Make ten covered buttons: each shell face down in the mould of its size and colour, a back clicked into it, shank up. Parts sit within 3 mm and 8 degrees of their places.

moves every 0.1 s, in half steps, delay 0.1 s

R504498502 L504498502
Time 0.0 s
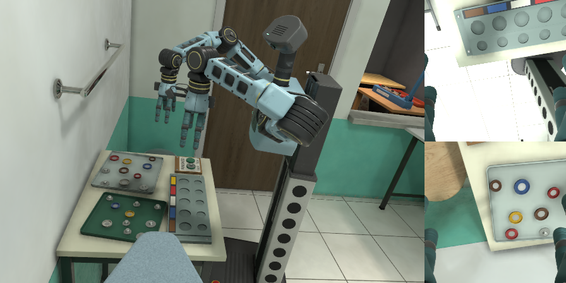C526 R471620550500600500490500401112t519434631i519566631m481566631r481434631e523548605 L501597462500600500510500599112t519566631i519434631m481434631r481566631e563560421

R504494502 L504494502
R504482502e498484499 L504480502e498482499
R502464501e498466499 L501462503e497462501
R501444503e499450497 L501444503e499444502
R503434503e501444498 L503434503e498438504
R503434503e501444498 L504434502e501438503
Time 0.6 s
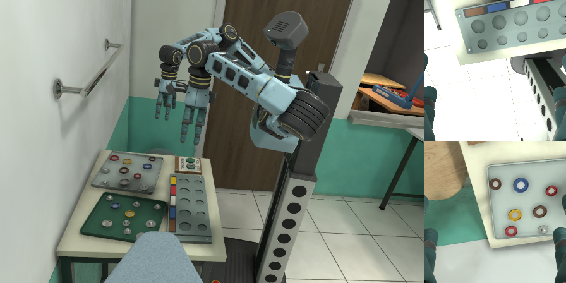C526 R471615550500600500490500401112t519434631i519566631m481566631r481434631e523544605 L501592462500600500510500599112t519566631i519434631m481434631r481566631e563555421

R504438502e501444498 L504438502e499442502
R502442501e499446497 L502442501e500444500
R502444501e498446499 L502444501e498444499
R502454501e496448498 L502454501e499448497
R504468502e496462498 L504468502e499462497
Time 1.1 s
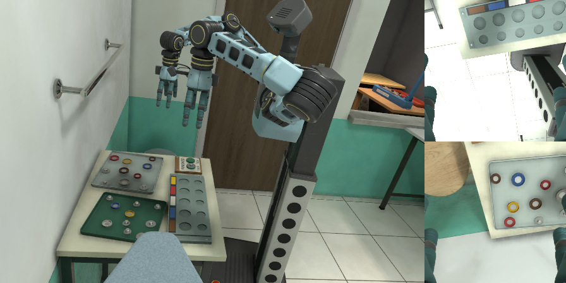C526 R471602550500600500490500401112t519434631i519566631m481566631r481434631e523530605 L501579462500600500510500599112t519566631i519434631m481434631r481566631e563542422

Le499480497
hold
R501498503
hold
L503498503
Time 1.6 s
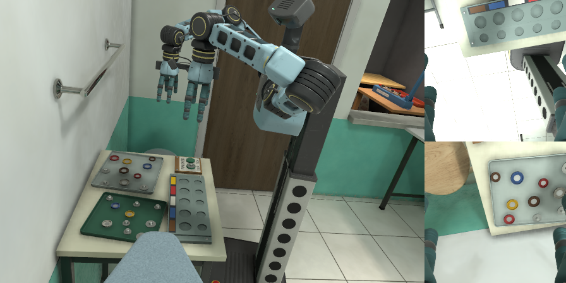C526 R471599550500600500490500401112t519434631i519566631m481566631r481434631e523528605 L501576462500600500510500599112t519566631i519434631m481434631r481566631e563539421

hold
hold
R504498502
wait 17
L504502511506500501500
L503510528518502499500e498504499
L504518554535502496500e500508496
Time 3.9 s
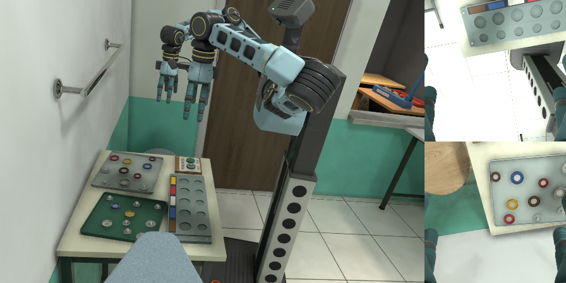C526 R471599550500600500490500401112t519434631i519566631m481566631r481434631e523528605 L501576463500600502510498599112t519566631i519434631m481434631r481566631e563540421

L504522583553500493500e502510496
L505518612572496491500e501518492
L501506634593488489500e502526490
L494484651610478486500e501532487
L475456653625462481500e502538486
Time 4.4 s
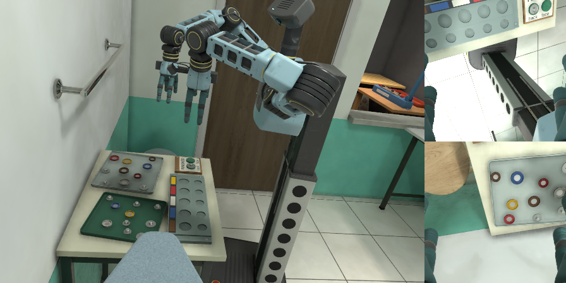C526 R471599550500600500490500401112t519434631i519566631m481566631r481434631e523528605 L501580482505590543507457590112t519566631i519434631m481434631r481566631e564543420

L450428642635442473500e500544485
L414412608638422461500e500548485
L374416562634402446500e498552484
L340450505623384426500e498552486
L322516453609370404500e494552489
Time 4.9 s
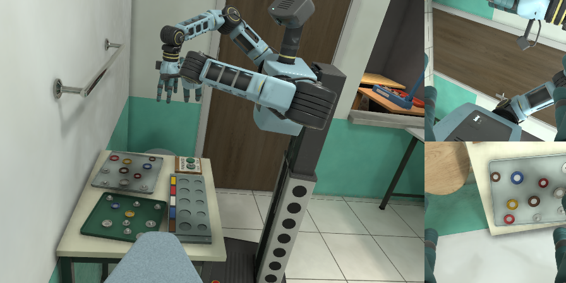C526 R471599550500600500490500401112t519434631i519566631m481566631r481434631e523528605 L486565507483524596464408516112t519566631i519434631m481434631r481566631e563552417

L330604415587366379500
L369694397564370358500
L432762406540386343500e485554493
L503788429519406340500e475556497
L559774461498434348500e466556498
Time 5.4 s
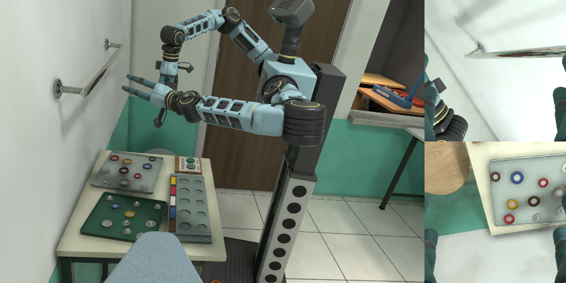C526 R471599550500600500490500401112t519434631i519566631m481566631r481434631e523528605 L457591489424523560435473429112t519566631i519434631m481434631r481566631e561562415

L587722487482460365500e451552502
L585656501469484389500e437550509
L564590504462500415500e426544513
Re496500498 L543542502456512436500e422526518
L528510495456516452500e421512519
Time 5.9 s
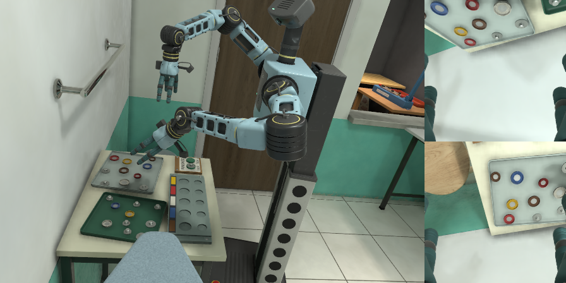C526 R471599550500600500490500401112t519434631i519566631m481566631r481434631e523527605 L469628486452579538448510415112t519566631i519434631m481434631r481566631e553569416

L522490490458518461500e427498522
L517482486461516469500e438492520
L515478487469514477500e448486518
L511480490475510482500
L508484493483508488500
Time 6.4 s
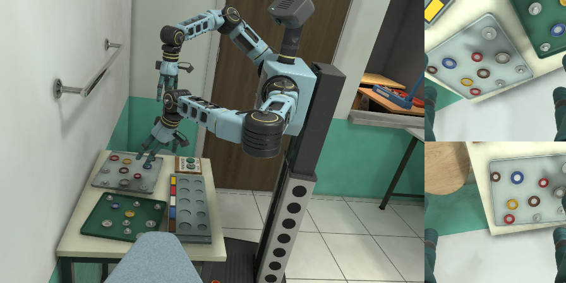C526 R471599550500600500490500401112t519434631i519566631m481566631r481434631e523528605 L474629483478596519441503419112t519566631i519434631m481434631r481566631e541570420

hold
hold
hold
hold
hold
hold
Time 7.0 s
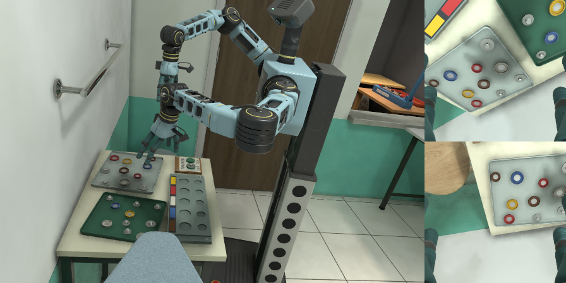C526 R471599550500600500490500401112t519434631i519566631m481566631r481434631e523528605 L475627482484598513438500421112t519566631i519434631m481434631r481566631e538569421

L503498503
L505498504
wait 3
R505502513499498502500t500506500i500494500m500494500r500506500 Lt500494500i500506500m500506500r500494500
R508508526498494504500t500512500i500488500m500488500r500512500 Lt500488500i500512500m500512500r500488500
R515516550499490506500t500512500 Lt500488500i500512500m500512500r500488500
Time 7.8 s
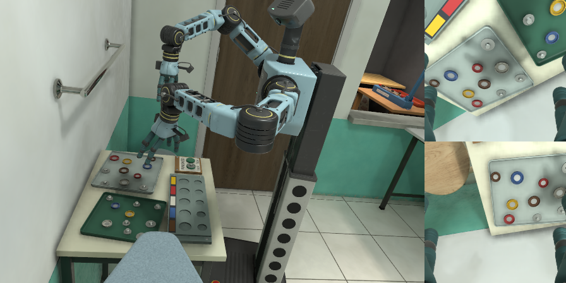C526 R471599550500600500490500400112t519435631i519565631m481565631r481435631e523528605 L475627482484598513438500421112t519565631i519435631m481435631r481565631e538569421

R522526573500484511500t500511500i500489500m500489500r500511500 Lt500489500i500511500m500511500r500489500
R526536597501480513500t500511500i500489500m500489500r500511500 Lt500489500i500511500m500511500r500489500
R531542612500476515500t500511495i500489498m500489498r500511498 Lt500489495i500511497m500511497r500489497
R535546623499472517500t500511490i500489493m500489493r500511493 Lt500489490i500511493m500511493r500489493
R538546626499472517500t500517482i500488486m500488486r500512486e550520623 Lt500483482i500513486m500513486r500487486
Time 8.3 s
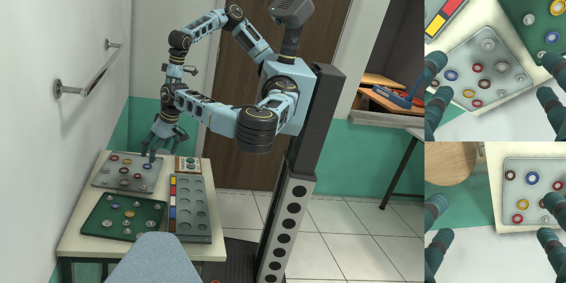C526 R474604564493600499501499400077t519455631i519547631m481547631r481453631e528525619 L475627482484598513438500421076t519545631i519453631m481453631r481547631e538569421

R538546626499470517500t500514485i500484483m500484483r500515483e552550639 Lt500486485i500516483m500516483r500484483
R538548625499472517500t500511488i500487485m500487485r500513485e558580649 Lt500489489i500513486m500513486r500487486
R538550626499472517500t500507493i500490489m500490489r500510489e571604650 Lt500492494i500509490m500509490r500490490
R538550626496472518500t500502497i500493493m500493493r500508493e588622640 L504498502t500492497i500508494m500508494r500492494
R538548626496472518500t500503498i500498497m500498497r500502497e607636627 Lt500491498i500508496m500508496r500492496
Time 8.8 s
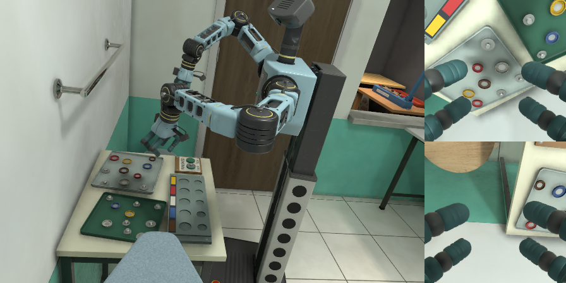C526 R481614589481598495521499402038t519474611i519528613m481528613r481472613e539535647 L475627483484598513438500421037t519526611i519472613m481472613r481528613e538569421

R537548624496472518500i500497499m500497499r500503499e622636605 Li500509498m500509498r500491498
R535544619497476516500t500505498i500494498m500494498r500506498e625626578 L502498501499500502500t500494499i500506499m500506499r500494499
R530540608498478514500t500501500i500499500m500499500r500501500 Li500505500m500505500r500495500
R525532586500484511500i500499500m500499500r500501500 Lt500499500i500501500m500501500r500499500
R519522559499490506500t500498501i500501500m500501500r500499500 Lt500496497i500507496m500507496r500493496
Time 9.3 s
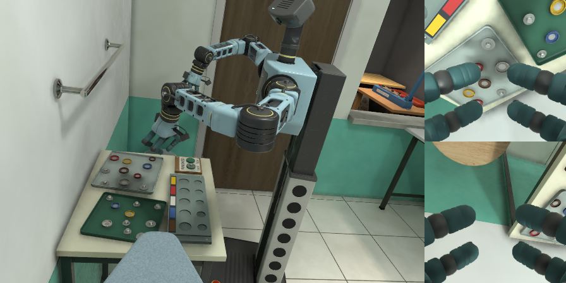C526 R488624614471595486541499409028t519478608i519522609m481522609r481478609e566563669 L475626483483598513438500421016t519515609i519483609m481483609r481517609e538569421

R512512532501494503500 Lt500499500i500503500m500503500r500497500
Lt500496497i500507496m500507496r500493496
Lt500501501i500499501m500499501r500501501
R502500501500500500500 L503498499t500501501i500499501m500499501r500501501
hold
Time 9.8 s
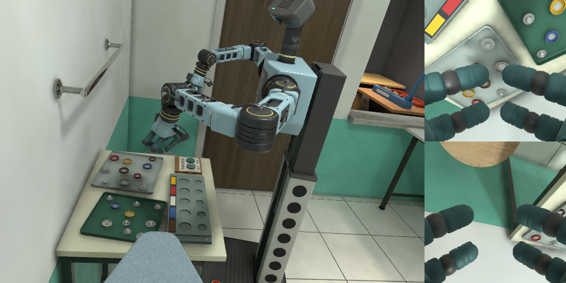C526 R489626620469594485544500410030t519477609i519523609m481523609r481477609e571565669 L475627483483598513438500421011t519514608i519486608m481486608r481513608e538569421

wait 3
R503498499 L501500498
R503496499
L503500497
hold
hold
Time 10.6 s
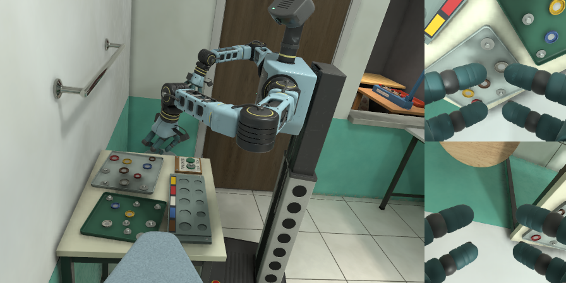C526 R490626620469594485544500410030t519477609i519523609m481523609r481477609e571565669 L475627482483598513438500421012t519514609i519486609m481486609r481514608e538569421

hold
R502500501
B502503504
B507513517
B514527536
B519540552
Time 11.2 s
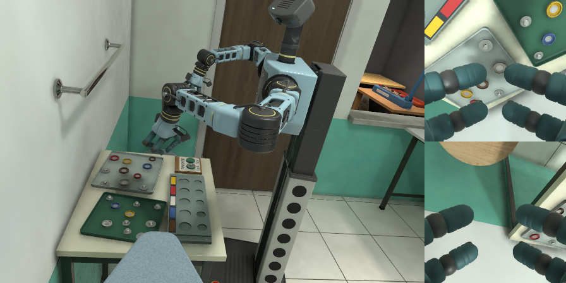C526 R487626618469594484546499411030t519477609i519523609m481523609r481477609e567565667 L476626480483598512440499420012t519514609i519486609m481486609r481514608e539569418

L495506484 B523548562
B524551565
B523547562
B519539551
B514527536
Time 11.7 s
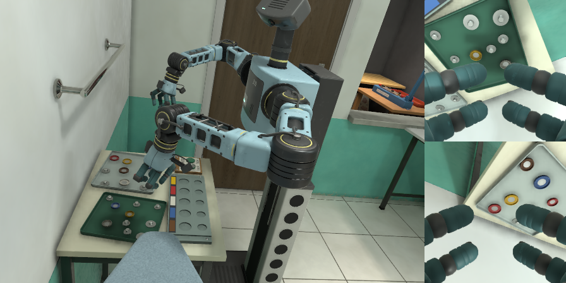C526 R458626564475594478565500424030t519477609i519523609m481523609r481477609e522565630 L479627427481598509460500408012t519514609i519486609m481486609r481514608e557568382

B507513518
hold
hold
hold
hold
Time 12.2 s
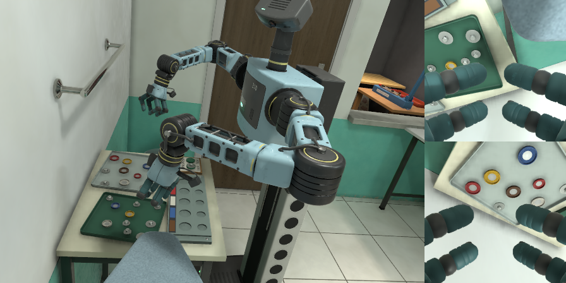C526 R454626555475594476569500427030t519477609i519523609m481523609r481477609e518566625 L482626419480598507464499407012t519514609i519486609m481486609r481514608e560568378

hold
hold
hold
hold
hold
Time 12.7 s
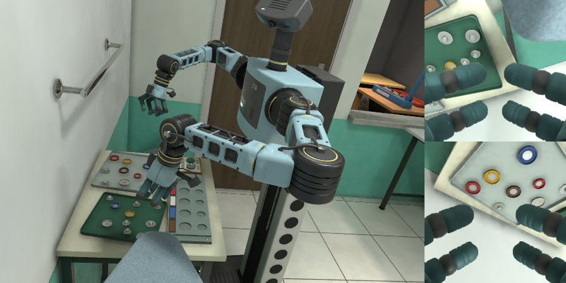C526 R454626554475594476569500427030t519477609i519523609m481523609r481477609e517565625 L482627418480598507464500407012t519514609i519486609m481486609r481514608e560569378

E486503
E459510
E425519
E394526
E377531
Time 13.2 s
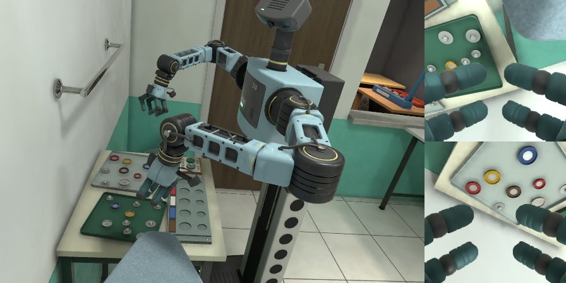C526 R454626554475594476569500427030t519477609i519523609m481523609r481477609e517565625 L482627418480598507464500407012t519514609i519486609m481486609r481514608e560569378

E376531
E393526
E426518
hold
hold
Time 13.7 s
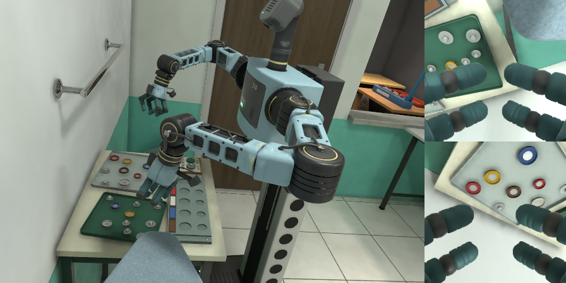C526 R454626554475594476569500427030t519477609i519523609m481523609r481477609e517565625 L482627418480598507464500407012t519514609i519486609m481486609r481514608e560569378

hold
hold
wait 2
R502500498t500499500i500502500m500501500r500498500
R502506492m500502501
R501518482500502500500t500499500
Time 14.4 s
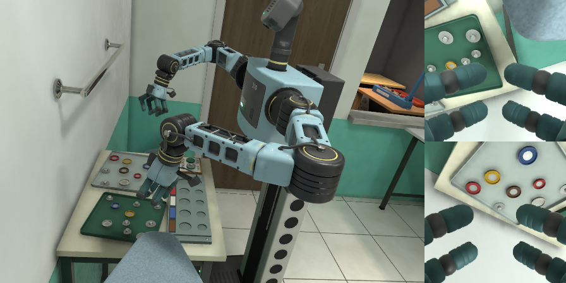C526 R454626554475594476569500427031t519476609i519523609m481523609r481477609e517565625 L482626418480598507464500407012t519514609i519486609m481486609r481514608e560569378

R498536464500506500500
R495556446500510500500m500501500
R492574426500514500500
R491586412500516500500
R491594404500516500500
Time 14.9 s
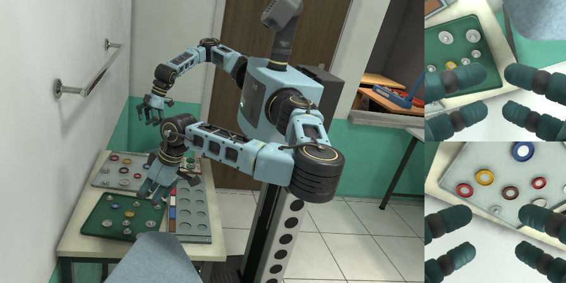C526 R453636545474594478564500423033t519476609i519525609m481525610r481475609e509563621 L482626418480598507464499407012t519514609i519486609m481486609r481514608e560569378

R492598400498516502500e396514402
R492600400498516502500e404522397
R492598400498516502500e418546397 Le500498500
R493590406498516502500e434562402
R495582416498514502500e451564413
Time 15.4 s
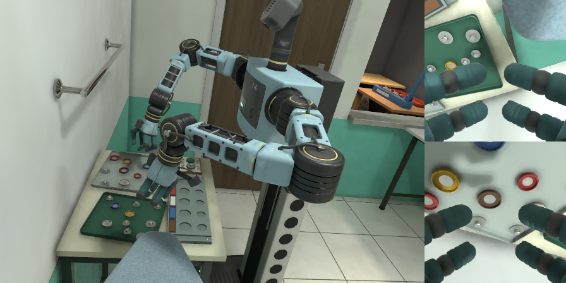C526 R450657524472594482555500416033t519476609i519525609m481525610r481475609e486569598 L482627418480598507464500407012t519514609i519486609m481486609r481514608e560568378

R496562436498512502500e468552434
R499544456
R501524476498504500500
hold
hold
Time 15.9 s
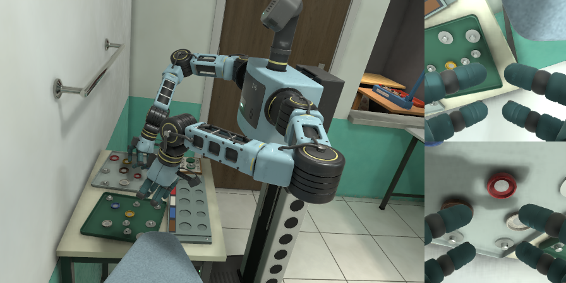C526 R449666515471594483550500413033t519476609i519525609m481525610r481475609e482576589 L482627418480598507464500407012t519514609i519486609m481486609r481514608e560568378

hold
hold
R500512498
R498524496
R496534492
R494538492
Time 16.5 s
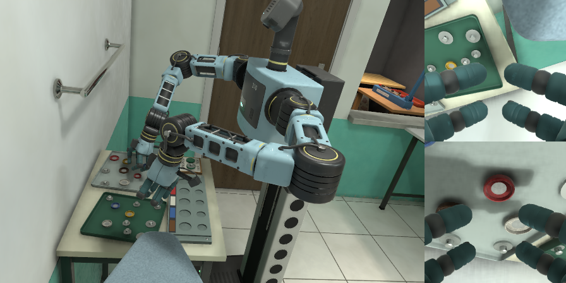C526 R449669514471594483550499413033t519476609i519525609m481525610r481475609e482578587 L482627418480598507464500407012t519514609i519486609m481486609r481514608e560568378

R495538490
R498536492
R498528496
R500522500
hold
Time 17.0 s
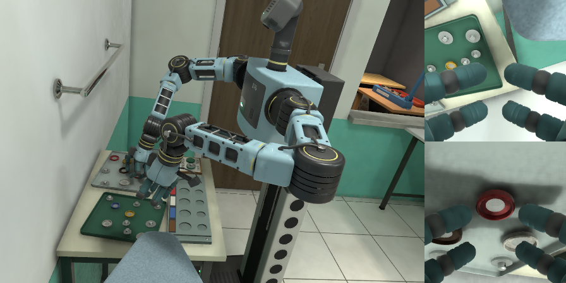C526 R448676512471594483550500413033t519476609i519525609m481525610r481475609e481582584 L482627418480598507464500407012t519514609i519486609m481486609r481514608e560568378

hold
hold
Rt500499501
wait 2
R502492502
R502486502
R500486500
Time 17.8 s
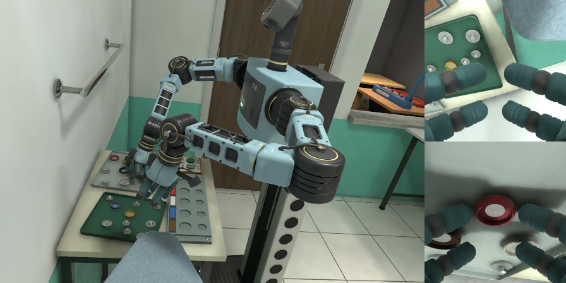C526 R448676512471594483550500413034t519475610i519525609m481525610r481475609e481582584 L482627418480598507464500407012t519514609i519486609m481486609r481514608e560568378

hold
hold
R502498502
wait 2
Rt500501500i500498500m500499500r500502500
Rt500503498i500495498m500496498r500505498
Rt500501500i500499500m500499500r500501500
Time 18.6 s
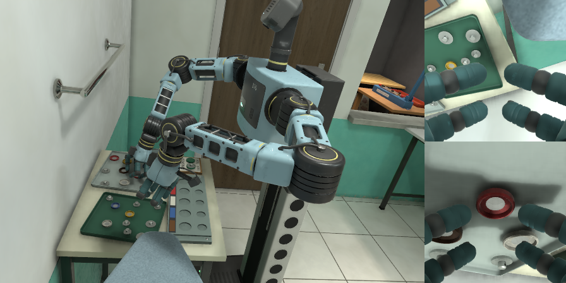C526 R448675512471594483550499413031t519476609i519523609m481524609r481477609e481582585 L482627418480598507464500407012t519514609i519486609m481486609r481514608e560568378

Rt500503498i500496498m500496498r500504498
Rt500501500i500499500m500499500r500501500
Rt500503499i500496499m500496498r500504499
Rt500501500i500500501m500499500r500500501
Rt500502499i500497499m500496499r500503499
Rt500500501i500502502m500501502r500498502
Ri500502501m500501501r500498501
Rt500499501
hold
Rt500505500i500495500m500495500r500505500 Lt500506501i500494501m500494501r500507501
R500498500i500495500m500495500r500505500 L500502506t500511501i500489501m500489501r500511501
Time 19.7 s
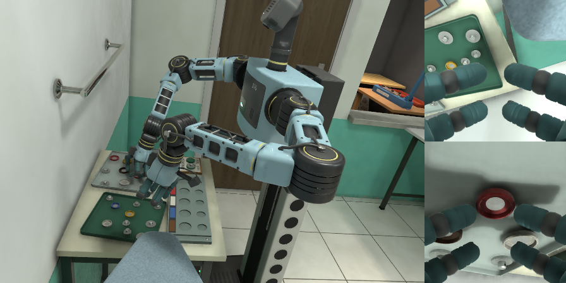C526 R448675512471594483550499413025t519480609i519521609m481520609r481479609e481582585 L482627418480598507464500407014t519515609i519485609m481485609r481515609e560568378

R498498498t500505500 L497508510
Rt500501500i500499500m500499500r500501500 L489516519500502502500
Rt500502498i500496498m500497498r500503498 L484524527
Rt500504497i500493496m500495497r500505497 L478534537500504504500
Ri500493495m500494496r500506496 L475540546502506504500
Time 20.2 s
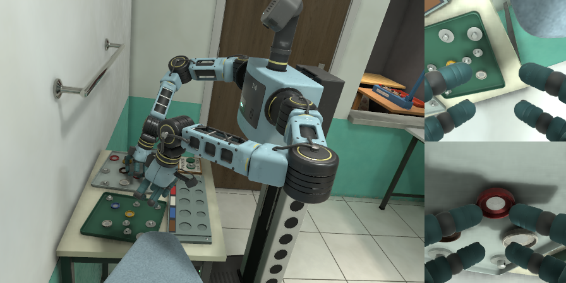C526 R447674512471594483550499413018t519483609i519518609m481514607r481485608e481582584 L479630422480598507463499407033t519525610i519475610m481475610r481525610e556569379

Rt500505497i500492495 L473542548502506506500
R502498502m500497499r500503499 L473542550502506506500
R502490502 L473544550502506506500
R504480502 L473544550
R510464499500498502500 L471544550502506506500
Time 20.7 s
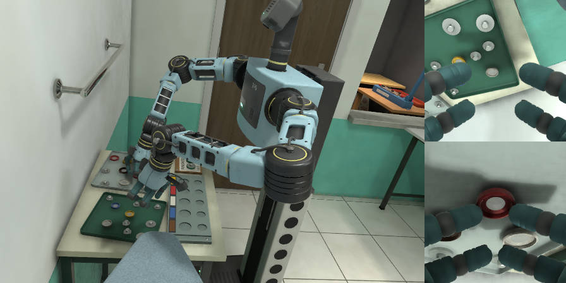C526 R447673512471594483550499413018t519483609i519518609m481510605r481490605e481581585 L473639431477597510460500408033t519525610i519475610m481475610r481525610e547572381

R522452495500492502500 L471544550
R549452485500480500500 L471544550502506506500
R581462473500468500500 L473544548502506506500
R606478466500458500500e498488498 L473544548502506506500
R622490461500452500500e498500492 L473544548502506506500
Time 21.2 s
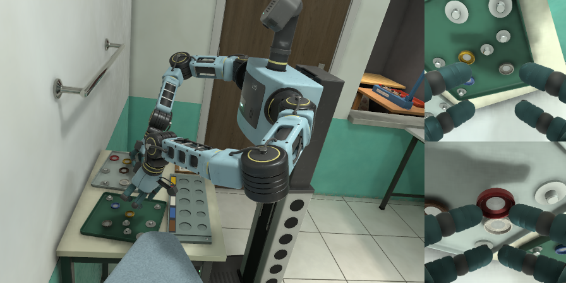C526 R458666509473594479562500421018t519483609i519518609m481510605r481490605e481578587 L467648441475596512456500410033t519525610i519475610m481475610r481525610e537577386

R628498459500450500500e495506482 L471544550
R632502458500448500500e493508476 L471544550502506504500
R634502458500448498500 L471544550502506504500
R634502460500448498500 L471544548502506506500
R634502462500448498500e489514453 L473544548502504506500
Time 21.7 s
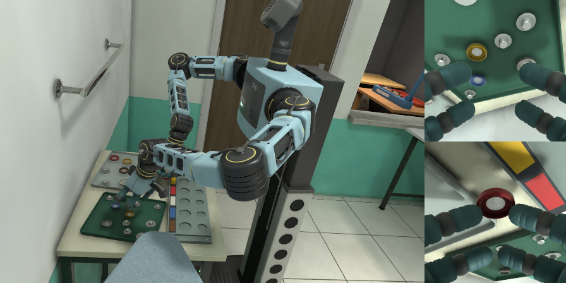C526 R484666500482594471585500447018t519483609i519518609m481510605r481490605e480579583 L461657450473595514453500412033t519525610i519475610m481475610r481525610e528582392

R632502462500448500500 L473544548502504506500
R622502465500452500500 L474542544502504506500
R610500470500458500500 L476536539502504504500
R585500477500468498500e495514456 L484528531500504504500
R561498484500476498500e496506466 L489518523
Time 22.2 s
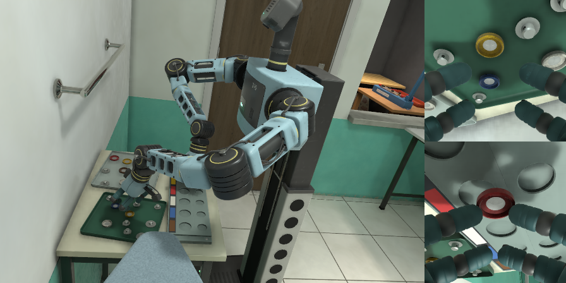C526 R507666493491594467597501476018t519483609i519518609m481510605r481490605e479583572 L455666459471594516450500413033t519525610i519475610m481475610r481525610e522587399

R536500492e497500480 L495510512
L498504506
hold
hold
hold
R502506502 L500510502502500500500
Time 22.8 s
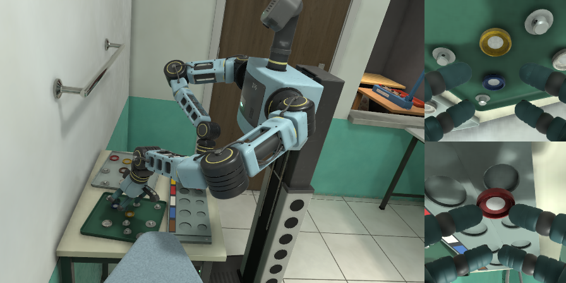C526 R511666492494594467598500482018t519483609i519518609m481510605r481490605e478584570 L454667460470594516450499414033t519525610i519475610m481475610r481525610e521588400

R504514502 L498522502
R506520504 L496532504
R508522504e508528508 L494536504
R508522504e511532511 L496536506
R508522504e511532513 L498532506
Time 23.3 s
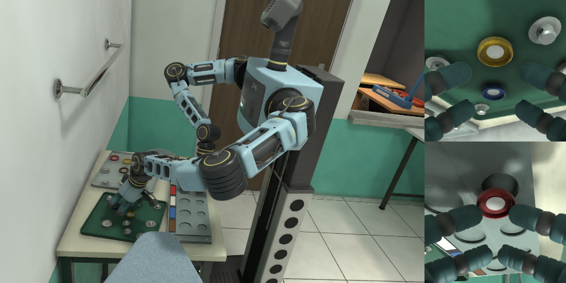C526 R512669492494594467598500482018t519483609i519518609m481510605r481490605e479586570 L453672461471594517450500414033t519525610i519475610m481475610r481525610e521590402

R506518504e509524510 L498526504
R504514502 L500518502
hold
hold
L502504500
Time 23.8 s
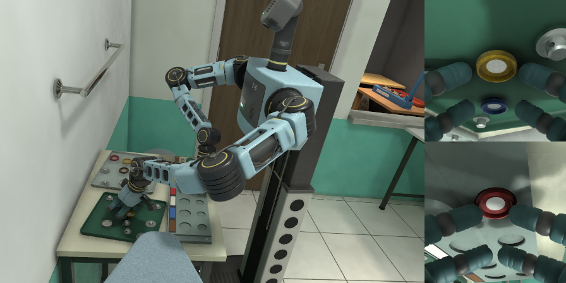C526 R513672493494594467598500482018t519483609i519518609m481510605r481490605e480591571 L453676461470594517450500414033t519525609i519475609m481475610r481525610e520593404

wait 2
Rt500505498i500491494 L502494500
L502484500
hold
L502486502
hold
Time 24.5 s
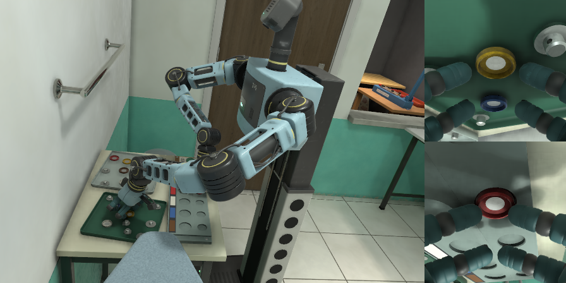C526 R513672492494594467598500482018t519483609i519517609m481510605r481490605e481591571 L453675461470594517450500414034t519525610i519475609m481475610r481525610e520592403

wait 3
Lt500499499i500502499m500501499r500499499
Lt500497498i500504498m500504498r500496498
Lt500499500i500501500m500501500r500499500
Lt500497499i500504498m500504498r500496498
Lt500499500i500501500m500501500r500499500
Lt500498499i500504499m500504499r500496499
Lt500499500i500501500m500501500r500499500
Lt500498499i500503499m500503499r500497499
Lt500500501i500499501m500499501r500501501
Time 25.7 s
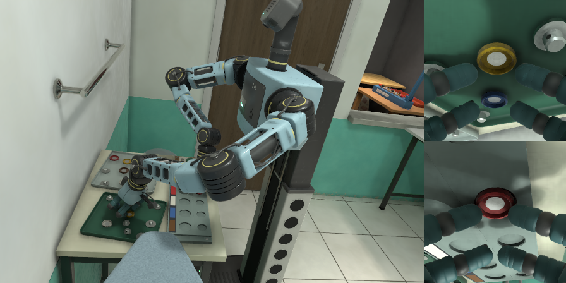C526 R513672492494594467598500482018t519483609i519517609m481510605r481490605e481591571 L453674461470594517450500414024t519521608i519480608m481480608r481520608e520592403

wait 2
Rt500503499i500496498 Lt500496501i500504501m500504501r500496501
R502498502t500499500i500499500 Lt500495500
Rt500498500i500502500m500502500r500498500 Lt500495500i500505500m500505500r500495500
R502496502t500495500i500505500m500505500r500495500 Lt500499499i500502499m500502499r500498499
R502490500t500491501i500509502m500513502r500488502 Lt500497499i500504498m500504498r500496498
R500482502t500493501m500513504r500487504 Lt500496497i500507496m500506496r500494496
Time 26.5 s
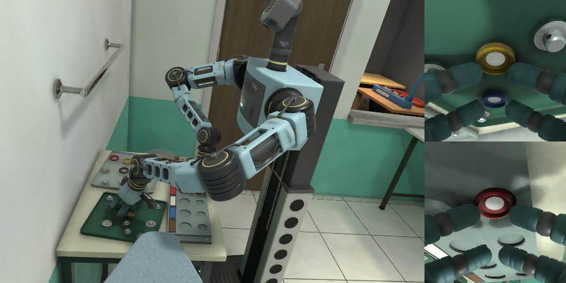C526 R513672493494594467598500482024t519480610i519520609m481512605r481487605e480591572 L453674461470594517450500414018t519517609i519483609m481484609r481516609e520592403

R494470504500502500500i500505501m500511504 L502500500t500495497i500507496m500506496
R483464511500506500500t500499500r500494503 L502498500i500508496r500495498
R457466524500514500500 L502490500t500495497m500502499
R432476538500522500500m500502501r500498501e503462558 L502480502r500499500e496486496
R413488549500528500500e508462570 L506464508i500508495
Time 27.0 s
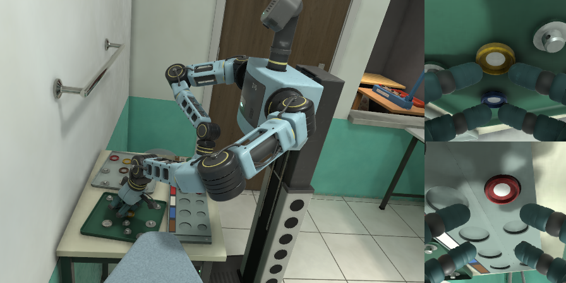C526 R510667494493594467598500479036t519474610i519526610m481525609r481476610e480587575 L453674461470594517450500414018t519517609i519483609m481490605r481510605e520592403

R401496556498532500500e514464573 L515454515500502500500
R395500560500534502500 L536454536500506500500
R393502560500534502500 L560462561500512500500
R393504562500534500500 L581476582500516500500
R393506562500534500500e521480549 L594488595500518500500
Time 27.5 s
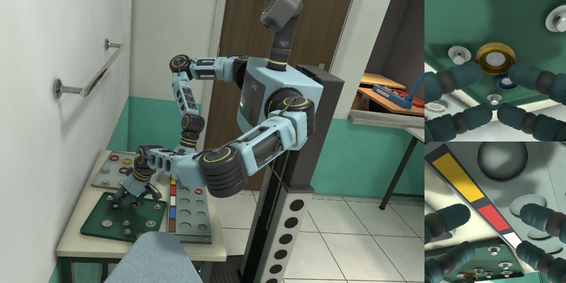C526 R489666506486594469590500457036t519474610i519526610m481526610r481475610e484580591 L459666467471594518447500415018t519517609i519483609m481490605r481509605e520588402

R391506562500534500500e518478543 L598496601500518500500
R393506562500536502500 L600500602500518500500
R393504562500536502500 L600502602500518500500
R393506562500536502500 L602502600500518498500
R393504562500534502500 L602502602500518498500
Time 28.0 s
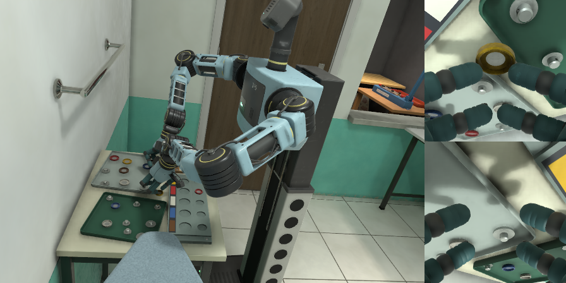C526 R467667518479594473578499437036t519474610i519526610m481526610r481475610e488577599 L478665487473594521437499423018t519517609i519483609m481490605r481509605e517593408

R393504562502534502500e504490508 L602502600500518500500e473528562
R395504562502534500500e500490502 L600502602502518500500
R395502560500534500500e498492498 L600502600502518500500
R403500556500532502500 L593500593502516500500
R415500551500530502500 L585500581500514500500
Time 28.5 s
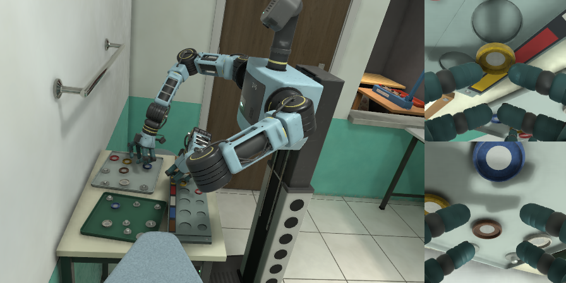C526 R445668530474594479561499421036t519474610i519526610m481526610r481475610e488576601 L497666508476594524428499431018t519517609i519483609m481490605r481509605e512599421

R436500540500524502500 L566498562500512500500
R455498527500516502500 L547498543
R475498513 L527498524
hold
R498498500502502500500
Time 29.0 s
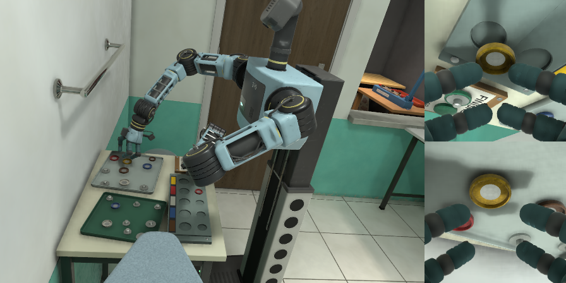C526 R434668537470594482550499414036t519474610i519526610m481526610r481475610e488576600 L508666518477594525424499435018t519517609i519483609m481490605r481509605e511602429

hold
R502498500
R502498500
hold
L502500498
L502500496
hold
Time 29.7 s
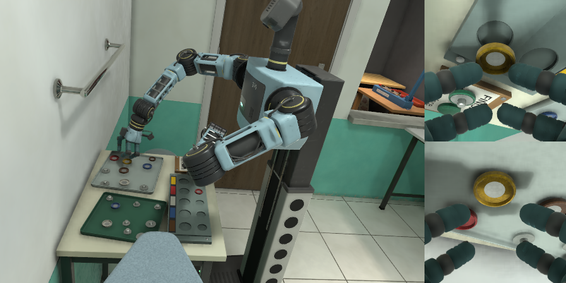C526 R433668538470594483550500413036t519474610i519526610m481526610r481475610e488576600 L508666519478594526423499436018t519517609i519483609m481490605r481509605e511602430

hold
L502500498
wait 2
R498508496 L504510500500502500500
R494518496 L504520500t500495498i500509494
R492526494 L504528500
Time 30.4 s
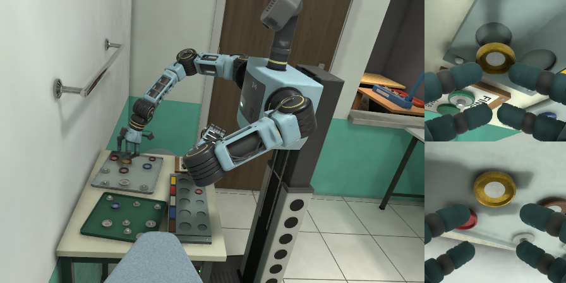C526 R433669538470594483550500413036t519474610i519526610m481526610r481475610e488576600 L508666518478594526423499436018t519517609i519483609m481490605r481509605e511602429

R492528494 L504528500502500500500
R496524494 L504524498
R498516496 L504520498
R502510498
hold
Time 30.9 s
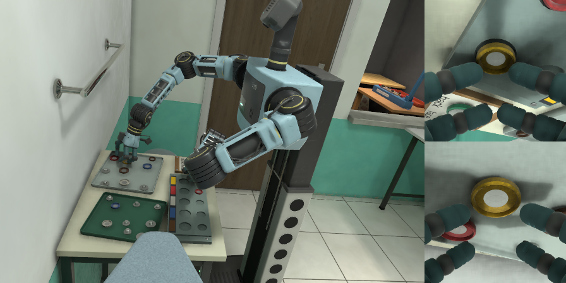C526 R432674537471594483550500413036t519474610i519526610m481526610r481475610e486579597 L509672518478594526423500436018t519517610i519483609m481490605r481509605e513605430

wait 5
R502498498
hold
hold
R502496498t500504499i500496499m500496499r500504499 Lt500497498i500504497
L502500500t500501500i500501500
Lt500502500i500498500m500498500r500502500
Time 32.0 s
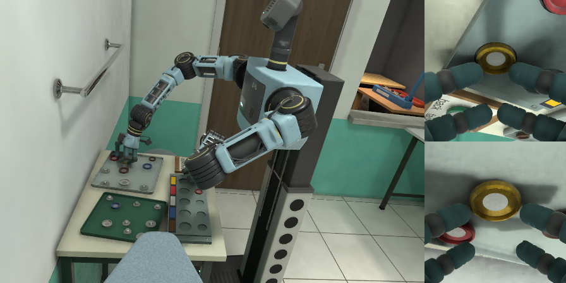C526 R432674537470594483550500413033t519476610i519524610m481524610r481476610e486579596 L509672518478594526423500436018t519517609i519483609m481490605r481509605e513605430

Rt500501499i500499499m500499499r500501499 L502496500t500505500i500495500m500495500r500505500
Rt500503498i500496498m500496498r500504498 L502492498t500503500i500496500m500493501r500508501
Rt500503500i500497500m500497500r500502500 L502486498m500493502r500508502
Rt500502499i500498499m500497499r500502499 L500476496m500494503r500506503
R502496498t500503498i500495497m500496498r500504498 L498468492500498500500r500504503
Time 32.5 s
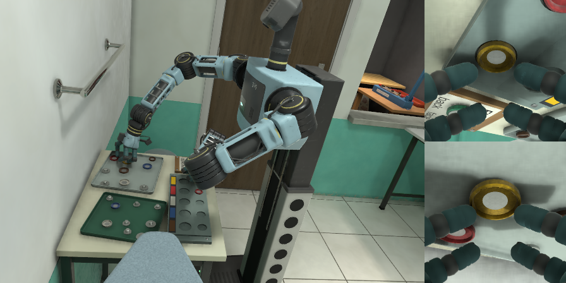C526 R432674537470594483550500413026t519479609i519521609m481520608r481480608e486579596 L509671518478594526423500436025t519521609i519479609m481483606r481517607e512604429

R502490498t500504497i500493496m500495497r500506497 L485468477498492498500m500497502r500503502
R504480498 L474472461498486498500
R510464495500498502500t500505498i500492496m500496498r500504498e500478508 L461482444496482496500
R522452491500494500500r500502499 L454490435496480496500m500499501
R551454477500484500500i500491496m500498500 L450498429496478496500
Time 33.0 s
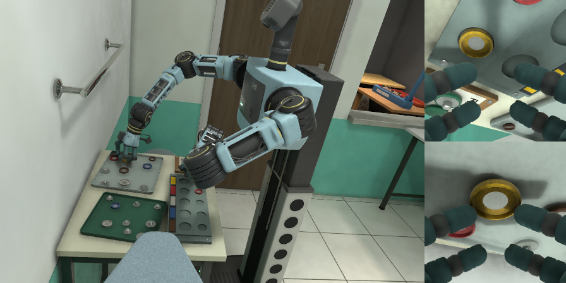C526 R432671536470594483550500414026t519479608i519521609m481514606r481486605e487577598 L504666512478595523428500431025t519521609i519479609m481480608r481520609e512601423

R582464463500476500500r500501500 L450502427496476496500
R609478450500466500500 L450506427496476496500
R625488445500462500500i500493496m500502501r500499501 L450506427496476494500
R633496440500458500500t500504499i500494497r500498502e502502502 L448508427496476494500
R637500440500458500500t500503499i500495498m500503502r500497502e498504496 L448506427496476494500
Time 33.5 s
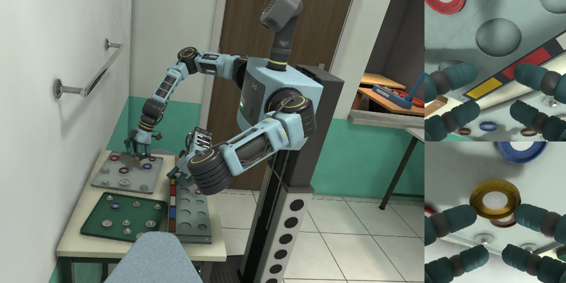C526 R447665529473594478563500423026t519479609i519521609m481513606r481487605e489575602 L495666499477596518438500421025t519521609i519479609m481479609r481520609e515598415

R639502438500458498500i500496498m500503502r500497502 L448506427496476496500
R639502440500458498500r500497501 L450506427496476496500
R639502440500458498500t500502499m500502501 L452506427496476496500
R637502442500458498500e482522465 L450504429496476496500
R627500447498460500500t500503499i500495498r500501500e480518461 L454502433498478494500
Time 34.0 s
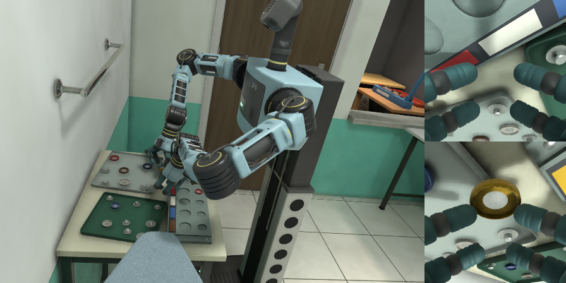C526 R474666517480594472583500444026t519479609i519521609m481517608r481483608e488577600 L484668485479597512452500412025t519521609i519479609m481479609r481520609e518595408

R613500451498466500500t500504498i500494497m500499499r500502499 L459502440498480496500
R588500463498474500500m500498499 L469500454498484496500
R563500474500482498500 L478500469498488498500
R537500486500488498500 L489500483
Ri500495497 L496500492
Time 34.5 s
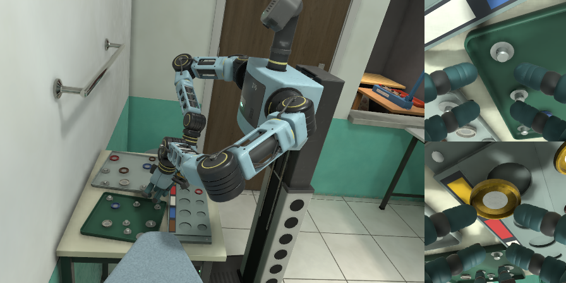C526 R495666508487594468593500463026t519479609i519521609m481516607r481484607e485581593 L476668474480598508464500407025t519521609i519479609m481479609r481520609e520593404

Rt500503498m500501500r500499500
Ri500496498r500499501
hold
Rt500503499i500495498
Ri500494497
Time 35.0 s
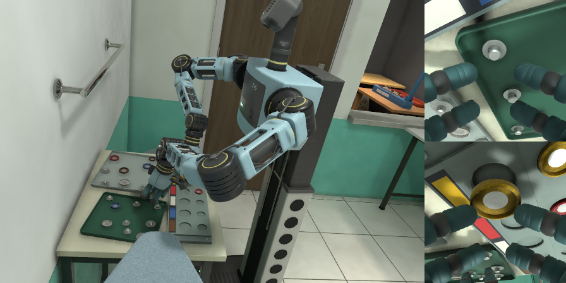C526 R497666507488594467594500466026t519479609i519521609m481517607r481484607e484582592 L475669473480598507465500406025t519521609i519479609m481479609r481520609e520593404

Rm500499500r500501500
R500500502t500503498r500501499
L502498502
Ri500495497m500501500r500499500
hold
R502500500
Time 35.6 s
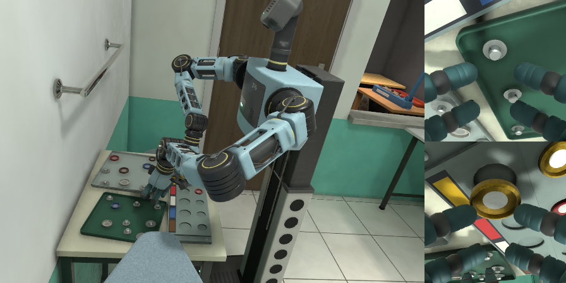C526 R497666508488594467594500466026t519479609i519521609m481516607r481484607e484582592 L475669473480598507465500406025t519521609i519479609m481479609r481520609e520593404

Rm500499500r500501500
Rt500504498i500493496m500498499r500502499
R502504500 L502504500t500495500i500505500m500505500r500495500
R502514498 L498514502
R502522498 L496522504t500495500i500505500m500505500r500495500
R500528496i500494496m500501500r500499500 L492528504t500499499i500501499m500501499r500499499
R500526498t500503499i500494497r500499501 L494526502t500497498i500504498m500504498r500496498
R500522498i500495497m500501501 L496522502t500499499i500501499m500502499r500499499
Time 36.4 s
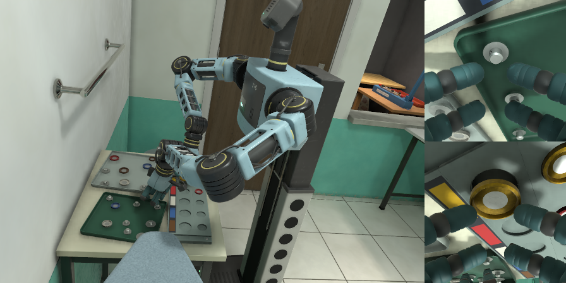C526 R497669507488594468594500466026t519479609i519521609m481515606r481485606e484583591 L475671473481598507465500406015t519516609i519484609m481484609r481516609e520594405

R502514500 L500514502t500497499i500504498m500504498r500496498
R502508500 Lt500496498i500505497m500505497r500495497
L502502500i500506497m500505497r500494497
Rr500499500 Lt500501501i500499502m500498502r500502502
Rm500501500
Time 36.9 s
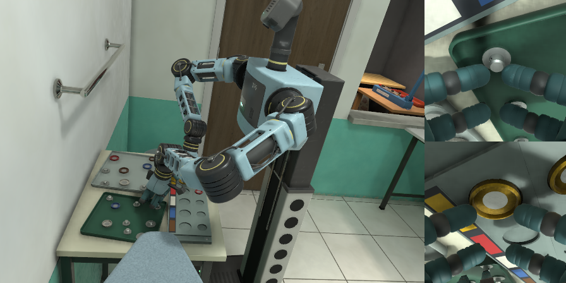C526 R496672507488594468594500466026t519479609i519521609m481516607r481484607e484585590 L474674474480598507465500406005t519511606i519490605m481490606r481510605e520596406

Lt500503502
Rt500502499i500497498 Lt500496502i500503502m500503502r500497502
R502500500t500501500i500499500m500499500 Lt500496501i500504501m500504501
R502498500t500499500i500501500m500501500r500499500 Lt500495500i500505500m500505500
Rt500496500i500503500m500503500r500497500 Lt500495500i500505500m500505500r500495500
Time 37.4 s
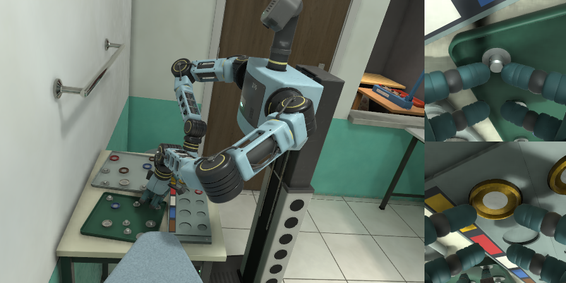C526 R496672507488594468594500466026t519479609i519521609m481517607r481483607e484585590 L474675474480598507465500406004t519510609i519490609m481489609r481511609e520596406

R502494500t500495501i500505501m500505500r500495500e498494496 Lt500495500i500505500m500505500r500495500
R502490500i500504501m500507502r500493502e496488496 Lt500499499i500501499m500503500r500497500
R500482500m500506502r500494502 Lt500498497i500504496m500501498r500499498
R490472503500504500500m500505502 Lt500496496i500507494m500503496r500497496
R476464505500508500500r500497501 L502498500t500495496i500508494m500505495r500495495
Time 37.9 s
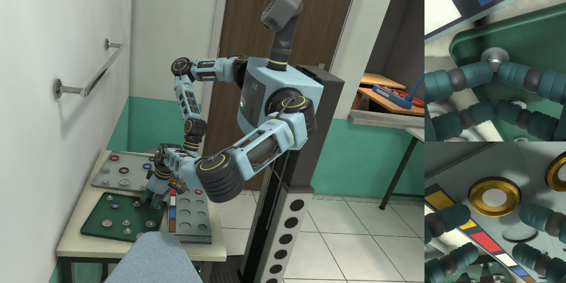C526 R497671507488594467594500466035t519474610i519525610m481523609r481477609e484584590 L474674474481598507465500406002t519509610i519491610m481493609r481507610e520596406

R448470509500518500500 L502490500
R421480515500526500500r500499501e503474518 L502480500
R397492520500534500500e503478516 L508466506500502500500e496482492
R383498523500538502500e503482512 L517456513500506500500e494478492
R379504523500540502500e500488506 L542458534500514500500
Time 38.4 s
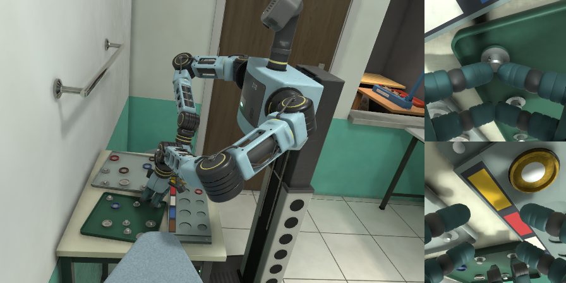C526 R483666510484594470588499452036t519474610i519526610m481525610r481474610e485579594 L474671474480598507465500406002t519509610i519491610m481494607r481506607e519594405

R375506525500542502500 L567466554500524500500
R375506525500542500500 L590480573500532500500
R375508527500542500500 L603488582500536500500
R377506527500540502500e491500482 L607496586500538500500
R379506527500540502500e489500477 L609498588500538500500
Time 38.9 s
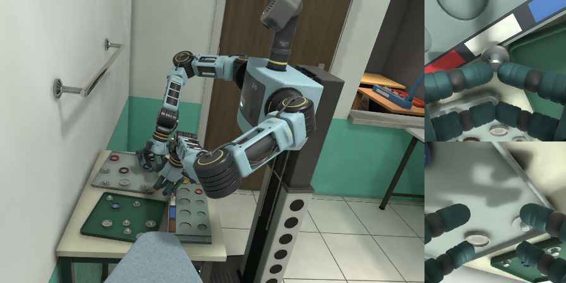C526 R458668515477594475571499429036t519474610i519526610m481525610r481474610e484578593 L489666486482598510449500414002t519509610i519491610m481494607r481506607e517595409

R387504524500538502500 L603498582500536498500
R399502522500534502500 L592498573500532498500
R423500516500526502500 L573500556502526498500
R449500511500518502500 L552498539502518500500
R472498506 L529498520
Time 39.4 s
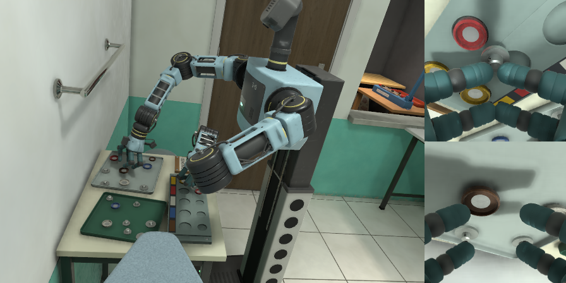C526 R438668519472594481554499416036t519474610i519526610m481525610r481474610e483579590 L506666500485598514432500427002t519509610i519491610m481494607r481506607e514598417

L517498509
hold
L504500500
hold
hold
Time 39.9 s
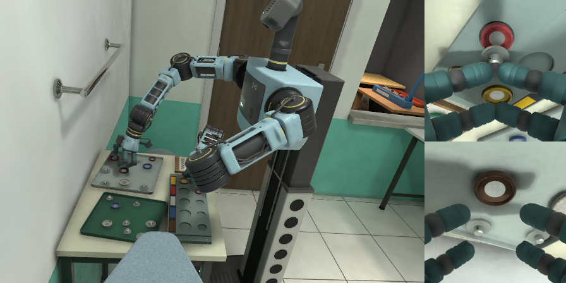C526 R434668520470594482550500413036t519474610i519526610m481525610r481474610e482579589 L509666503485598515429500430002t519509610i519491610m481494607r481506607e513599419

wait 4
R500506498 L504510496
R500512496502502500500 L508522492
R496518494 L508526492
R496520494 L506526494
R494520496500500500500 L504522496
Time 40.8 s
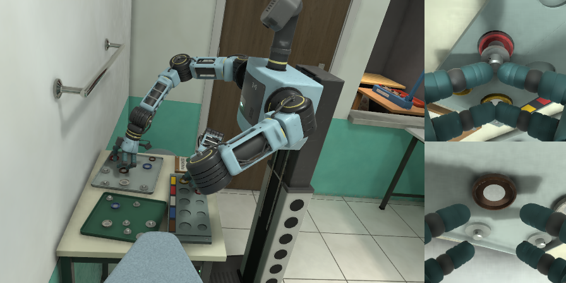C526 R434671519470594483549500413036t519474610i519526610m481525610r481474610e482581587 L510669502485598515429500430002t519509610i519491610m481494607r481506607e514601419

R496520496 L502520498
R498516498 L502520500
R500512498 L504524500
L504530500
L502532498
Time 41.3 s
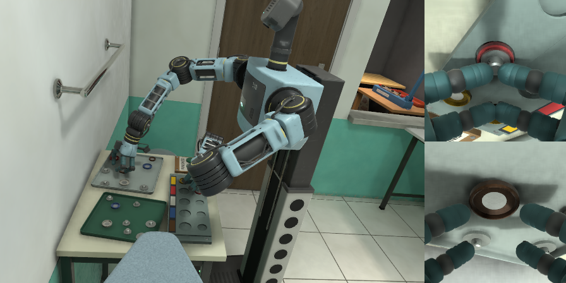C526 R433674519470594483550500413036t519474610i519526610m481525610r481474610e482583585 L510672502485598515429500430002t519509608i519491608m481494607r481506607e515602419

L502530498500500500500
Lt500497500i500505499m500501499r500499499
hold
L504524498
hold
hold
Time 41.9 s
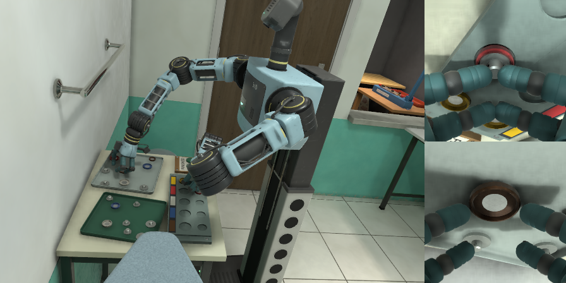C526 R433674519470594483550500413036t519474610i519526610m481525610r481474610e482583585 L510673502486598514429500430003t519509606i519490605m481494607r481507608e515602420

hold
R500498498t500503499i500496499m500496500r500504499 L504512498t500498501i500504501m500501499
L504500498t500499501i500501501m500501500r500499500
R500496498t500503499m500496499 L504490498t500501500i500499500m500499500r500501500
Rt500501499i500499499m500499499r500501499 L504480498t500503500i500497500m500497500r500504500
Rt500503498i500496498m500497498r500504498 L504474498t500505500i500495500m500495500r500506500
Rt500503500i500497500m500498500r500503500 L500470498t500509502i500490502m500487501r500513501
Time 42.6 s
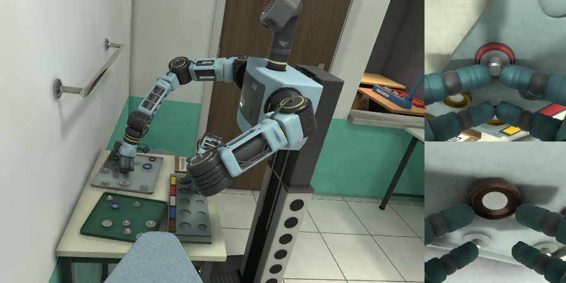C526 R432674519470594483550500413028t519478609i519522609m481521609r481478609e482583585 L510671501486598514429500430008t519512606i519488606m481491608r481510608e515601419

Rt500502499i500497499m500497499r500503499 L493470486502498502500t500508502i500492502
Rt500503499i500495498m500495498r500505498 L480474469502496502500t500506503i500494503m500491501
R502492500t500501500i500499500m500499500r500501500 L463480442502492502500e513464445
R504480498t500502500i500497499m500497499r500503499 L447488419502490502500t500502501m500498500r500502500
R508464496t500500502i500502502m500502502r500498502 L432494402502488504500
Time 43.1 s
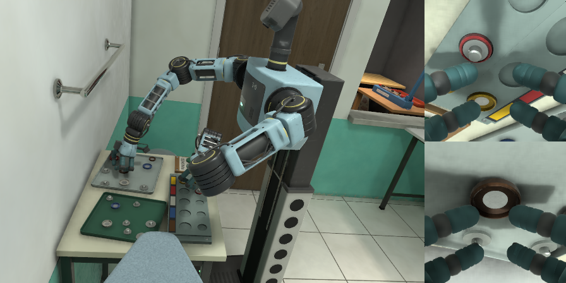C526 R433673519470594483550500413020t519481608i519518608m481518608r481482608e482582585 L505666494484598515431500427025t519520609i519480609m481480609r481521609e516596411

R518452491500496500500t500499501r500498501e499472512 L424500394502486504500i500499500
R545454477500490500500e499472510 L416502393502484504500
R576464462500482500500e498478506 L412502393502482504500
R601480444500478500500e496490492 L408504395502482506500
R612490429500474500500 L404504399502482506500
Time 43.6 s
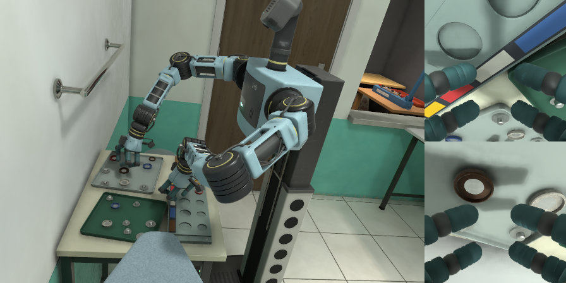C526 R442666514471594481556500417023t519480609i519519609m481519609r481481609e481578587 L488666473481597515439500421026t519521609i519479609m481479609r481521609e525589397

R613498417500474500500 L398504404502482506500
R611500410500474498500 L393504408504480506500
R607502404500476498500 L387506414502480508500
R604500400500478498500e483516421 L383506423502478508500
R600502396500478500500 L380504433502478508500
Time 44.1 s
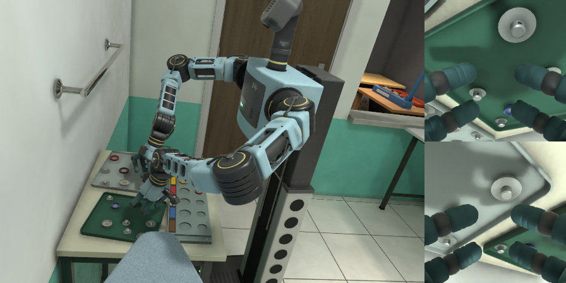C526 R463665496475594477569500428023t519480609i519519609m481519609r481481609e479581577 L467668455475596515450500413026t519521609i519479609m481479609r481521609e527586394

R598502394500480500500 L377504443502478508500
R594502390498480500500 L381502457502478508500e456504541
R590500389498480500500 L392500470502480508500
R588500387498482500500e510518391 L415498483500484506500
R584498387500482500500 L442498493500490504500
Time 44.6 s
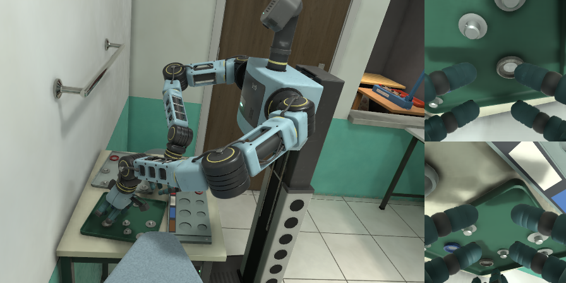C526 R482666473478594474578501438023t519480609i519519609m481519609r481481609e478585557 L444668446470594513463501407026t519521609i519479609m481479609r481521609e520587401

R584500385500482500500 L468498498500494504500
R582498385498484500500
R574498392498484500500
R567498402498486500500
R550498427
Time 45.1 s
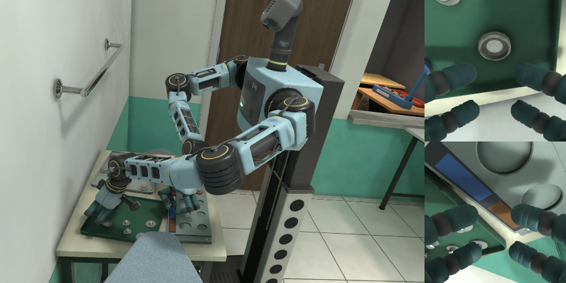C526 R496666453481594472584501446023t519480609i519519609m481519609r481481609e483588539 L439668445468594512465500406026t519521609i519479609m481479609r481521609e519587403

R535498450498494500500
R518498473
Re505496488
hold
hold
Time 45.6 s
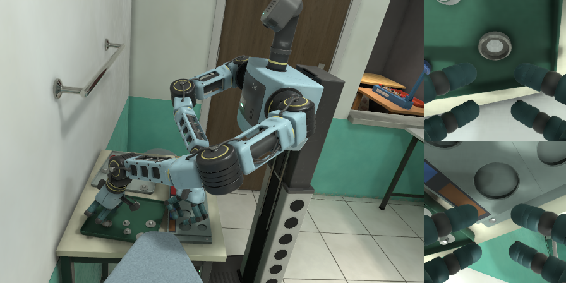C526 R501666444482594471586500449023t519480609i519519609m481519609r481481609e488590529 L439668445468594512465500406026t519521609i519479609m481479609r481521609e518588403

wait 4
R500500504
hold
hold
R500498504
hold
hold
hold
L500508504
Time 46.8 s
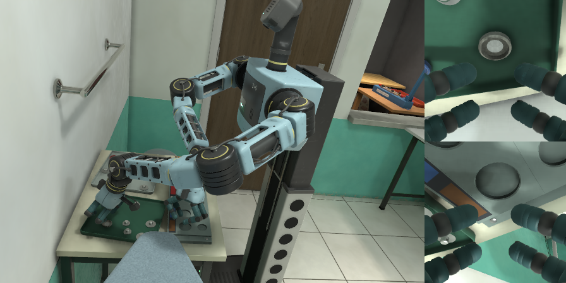C526 R501666444482594471586500449023t519480609i519519609m481519609r481481609e488590529 L439668445468594512465500406026t519521609i519479609m481479609r481521609e519588403

L496518504
L494526506
L494526504
L496522504
L498516504
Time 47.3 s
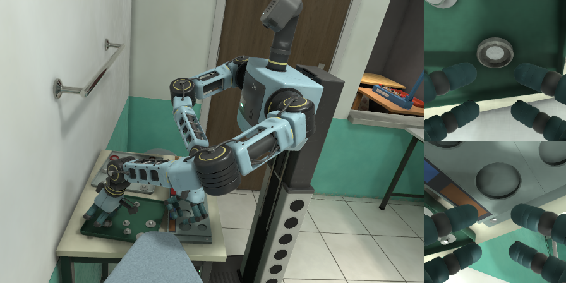C526 R501666444482594471586500449023t519480609i519519609m481519609r481481609e488590529 L438672446468594512465500406026t519521609i519479609m481479609r481521609e518589405

L500510502
hold
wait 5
L502496504
hold
hold
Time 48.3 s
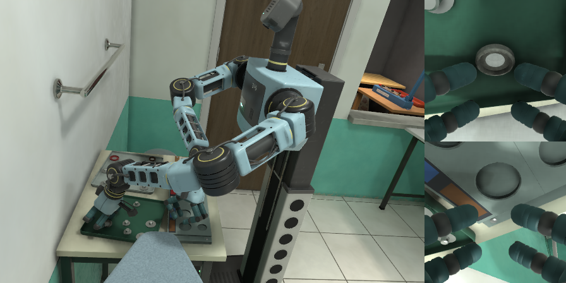C526 R501666444482594471586500449023t519480609i519519609m481519609r481481609e488590529 L438674446468594512465500406026t519521609i519479609m481479609r481521609e517591406

L502498502
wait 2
R495500510t500494501i500507501m500507501r500493501 Lt500495500i500505500m500505500r500495500
R485500521500502500500
R466500542500508500500 Lt500495500i500505500m500505500r500495500
R449500561500512500500 Lt500499499i500501499m500501499r500499499
R430502580500516500500i500501500m500501500 Lt500498499i500504498m500503498r500497498
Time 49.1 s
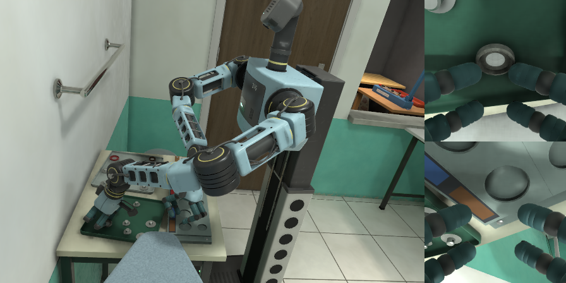C526 R499666447482594471586500448034t519475610i519525610m481525610r481475610e487589532 L438674446468594512465500406018t519517609i519482609m481483609r481517609e517591406

R419502593500518500500 Lt500496497i500507496m500505496r500494496
R414502601500520500500e467484594 Lm500506497
R410502605500520500500e471480596 Lt500495498i500508496r500495498
R408502607500522500500e477478595 L502490502t500495497m500503499
R408502607500522500500 L504480502
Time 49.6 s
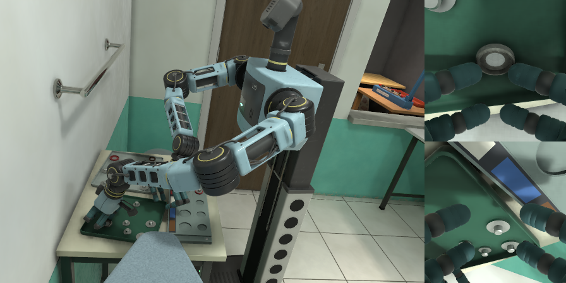C526 R483667464479594473579500438036t519474610i519526610m481526610r481475610e480587549 L438674446468594512465500406018t519517609i519483609m481489606r481511606e517591406

R408502607502522500500 L508462506
R410502607502520500500 L521450511500502500500
R410502605502522500500e501482584 L548452527500504500500
R410502605500522500500e505482580 L579462544500508498500
R410502605500522500500e508482574 L603478558500512498500
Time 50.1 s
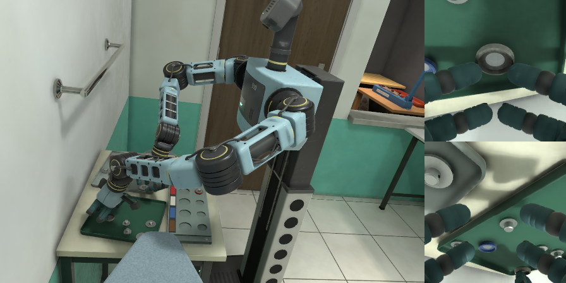C526 R464667485475594476569500428036t519474610i519526610m481526610r481475610e478584568 L441668448468594512465500406018t519517609i519482609m481490605r481510605e519588403

R410502605500520500500e512486571 L620490565500514498500
R410502607500520500500e514486565 L628498571500514500500
R410502605500520502500e513488555 L630500573500514500500
R416502599500520502500 L632502573500514498500
R425502588502518502500 L632502573500514498500
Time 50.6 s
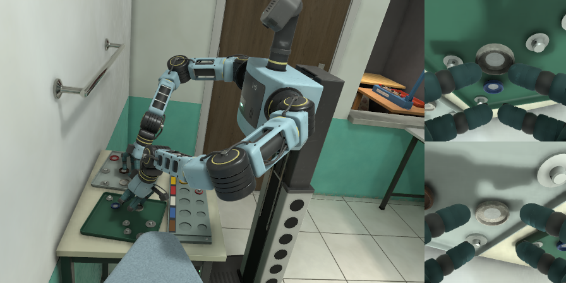C526 R446668506473594480558499419036t519474610i519526610m481526610r481475610e480580583 L463665460469594514457499410018t519517609i519482609m481490605r481510605e525586396

R444500567502514500500 L632502571502514498500
R463500548502510500500 L632504571502514498500e506520504
R479498525 L630502571502514500500
R491498513 L630502571500514500500
L620500565500512500500
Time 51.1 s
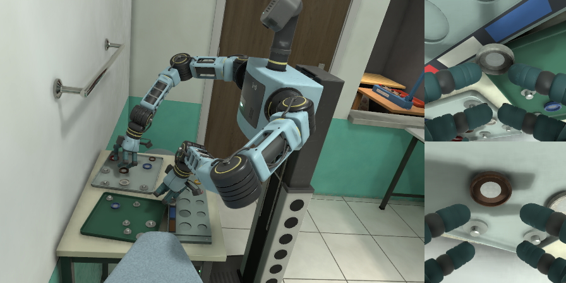C526 R435668519471594483550500414036t519474610i519526610m481526610r481475610e482579588 L488666474470594517449500414018t519517609i519482609m481490605r481510605e528590396

L607500558500510498500t500495498i500509494
L583500545500508498500
R502500500 L558500531502506500500
L533500518
hold
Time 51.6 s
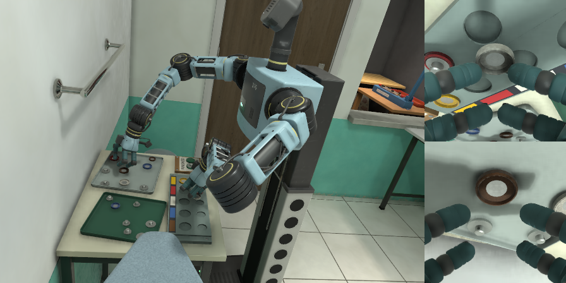C526 R434668520471594483550500413036t519474610i519526610m481526610r481475610e482579588 L508666485472594519443500418018t519517609i519483609m481490605r481510605e527598400

hold
hold
L502498500
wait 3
R502498498 L502500498
hold
hold
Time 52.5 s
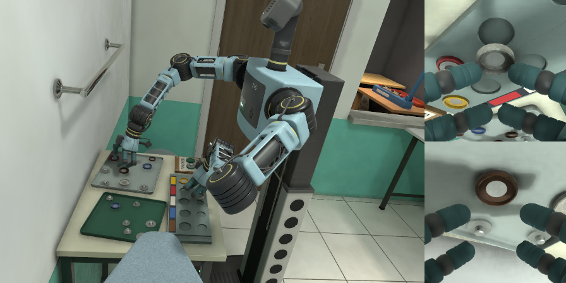C526 R434668520471594483550500413036t519474610i519526610m481526610r481475610e482579588 L510666486472594520442500418018t519517609i519483609m481490605r481510605e527598400

hold
L502500500
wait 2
R500508498 L504510500
R498516496 L506520498
R496526494 L506528498
R494526494 L506530496
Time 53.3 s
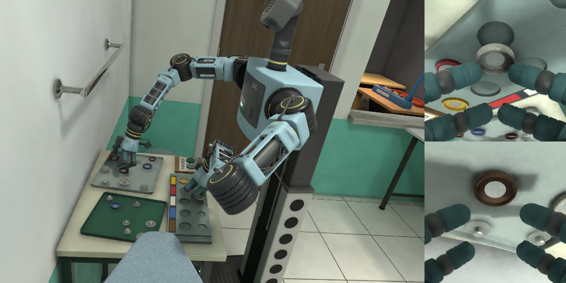C526 R434670519471594483550500413036t519474610i519526610m481526610r481475610e482580587 L510667486472594520442500418018t519517609i519483609m481490605r481510605e527598400

R496524494 L506526498
R498518498 L504520498
R500510500 L502512500
hold
hold
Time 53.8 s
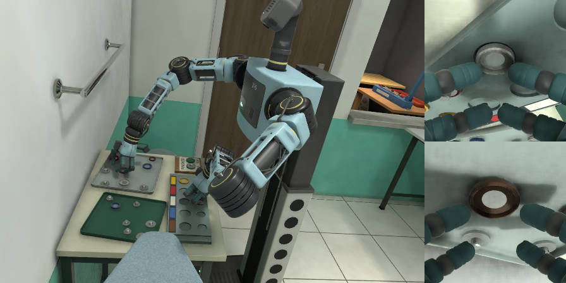C526 R433674519471594483550500413036t519474610i519526610m481526610r481475610e482583585 L510672485472594520442500418018t519517609i519483609m481490605r481510605e528600401

R502500500
hold
L502500500500500500500
Rt500504499i500496499m500496499r500504499
hold
Rr500504499
Ri500499499m500499499r500501499
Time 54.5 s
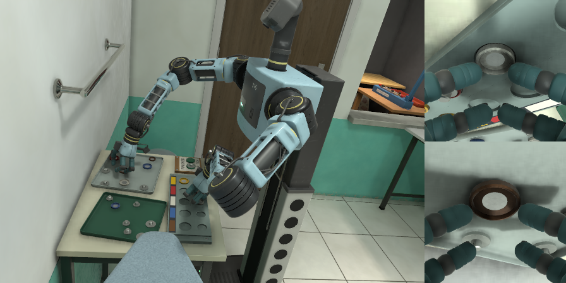C526 R433674519471594483550500413031t519477609i519524610m481524610r481477609e482583585 L511672485472594520442500418018t519517609i519483609m481490605r481510605e528600401

Rt500502499i500496498m500496498r500503499
Rt500503500i500497500m500497500r500503500
Rt500502499i500497499m500497499r500502499
Rt500503498i500495498m500496498r500504498
Rt500505497i500492496m500494497r500506497
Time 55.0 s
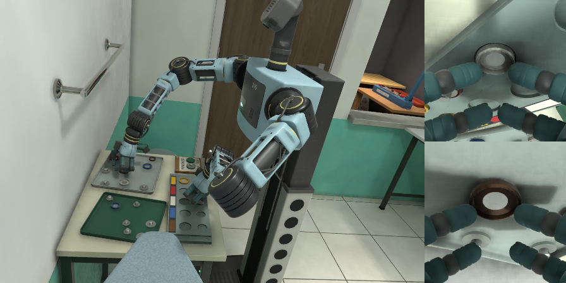C526 R433674519471594483550500413026t519479609i519521609m481519608r481480608e482583585 L511672485472594520442500418018t519517609i519483609m481490605r481510605e528600401

Rm500495497
Ri500491495m500496498
hold
Rm500499500
Ri500492496
Rm500501501r500499501
Rt500504498i500493496
Rm500502501
Ri500494497r500499501
Rt500504499 Lt500496498i500506496
Lt500499499i500502499
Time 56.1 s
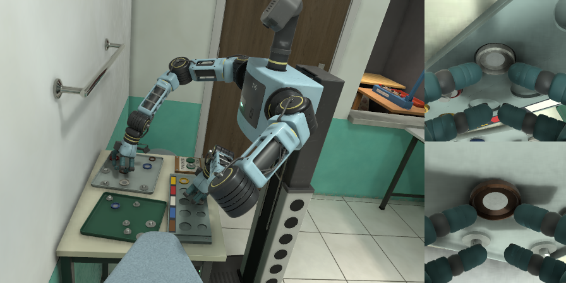C526 R433674519471594483550500413026t519479609i519521609m481515606r481485607e482583585 L511672485472594520442500418018t519517609i519483609m481490605r481510605e528600401

R502498500t500504498i500493496 L502498500t500501500i500499500m500499500r500501500
R502492500 Lt500504500i500497500m500497500r500503500
R502482500i500494497r500499500 L502496500t500506500i500494500m500495500r500505500
R504468500t500503498 L500490500t500504500i500497500m500492502r500508502
R512456501498498502500m500501501 L500482498t500501500m500492503r500508503
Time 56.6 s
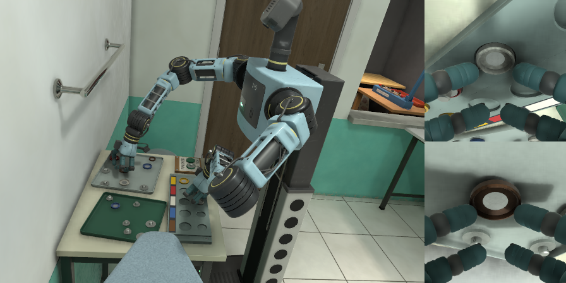C526 R433673519471594483550500413026t519479609i519521609m481515606r481484607e482583585 L511672485472594520442500418026t519521609i519479609m481487605r481513605e528600401

R536454500498492500500e506472528 L495470490
R566460496500486500500t500504498i500493496m500499500e510472535 L487464477m500496502r500504502
R591472485500480500500r500501499e507478526 L469468452500496500500
R606486470500476500500e505490514 L452478429500494500500m500498501r500502501
R609496452500474500500e500504498 L435488412500492500500
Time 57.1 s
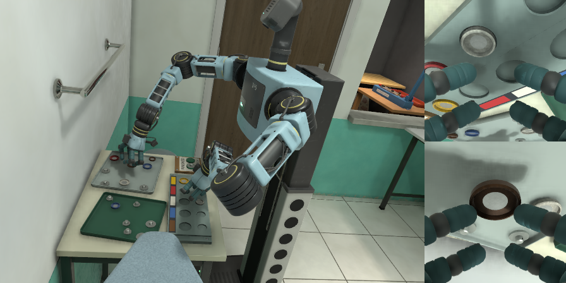C526 R443665518471594480556500417026t519479609i519521609m481515607r481484607e483578591 L507666481472594520443500418026t519521609i519479609m481480608r481520608e529596397

R607500438500476498500e493512478 L421496406500490500500
R602502428500476498500e486514461 L411500407498490500500
R596500420500478498500m500501500r500500501 L403502413498488500500
R589500415500480500500 L395504422500488500500
R583500411500482500500i500494497r500499501 L388504434500486502500e484478503
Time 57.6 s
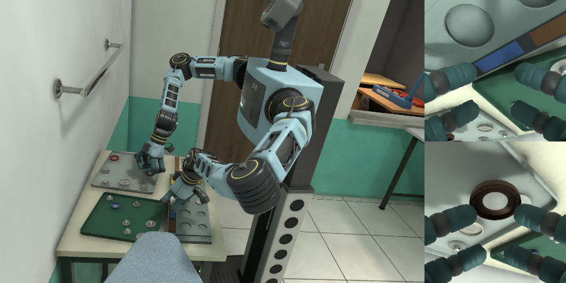C526 R463665504475594476569500428026t519479609i519521609m481515607r481485606e482579587 L491666463471594517449500414026t519521609i519479609m481479609r481521609e536587389

R581500405500482500500 L381506453500486502500
R577500403500484500500 L376506471500486502500
R575500402500484500500e491522406 L373506493498486500500
R570500400498486500500i500493496r500501499e495518404 L373506515500486500500
R568500400498486500500 L378504535498486502500
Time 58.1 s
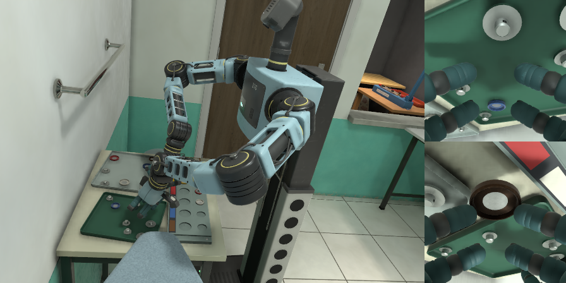C526 R479666483478594474578501437026t519479609i519521609m481516607r481484607e478585567 L464668455470594515458501409026t519521609i519479609m481479609r481521609e526585395

R566500398498486498500m500499499 L383502551500488502500
R564498398500486500500 L397500558498490502500
R562498396500488500500e520516399 L411500561500490502500
R562498394498488500500e528516396 L437500552
R560498394498488500500e532514402 L458500540
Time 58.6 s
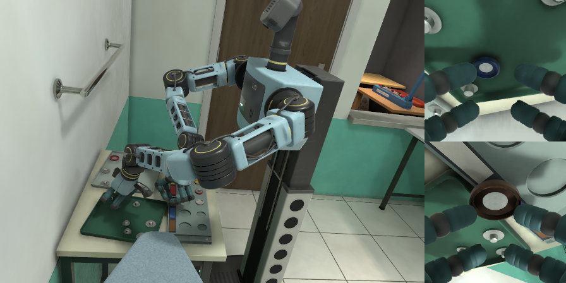C526 R491666464481594473582501443026t519479609i519521609m481515606r481485606e480588551 L444668464469594512464500407026t519521609i519479609m481479609r481521609e515588408

R554498401498490500500e537514410 L479500525
R549498413498490500500
R536498434 L498498506
R525498454
R515498475
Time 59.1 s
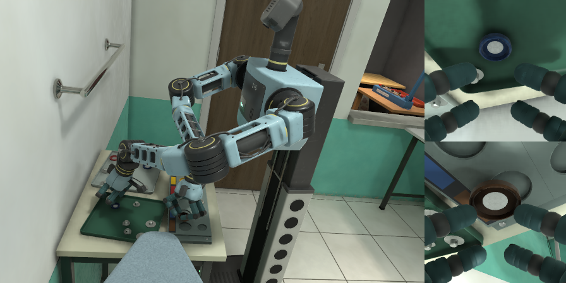C526 R500666446482594471586500449026t519479609i519521609m481515606r481485606e487591533 L440668468468594512465500406026t519521609i519479609m481479609r481521609e511589414

R507498490
hold
hold
R502500502500498500500
hold
hold
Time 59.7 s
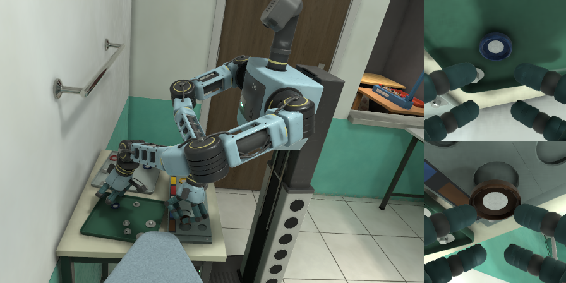C526 R501666444483594470586500450026t519479609i519521609m481515606r481485606e489591530 L440668468468594512465500406026t519521609i519479609m481479609r481521609e511589414

hold
hold
hold
R500498504
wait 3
R500510502 L498508504
R502520500 L496516504
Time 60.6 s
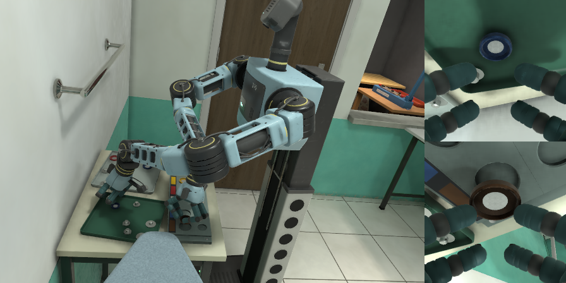C526 R501666444483594470587500450026t519479609i519521609m481515606r481485606e489591530 L440668468468594512465500406026t519521609i519479609m481479609r481521609e511589414

R502528498 L494524506
R502528498 L492526504
R502524500 L494524504
R502518500 L498518502
R502512502
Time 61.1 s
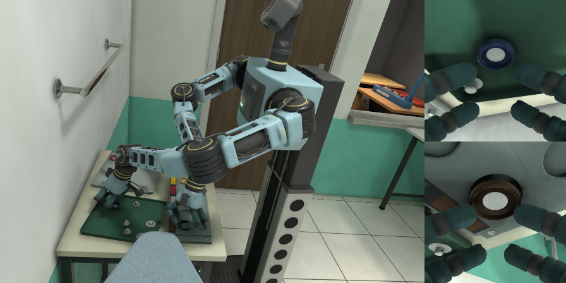C526 R501671444483594471586500450026t519479609i519521609m481515606r481485606e490594529 L439673469468594512465500406026t519521609i519479609m481479609r481521609e511591417

L502504502
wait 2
Ri500492495
hold
Rt500502499i500496498 Lt500495500i500505500m500505500r500495500
R500498502t500501500i500500501
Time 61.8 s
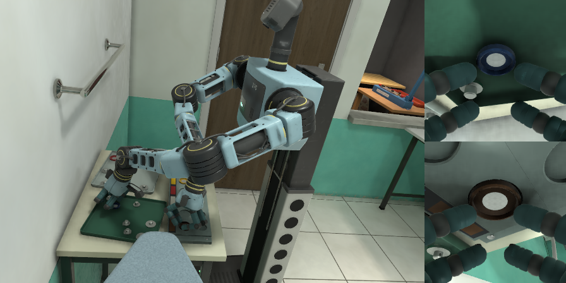C526 R501672444483594471587500450026t519479609i519521609m481515606r481485606e491594529 L439674469468594512465500406024t519520609i519479609m481479609r481521609e511592417

Rt500498500i500502500m500502500r500498500 Lt500495500i500505500m500505500r500495500
R500496502t500496500i500504500m500505500r500495500 Lt500499499i500502499m500501499r500498499
R502492502t500495501i500505501m500508502r500492502 L502496502t500497498i500504497m500504498r500496498
R502484502i500503501m500508503r500492503 Lt500496497i500507496m500506497r500494497
R500474508500502500500m500506503r500494503 Lt500495497i500508496m500506497r500494497
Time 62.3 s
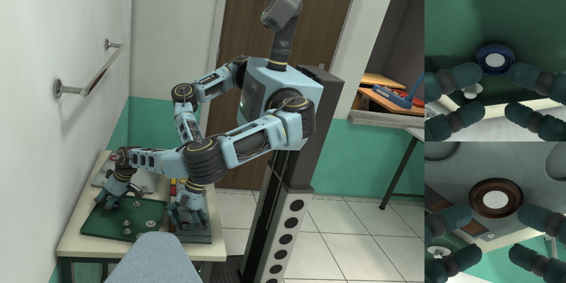C526 R501672444483594470587500450034t519475610i519525609m481520607r481480607e491594529 L439674469468594512465500406018t519517609i519483609m481485608r481515608e511592417

R493464516500504500500r500496502
R482464539500506500500m500502501 L502494502t500494497i500508495
R466472566500512500500m500502501e461476558 L502486502
R453484593500516500500r500499501e457478581 L504474500
R444494609500518500500e457480597 L512460495
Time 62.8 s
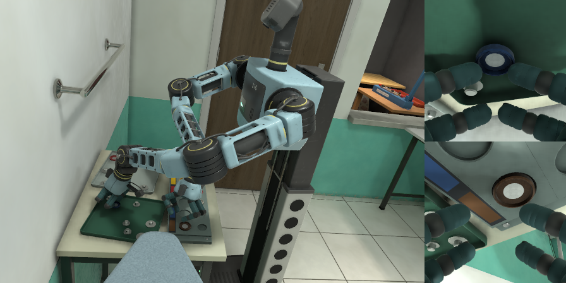C526 R497666452481594471584500445035t519474610i519526610m481525610r481475610e485590537 L439672469468594512465500406018t519516609i519483609m481490605r481510605e511591417

R441500620500520500500e462482608 L531454486500506500500
R441502622500520500500e470484612 L561458473498512500500e528468436
R441504624500520500500e478484613 L590468463500518500500e545470419
R439506624502522500500e486484613 L614482459500522498500e559474412
R439506624502522500500e494482613 L628492463500524498500e569482416
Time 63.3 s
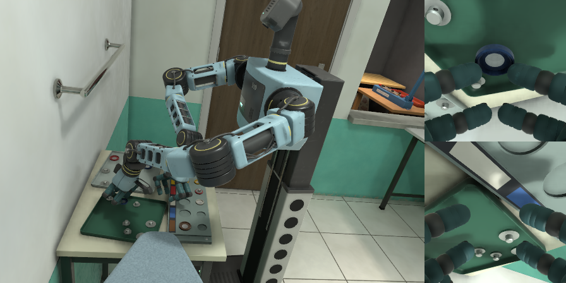C526 R486666473478594473577500436035t519474610i519526610m481526610r481474610e479588555 L448666464468594514459499409018t519516609i519482609m481490605r481510605e515586408

R439508624502522500500e502482612 L634500468500526498500e574486422
R439508624502520500500e510480612 L639502480500528498500e574488430
R439506624500520500500e516478611 L642502490500528498500
R439506624500520500500e522476605 L642502504500528498500
R439506624500522500500 L641502514500530498500
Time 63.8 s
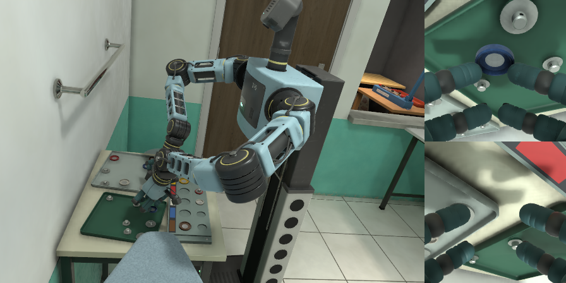C526 R473667498475594477567499425035t519474610i519526610m481526610r481474610e480584577 L474665459471594519444499417018t519516609i519482609m481490605r481510605e529583392

R439504624502522500500 L640504528500530498500
R441504624502522500500 L638502538500530498500
R443504617502520500500e541482580 L631502547500526498500
R446502609500518502500e538480566 L617500549500524498500
R455500591500516502500 L595500547502520500500
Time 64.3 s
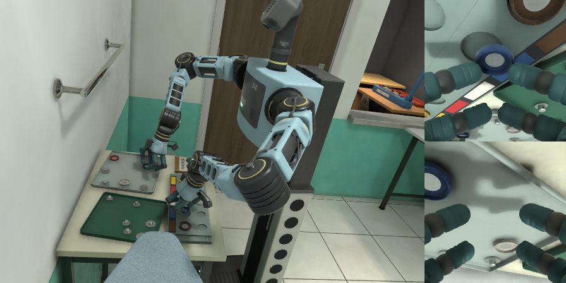C526 R461668522472594481555499417035t519474610i519526610m481526610r481474610e487580597 L501666465476594524429499430018t519516609i519482609m481490605r481510605e539585386

R468500568 L568500536502514500500
R480500541502508500500 L544500526502508500500
R491500521
hold
L506500502500502498500
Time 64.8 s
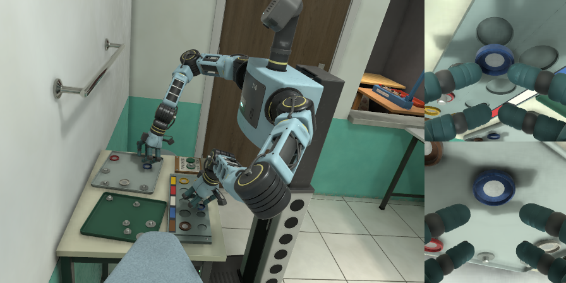C526 R455669533470594483550500413035t519474610i519526610m481526610r481474610e492577605 L512666471478594526424500436018t519516609i519482609m481490605r481510605e540588387

hold
R502498500
hold
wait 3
R502498498 L502500498t500495498i500509494
hold
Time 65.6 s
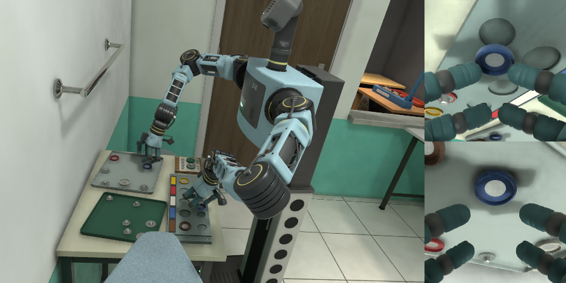C526 R455668533470594483549500413035t519474610i519526610m481526610r481474610e492577605 L513666471479594526423500436018t519516609i519482609m481490605r481510605e540588387

hold
L502500500
Lt500495497i500508495r500501500
hold
R502500500 L502502500i500507496m500499501r500501501
R500508498 L502510498500500502500
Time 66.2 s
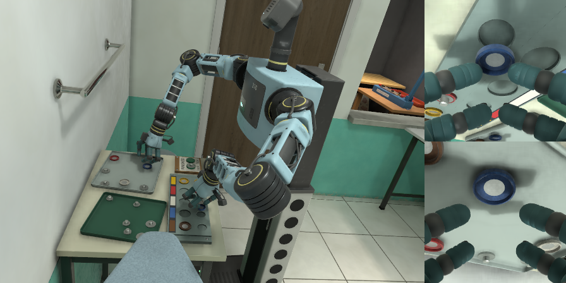C526 R455668533470594483549500413035t519474610i519526610m481526610r481474610e491577605 L513666471479594526423500436018t519517610i519483609m481490605r481511606e540588387

R498518498 L504520498
R494526496 L504526496
R494528496 L504528496
R496524496 L502524498
R498518500 L502520498
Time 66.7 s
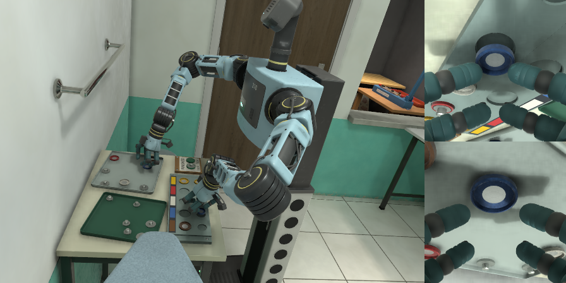C526 R454673532470594483549500413035t519474610i519526610m481526610r481474610e490580602 L513671471478594526423500436018t519517610i519483609m481489606r481511606e541590387

hold
L502506500
R502502500
hold
hold
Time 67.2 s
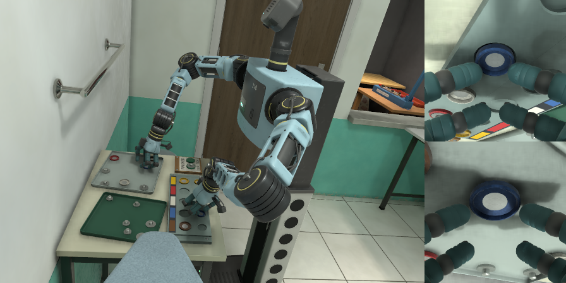C526 R454674532470594483549500413035t519474610i519526610m481526610r481474610e490581602 L513672470478594526423500436018t519517610i519483609m481489606r481511606e541590388

hold
R502498500t500504499i500496499m500496499r500504499 Lt500498499i500504498
L502498500t500500501i500501500
Lt500502500i500498500m500498500r500502500
Rt500501499i500499499m500499499 L500496500t500505500i500495500m500495500r500505500
Rt500502499i500496498m500497498r500504498 L500494500m500493501r500507501
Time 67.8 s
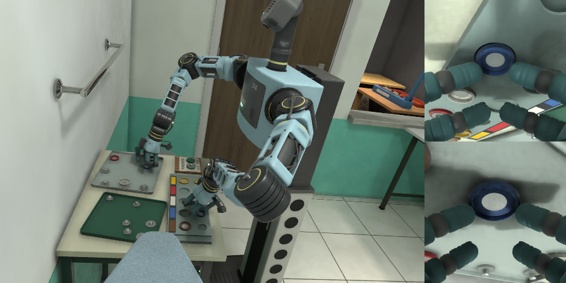C526 R454674532470594483549500413028t519478609i519522609m481522609r481478609e490581602 L513672470478594526423500436021t519519610i519481609m481487606r481513606e541590388

Rt500503500i500497500m500497500r500503500 L502488500i500498500m500493502r500507502
Rt500502499i500498499m500498499r500503498 L502482500t500500499
Rt500503499i500495498m500496499r500504498 L500476500m500497502r500503502
Rt500504497i500493496m500494497r500506497 L490472493498498500500m500498501r500502501
R502498500 L479470485498494498500
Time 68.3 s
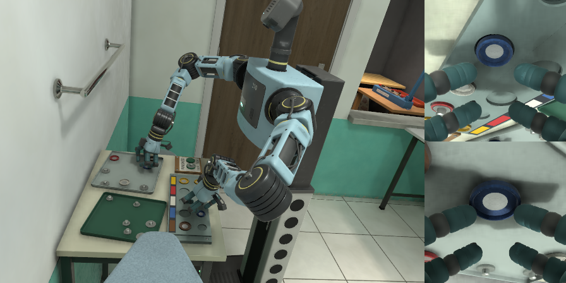C526 R454674532470594483549500413026t519479609i519521609m481519608r481482607e490581602 L513669470478594526423500436025t519521609i519479609m481481608r481519608e541589387

R502490500t500506497i500491496m500496498r500504498 L466476474498492498500
R502480500 L458484466498490496500
R504466496 L452494463496488496500e494474494
R511456487500496500500t500505498 L450498463496488496500
R526456462500490500500i500491495r500500501e489480491 L450502463496488498500
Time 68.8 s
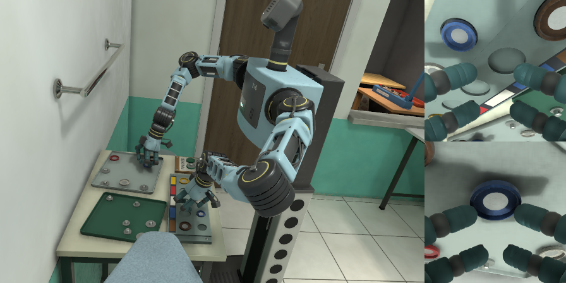C526 R454670531470594483550500413026t519479609i519522610m481514605r481487605e491579603 L504666464479595523428500431025t519521609i519479609m481480609r481520609e541584385

R542462435500484500500t500504498i500492495m500501501r500499501e478488473 L450502461496488498500
R559476410500478500500t500504498i500493496m500502501r500498501e467500452 L450502461496488498500
R568486396500474500500t500503499m500502502e462510436 L450504461498488496500
R572494390500472500500i500494497m500502501r500498501e459514422 L450504461498488496500
R574498388500472500500e461516418 L450504461496488498500
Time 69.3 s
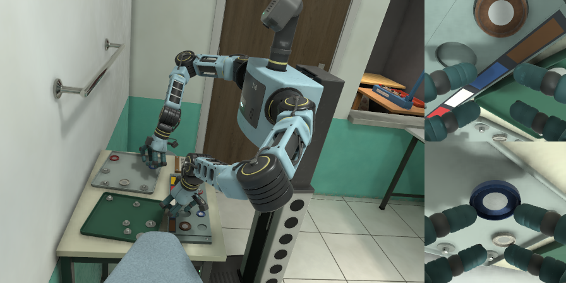C526 R463665517473594480560500420026t519479609i519521609m481515607r481485606e486578597 L495666457479596519433500426025t519521609i519479609m481480609r481520609e540582385

R576500388498472500500t500504498i500494496e467524410 L450504461496488498500
R576500388498472500500i500493496e471522406 L450504461496488498500
R576500387498472500500m500499500r500501500e476524401 L452504463498488496500
R576500387500472500500e482524397 L452504463498488496500
R576500387500472500500t500505498r500501499e488522397 L452502463498488496500
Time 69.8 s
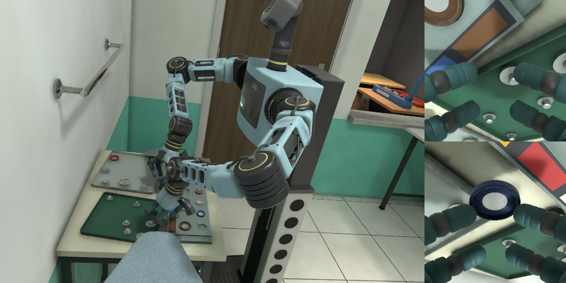C526 R478665494477594475574500433026t519479609i519521609m481516607r481485607e480582579 L485668449480597516439500421025t519521609i519479609m481480609r481520609e538581386

R576500389498472500500e496522392 L450502463496488498500
R576500389498472500500t500504498e502518394 L450502463496488498500
R576500391498474500500i500494496m500501500r500499500e510520393 L450502463496488498500
R572500400498474500500i500494497r500499501e514514399 L454500465498488496500
R563498410498478500500t500503498i500495497r500498501e519516413 L460500468498490496500
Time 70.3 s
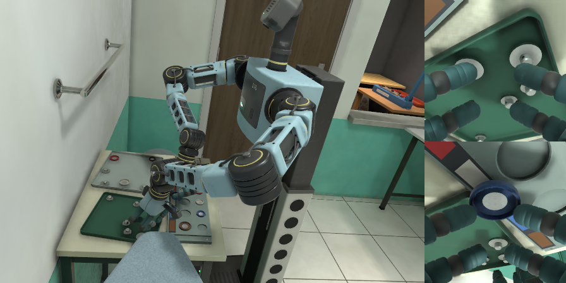C526 R494666470482594471586501449026t519479609i519521609m481516607r481485606e479587553 L474668440481597512447500415025t519521609i519479609m481480609r481520609e534580388

R550498431498482500500r500499501e516510435 L469500476498492498500
R535498452500488498500i500494496 L479498485
R521498475t500504498i500493496m500499500r500501500 L490498495
Rt500505498i500492496m500498499r500502499 L496498498
R504498498498498500500
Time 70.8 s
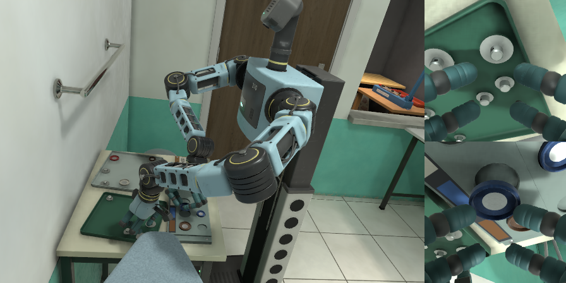C526 R500666460485594470590500457026t519479609i519521609m481516607r481484607e482588544 L469668437482598511450500414025t519521609i519479609m481480609r481520609e533580389

Rr500502499
Rr500501500
Rt500504498i500493497m500501501r500499501
Ri500494497m500502501r500498501
R502500504t500503498i500495497r500497501
R500500506t500503499m500502501 L502498504
hold
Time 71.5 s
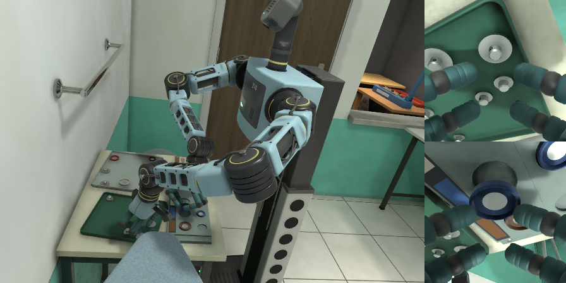C526 R501666460486594469591500457026t519479609i519521609m481516607r481484607e482589544 L469669437482598511450500414025t519521609i519479609m481480609r481520609e533580389

Rt500504498i500494497m500499500r500501500
Ri500493496r500502499
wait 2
R502508502i500494497r500499500 L498508504500504500500t500495500i500505499m500505500r500495500
R502518500i500495497m500501500r500499501 L496516506500510500500i500505499
R500528500t500503498 L496524508500514500500t500495500i500505500
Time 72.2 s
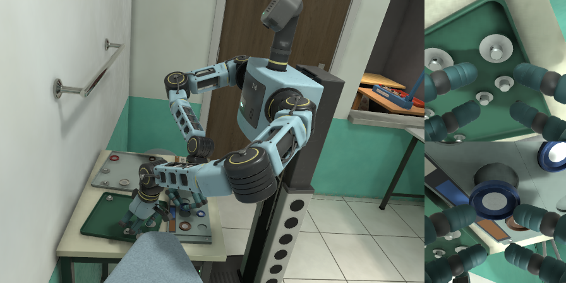C526 R500666460486594469590500457026t519479610i519521609m481515607r481485606e482589544 L469669437482598511449500414024t519520609i519480609m481480609r481520609e533580389

R500530498r500499501 L496526506498514500500t500499500i500501500m500501500r500499500
R500526500 L496524506498510500500t500498499i500503499m500503499r500497499
R502518500t500504498i500494497r500500499 L498518504t500499500i500501500m500501500r500499500
R502512502i500493496m500499499r500501499 L500510504500502500500t500498499i500504498m500503498r500496498
Rt500505498r500502499 Lt500500501i500500501m500499501r500500501
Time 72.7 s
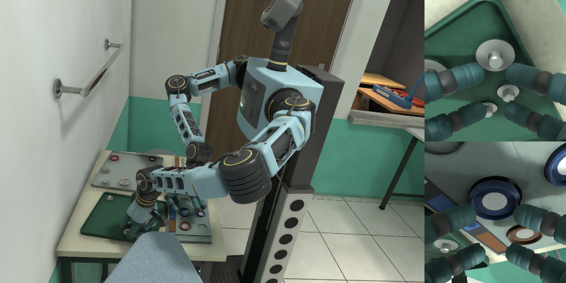C526 R500672459486594469590500457026t519479609i519521609m481516607r481484607e483592543 L468674438483598511443500418013t519515609i519485608m481485608r481515608e530583391

Rm500498499 L502500502t500499499i500502499m500502499r500498499
Lt500500501i500500501m500500501r500501501
Rm500499500
hold
Rt500502499i500496498 Lt500495500i500504501m500504501r500496501
R502498502t500499500i500499500
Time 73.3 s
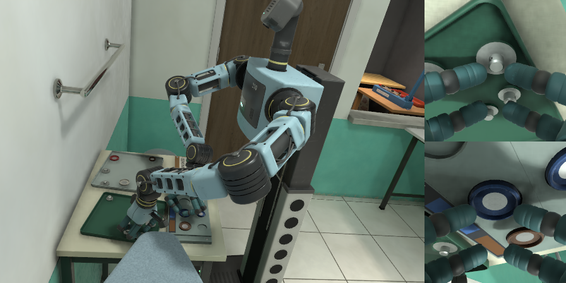C526 R500672459486594469590500457026t519479609i519521609m481515606r481486606e483592543 L468674438483598512443500418012t519514609i519486609m481486608r481514609e530583391

Rt500498500i500502500m500503500r500498500 Lt500495500i500505500m500505500r500495500
R500496502t500496500i500504500m500505500r500495500 Lt500495500i500505500m500505500r500495500
R500492502t500496501i500505501m500508502r500491502 Lt500495500i500505500m500505500r500495500
R500484502m500508503r500492503 L502500502t500500499i500500499m500505500r500495500
R496476506500502500500r500493503 Lt500498498i500503497m500501499r500499499
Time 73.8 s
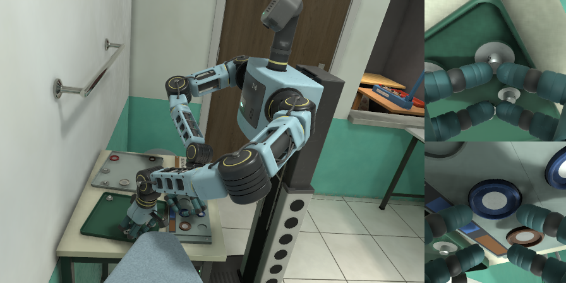C526 R500671459486594469590500457034t519475610i519524609m481520607r481480607e483592543 L468674438483598512443500418002t519508611i519490611m481493609r481507609e530583391

R489466513502506500500m500504502 Lt500497496i500506494m500503496r500497496
R472466528502514500500 L500496502t500495496i500508494m500505494r500495494
R449474549504522498500e482476539 L502486502m500505496
R426486568506532496500e481478557 L504472504i500508495r500496497
R412498579508538496500e484482563 L512456507500498500500
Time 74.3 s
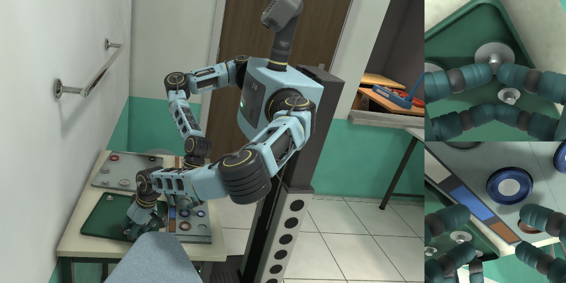C526 R496666463484594471588500452035t519474610i519526610m481525610r481475610e481589547 L468674438483598512443500418002t519509609i519490609m481494607r481506607e530583391

R405504588508542494500e488488567 L533454518500496500500
R403508590508542494500e492492571 L564460528500490500500
R401508592508542494500e494490568 L591472543500486500500
R401508592508542494500e498490564 L611484552500482500500
R407508589508542494500e499490558 L615492554500482500500
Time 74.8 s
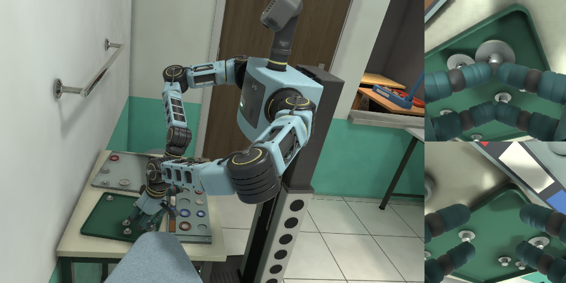C526 R476667481482596481570499428035t519474610i519526610m481525610r481475610e478585564 L478666442482598511447500415002t519508609i519490610m481494607r481506607e537579386

R415506583506538494500 L611496550500482500500
R430504568504532496500 L593498543500484498500
R447502551504524498500 L570498532
R468502532 L545500521502494498500
R483500517502508500500
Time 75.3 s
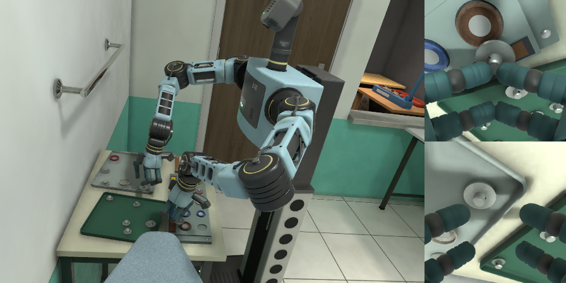C526 R461668495482598488552499415035t519474610i519526610m481525610r481475610e479584571 L496665450481598509456499410002t519508609i519490610m481494607r481506607e541581385

L510500505500498500500
hold
L502498502500500500500
R502500502
hold
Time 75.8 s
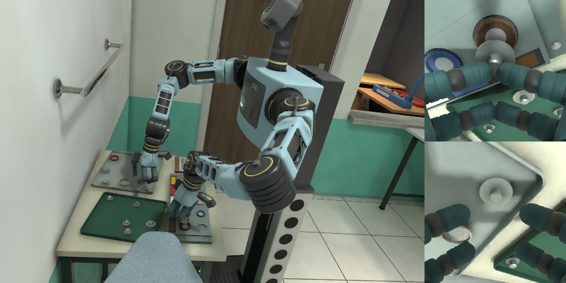C526 R459668497482598490549500413035t519474610i519526610m481525610r481475610e479584572 L498666452481598509458500409002t519508609i519490610m481494607r481506607e541582385

hold
hold
Lt500495497i500509493
hold
R502498500
hold
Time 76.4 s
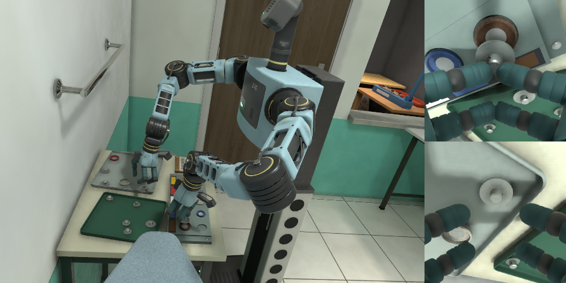C526 R459669497482598490549500413035t519474610i519526610m481525610r481475610e479584572 L498665452481598509457500410002t519508609i519490610m481494607r481506607e542582385

hold
R500506500t500511499i500489499m500489499r500511499 L506512500
R498514498 L510522497
R496520496t500507499i500493499m500494499r500506499 L510528497
R494522496t500504500i500495500m500496500r500504500 L508526498
R494522496t500502499i500497499m500498499r500502499 L506522500
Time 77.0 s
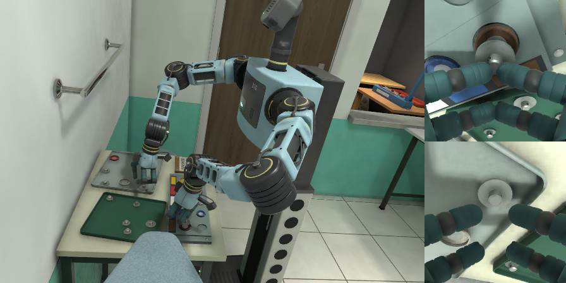C526 R459671496482598490549500413017t519484609i519517609m481516609r481484609e479586571 L499669451481598509457500410002t519508609i519490610m481494607r481506607e542583385

R494522498t500502500i500498500m500498500r500502500 L504518500
R498516498t500502499i500497499m500497499r500503499 L502520500
R498512500500500500500t500501500i500499500m500499500r500501500 L502524500
R500506500 L502532500
Rr500500501 L502536500i500508496
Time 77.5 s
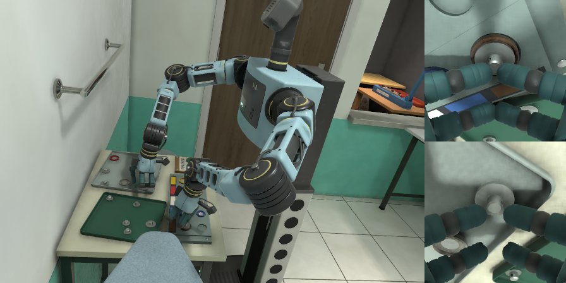C526 R458674496482598490550500413011t519487609i519513609m481514608r481486608e479588569 L500671451481598509457500410002t519509608i519490608m481494607r481506607e541584385

L502536500
hold
hold
hold
hold
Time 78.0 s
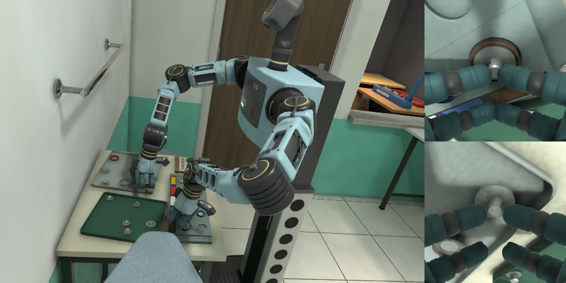C526 R458675496482598490550500413011t519486609i519513609m481514608r481486609e479588569 L500673451483598508457500410003t519509606i519490605m481494607r481506607e541585386

hold
hold
R498498498
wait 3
Rt500505500i500495500m500496501r500505500 L502514500t500496500i500506500m500503498r500497498
R500502500 L502502500t500499500i500502500m500501499r500499499
Rt500505500m500495500r500505500 L502492500t500501500i500499500m500499500r500501500
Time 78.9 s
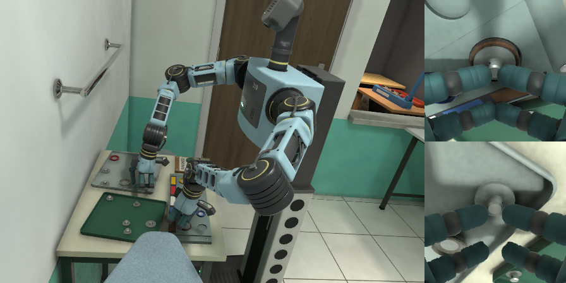C526 R457675495482598490550500413005t519490609i519511609m481511609r481489609e479588569 L500673451483598508457500410003t519509606i519490606m481494608r481506608e541585386

Rt500505500i500495500m500495500r500505500 L502484502t500503500i500497500m500497500r500503500
R502498500t500499500i500500501m500495500r500505500 L502482502
Rt500501500i500499500m500497500r500502500 L502484502t500502501i500498501m500495500r500505500
Rt500502498i500497497m500499498r500502498 L502486502t500501502i500500502m500495501r500505501e498488498
Rt500504498i500496497m500498497r500503497 L500484502t500502502i500500502
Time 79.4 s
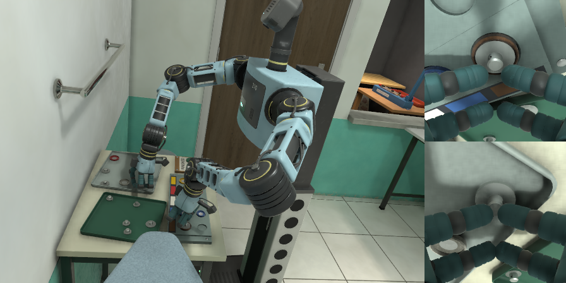C526 R457675495482598490550500413003t519491610i519510610m481507609r481493610e479588569 L500670451481598509457500410009t519512607i519487606m481489608r481511608e542584385

R502494502i500495496r500503496 L490478507t500502502i500499502m500497501r500503501
R502484502t500504497i500494496m500496497r500504497 L479474513500498500500i500499502
R506468504500498500500t500505497i500493495m500496497r500504497 L455480527500496500500
R514458507500496500500i500492495m500495497r500505497 L434488538
R539456514500486500500t500505496e495470526 L417498547500496500500
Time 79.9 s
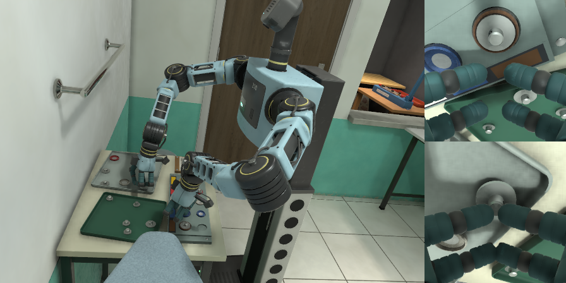C526 R458671495482598490550500414002t519492610i519510610m481506608r481494608e479586570 L494666454481598509459500409011t519514609i519486609m481486609r481514609e537582387

R567462522500478500500e498470534 L407502553500494500500
R592474533500470500500 L403506556500494502500
R610486538500464498500 L401506556500494502500
R618494539500462498500 L401506556500494502500
R618498539500460498500 L401506556500494502500
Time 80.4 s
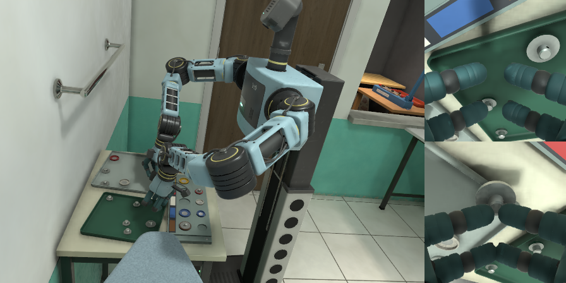C526 R474666501484598486566500425002t519492609i519510610m481506608r481495608e479582579 L474668464481598508462500407011t519514609i519486609m481486609r481514609e521585399

R612500538500462498500e510500531 L409506551500494502500
R600500532500466498500e507498524 L418504545500494502500
R580500526500474500500 L438502534
R557500517502482500500 L457500522
R533500510 L477500511
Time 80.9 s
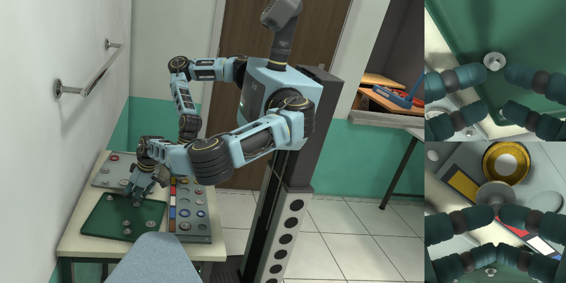C526 R493665507487598483580500441002t519492609i519510610m481506608r481495608e481582584 L459668473481598507465500406011t519514609i519486609m481486609r481514609e512588411

hold
R508500502500498498500
L500498500
hold
hold
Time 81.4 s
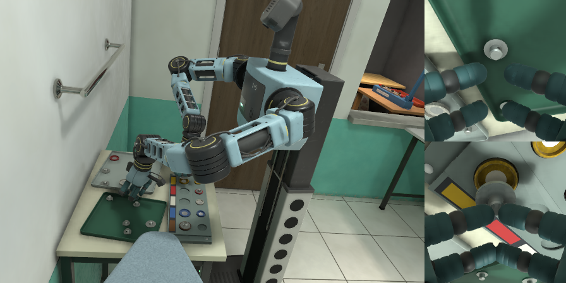C526 R495666507488598483582500442002t519492609i519510610m481506608r481495608e481582584 L457668473480598507465500406011t519514609i519486609m481486609r481514609e512588412

Rt500505497i500491494
L502500500
R502500500 L502500498
hold
hold
R506512504 L500506500
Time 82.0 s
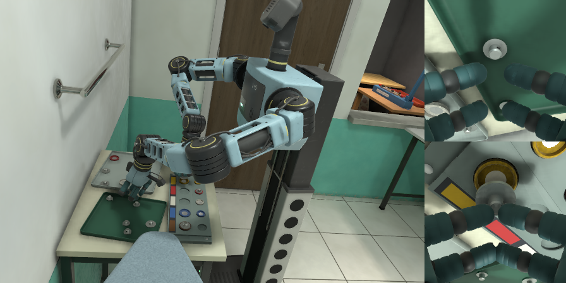C526 R495666507488598483582500442002t519492609i519510610m481506608r481495608e481582584 L457668473480598507465500406011t519514609i519486609m481486609r481514609e512588412

R508522506 L498514500
R508528506 L496520502
R504526504 L496522502
R502522504 L496522504
R502520502 L498520502
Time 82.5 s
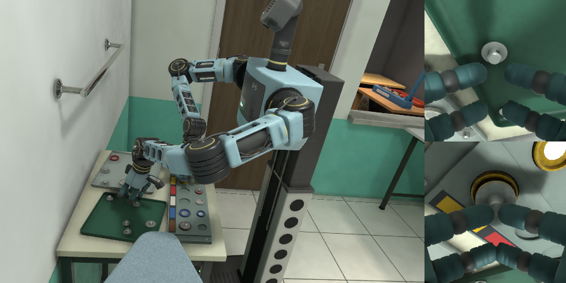C526 R495670508489598483582500442002t519492609i519510610m481506608r481495608e482585584 L456672473480598507465500406011t519514609i519486609m481486609r481514609e512590414

R502520502 L498516502
R502524500 L500510500
R502532500e508528500 L500506500
R502534502e512534503
Rt500505498i500493497m500496497r500504497
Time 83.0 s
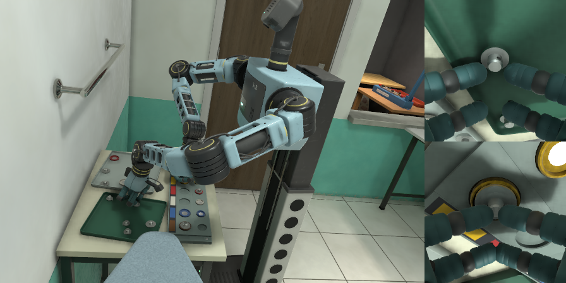C526 R495672508489598483582500443003t519491608i519510608m481506608r481495608e482586584 L456674474480598507465500406011t519514609i519486609m481486609r481514609e511591415

R502528502t500504500i500495499m500498499r500502499
L500500500
hold
hold
R502512502t500502501i500497501m500499499r500501499 Lt500495500i500505500m500505500r500495500
R504502502t500500501i500500501m500500499r500500499
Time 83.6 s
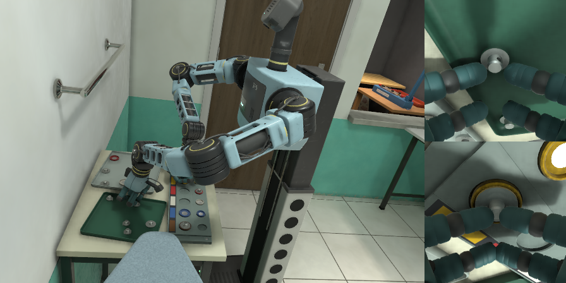C526 R495673508489598484582500443003t519491606i519511606m481507608r481494608e483588584 L456675474480598507465500406011t519514609i519486609m481486609r481514609e511591415

R504492502t500498500i500502500m500502500r500498500 Lt500495500i500505500
R504482502t500495500i500504500m500504500r500496500 Lt500495500i500505500m500505500r500495500
R502476502t500488501i500511501m500513500r500486500 Lt500497500i500503500m500505500r500495500
R500470502t500484504i500514505m500517502r500482502 Lt500500499i500500499r500495500
R488470505498502502500t500488504i500510504 L502500500t500498498i500504497m500501499r500499499
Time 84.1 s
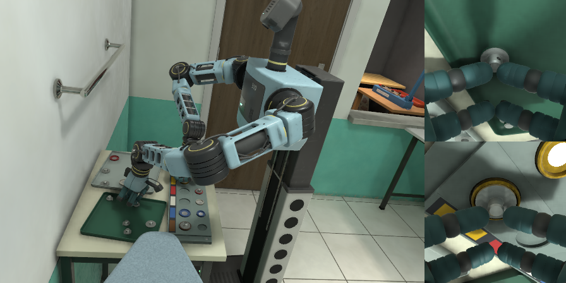C526 R495671508489598483582500442013t519486606i519515606m481511608r481489609e483588586 L456674474480598507465500406002t519509610i519490610m481493609r481507609e511591415

R475472511498506502500i500506503r500491501 L500498500t500497497i500506495m500503496r500497496
R447480523498512502500 L500492500t500495497i500508495m500505495r500495495
R424488532498516504500m500502500e510472539 L502480502i500508494e496486498
R404494542496520504500i500501500e514472543 L508466506500502500500e496478494
R394500546496522504500e517474545 L519456513500504500500
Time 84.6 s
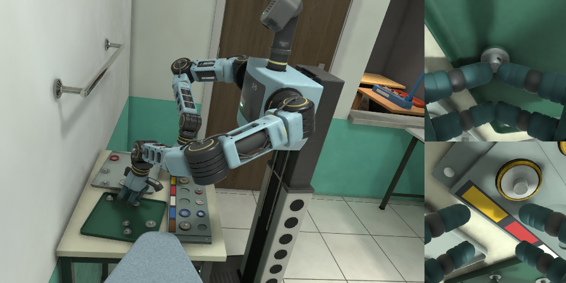C526 R487666512486598483578500437035t519474610i519525610m481525610r481474610e485583592 L456673474480598507465500406002t519509609i519490610m481494608r481506608e511589415

R389502548496522504500e516480537 L542458534500510500500
R387504551496522504500e516486533 L567466556500518500500
R387504551496522506500e514488527 L589478577500526500500
R387504551496524506500e511492521 L603490586500530498500
R387504551496524506500e507492514 L607496592500530498500
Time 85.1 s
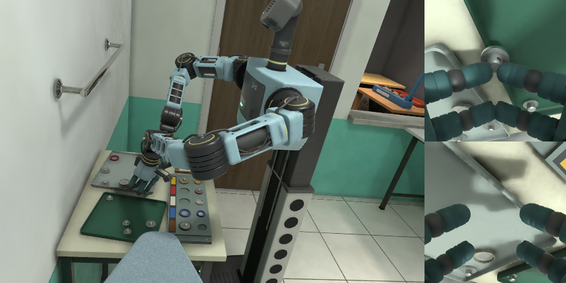C526 R464667522481597482568500426036t519474610i519526610m481526610r481474610e488580599 L466666483481598509456500410002t519509609i519490610m481494608r481506608e510587415

R387504551496524506500e502494506 L609500590500530498500
R387504551496524506500e500494502 L611498592500532500500
R387504551496524506500 L611498592500532500500
R387502551496522508500 L611500592502532500500
R389502548496522508500 L609500590502530498500
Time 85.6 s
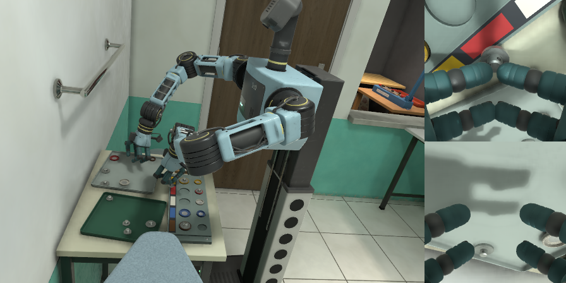C526 R441668532476595483555499416036t519474610i519526610m481526610r481474610e488579599 L488666502483598512438499422002t519509609i519490610m481494608r481506608e507590424

R398500546498522508500 L603500584502528498500
R410500539498520506500 L592498575500526500500
R432498530498514504500 L573498556500520500500
R451498521498510504500 L552498539500514500500
R475498511
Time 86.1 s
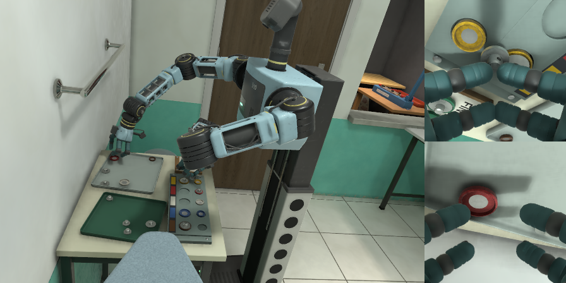C526 R423668540470594485544499410036t519474610i519526610m481526610r481474610e487580597 L504666516486598515426499433002t519509609i519490610m481494608r481506608e506593434

L515500509
R498498500
L504500500
hold
hold
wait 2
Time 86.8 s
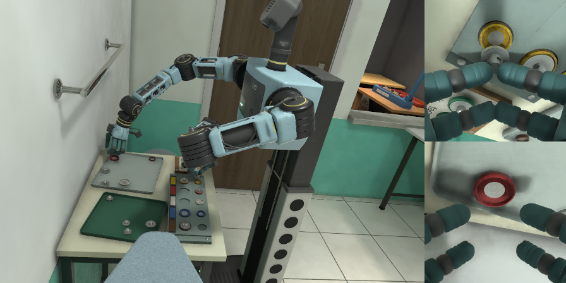C526 R419668541469594485542500409036t519474610i519526610m481526610r481474610e486581596 L508666519487598515424500436002t519509609i519490610m481494608r481506608e505594437

R504498498
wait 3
R500504498502504500500 L504510494
R498512498502506500500 L508520492
R494518496502510500500 L507526490
R492520496500512500500 L506526494
R492520496500512500500 L504522496
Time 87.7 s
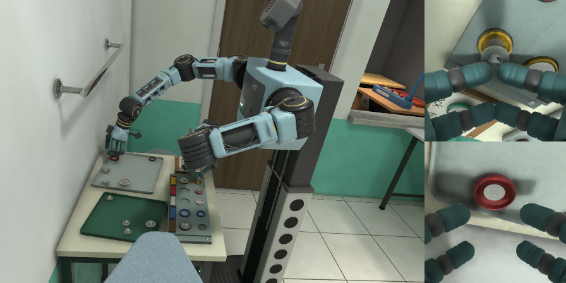C526 R419670541469594487540500408036t519474610i519526610m481526610r481474610e486582595 L509668518487598515424500436002t519509609i519490610m481494608r481506608e506595436

R494518498500510500500 L504520498
R496516498 L504520498
R500510498 L504522498
R500506498 L502528498
L502530500
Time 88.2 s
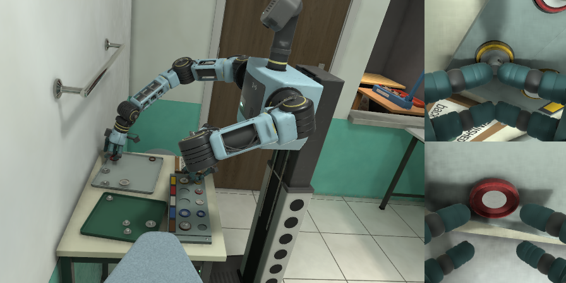C526 R417674541468594489534500406036t519474610i519526610m481526610r481474610e485584591 L509672518487598515423500436002t519509608i519490608m481494608r481506608e507597437

L502530500502500500500
hold
hold
L502524498502500502500
hold
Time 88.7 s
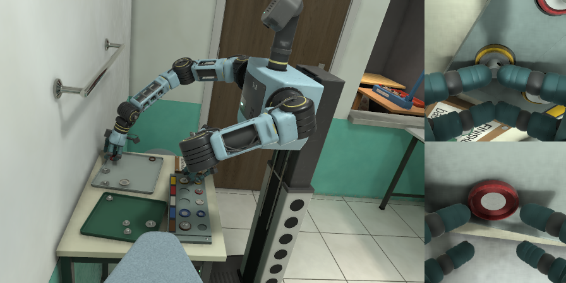C526 R417674541468594489534500406036t519474610i519526610m481526610r481474610e485584591 L509673518488598515423500436003t519509606i519490606m481494608r481506608e507597437

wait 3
R500498500
hold
hold
Rt500504499i500496499m500496499r500504499 L502512498t500497500i500504499m500502498r500498498
L502502498t500500499i500500499m500499500r500499500
L502490498t500502500i500498500m500498500r500502500
R502498500i500499499m500499499r500501499 L502482498t500503501i500497501m500497500r500503500
Rt500502499i500496498m500496498r500504498 L502476498t500503501
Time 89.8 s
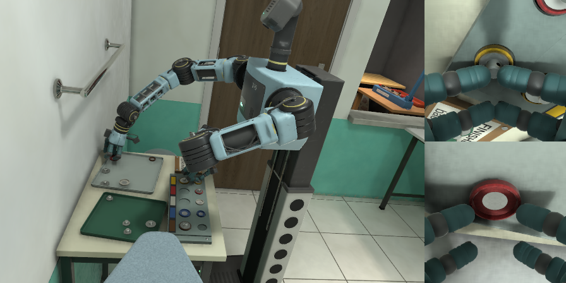C526 R417674541468594489534500406028t519478609i519522609m481522609r481478609e485584591 L509672518488598515423500436005t519510605i519488605m481492608r481507608e507597436

Rt500503500i500497500m500497500r500503500 L502476498t500501501i500499501m500495500r500506500
Rt500502499i500497499m500497499r500503499 L500474496t500502502i500500502r500505501
Rt500503498i500495498m500496498r500504498 L495474488500498500500i500500502m500496501
Rt500505497i500493496m500494497r500506497 L486478471500494500500t500502502i500500502r500502501
R502498498m500495497r500505497 L477484453500488500500i500499502
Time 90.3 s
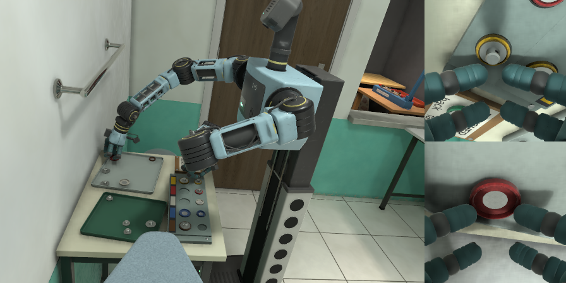C526 R417674541468594489534500406026t519479609i519521609m481519608r481481608e485584591 L509668517487598516423500436009t519513608i519487607m481487608r481512609e506595435

R502490498t500500501i500501501m500502502r500498502 L468492438500486500500r500501500e505476444
R504480498 L464496428500484500500r500501500
R506472498i500504503 L468500436500486500500
R506478498 L480500457
hold
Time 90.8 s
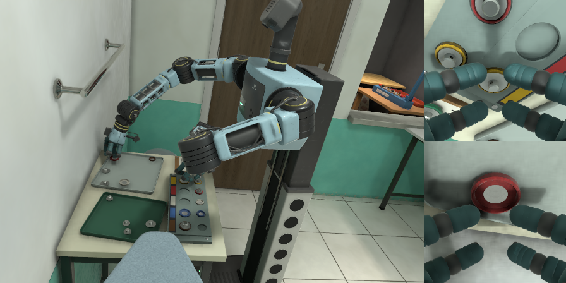C526 R417672541468594489534500406021t519481608i519519608m481518608r481482609e485583592 L503666506486598515429501429011t519514609i519486609m481486609r481514609e507591424

hold
hold
R502490500t500497500i500502500m500503500r500497500
R504484500t500493501i500507501m500507501r500493501
R508484502
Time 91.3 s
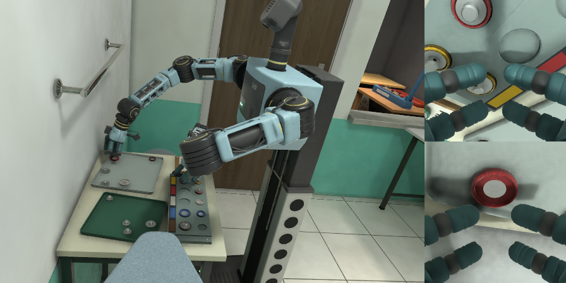C526 R417670541468594489534500406023t519481609i519520609m481519609r481481609e485582593 L501666504486598515431500428011t519514609i519486609m481486609r481514609e508591422

R512488503t500496501
R512494503
hold
hold
hold
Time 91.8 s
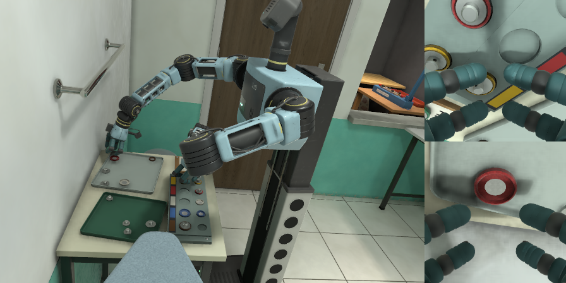C526 R419668541468594489534500406035t519475610i519525610m481525610r481474610e486581595 L501666503486598514431500428011t519514609i519486609m481486609r481514609e508591422

hold
hold
hold
R504500498
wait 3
R500508498
R498516496
R494524496
R494526496
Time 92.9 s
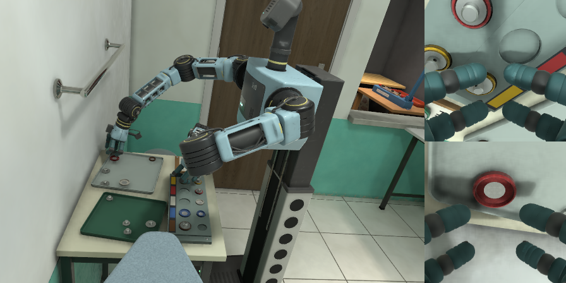C526 R419670541468594489534500406035t519475610i519525610m481525610r481474610e486582594 L501666504486598514431500428011t519514609i519486609m481486609r481514609e508591422

R496524496
R498518498
R500510498
hold
hold
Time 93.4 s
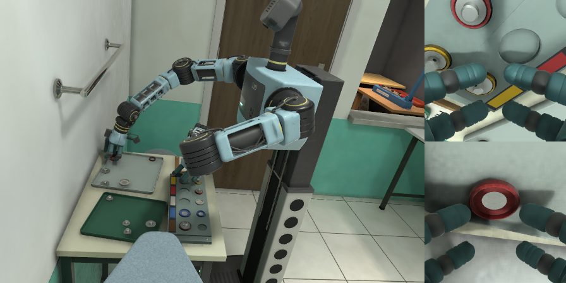C526 R417674541468594489534500406035t519475610i519525610m481525610r481474610e485585592 L501666503486598514431500428011t519514609i519486609m481486609r481514609e508591422

hold
Rt500504499i500496499m500496499r500504499
hold
Rt500504499i500496499m500496499r500504499
Rt500501499i500499499m500499499r500501499
Rt500502499i500496498m500496498r500504498
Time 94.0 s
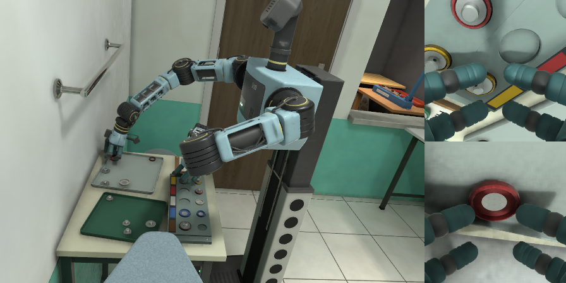C526 R417674541468594489534500406027t519479609i519522609m481522609r481478609e485585591 L501666503486598514431500428011t519514609i519486609m481486609r481514609e508591422

Rt500503500i500497500m500497500r500503500
Rt500501500i500498500m500498500r500502500
Rt500503499i500495498m500497499r500504499
Rt500504497i500493496m500495497r500505497
hold
Rt500506497i500491496m500495498r500504498
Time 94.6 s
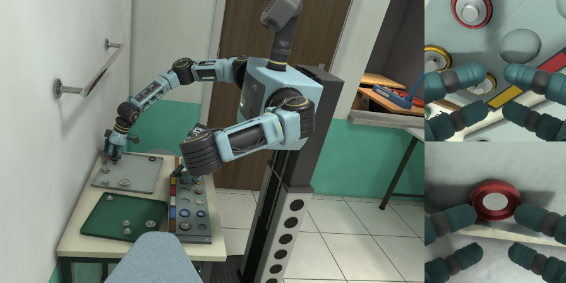C526 R417674541468594489534500406026t519479609i519521609m481517607r481484607e485585592 L501666503486598514431500428011t519514609i519486609m481486609r481514609e508591422

Rm500497499
hold
hold
R502490500 L500498494
R504480498 L495500486500498500500
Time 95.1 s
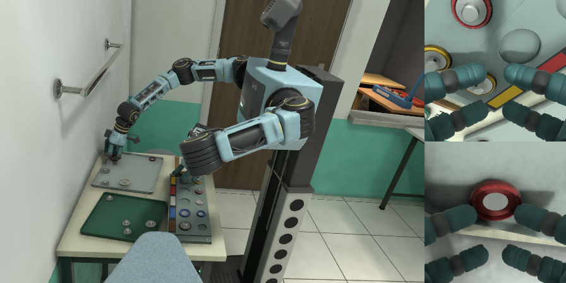C526 R417674541468594489534500406026t519479609i519521609m481513605r481486605e485585592 L501666503486598514431500428011t519514609i519486609m481486609r481514609e508591422

R508462496500498502500 L488500473500494500500
R519450487500494502500 L480500459500490502500
R546452469500486500500 L473500443500486502500
R575462452500478500500 L468502434500484502500
R601476436500470500500 L466502428500484500500
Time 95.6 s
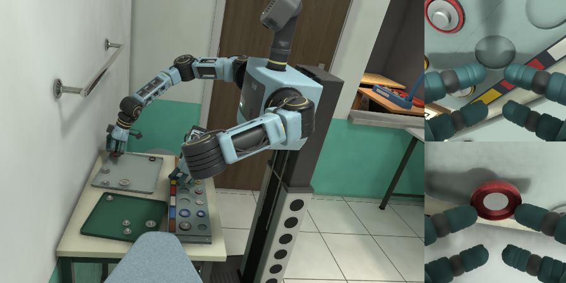C526 R421667538468594487538500407026t519480609i519522610m481513605r481487605e486582595 L497666497484598514435500424011t519514609i519486609m481486609r481514609e510590418

R616488429500464500500e507490516 L464504426500484500500
R626496425500462498500t500504498m500501500r500499500e502494506 L462502426500484500500
R628500423500460498500e500500500 L462502426500484500500
R630502422500460498500e496502492 L462502426500484500500
R630502422498460498500 L464504426498484500500
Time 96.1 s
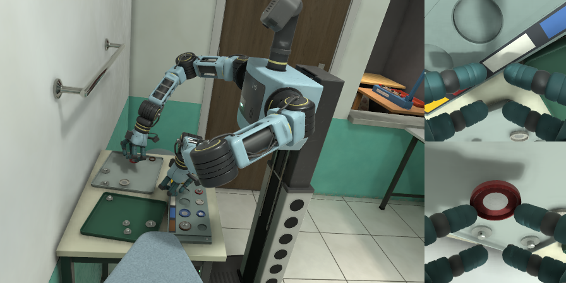C526 R444665524472594480559501419026t519479609i519521610m481514605r481486606e487580598 L490667482483598512443501418011t519514609i519486609m481486609r481514609e515587407

R630502422498460498500 L464504426498482500500
R630500422498460498500 L464502426498482502500
R630500422500460500500 L464502426500482502500
R628500425500460500500t500505498i500491494m500499500r500501500e481520453 L464502426500484500500
R628500425500460500500e479520443 L464502428500484500500
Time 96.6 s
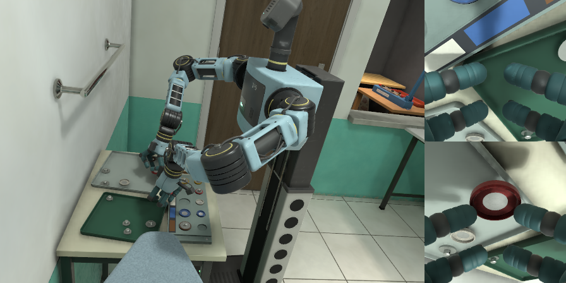C526 R469666509479594473579500438026t519479609i519521610m481514605r481486606e486582594 L482668468482598510454500411011t519514609i519486609m481486609r481514609e521584399

R628500427500460498500e478520437 L464502428500484500500
R620500433500464498500e482524435 L466502432500484500500
R607500440500468498500e486526437 L471502440498486500500
R583500453498474500500e489518449 L477502455498490500500
R558500469498482500500 L484500469498492502500
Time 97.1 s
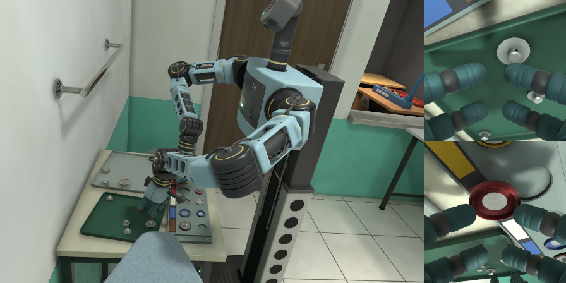C526 R494666494486594469592500461026t519479609i519521609m481513605r481487605e481588580 L475668453481598508464500407011t519514609i519486609m481486609r481514609e527582393

R533500484i500492495m500501500r500499500 L491500482
Rm500501501r500499501
L500498498500500500500
R504498500
hold
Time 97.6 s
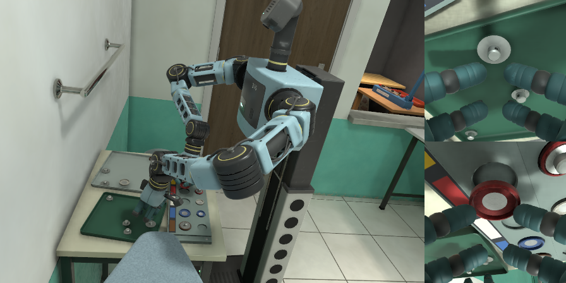C526 R498666491488594468594500465026t519479609i519521609m481514606r481486606e481589577 L473669451480598507465500406011t519514609i519486609m481486609r481514609e527582393

hold
R502510500 L498510502
R500520500 L496518504
R500528500 L494526506
R500530498 L494526506
R502526500 L496524504
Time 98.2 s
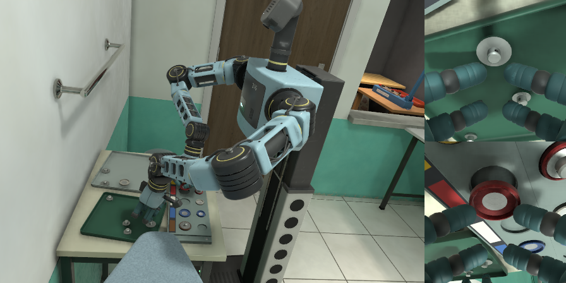C526 R498669491488594468594500465026t519479609i519521609m481514606r481486606e481591576 L472671451481598507465500406011t519514609i519486609m481486609r481514609e526584394

R502520500 L498518502
hold
L502504502
L502502502
hold
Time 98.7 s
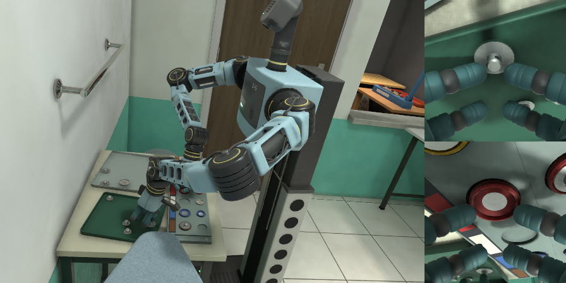C526 R498672491488594468594500465026t519479610i519521609m481514606r481486606e482592576 L472674451481598507465500406011t519514609i519486609m481486609r481514609e526585395

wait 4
L502498502
hold
hold
Rt500503498i500496498 Lt500495500i500505500m500505500r500495500
R502498500t500501500i500501500 L502498502
Rt500498500i500502500m500502500r500498500 Lt500495500i500505500r500495500
R502496500t500496500i500504500m500505500r500495500 Lt500495500i500505500m500505500r500495500
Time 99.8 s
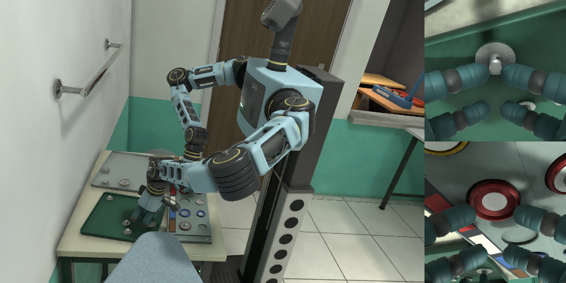C526 R498672491488594468594500465026t519479610i519521609m481514606r481486606e482592576 L472674452481598507465500406004t519510609i519490609m481490609r481510609e525585395

R502488502t500495501i500505501m500509502r500491502 Lt500495500i500505500m500505500r500495500
R498480502i500503501m500509503r500491503 Lt500500499i500501499m500501500r500499500
R488470503500504500500i500502501m500507503 Lt500498497i500504496m500501498r500499498
R470464504500510500500r500496502e492472508 L500500500t500497496i500507494m500503496r500496496
R438470508500520500500e495472514 L500492500t500495496i500508494m500505495r500495495
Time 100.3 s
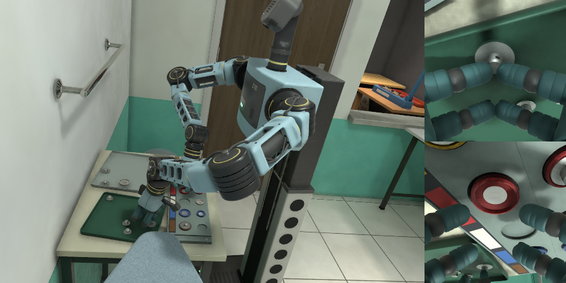C526 R498669491488594468594500465035t519474610i519525610m481523609r481477609e482591577 L472674452481598507465500406002t519509609i519490610m481493609r481507609e525585395

R409480513500530500500m500502501e497474518 L502482502t500498499i500504497m500502498r500498498
R383494517500540500500e499480518 L506468504t500498500i500502499m500503499r500497499
R369502520500546500500 L517458511500502500500i500503499m500503499r500497499
R363506520500548500500 L537456524500506500500t500498499i500504498m500504498r500496498e505478490
R361508522500548502500 L564464540500512500500t500497498i500505497m500505497r500495497e507484490
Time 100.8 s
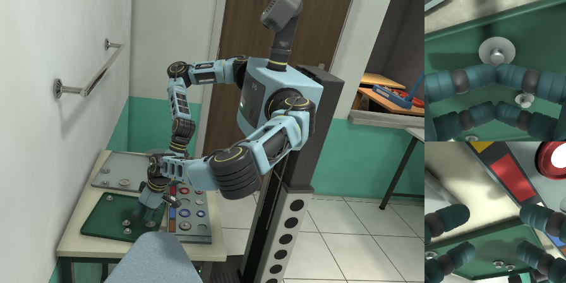C526 R477666493481594471583499444036t519474610i519526610m481526610r481475610e481586580 L473669452481598507465500406000t519506608i519494608m481494608r481506608e526582394

R361508522500548502500 L585476555500516500500e506494494
R363508522500548502500 L598488563500520500500i500505497m500505497r500495496e502504500
R373506521500546502500 L598494561500520500500t500499501i500501500m500501500r500499500
R387504518500542502500 L589498555500518500500t500500501i500501500
R415502515500532502500 L569500544500514498500i500500499m500500499
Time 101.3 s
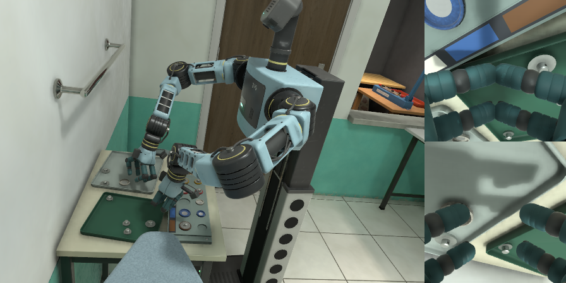C526 R450668498473594479560500420036t519474610i519526610m481526610r481475610e480587578 L489666463481598509454500411000t519506609i519494608m481494608r481506608e527582393

R441500511500522502500 L548498531t500499499i500501499m500501499r500499499
R468500508 L529500518
R486500503 L517500509500502500500
hold
hold
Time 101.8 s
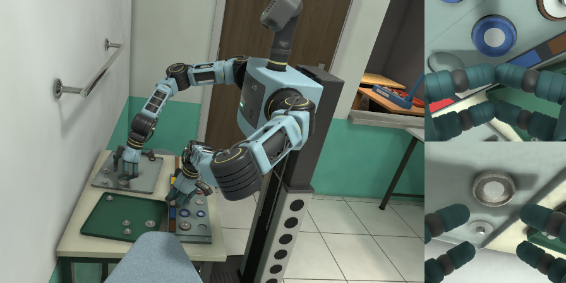C526 R440668500471594483550500413036t519474611i519526610m481526610r481475610e480587576 L497666468482598510450500413000t519506609i519493609m481493608r481507609e527584394

hold
Lr500498499
Lm500502499
hold
R500498502
hold
Li500502499
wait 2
R500508500
R498518498
R496526496
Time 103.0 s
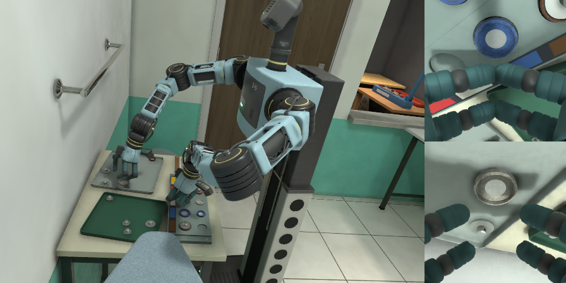C526 R439669500470594483550500413036t519474611i519526610m481526610r481475610e480588575 L497666468482598510450500413000t519506609i519493609m481493608r481506609e527584394

R494528496
R496524496
R498518498
R500510500
hold
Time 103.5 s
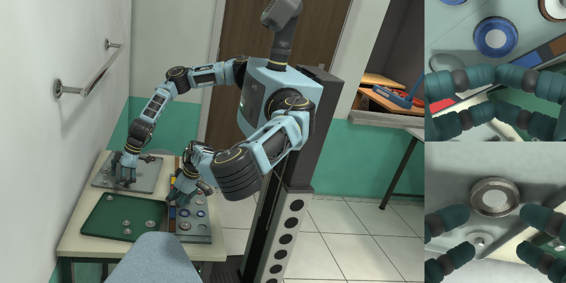C526 R438674499470594483550500413036t519474611i519526610m481526610r481475610e481590573 L497666468482598510450500413000t519506609i519493609m481493608r481506609e527584394

hold
hold
Rt500504498i500496499m500496499r500504499
hold
Rr500504499
Rt500501500i500499500r500501500
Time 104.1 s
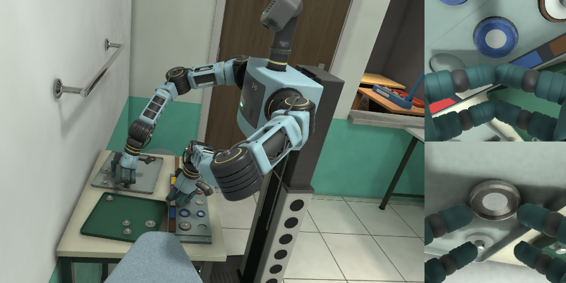C526 R438674499470594483550500413028t519478609i519522609m481522609r481479609e481591573 L497666468482598510450500413000t519506609i519493609m481493608r481506609e527584394

Rt500502499i500497498m500497498r500503498
Rt500504500i500497500m500497500r500503500
Rt500501499i500497499m500497499r500502499
Rt500502499i500495498m500496498r500504498
Rt500504498i500492496m500494497r500506497
Rt500504498i500493496m500495497
Rt500505497i500492496m500496498r500504498
Rt500506497
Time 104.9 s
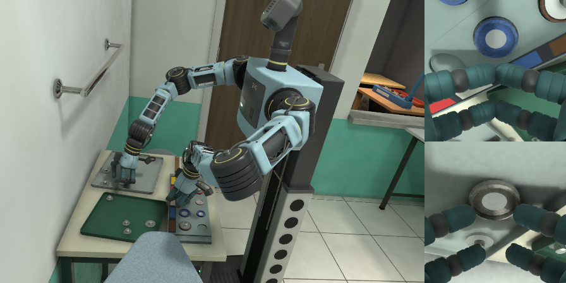C526 R438674499470594483550500413026t519479609i519521609m481515606r481486606e481591573 L497666468482598510450500413000t519506609i519493609m481493608r481506609e527584394

Rm500498500
Rt500506498r500501500
hold
R502494500 L494500496t500500499i500501499m500501499r500499499
R502488500 L483500489500496500500t500503500i500497500m500497500r500503500
R504474500 L460504472500492500500t500507500i500494500m500493500r500507500
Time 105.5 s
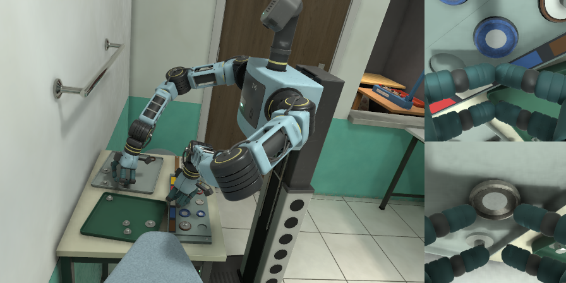C526 R438674499470594483550500413026t519479609i519521609m481513606r481487605e481590573 L497666468482598510450500413000t519506609i519493609m481493608r481506609e527584394

R510460497500498500500e494478508 L433506452500486500500t500507501i500493501m500493501
R529452490500492500500t500504498i500492496m500501501r500499501e492472508 L410510435500482500500
R561456478500484500500m500502501 L396510426500478500500r500503500
R588468467500476500500i500493496 L404508429500478502500i500499500
R610482460500468500500r500499501 L425506444500482502500
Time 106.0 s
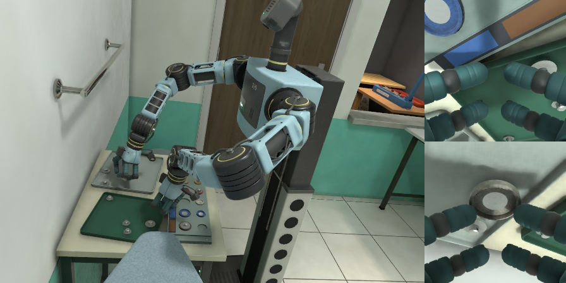C526 R443667497471594481554500416026t519479609i519521609m481514606r481487606e480586575 L482668457482598508459500409011t519514609i519486609m481486609r481513609e528582393

R622492457500466498500 L452502465
R628498455500464498500i500492496e499506482 L475502481
R630502455500464498500m500499500e499510474
R630502455500462500500t500505497r500501499e498510468
R630502455500462500500e498512464
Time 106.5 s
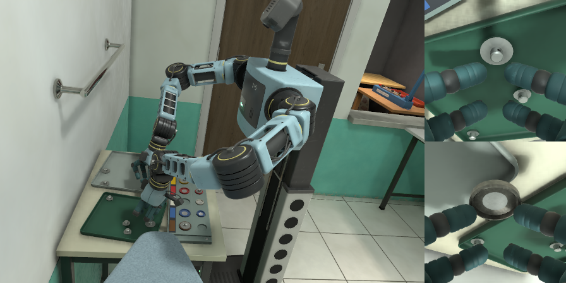C526 R467665487476594475572500431026t519479609i519521609m481514606r481486606e480587572 L473668451481598507465500406012t519514609i519486609m481486609r481514609e527582393

R630502455500462500500e499514456
R626502457500464498500e501516452
R616500461500468498500t500504498m500501500r500499501e503516452
R596500468500474498500
R571500478500480500500i500493496
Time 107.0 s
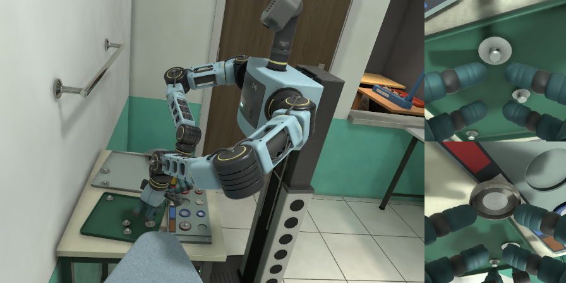C526 R490666479482594471586500449026t519479609i519521609m481514606r481487606e480590565 L473669451480598507465500406012t519514609i519486609m481486609r481514609e527582393

R545500485500486500500
Ri500492496
Rm500499500
Ri500491495r500501499
R502498502
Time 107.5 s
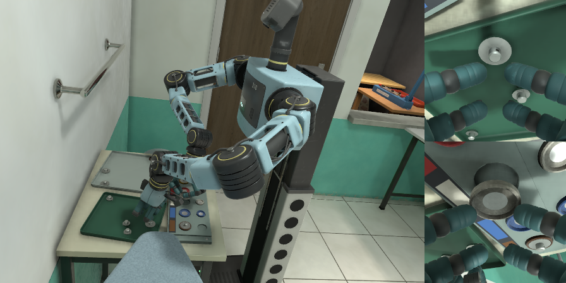C526 R499666476485594469591500457026t519479609i519521609m481514606r481486607e480591560 L473669451480598507465500406012t519514609i519486609m481486609r481514609e527582393

Ri500492495
R502500502
R502510500 L498508502
R502520500i500493496m500501500r500499501 L494516504
R500526498 L490524507
R500528498 L490526507
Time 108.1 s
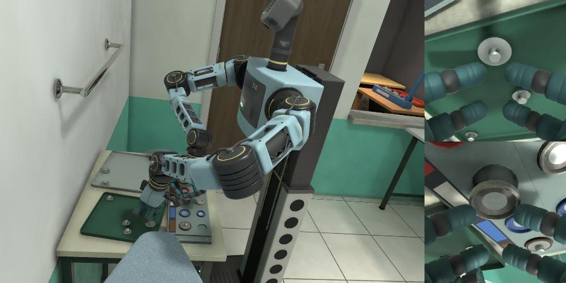C526 R499667476485594469591500458026t519479609i519521609m481514606r481487606e481592560 L473670451480598507465500406012t519514609i519486609m481486609r481514609e527582393

R500524498 L492524504
R502520500i500492496 L498518504
Ri500492495m500499499r500501499 L500510502
Rt500505497
hold
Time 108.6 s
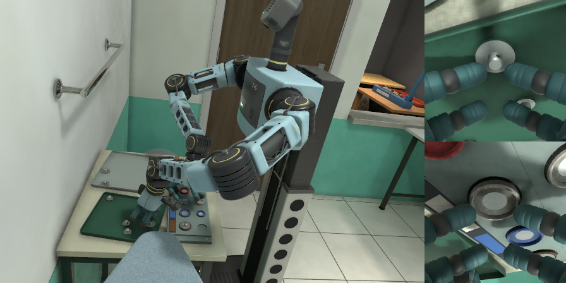C526 R499672475485594469591500458026t519479609i519521609m481514606r481486607e482595559 L471674452481598507465500406012t519514609i519486609m481486609r481514609e525585395

Ri500491495 L502500502
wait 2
Rt500503499i500496498 Lt500495500i500505500m500505500r500495500
R502498502t500501500i500501500 L500500502
Rt500498500i500502500m500502500r500498500 Lt500495500i500505500m500505500
R502496502t500496500i500504500m500505500r500495500 Lt500495500i500505500m500505500r500495501
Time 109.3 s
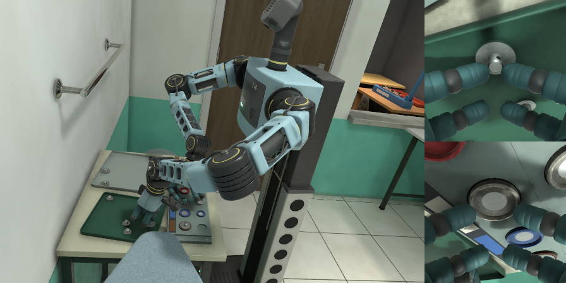C526 R499672475485594469591500458026t519479609i519521609m481514606r481487606e482595559 L471674452480598507465500406005t519511609i519489609m481489609r481511609e525585396

Rt500495501i500504501m500509502r500490502 Lt500495500i500505500m500505500r500495501
Rt500497501m500509503r500491503 Lt500500499i500500499m500505500r500495500
Rm500507503r500493503 Lt500498498i500504497m500501499r500499499
Rr500495502 L502502500t500496496i500506494m500503496r500497496
Rm500503502 Lt500495496i500508494m500505494r500495494
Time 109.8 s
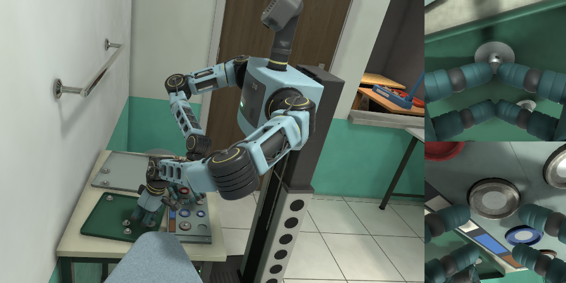C526 R499672475485594469591500458035t519474610i519525610m481523608r481477608e482595560 L471674452481598507465500406002t519509610i519490610m481493610r481507610e525585396

Rr500498501
R502494502 L502496502
R500488502 L502492502m500504497r500496497
R494476502500502500500e492484504 L502484502
R484466505500504500500e488474509 L502476500e500484496
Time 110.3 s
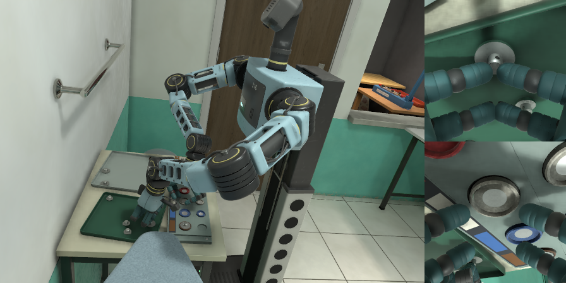C526 R499671475485594469591500458035t519474610i519525610m481525610r481475610e481594560 L471674452480598507465500406002t519509610i519490610m481494607r481506608e525585395

R461466512502510498500 L508468496
R429474520504516498500 L517460489500502500500
R401486528504524498500 L533462482500504500500
R384496533506528498500e494480532 L545468477500508500500
R374500535506530496500e494478528 L559480481500510500500
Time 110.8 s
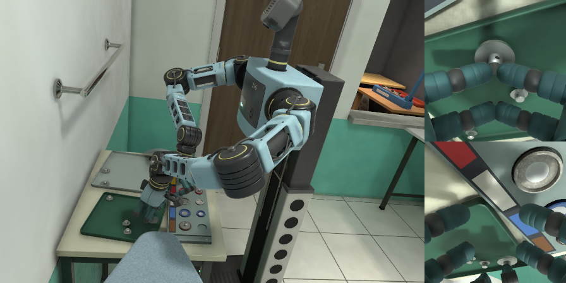C526 R485666479484595473585500447035t519474610i519525610m481525610r481475610e479589565 L475667449480598508464500407002t519509610i519490610m481494607r481506608e529580391

R370504537506530496500 L566488492500512500500
R370504537504530496500 L567494510500512498500
R368506538504532498500 L564496528500512498500
R370506537504532498500 L559498543500512498500
R370506537506532498500 L551498555500510500500
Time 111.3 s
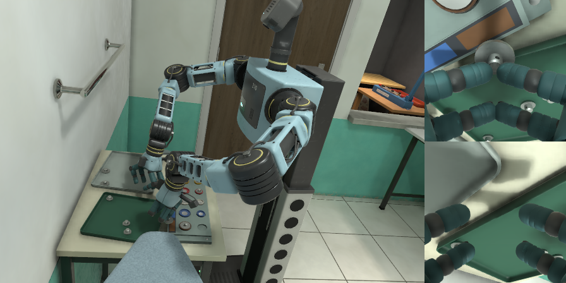C526 R461667485482596479574499432035t519474610i519525610m481525610r481475610e479587568 L487666450481598509457500410002t519509610i519490610m481494607r481506608e535580387

R370506537506530496500 L544500562500510500500
R370506537506530496500 L540500564500508500500
R376504537504530496500 L534500564e463512526
R388504534504528496500 L529498560500506500500
R408502529502524498500 L523498551
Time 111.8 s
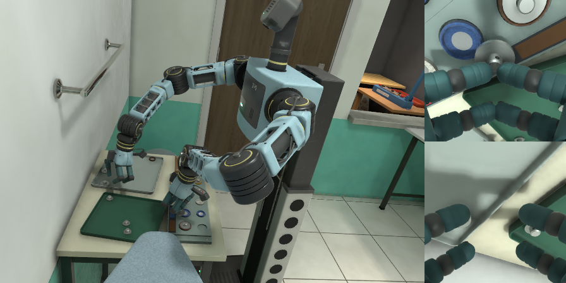C526 R433668493483598487556499417035t519474610i519525610m481525610r481475610e479588563 L495666463482598510451500413002t519509610i519490610m481494607r481506608e530583391

R433500520502516500500 L518500537
R459500512502510500500 L513500525502502500500
hold
L504498506
hold
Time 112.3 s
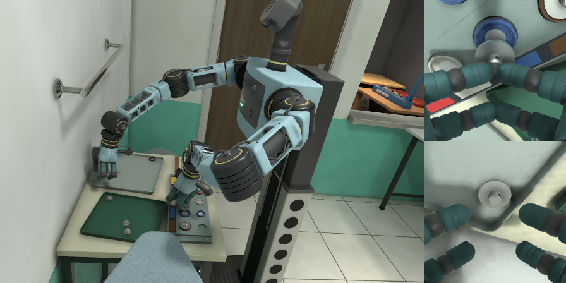C526 R424669496483598490550500413035t519474610i519525610m481525610r481475610e479589558 L497666468482598511450500413002t519509610i519490610m481494607r481506608e527584394

hold
hold
R500506500500500502500t500511499i500490499m500489499r500511499 L504510498
R498512498 L508522496
R494518496t500507499i500494499m500493499r500507499 L510528495498500500500
R494522494t500504500i500495500m500495500r500505500 L508526498
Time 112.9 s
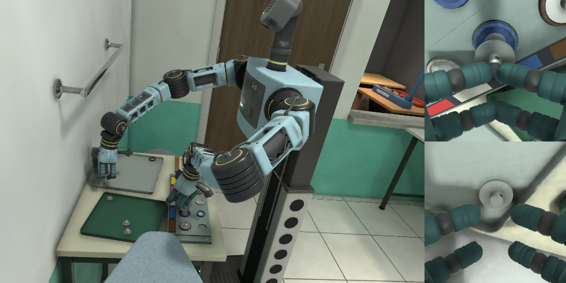C526 R423670496482598490550500413018t519483609i519518609m481517609r481483609e480589557 L498668467482598511450500413002t519509610i519490610m481494607r481506608e527585394

R494522496t500502499i500497499m500498499r500502499 L504522500
R494520496t500502500i500497500m500498500r500502500 L502518500
R496514498t500502499i500497499m500497499r500502499 L502518500
R500510498t500501500i500499500m500499500r500501500 L502522500
L502528500
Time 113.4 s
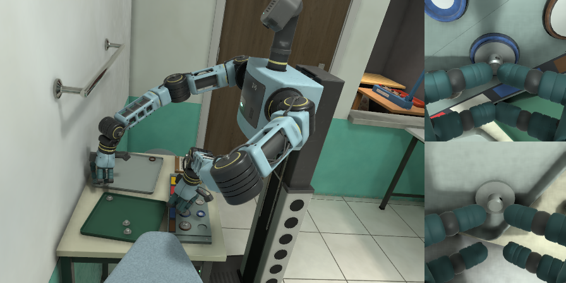C526 R421674495482598490550500413011t519486609i519514609m481514609r481486608e481592552 L498671467482598510450500413002t519509609i519490609m481494607r481506608e527587394

R502504500r500500501 L502532500
L502528500
L502526500t500495499i500507498m500503498r500497498
Lt500496500i500506500m500502499r500498499
hold
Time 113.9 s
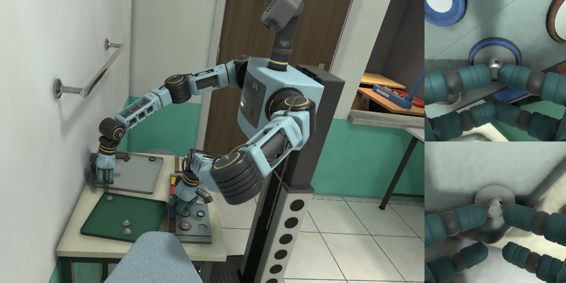C526 R422675495482598490550500413011t519486609i519513609m481514609r481486609e482592551 L498673467483598510450500414003t519509606i519490606m481494608r481506608e527587395

hold
hold
hold
R498498500
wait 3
Rt500505500i500495500m500495500r500505500 L502512500t500497501i500504501m500501499r500499499
L502500500t500499500i500501500
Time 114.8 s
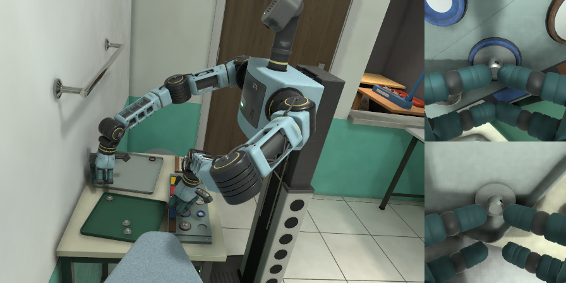C526 R421675495482598490550500413011t519487609i519513609m481513609r481486609e482592550 L498673467483598509450500414003t519509606i519490606m481494608r481506608e527587395

Rt500505500r500505500 L502490500t500501500i500499500m500499500r500501500
Rt500505500i500495500m500495500r500505500 L502482500t500503500i500497500m500497500r500503500
Rt500499500i500500501m500495500r500505500 Li500497500
Rt500501500i500499500m500498501r500503500 Lm500494500r500505500
Rt500502498i500497497m500499499r500502498 L502494502t500502502i500500502r500505501
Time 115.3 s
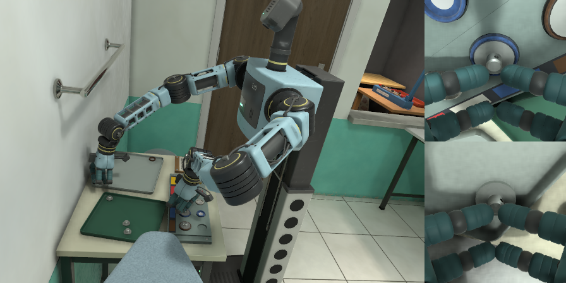C526 R421675494482598490550500413003t519491610i519510610m481507609r481493610e481592551 L498671467482598510450500413008t519512607i519487606m481491608r481510608e527587394

Rt500504497i500495496m500498497r500503496 Li500500502m500496501
hold
Rt500505498i500493496m500496497r500504497 Lt500501501i500499502
Rt500505497i500493495m500496497r500504497 Li500499501m500499500
Ri500492495m500495497r500505497 Lm500499500
R504500504t500505496i500491494r500505496
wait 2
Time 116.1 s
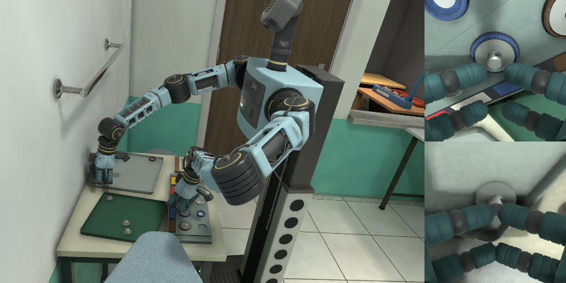C526 R421675494482598490550500413002t519492610i519510610m481506608r481494608e481592551 L498670467482598510450500413011t519514609i519486609m481486609r481514609e528587394

hold
hold
R504492502 L502494500
R504482502 L500488500
R510466499 L498478494
R522454497498498500500 L491474486
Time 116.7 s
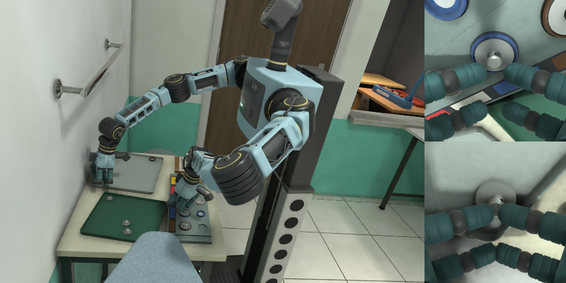C526 R421674495482598490550500413002t519492609i519510610m481506608r481494608e481592552 L498670467482598510450500413011t519514609i519486609m481486609r481514609e528586394

R551454489498492500500 L480478469500498500500
R583462481500486500500e489472551 L467486454500496500500
R611478474500482500500e493478546 L455492440500494500500
R627488471500480500500e494484534 L444498433500492500500
R634496468500478498500 L436500434500492500500
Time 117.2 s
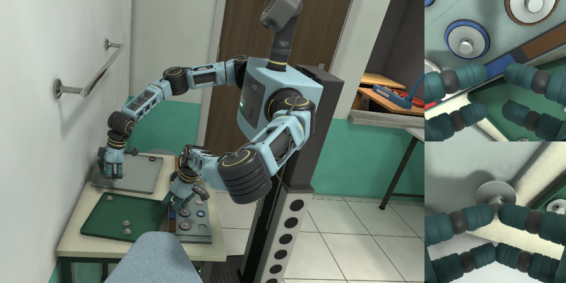C526 R434666491482598488556500417002t519492609i519510610m481506608r481494608e478586562 L492666459482598510452500412011t519514609i519486609m481486609r481514609e532582390

R638500468500478498500 L430502436500492500500
R640500468500476498500 L427504444500492500500e492486502
R640500468500476498500 L423506452500490502500
R638500468500476498500 L418506465498490502500
R638500468500478498500 L412506475498490502500
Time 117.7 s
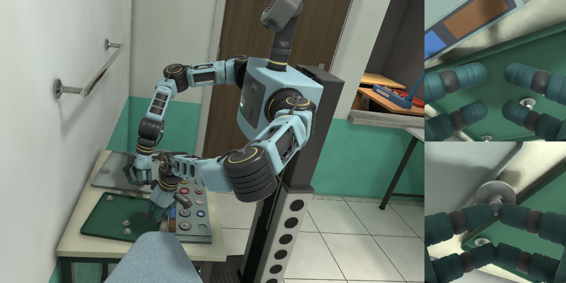C526 R458666485484598486567500425002t519492609i519510610m481506608r481494608e478586564 L480667448482598510456501410011t519514609i519486609m481486609r481514609e532579389

R638500468500478498500 L411506491498490500500
R636500468500478500500e504510462 L410504503500490500500
R629500471500478500500 L419502515500490502500
R615500475500480500500 L429500522500492502500
R589498481500486498500 L447500521498494502500
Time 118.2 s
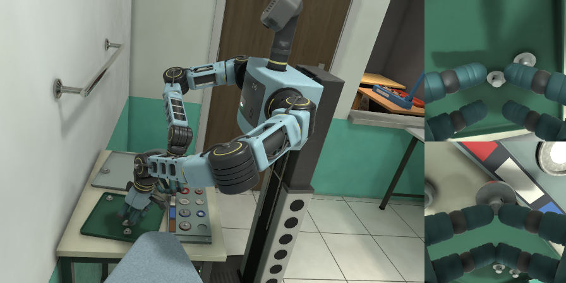C526 R487666478486598483578501438002t519492609i519510610m481506608r481494608e479588557 L460668446481598508463501407011t519514609i519486609m481486609r481514609e522581397

R563498488500490498500 L463500518
R536498494
R518500497 L490498507500498502500
hold
hold
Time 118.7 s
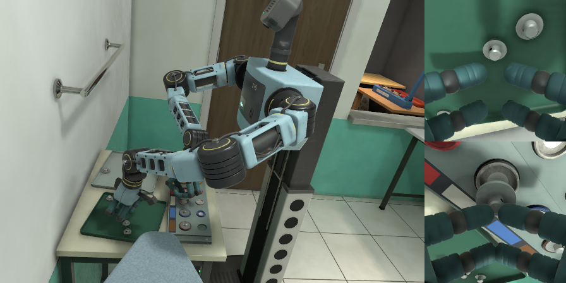C526 R498666476488598483582500442002t519492609i519510610m481506608r481494608e480590554 L454668449481598507465500406011t519514609i519486609m481486609r481514609e519582401

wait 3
R500498502
hold
hold
R502510504 L500506502
R504520506 L500512502
R504526506 L498518504
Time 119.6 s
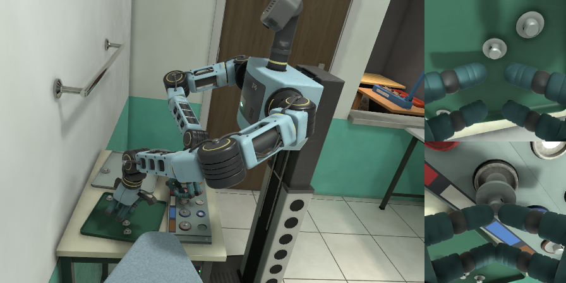C526 R498667476488598483582500442002t519492609i519510610m481506608r481494608e480590554 L454669449480598507466500406011t519514609i519486609m481486609r481514609e519582401

R504524506 L496520504
R504522504 L496520504
R504520504 L496520504
R502520502 L498516504
R502524502 L500512504
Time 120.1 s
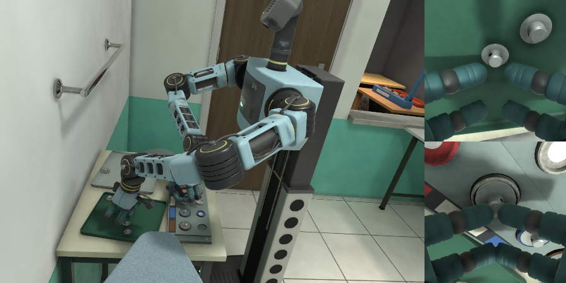C526 R498671476488598483582500442003t519491609i519510609m481506608r481494608e481593554 L453673449480598507466500406011t519514609i519486609m481486609r481514609e518585403

R500530502
R500532502e504510494
R502530504 L500500500e496496502
R502528504
R502526504
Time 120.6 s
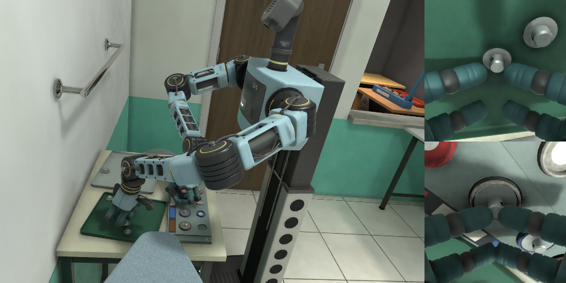C526 R498673476488598484582500442003t519491606i519510606m481506608r481494608e481593553 L453674449480598507466500406011t519514609i519486609m481486609r481514609e517585404

hold
hold
R502514504t500504500i500494499m500497498r500504498 Lt500495500i500505500m500505500r500495500
R502502504t500501500i500498500m500499499r500501499 L500500500
R502492504t500499500i500501500m500501500r500499500 Lt500495500m500505500r500495500
R502484504t500497500i500503500m500503500r500497500 Lt500495500i500505500m500505500r500495500
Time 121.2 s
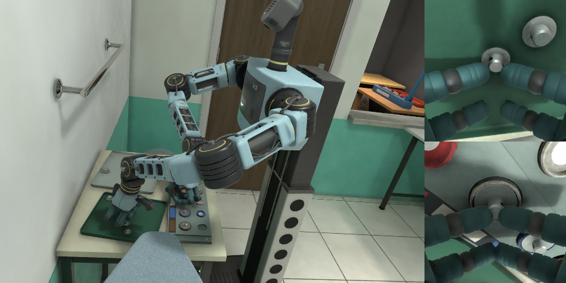C526 R498673476489598484582500442003t519491606i519510606m481506608r481494608e481593553 L453675449480598507466500406003t519510609i519490609m481490609r481510609e517585404

R502484504 Lt500497500i500503500m500505500r500495500
Rm500503499r500497499 Lt500499500i500501500m500501500r500499500
Rt500499501i500500501m500505500r500495500 Lt500498497i500504497m500501498r500498498
Rt500499502i500501502m500505501r500495501 Lt500496496i500506495m500504496r500496496
Rt500498502 L502500502t500495496i500508494m500505495r500494495
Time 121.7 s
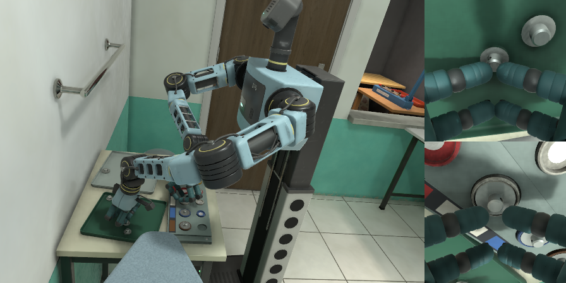C526 R498671476488598483582500442009t519488606i519513606m481510607r481490608e481592554 L453674449480598507466500406002t519508610i519490610m481493609r481507609e517585404

Ri500501502 Lr500495496
R502494500t500499501 L502496502m500505497
R502488500 L502490502
R494480504500502500500 L504478502
R481474513500504500500 L506466500
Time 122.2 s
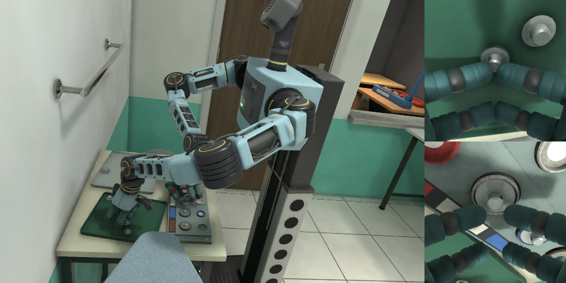C526 R498670476488598483581500442012t519486609i519514609m481514609r481487609e481591554 L453674449480598507466500406002t519509609i519490610m481494607r481505608e517584403

R457476524500510500500 L520458495500502500500
R430484538500518500500 L541458490500504500500
R407492547500524500500 L567466484500506500500
R393498556500528500500e493480558 L587478483500508498500
R383502561500530502500 L599488488500508498500
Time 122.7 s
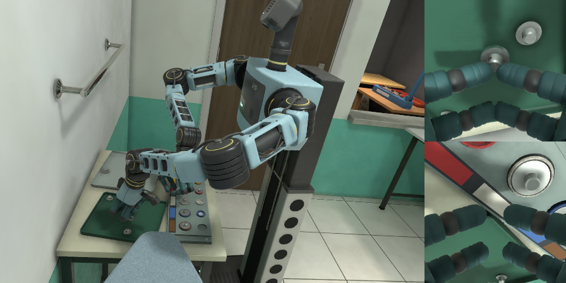C526 R486666482487598484575500434012t519486609i519514609m481514609r481487609e479588563 L459667447480598508464500407002t519509609i519490610m481494608r481505608e523580396

R381504563500530502500 L604496496500508498500
R380504565500530502500 L607498506500508500500e550492463
R380504565500530500500 L605500516500510500500e542494472
R380504565500530500500 L604500528500510498500
R380506565500530500500 L602500538500508498500
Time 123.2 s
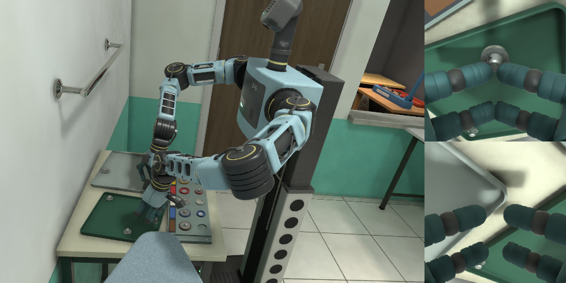C526 R462667494484598487560500420012t519486609i519514609m481514609r481487609e479585573 L479666447480598508458499409002t519509609i519490610m481494608r481505608e534579388

R382506565500532502500 L599500546500508498500
R382504565500532502500 L595500553500508498500
R382504565500532502500 L590498559500508500500
R382502565500530502500 L584498565500508500500
R387502561500528502500 L578498568500508500500
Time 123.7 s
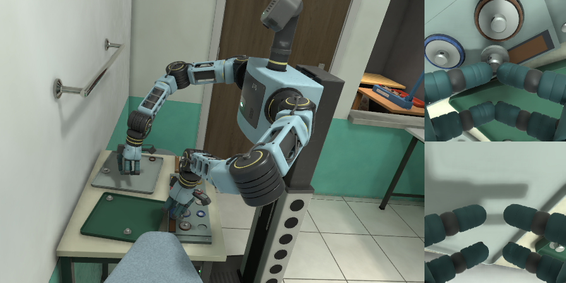C526 R440668505482598491544500410012t519486609i519514609m481514609r481487609e480585576 L497666456481598509454499411002t519509609i519490610m481494608r481505608e536581387

R395500556500526502500 L570500566e467524526
R415500547500522502500 L555500557502506498500
R438500534500518502500 L540500542
R463498520 L526500527
R483498511
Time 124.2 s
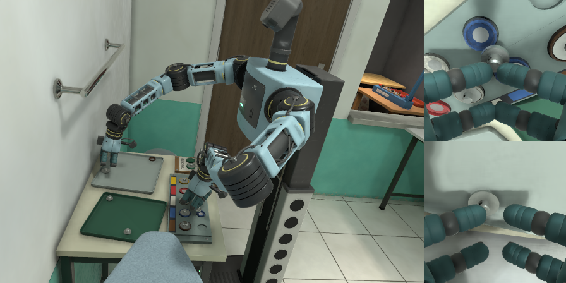C526 R420669517480598494527500404012t519486609i519514609m481514609r481487609e479587572 L510666468482598510450500413002t519508609i519490610m481494608r481505608e530586392

R494498504
hold
L502498502
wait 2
Lt500495497i500509493
hold
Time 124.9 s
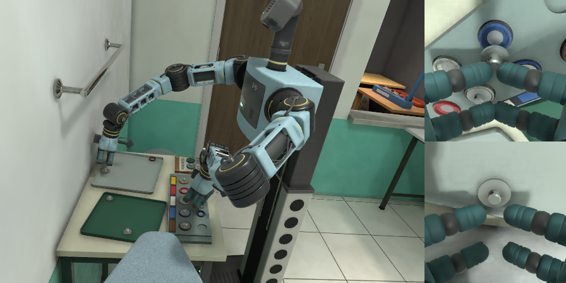C526 R418669517480598494526500403012t519486609i519514609m481514609r481487609e479587572 L511665469483598511450500414002t519509609i519490610m481494608r481505608e530586392

R504498500
hold
hold
R502498500
hold
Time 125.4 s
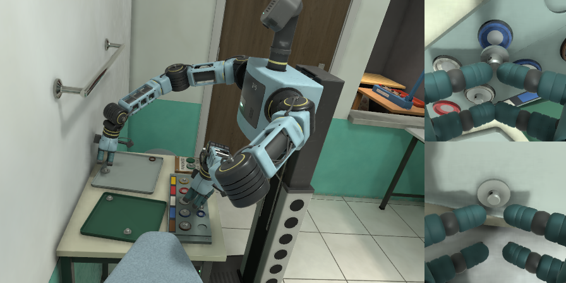C526 R418669517480598495526500403012t519486609i519514609m481514609r481487609e479587572 L511665469483598511450500414002t519509610i519490610m481494608r481505608e530586392

hold
R500506500 L506512498
R496514500 L510522495
R492520500 L512528495
R490522501 L508526498
R490520499 L504522500
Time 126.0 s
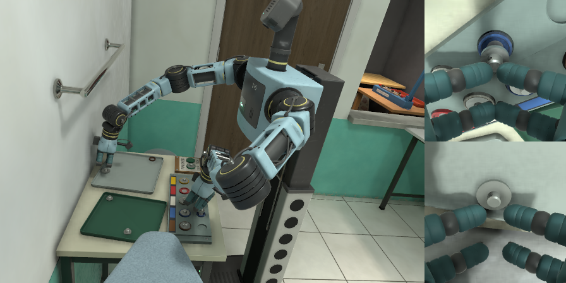C526 R417671517480598494526500403012t519486609i519514609m481514609r481487609e479588570 L512669469483598511450500414002t519509610i519490610m481494608r481505608e531587392

R492520498 L504520500
R494516500 L502520500
R498512500 L502524500
L502530500
L502532500
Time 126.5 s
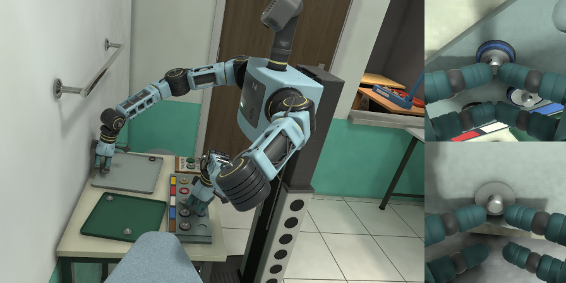C526 R416674517480598494526500403012t519486609i519514609m481514609r481487609e480590566 L512672469483598510449500414002t519509608i519490608m481494608r481505608e531589393

L502530500500500502500i500508497
L502528500t500496500i500506499m500502498r500498498
hold
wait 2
Rt500505500i500495500m500496500r500505500 L502512500t500498501i500503501m500501500r500499500
L502502500t500500501i500500501m500500501r500500501
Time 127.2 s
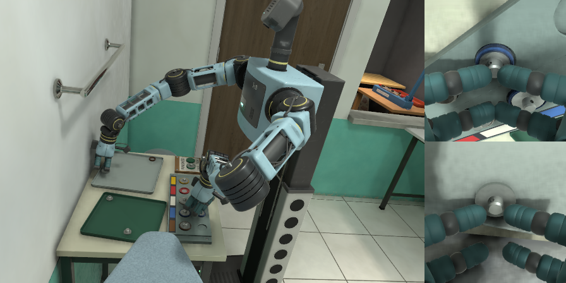C526 R415675517480598494526500403012t519486609i519514609m481514609r481487609e480591566 L512673469483598510449500414003t519509606i519490606m481494607r481506608e530590393

Rt500505500i500495500m500496500r500505500 L502490500t500502500i500498500m500498500r500502500
R502496500t500505500i500495500m500496500r500505500 L502482500t500503500i500497500m500497499r500503499
Rt500499500i500501500m500496500r500505500 L502482500m500498499
Rt500499500m500496501 Lt500501501i500499501m500495500r500505500
Rt500501499i500499499m500499500r500500499 Lt500501502i500500502m500496501r500505501
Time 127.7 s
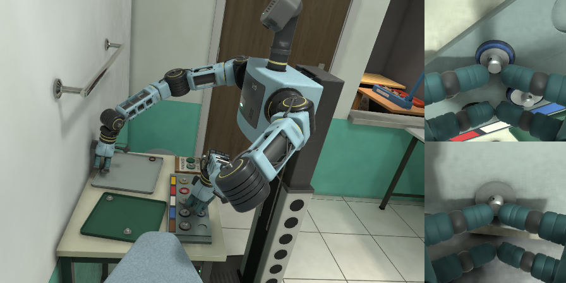C526 R415675517480598495526500403003t519491610i519510610m481508609r481493609e480590566 L512671469483598510449500414008t519512606i519487606m481491608r481509608e531589393

Rt500504499i500496498m500498498r500502498 Lt500502502i500500502m500496501
Rt500505497i500493496m500496496r500504496 Lt500502502i500499502
Rr500505496
R502496502t500505497i500492495m500495497r500505496 L502494500m500499501
R502488502t500505496m500495496r500505496 L502488500i500499501
R506474500 L494480498
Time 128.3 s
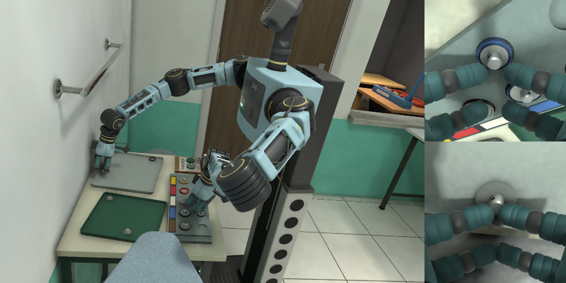C526 R415674517480598494526500403003t519492609i519510609m481507608r481495608e480590566 L512670469482598510449500414011t519514609i519487608m481487609r481513609e531589392

R512460497500498500500i500491494 L482476493500498500500
R531454490500492500500 L459476484500496500500
R561460480500484500500e496468540 L434484474500494500500
R591470473500476500500 L410492469500494500500
R612484466500470498500 L394498470500494500500
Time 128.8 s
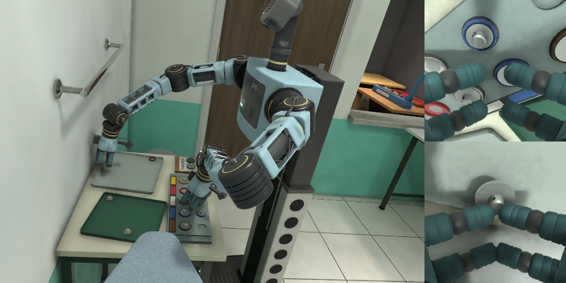C526 R421667515479598494530500405002t519492609i519510610m481506607r481495608e479585574 L505666466482598510451500413012t519514609i519486609m481486609r481513609e531584391

R622492463500466498500 L382502475500492500500e467480518
R628498461500464498500 L379502483500492502500
R630500461500464498500 L375502491500492502500
R630500461500464498500 L376502499500492502500
R630500461500464498500 L376504509500492502500
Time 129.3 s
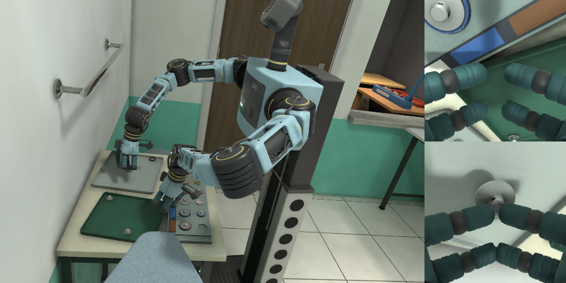C526 R444666507481598489551500414002t519492609i519510610m481506607r481495608e480583580 L481667462482598509456500410012t519514609i519486609m481486609r481513609e524582396

R632500460500464498500t500504498i500491493m500496497e500504496 L377504517500492502500
R632500458500464498500e497504486 L379504527498492502500
R632498458500464498500e495502478 L382504535498492502500
R630500461500464498500 L384504543500492502500
R630500461500464498500 L387502549500492502500
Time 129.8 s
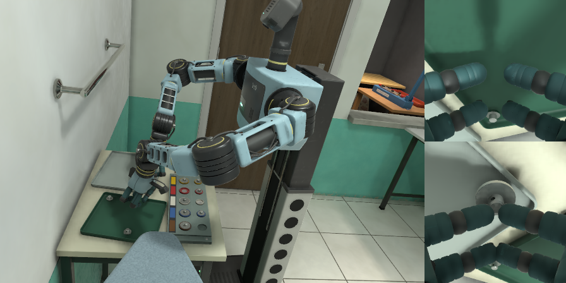C526 R467666500484598486569500427002t519492609i519510610m481506607r481495608e480584579 L459668465482598508460500408012t519514609i519486609m481486609r481513609e515584406

R626500463500466498500 L395502552500492502500
R616498465500468500500 L405502552
R597498472500474500500 L425500546500494502500
R573500480500480500500e498508470 L446500535
R547500487 L467500524
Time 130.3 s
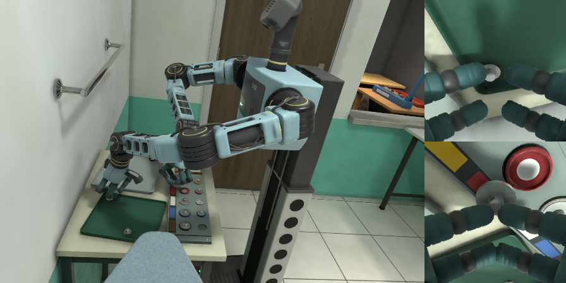C526 R491666492488598483583501445002t519491610i519510610m481506607r481495608e479587572 L438668474482598508464501407012t519514609i519486609m481486609r481513609e505588426

hold
R512498497500498498500
R504498500500498498500
hold
hold
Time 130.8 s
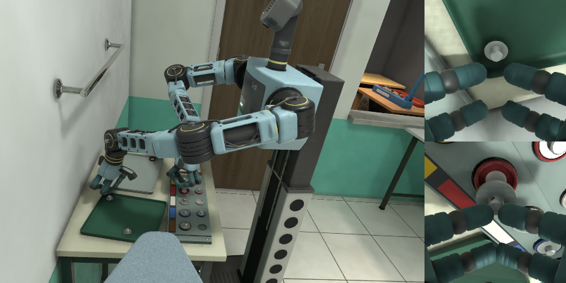C526 R497666491490598482586500449002t519491610i519510610m481506607r481495608e479588569 L433668477481598507465500406012t519514609i519486609m481486609r481513609e504588433

R502500500
hold
R502500500
hold
R502500500
L502498498
hold
R502500500
L504498500
hold
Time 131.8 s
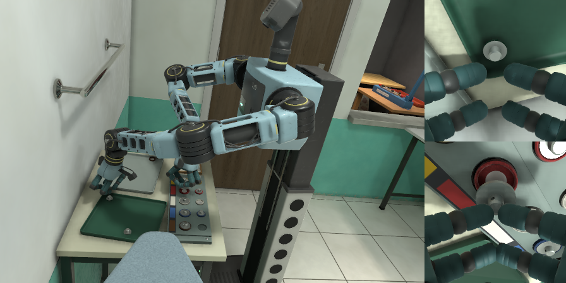C526 R497666491490598482586500450002t519491610i519510610m481506607r481495608e479588569 L433668477481598507465500406012t519514609i519486609m481486609r481513609e504588432

R502502500
R504510502 L500506500
R504520504 L498512502
R506526506 L496518504
R504526506 L494520504
R504522504 L494520504
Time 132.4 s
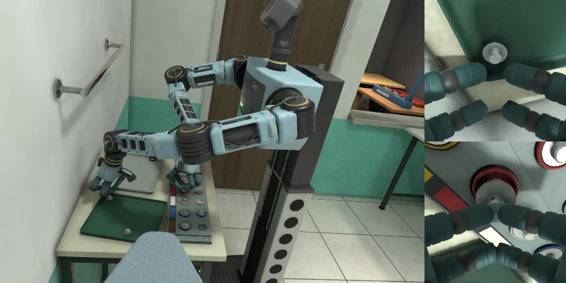C526 R497669491490598482586500450002t519491610i519510610m481506607r481495608e480589569 L433670477481598507465500406012t519514609i519486609m481486609r481513609e504589434

R502518502 L494520502
R502520500 L498516502
R502524500 L500512500
R502530500
R502534500
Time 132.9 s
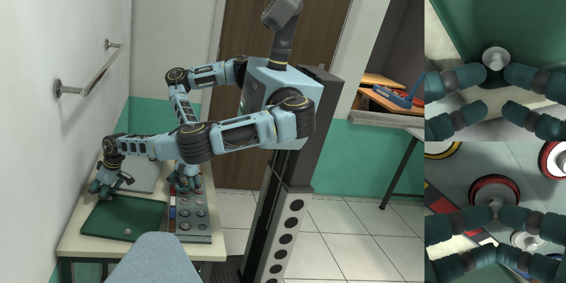C526 R497672491490598482586500450003t519491608i519510608m481506607r481495608e480591569 L432674478481598507465500406012t519514609i519486609m481486609r481513609e504592438

hold
Rt500505499i500492498
hold
hold
hold
hold
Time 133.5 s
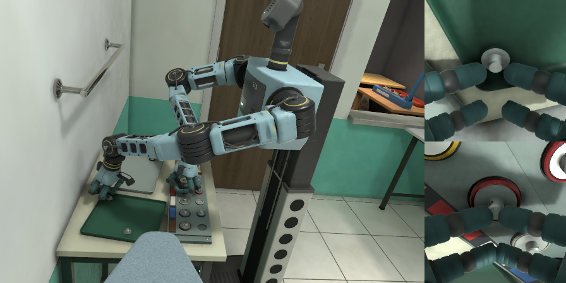C526 R497673491491598483587500450003t519491606i519510606m481506607r481495608e481591568 L432674478480598507465500406012t519514609i519486609m481486609r481513609e504592439

L500498500
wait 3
R502514502t500503500i500496500m500498499r500503499 Lt500495500i500505500m500505500r500496500
R502504502t500500499i500500499m500500501r500500501e498496502
R502494502t500498500i500502500m500502500r500498500 Lt500495500i500505500m500505500r500495500
R504484502t500497500i500503500m500503499r500497499 Lt500495500i500505500m500505500r500495500
R504482500t500497501i500503501 L502498500t500495500i500505500m500505500r500495500
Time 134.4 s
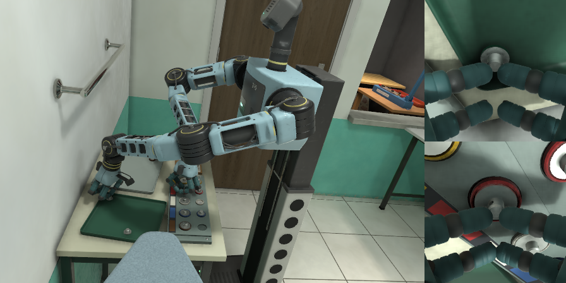C526 R497672492490598483586500450006t519490606i519511605m481508608r481493608e480591569 L431674478481598507465500406002t519509609i519490609m481491609r481509609e504592438

R504486500t500499501i500502501m500504500r500495500 Lt500500499i500500499r500496501
Rt500499502i500500502m500504501r500494501 Lt500498498i500504497m500501498r500499499
Rt500499502i500500502 Lt500497496i500506495m500504496r500497497
Rt500498502i500501503m500503501 Lt500495496i500508494m500506494r500495494
Ri500501502 Lm500505495
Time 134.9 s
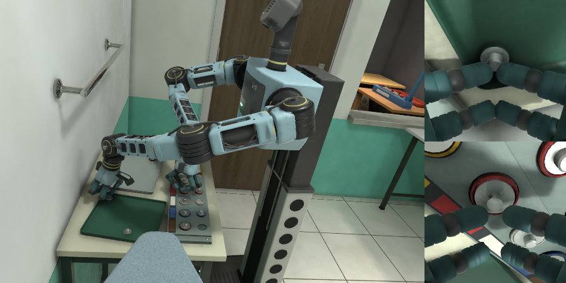C526 R497671492490598482586500450010t519487608i519513607m481513608r481487609e480590569 L431674478481598507465500406002t519509609i519490610m481494609r481506608e504592439

Lm500505496r500495496
Lr500496497
L504500500
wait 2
R502494500t500494500i500506500m500506500r500494500 L504492500
R500486502t500492500i500507500m500507500r500492500 L506482500
R495476510 L512466501e495476476
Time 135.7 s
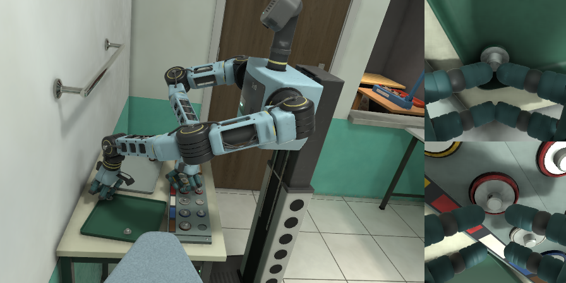C526 R497670492490598482586500450017t519483609i519516609m481516609r481484609e480590569 L431674478481598507465500406002t519508609i519490610m481494608r481506607e504592438

R487474521498498502500i500504500 L524454503500502500500
R472478544498494502500 L554456505500506500500
R459488562496490504500 L589464507500508500500
R447496581494488504500 L617478509500510500500
R441502590494488504500e524462605 L633488512500512498500
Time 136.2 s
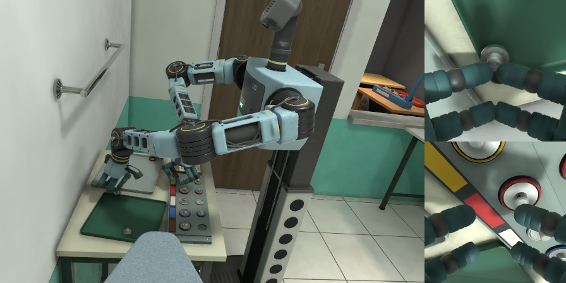C526 R491666500489597479589500453027t519478609i519521609m481521609r481478609e481585581 L442666479480598508462499407002t519508609i519490610m481494608r481506607e505586425

R439504594494488502500 L641496514500514498500
R437504596494488502500 L643498514500514498500e525490442
R437506596494488502500 L643500514500514498500e525492448
R437506596494488504500 L643500514500514498500e524496457
R437506596494488504500 L643500514500514498500e522500463
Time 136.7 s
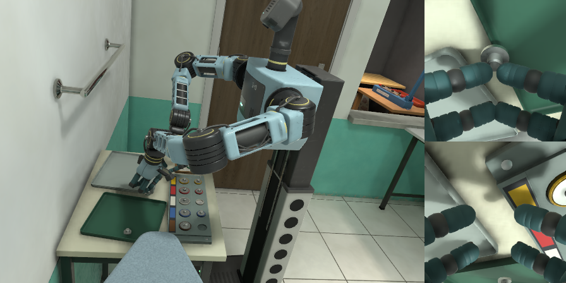C526 R480667517490596475592500461027t519478609i519522609m481521609r481478609e486579597 L467666481480598509455499411002t519508609i519490610m481494608r481506607e510584414

R437506596494488504500 L645500514500514498500e520504469
R437506596494488502500 L643500514500514498500e519508475
R437504594494488502500 L641500514502514498500e517514483
R441502588494488502500e544498542 L633500512500512498500
R448500577496488502500 L619500511500510498500
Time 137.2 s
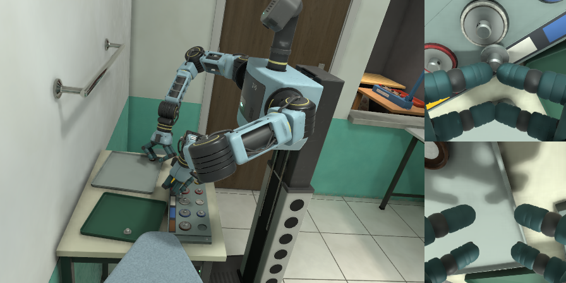C526 R466668538491595469595499469027t519478609i519522609m481521609r481478609e498574613 L497666484482598511446499416002t519508609i519490610m481494608r481506607e514585407

R461500560496490502500 L593500509500508498500
R474500542 L564500506
R485500523 L536500504
hold
L508500500
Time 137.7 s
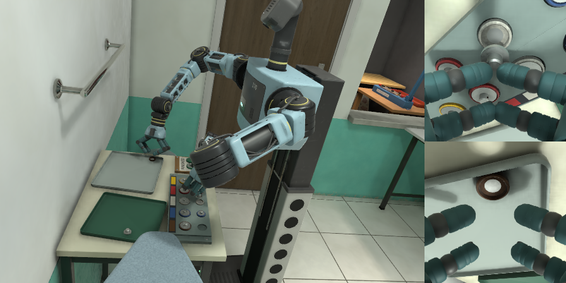C526 R460669546491594467596500473027t519478609i519522609m481521609r481478609e502574616 L510666486483598512443500418002t519508609i519490610m481494608r481506607e515587407

R502498500
hold
L502500498500502500500
hold
hold
hold
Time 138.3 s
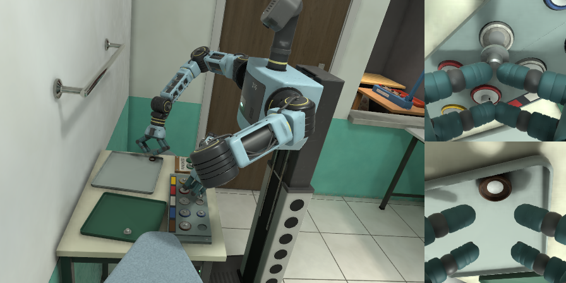C526 R460669546491594467596500473027t519478609i519522609m481521609r481478609e503574616 L510666486483598512442500418002t519508609i519490610m481494608r481506607e515588407

hold
L502498500
R502498498
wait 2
R502504498500498502500 L506512496
R504512496500494502500 L510522491
R504518496500490500500 L510528491
R504522494500488500500 L508526494
R502522496500488500500 L504522496
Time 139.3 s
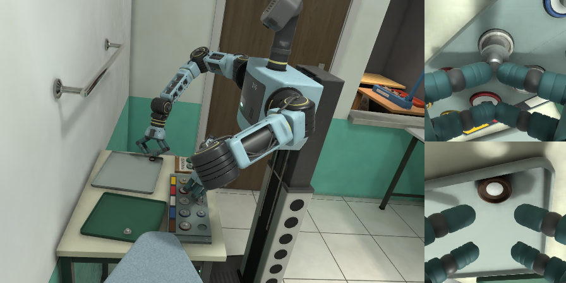C526 R460671546492594466597500477027t519478609i519522609m481521609r481478609e501575615 L511669485483598512442500418002t519508609i519490610m481494608r481506607e516589407

R504520496500490500500 L504520498
R502516498 L502520498t500495497i500509493
R502510498 L502524498
R502506498 L502530498
L502530498
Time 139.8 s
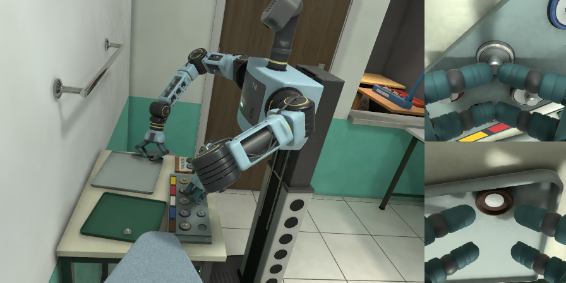C526 R460674545494594466598500482027t519478609i519522609m481521609r481478609e500576614 L511672485483598512442500419002t519509609i519490608m481494608r481506607e516591407

L502530498i500507497m500504497r500497498
Lt500496500i500506499m500502499r500498499
hold
hold
Rt500505500i500495500m500495500r500505500 L502512498t500497501i500504501m500502499r500498499
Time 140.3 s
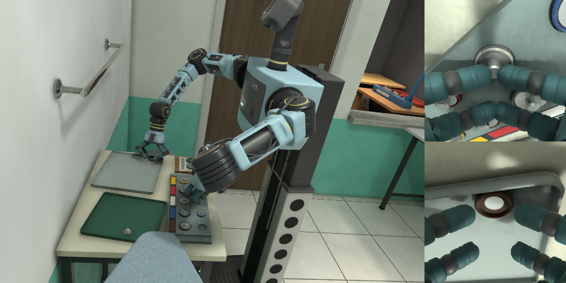C526 R460675545494594466598500482027t519478609i519522609m481521609r481478609e500577613 L511673485484598511442500419003t518509606i519490606m481494608r481506608e516591408

L502500498t500499500i500501500m500501499r500499499
Rt500505500i500495500r500505500 L502490498t500501500i500499500m500499500r500501500
Rt500501500i500499500m500499500r500501500 L502482500t500503500i500497500m500497500r500503500
Rt500502499i500496498m500497498r500503498
Rt500504498i500494496m500494497r500505497 L504486500m500494500r500505500
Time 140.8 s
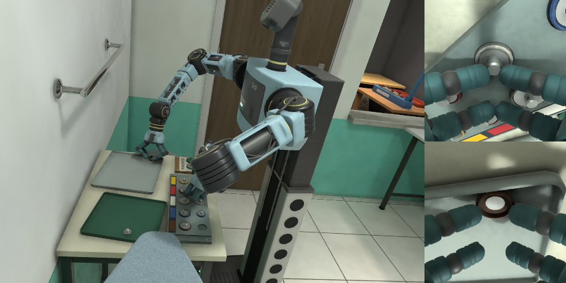C526 R460674545494594466598500482018t519483609i519517609m481516608r481483609e500577614 L511671485484598511442500419007t518511606i519487606m481492608r481508608e516591407

Rt500504497i500492495m500493496r500507496 Lt500502501i500500501r500505500
Rt500505497 Lt500502502i500500502
Li500500503r500503501
Rm500499500 Lt500501502
R502494500r500501500 L502498498i500499501
R502486500 L502494500
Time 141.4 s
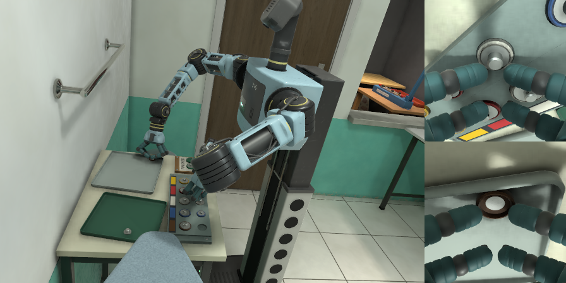C526 R460674545494594466598500482018t519483609i519517609m481510605r481490605e500577614 L511670485483598512442500418011t518514609i519487609m481487609r481514609e517590407

R504474496 L500486498
R508458492 L498478496
R516452473 L487476487500498500500
R531456446 L472480474500496500500
R545468417502502500500e471494476 L458486462500492500500
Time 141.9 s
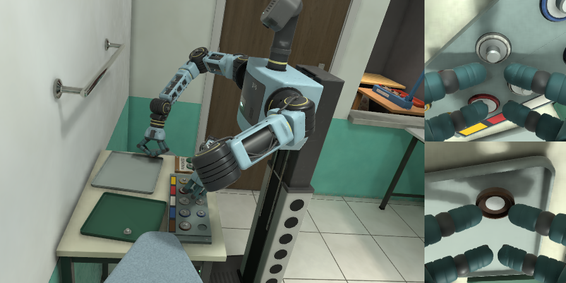C526 R461669544494594466598500482018t519483609i519517609m481510605r481490605e501575615 L510668484483598512442500418012t518514609i519486609m481487609r481514609e517588406

R556482397e453502457 L447494453500492500500
R564492388e445508443 L443498449500492500500
R567496384500502500500 L441500447500492500500
R567498384498502500500 L441502447500490500500
R567500384498504500500 L441502449500490502500
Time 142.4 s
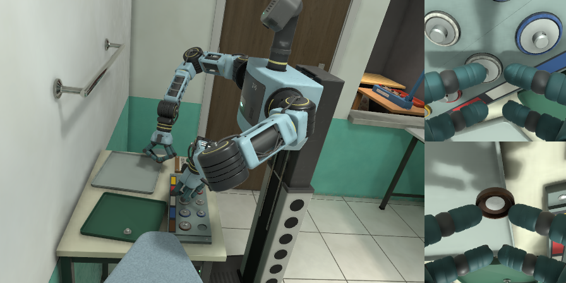C526 R472665523493594467598500481018t519483609i519517609m481510605r481490605e491576604 L499666475483598511447500415012t518514609i519486609m481487609r481514609e521583399

R567500382e449534411 L441504449500490502500e513480481
R567500382498504500500e452536403 L441504447500492502500
R567500382e458536396 L441504447500492500500
R567500384e466538390 L441502449500492500500
R567500384498502500500e473538385 L441502449500492500500
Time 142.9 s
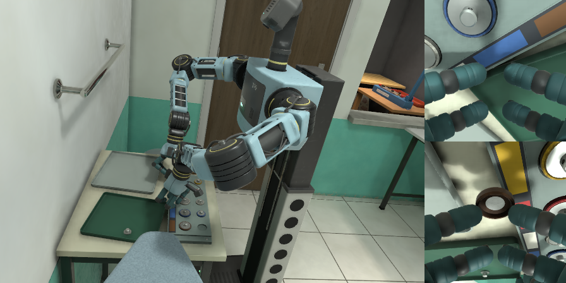C526 R484666502493594467598500478018t519483609i519517609m481510605r481490605e483582590 L488667465482598510452500412012t518514609i519486609m481487609r481514609e523580396

R567500384498504500500 L441502449500492502500
R567500384 L441502449500490502500
R567500384 L441502449500490502500
R568500386500502500500e509534377 L441502449500490500500
R566500386e519530375 L441502449500492500500
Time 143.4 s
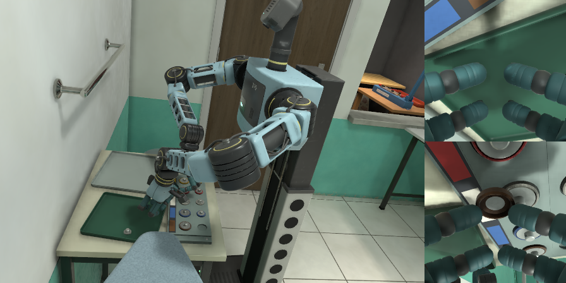C526 R498666476492594467597500477018t519483609i519517609m481510605r481490605e480592561 L475668454481598509458500409012t518514609i519486609m481487609r481514609e525578394

R566498386498504502500e527524376 L441502451500492500500
R567498384 L441502451498492502500
R564498390498504500500 L445500453498492502500
R560500398 L449500457498492502500
R549498419 L458498464
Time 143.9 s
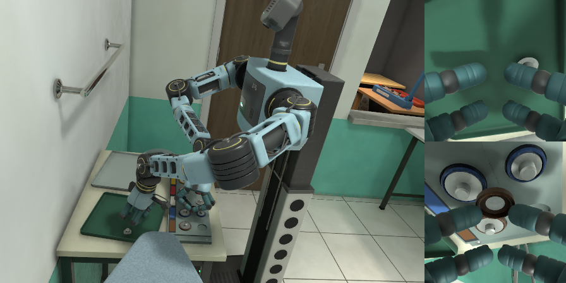C526 R511666453491594468597500474018t519483609i519517609m481510605r481490605e487597537 L463669444481598508463500407012t518514609i519486609m481487609r481514609e524578395

R537498442 L468498474500494500500
R522498465 L481498485
hold
R506500494
R502500500
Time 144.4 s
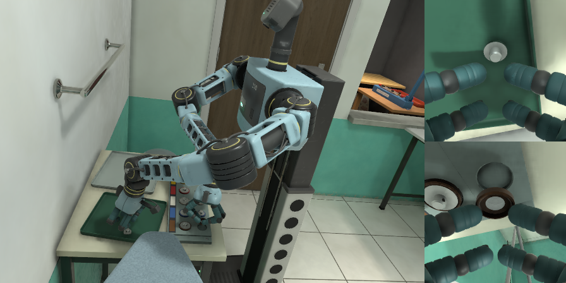C526 R517666443491594467597500474018t519483609i519517609m481510605r481490605e492598530 L458668439481598508466501406012t518514609i519486609m481487609r481514609e523579396

hold
hold
hold
L500498502
R500500506 L500498504
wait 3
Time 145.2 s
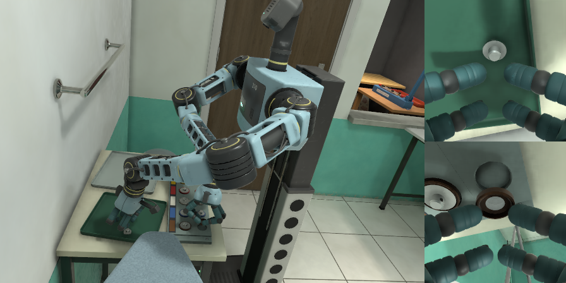C526 R517666443491594467597500474018t519483609i519517609m481510605r481490605e492598530 L457668439481598507466500406012t518514609i519486609m481487609r481514609e523579396

R500498502
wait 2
R500508506 L498508504
R500518508 L494518504
R501528510 L492526506
R503530510 L492526506
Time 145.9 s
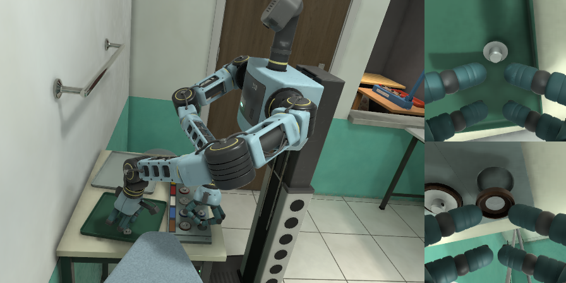C526 R516668444491594467597500474018t519483609i519517609m481510605r481490605e492599531 L457671440481598507466500406012t518514609i519486609m481487609r481514609e522580397

R502526508 L494522504
R502518504 L498518504
R502510502
hold
hold
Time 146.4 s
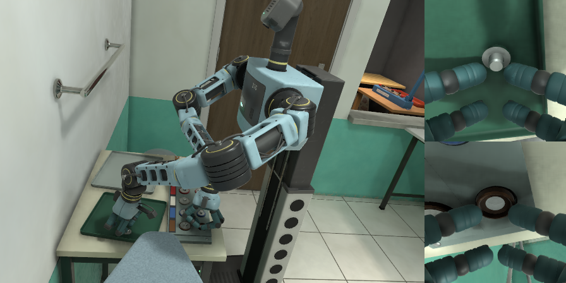C526 R517672445491594467597500474018t519483609i519517609m481510605r481490605e493601531 L456674440481598507466500406012t518514609i519486609m481487609r481514609e521582399

hold
Rt500504498i500494496 Lt500495500i500505500m500505500r500495500
R500498502t500501499i500498499
R500496502t500499500i500501500m500501500r500499500 Lt500495500r500495500
Rt500496500i500504500m500503500r500497500 Lt500495500i500505500m500505500r500495500
Rt500495500i500505500m500505500r500495500 Lt500495500i500505500m500505500r500495500
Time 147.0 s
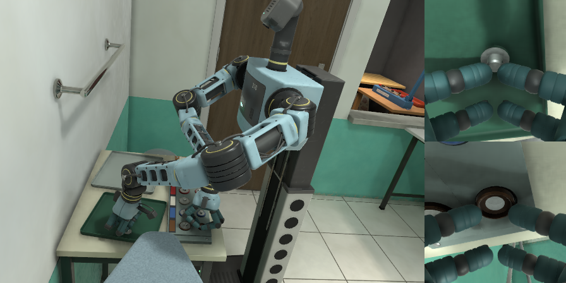C526 R516672445491594467597500474020t519482609i519518609m481510605r481490605e493601531 L456674440481598507466500406002t518509609i519490609m481492609r481509609e521582399

Rt500498500i500503500m500508502r500492502 Lt500499500i500501500m500501500r500499500
Rt500499500m500507503r500493503 Lt500498497i500503497m500501498r500499498
Rm500506503r500494503 Lt500496496i500506495m500503497r500496496
Rm500504502r500496502 Lt500495495i500507494m500505495r500495495
R502498502
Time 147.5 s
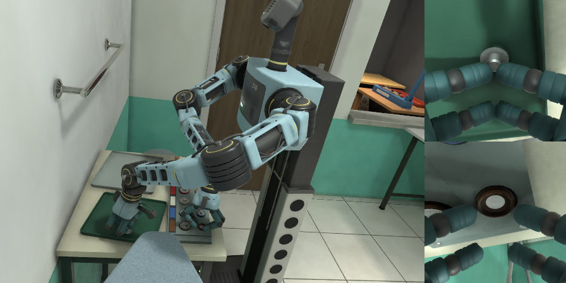C526 R516672445491594467597500474026t519479609i519521609m481519608r481481608e493601531 L456674440481598507466500406002t519508609i519490609m481494608r481506608e521582399

Rr500498501 Lt500496496m500504497
hold
R502498502 Lt500496497
hold
hold
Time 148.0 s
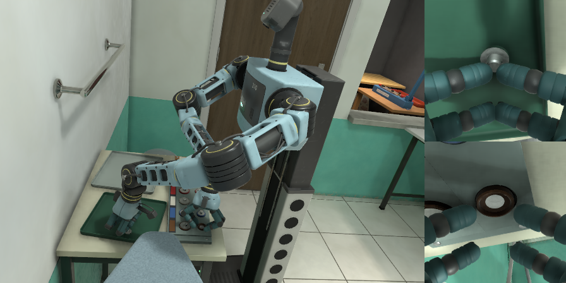C526 R517672445491594467597500474026t519479609i519521609m481520609r481479609e493600531 L456674440481598507466500406002t519508609i519490609m481494607r481506607e521582399

R502490502 L502494502
R502482504e492486498 L502486502
R494468508500502502500 L504472500
R483462519500504502500 L510462497500502502500e505476488
R458466536500508500500 L527458490500508502500e522470473
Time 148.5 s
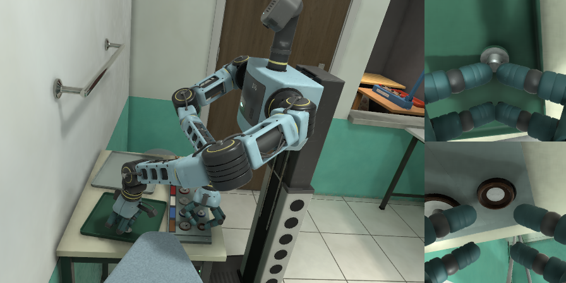C526 R516669445491594467596500474026t519479609i519521609m481520609r481479609e492599531 L456672440481598507466500406002t519508609i519490609m481494607r481506607e521581398

R435474556500514500500 L551460483500514500500
R416482571500516500500 L573470480500518500500
R406488579500518500500 L587482479500522498500
R400490582500518500500 L597492484498524498500
R399488584500520500500 L602496492500526498500
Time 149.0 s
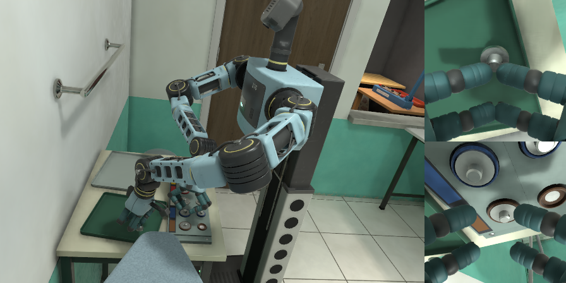C526 R502664457488594468594500465026t519479609i519521609m481520609r481479609e485595543 L467666437481598509456500410002t519508609i519490609m481494607r481506607e529576390

R399488584500520500500 L604498502500526500500
R399488586500520500500e481474587 L605498510500526500500
R399488584500520500500e485470583 L603498522500526500500
R399488584500520502500 L600498530500526498500
R399488586500520502500 L597500543500526498500e529496488
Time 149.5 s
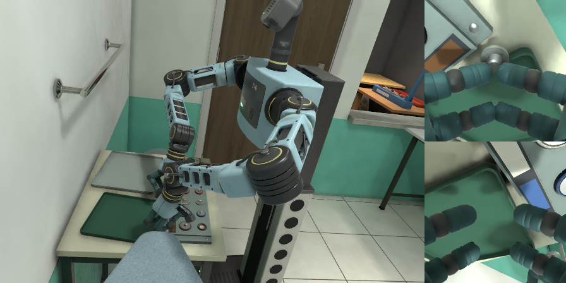C526 R481662473484594470588500452026t519479609i519521609m481520609r481479609e480591561 L488666437482598512441500419002t519508609i519490609m481494607r481506607e543575383

R399490586500520500500 L595500549500524498500e522500493
R399490586502520500500 L591500557500524500500
R399492584502518500500 L586498561500522500500
R406494579500518502500 L578498562500520498500
R416496571500516502500 L565498558500518498500
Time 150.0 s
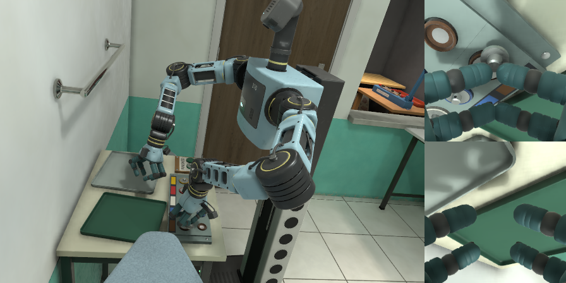C526 R459660491480594473580500440026t519479609i519521609m481520609r481479609e480586579 L507666449485598515428499431002t519508609i519490609m481494607r481506607e548576381

R437496556500512502500 L551500547500514498500
R456498539500508500500 L536500534
R475498523500506500500 L521500519
L511500509502502500500
hold
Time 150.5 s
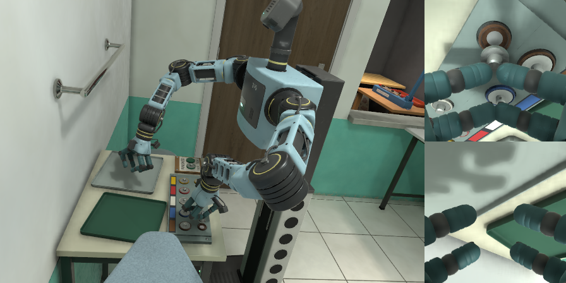C526 R450660499478594474576500435026t519479609i519521609m481520609r481479609e482585583 L514666455487598516424500436002t519508609i519490609m481494607r481506607e546578382

hold
hold
L504510496
L506520494
L506526492
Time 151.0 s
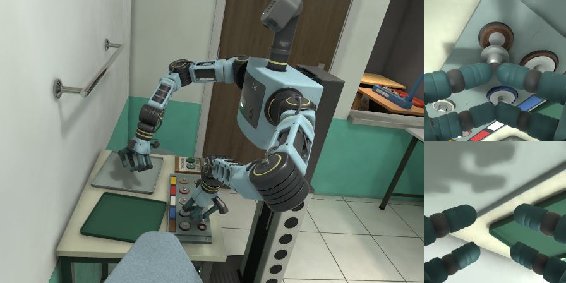C526 R449660499478594474576500435026t519479609i519521609m481520609r481479609e482585584 L514666455487598516423500436002t519508609i519490609m481494607r481506607e546578382

L504524494
L502522496
L502518500
L502520502
L502522502
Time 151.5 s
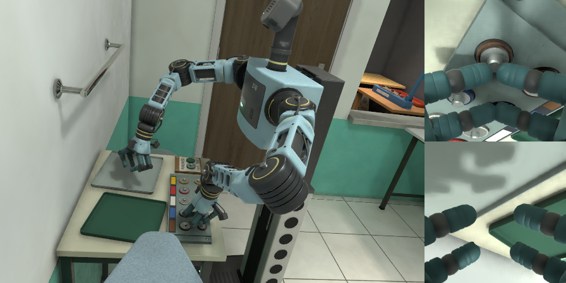C526 R449660499478594474576500435026t519479609i519521609m481520609r481479609e482585584 L515671454487598516423500436002t519509609i519490608m481494607r481506607e546580383

L502528502
L502530500
Li500506499m500502499r500498499
L502524498t500497500i500505500m500501499r500499499
hold
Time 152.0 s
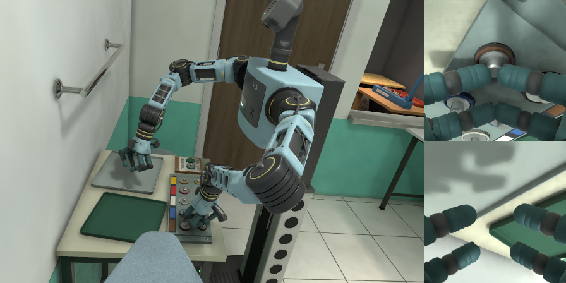C526 R450660499478594474576500435026t519479609i519521609m481520609r481479609e482585583 L515673454487598515423500436003t518509606i519489606m481494607r481506607e544581383

hold
L502520498502500502500
hold
L502514498t500499501i500502501m500501500r500499500
L502504498t500500501i500500501m500500501r500500501
L502494498t500502500i500498500m500498500r500502500
L502484498t500504501i500496501m500496500r500504500
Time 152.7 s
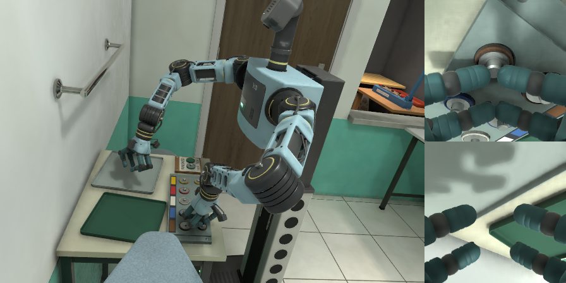C526 R449660499478594474576500435026t519479609i519521609m481520609r481479609e481585583 L515673454488598515423500436004t518509605i519489605m481493608r481507608e544581383

L502476500t500512502i500489502m500487500r500513500
L502472502t500517506i500482508m500481504r500519504
L498470496500498502500i500488506
L489468489500494502500i500493504
L477460475500488500500r500505501
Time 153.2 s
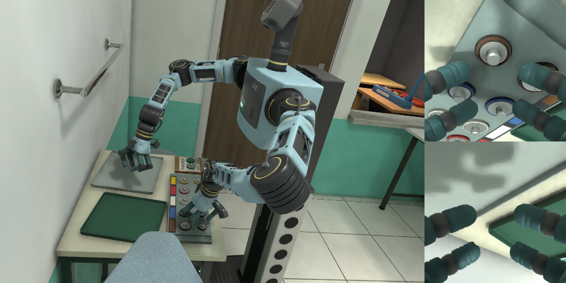C526 R449660499478594474576500435026t519479609i519521609m481520609r481479609e482585584 L514668454487598516423500436036t518526611i519474612m481476611r481524611e547580382

R502500500 L464448462500484500500
L453436451500478500500i500499500
L447426445500476500500m500499500
L445426443500476500500
L447432447500476500500
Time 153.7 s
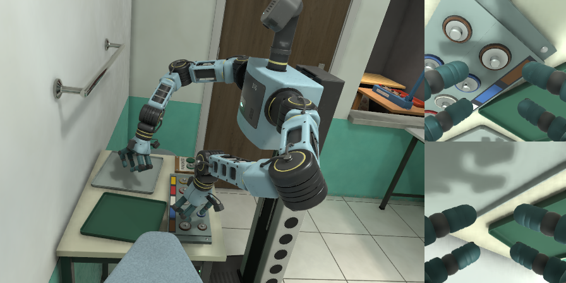C526 R449660499478594474576500435026t519479609i519521609m481520609r481479609e482585583 L505656444485598514433500425038t518527612i519472612m481473612r481527612e555573379

L453448453500480500500
L464466464500484500500
L477482475498488500500
L487492487
hold
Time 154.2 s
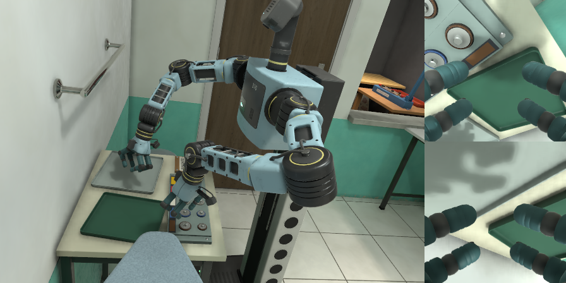C526 R449660499478594474576500435026t519479609i519521609m481520609r481479609e481585583 L498649437483598512442500419039t518527612i519472612m481473612r481527612e558571378

hold
hold
hold
hold
hold
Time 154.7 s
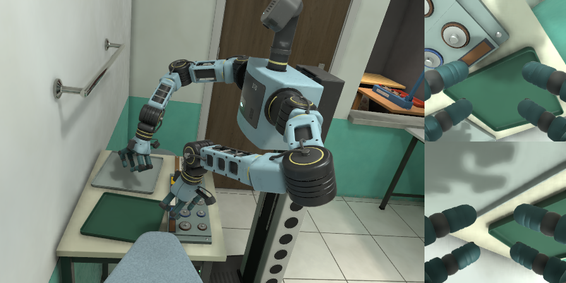C526 R449660499478594474576500435026t519479609i519521609m481520609r481479609e481585583 L497649436483598512442500418039t518527612i519472612m481473612r481527612e558571378

hold
hold
hold
hold
hold
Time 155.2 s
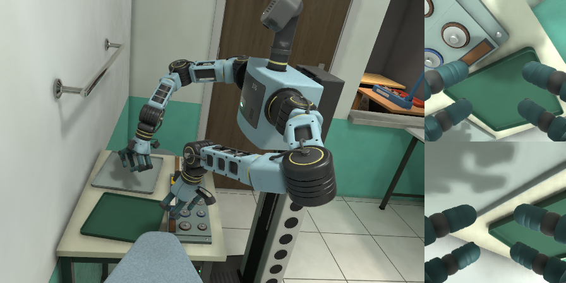C526 R449660499478594474576500435026t519479609i519521609m481520609r481479609e481585583 L497649436483598512442500418039t518527612i519472612m481473612r481527612e558571378

done
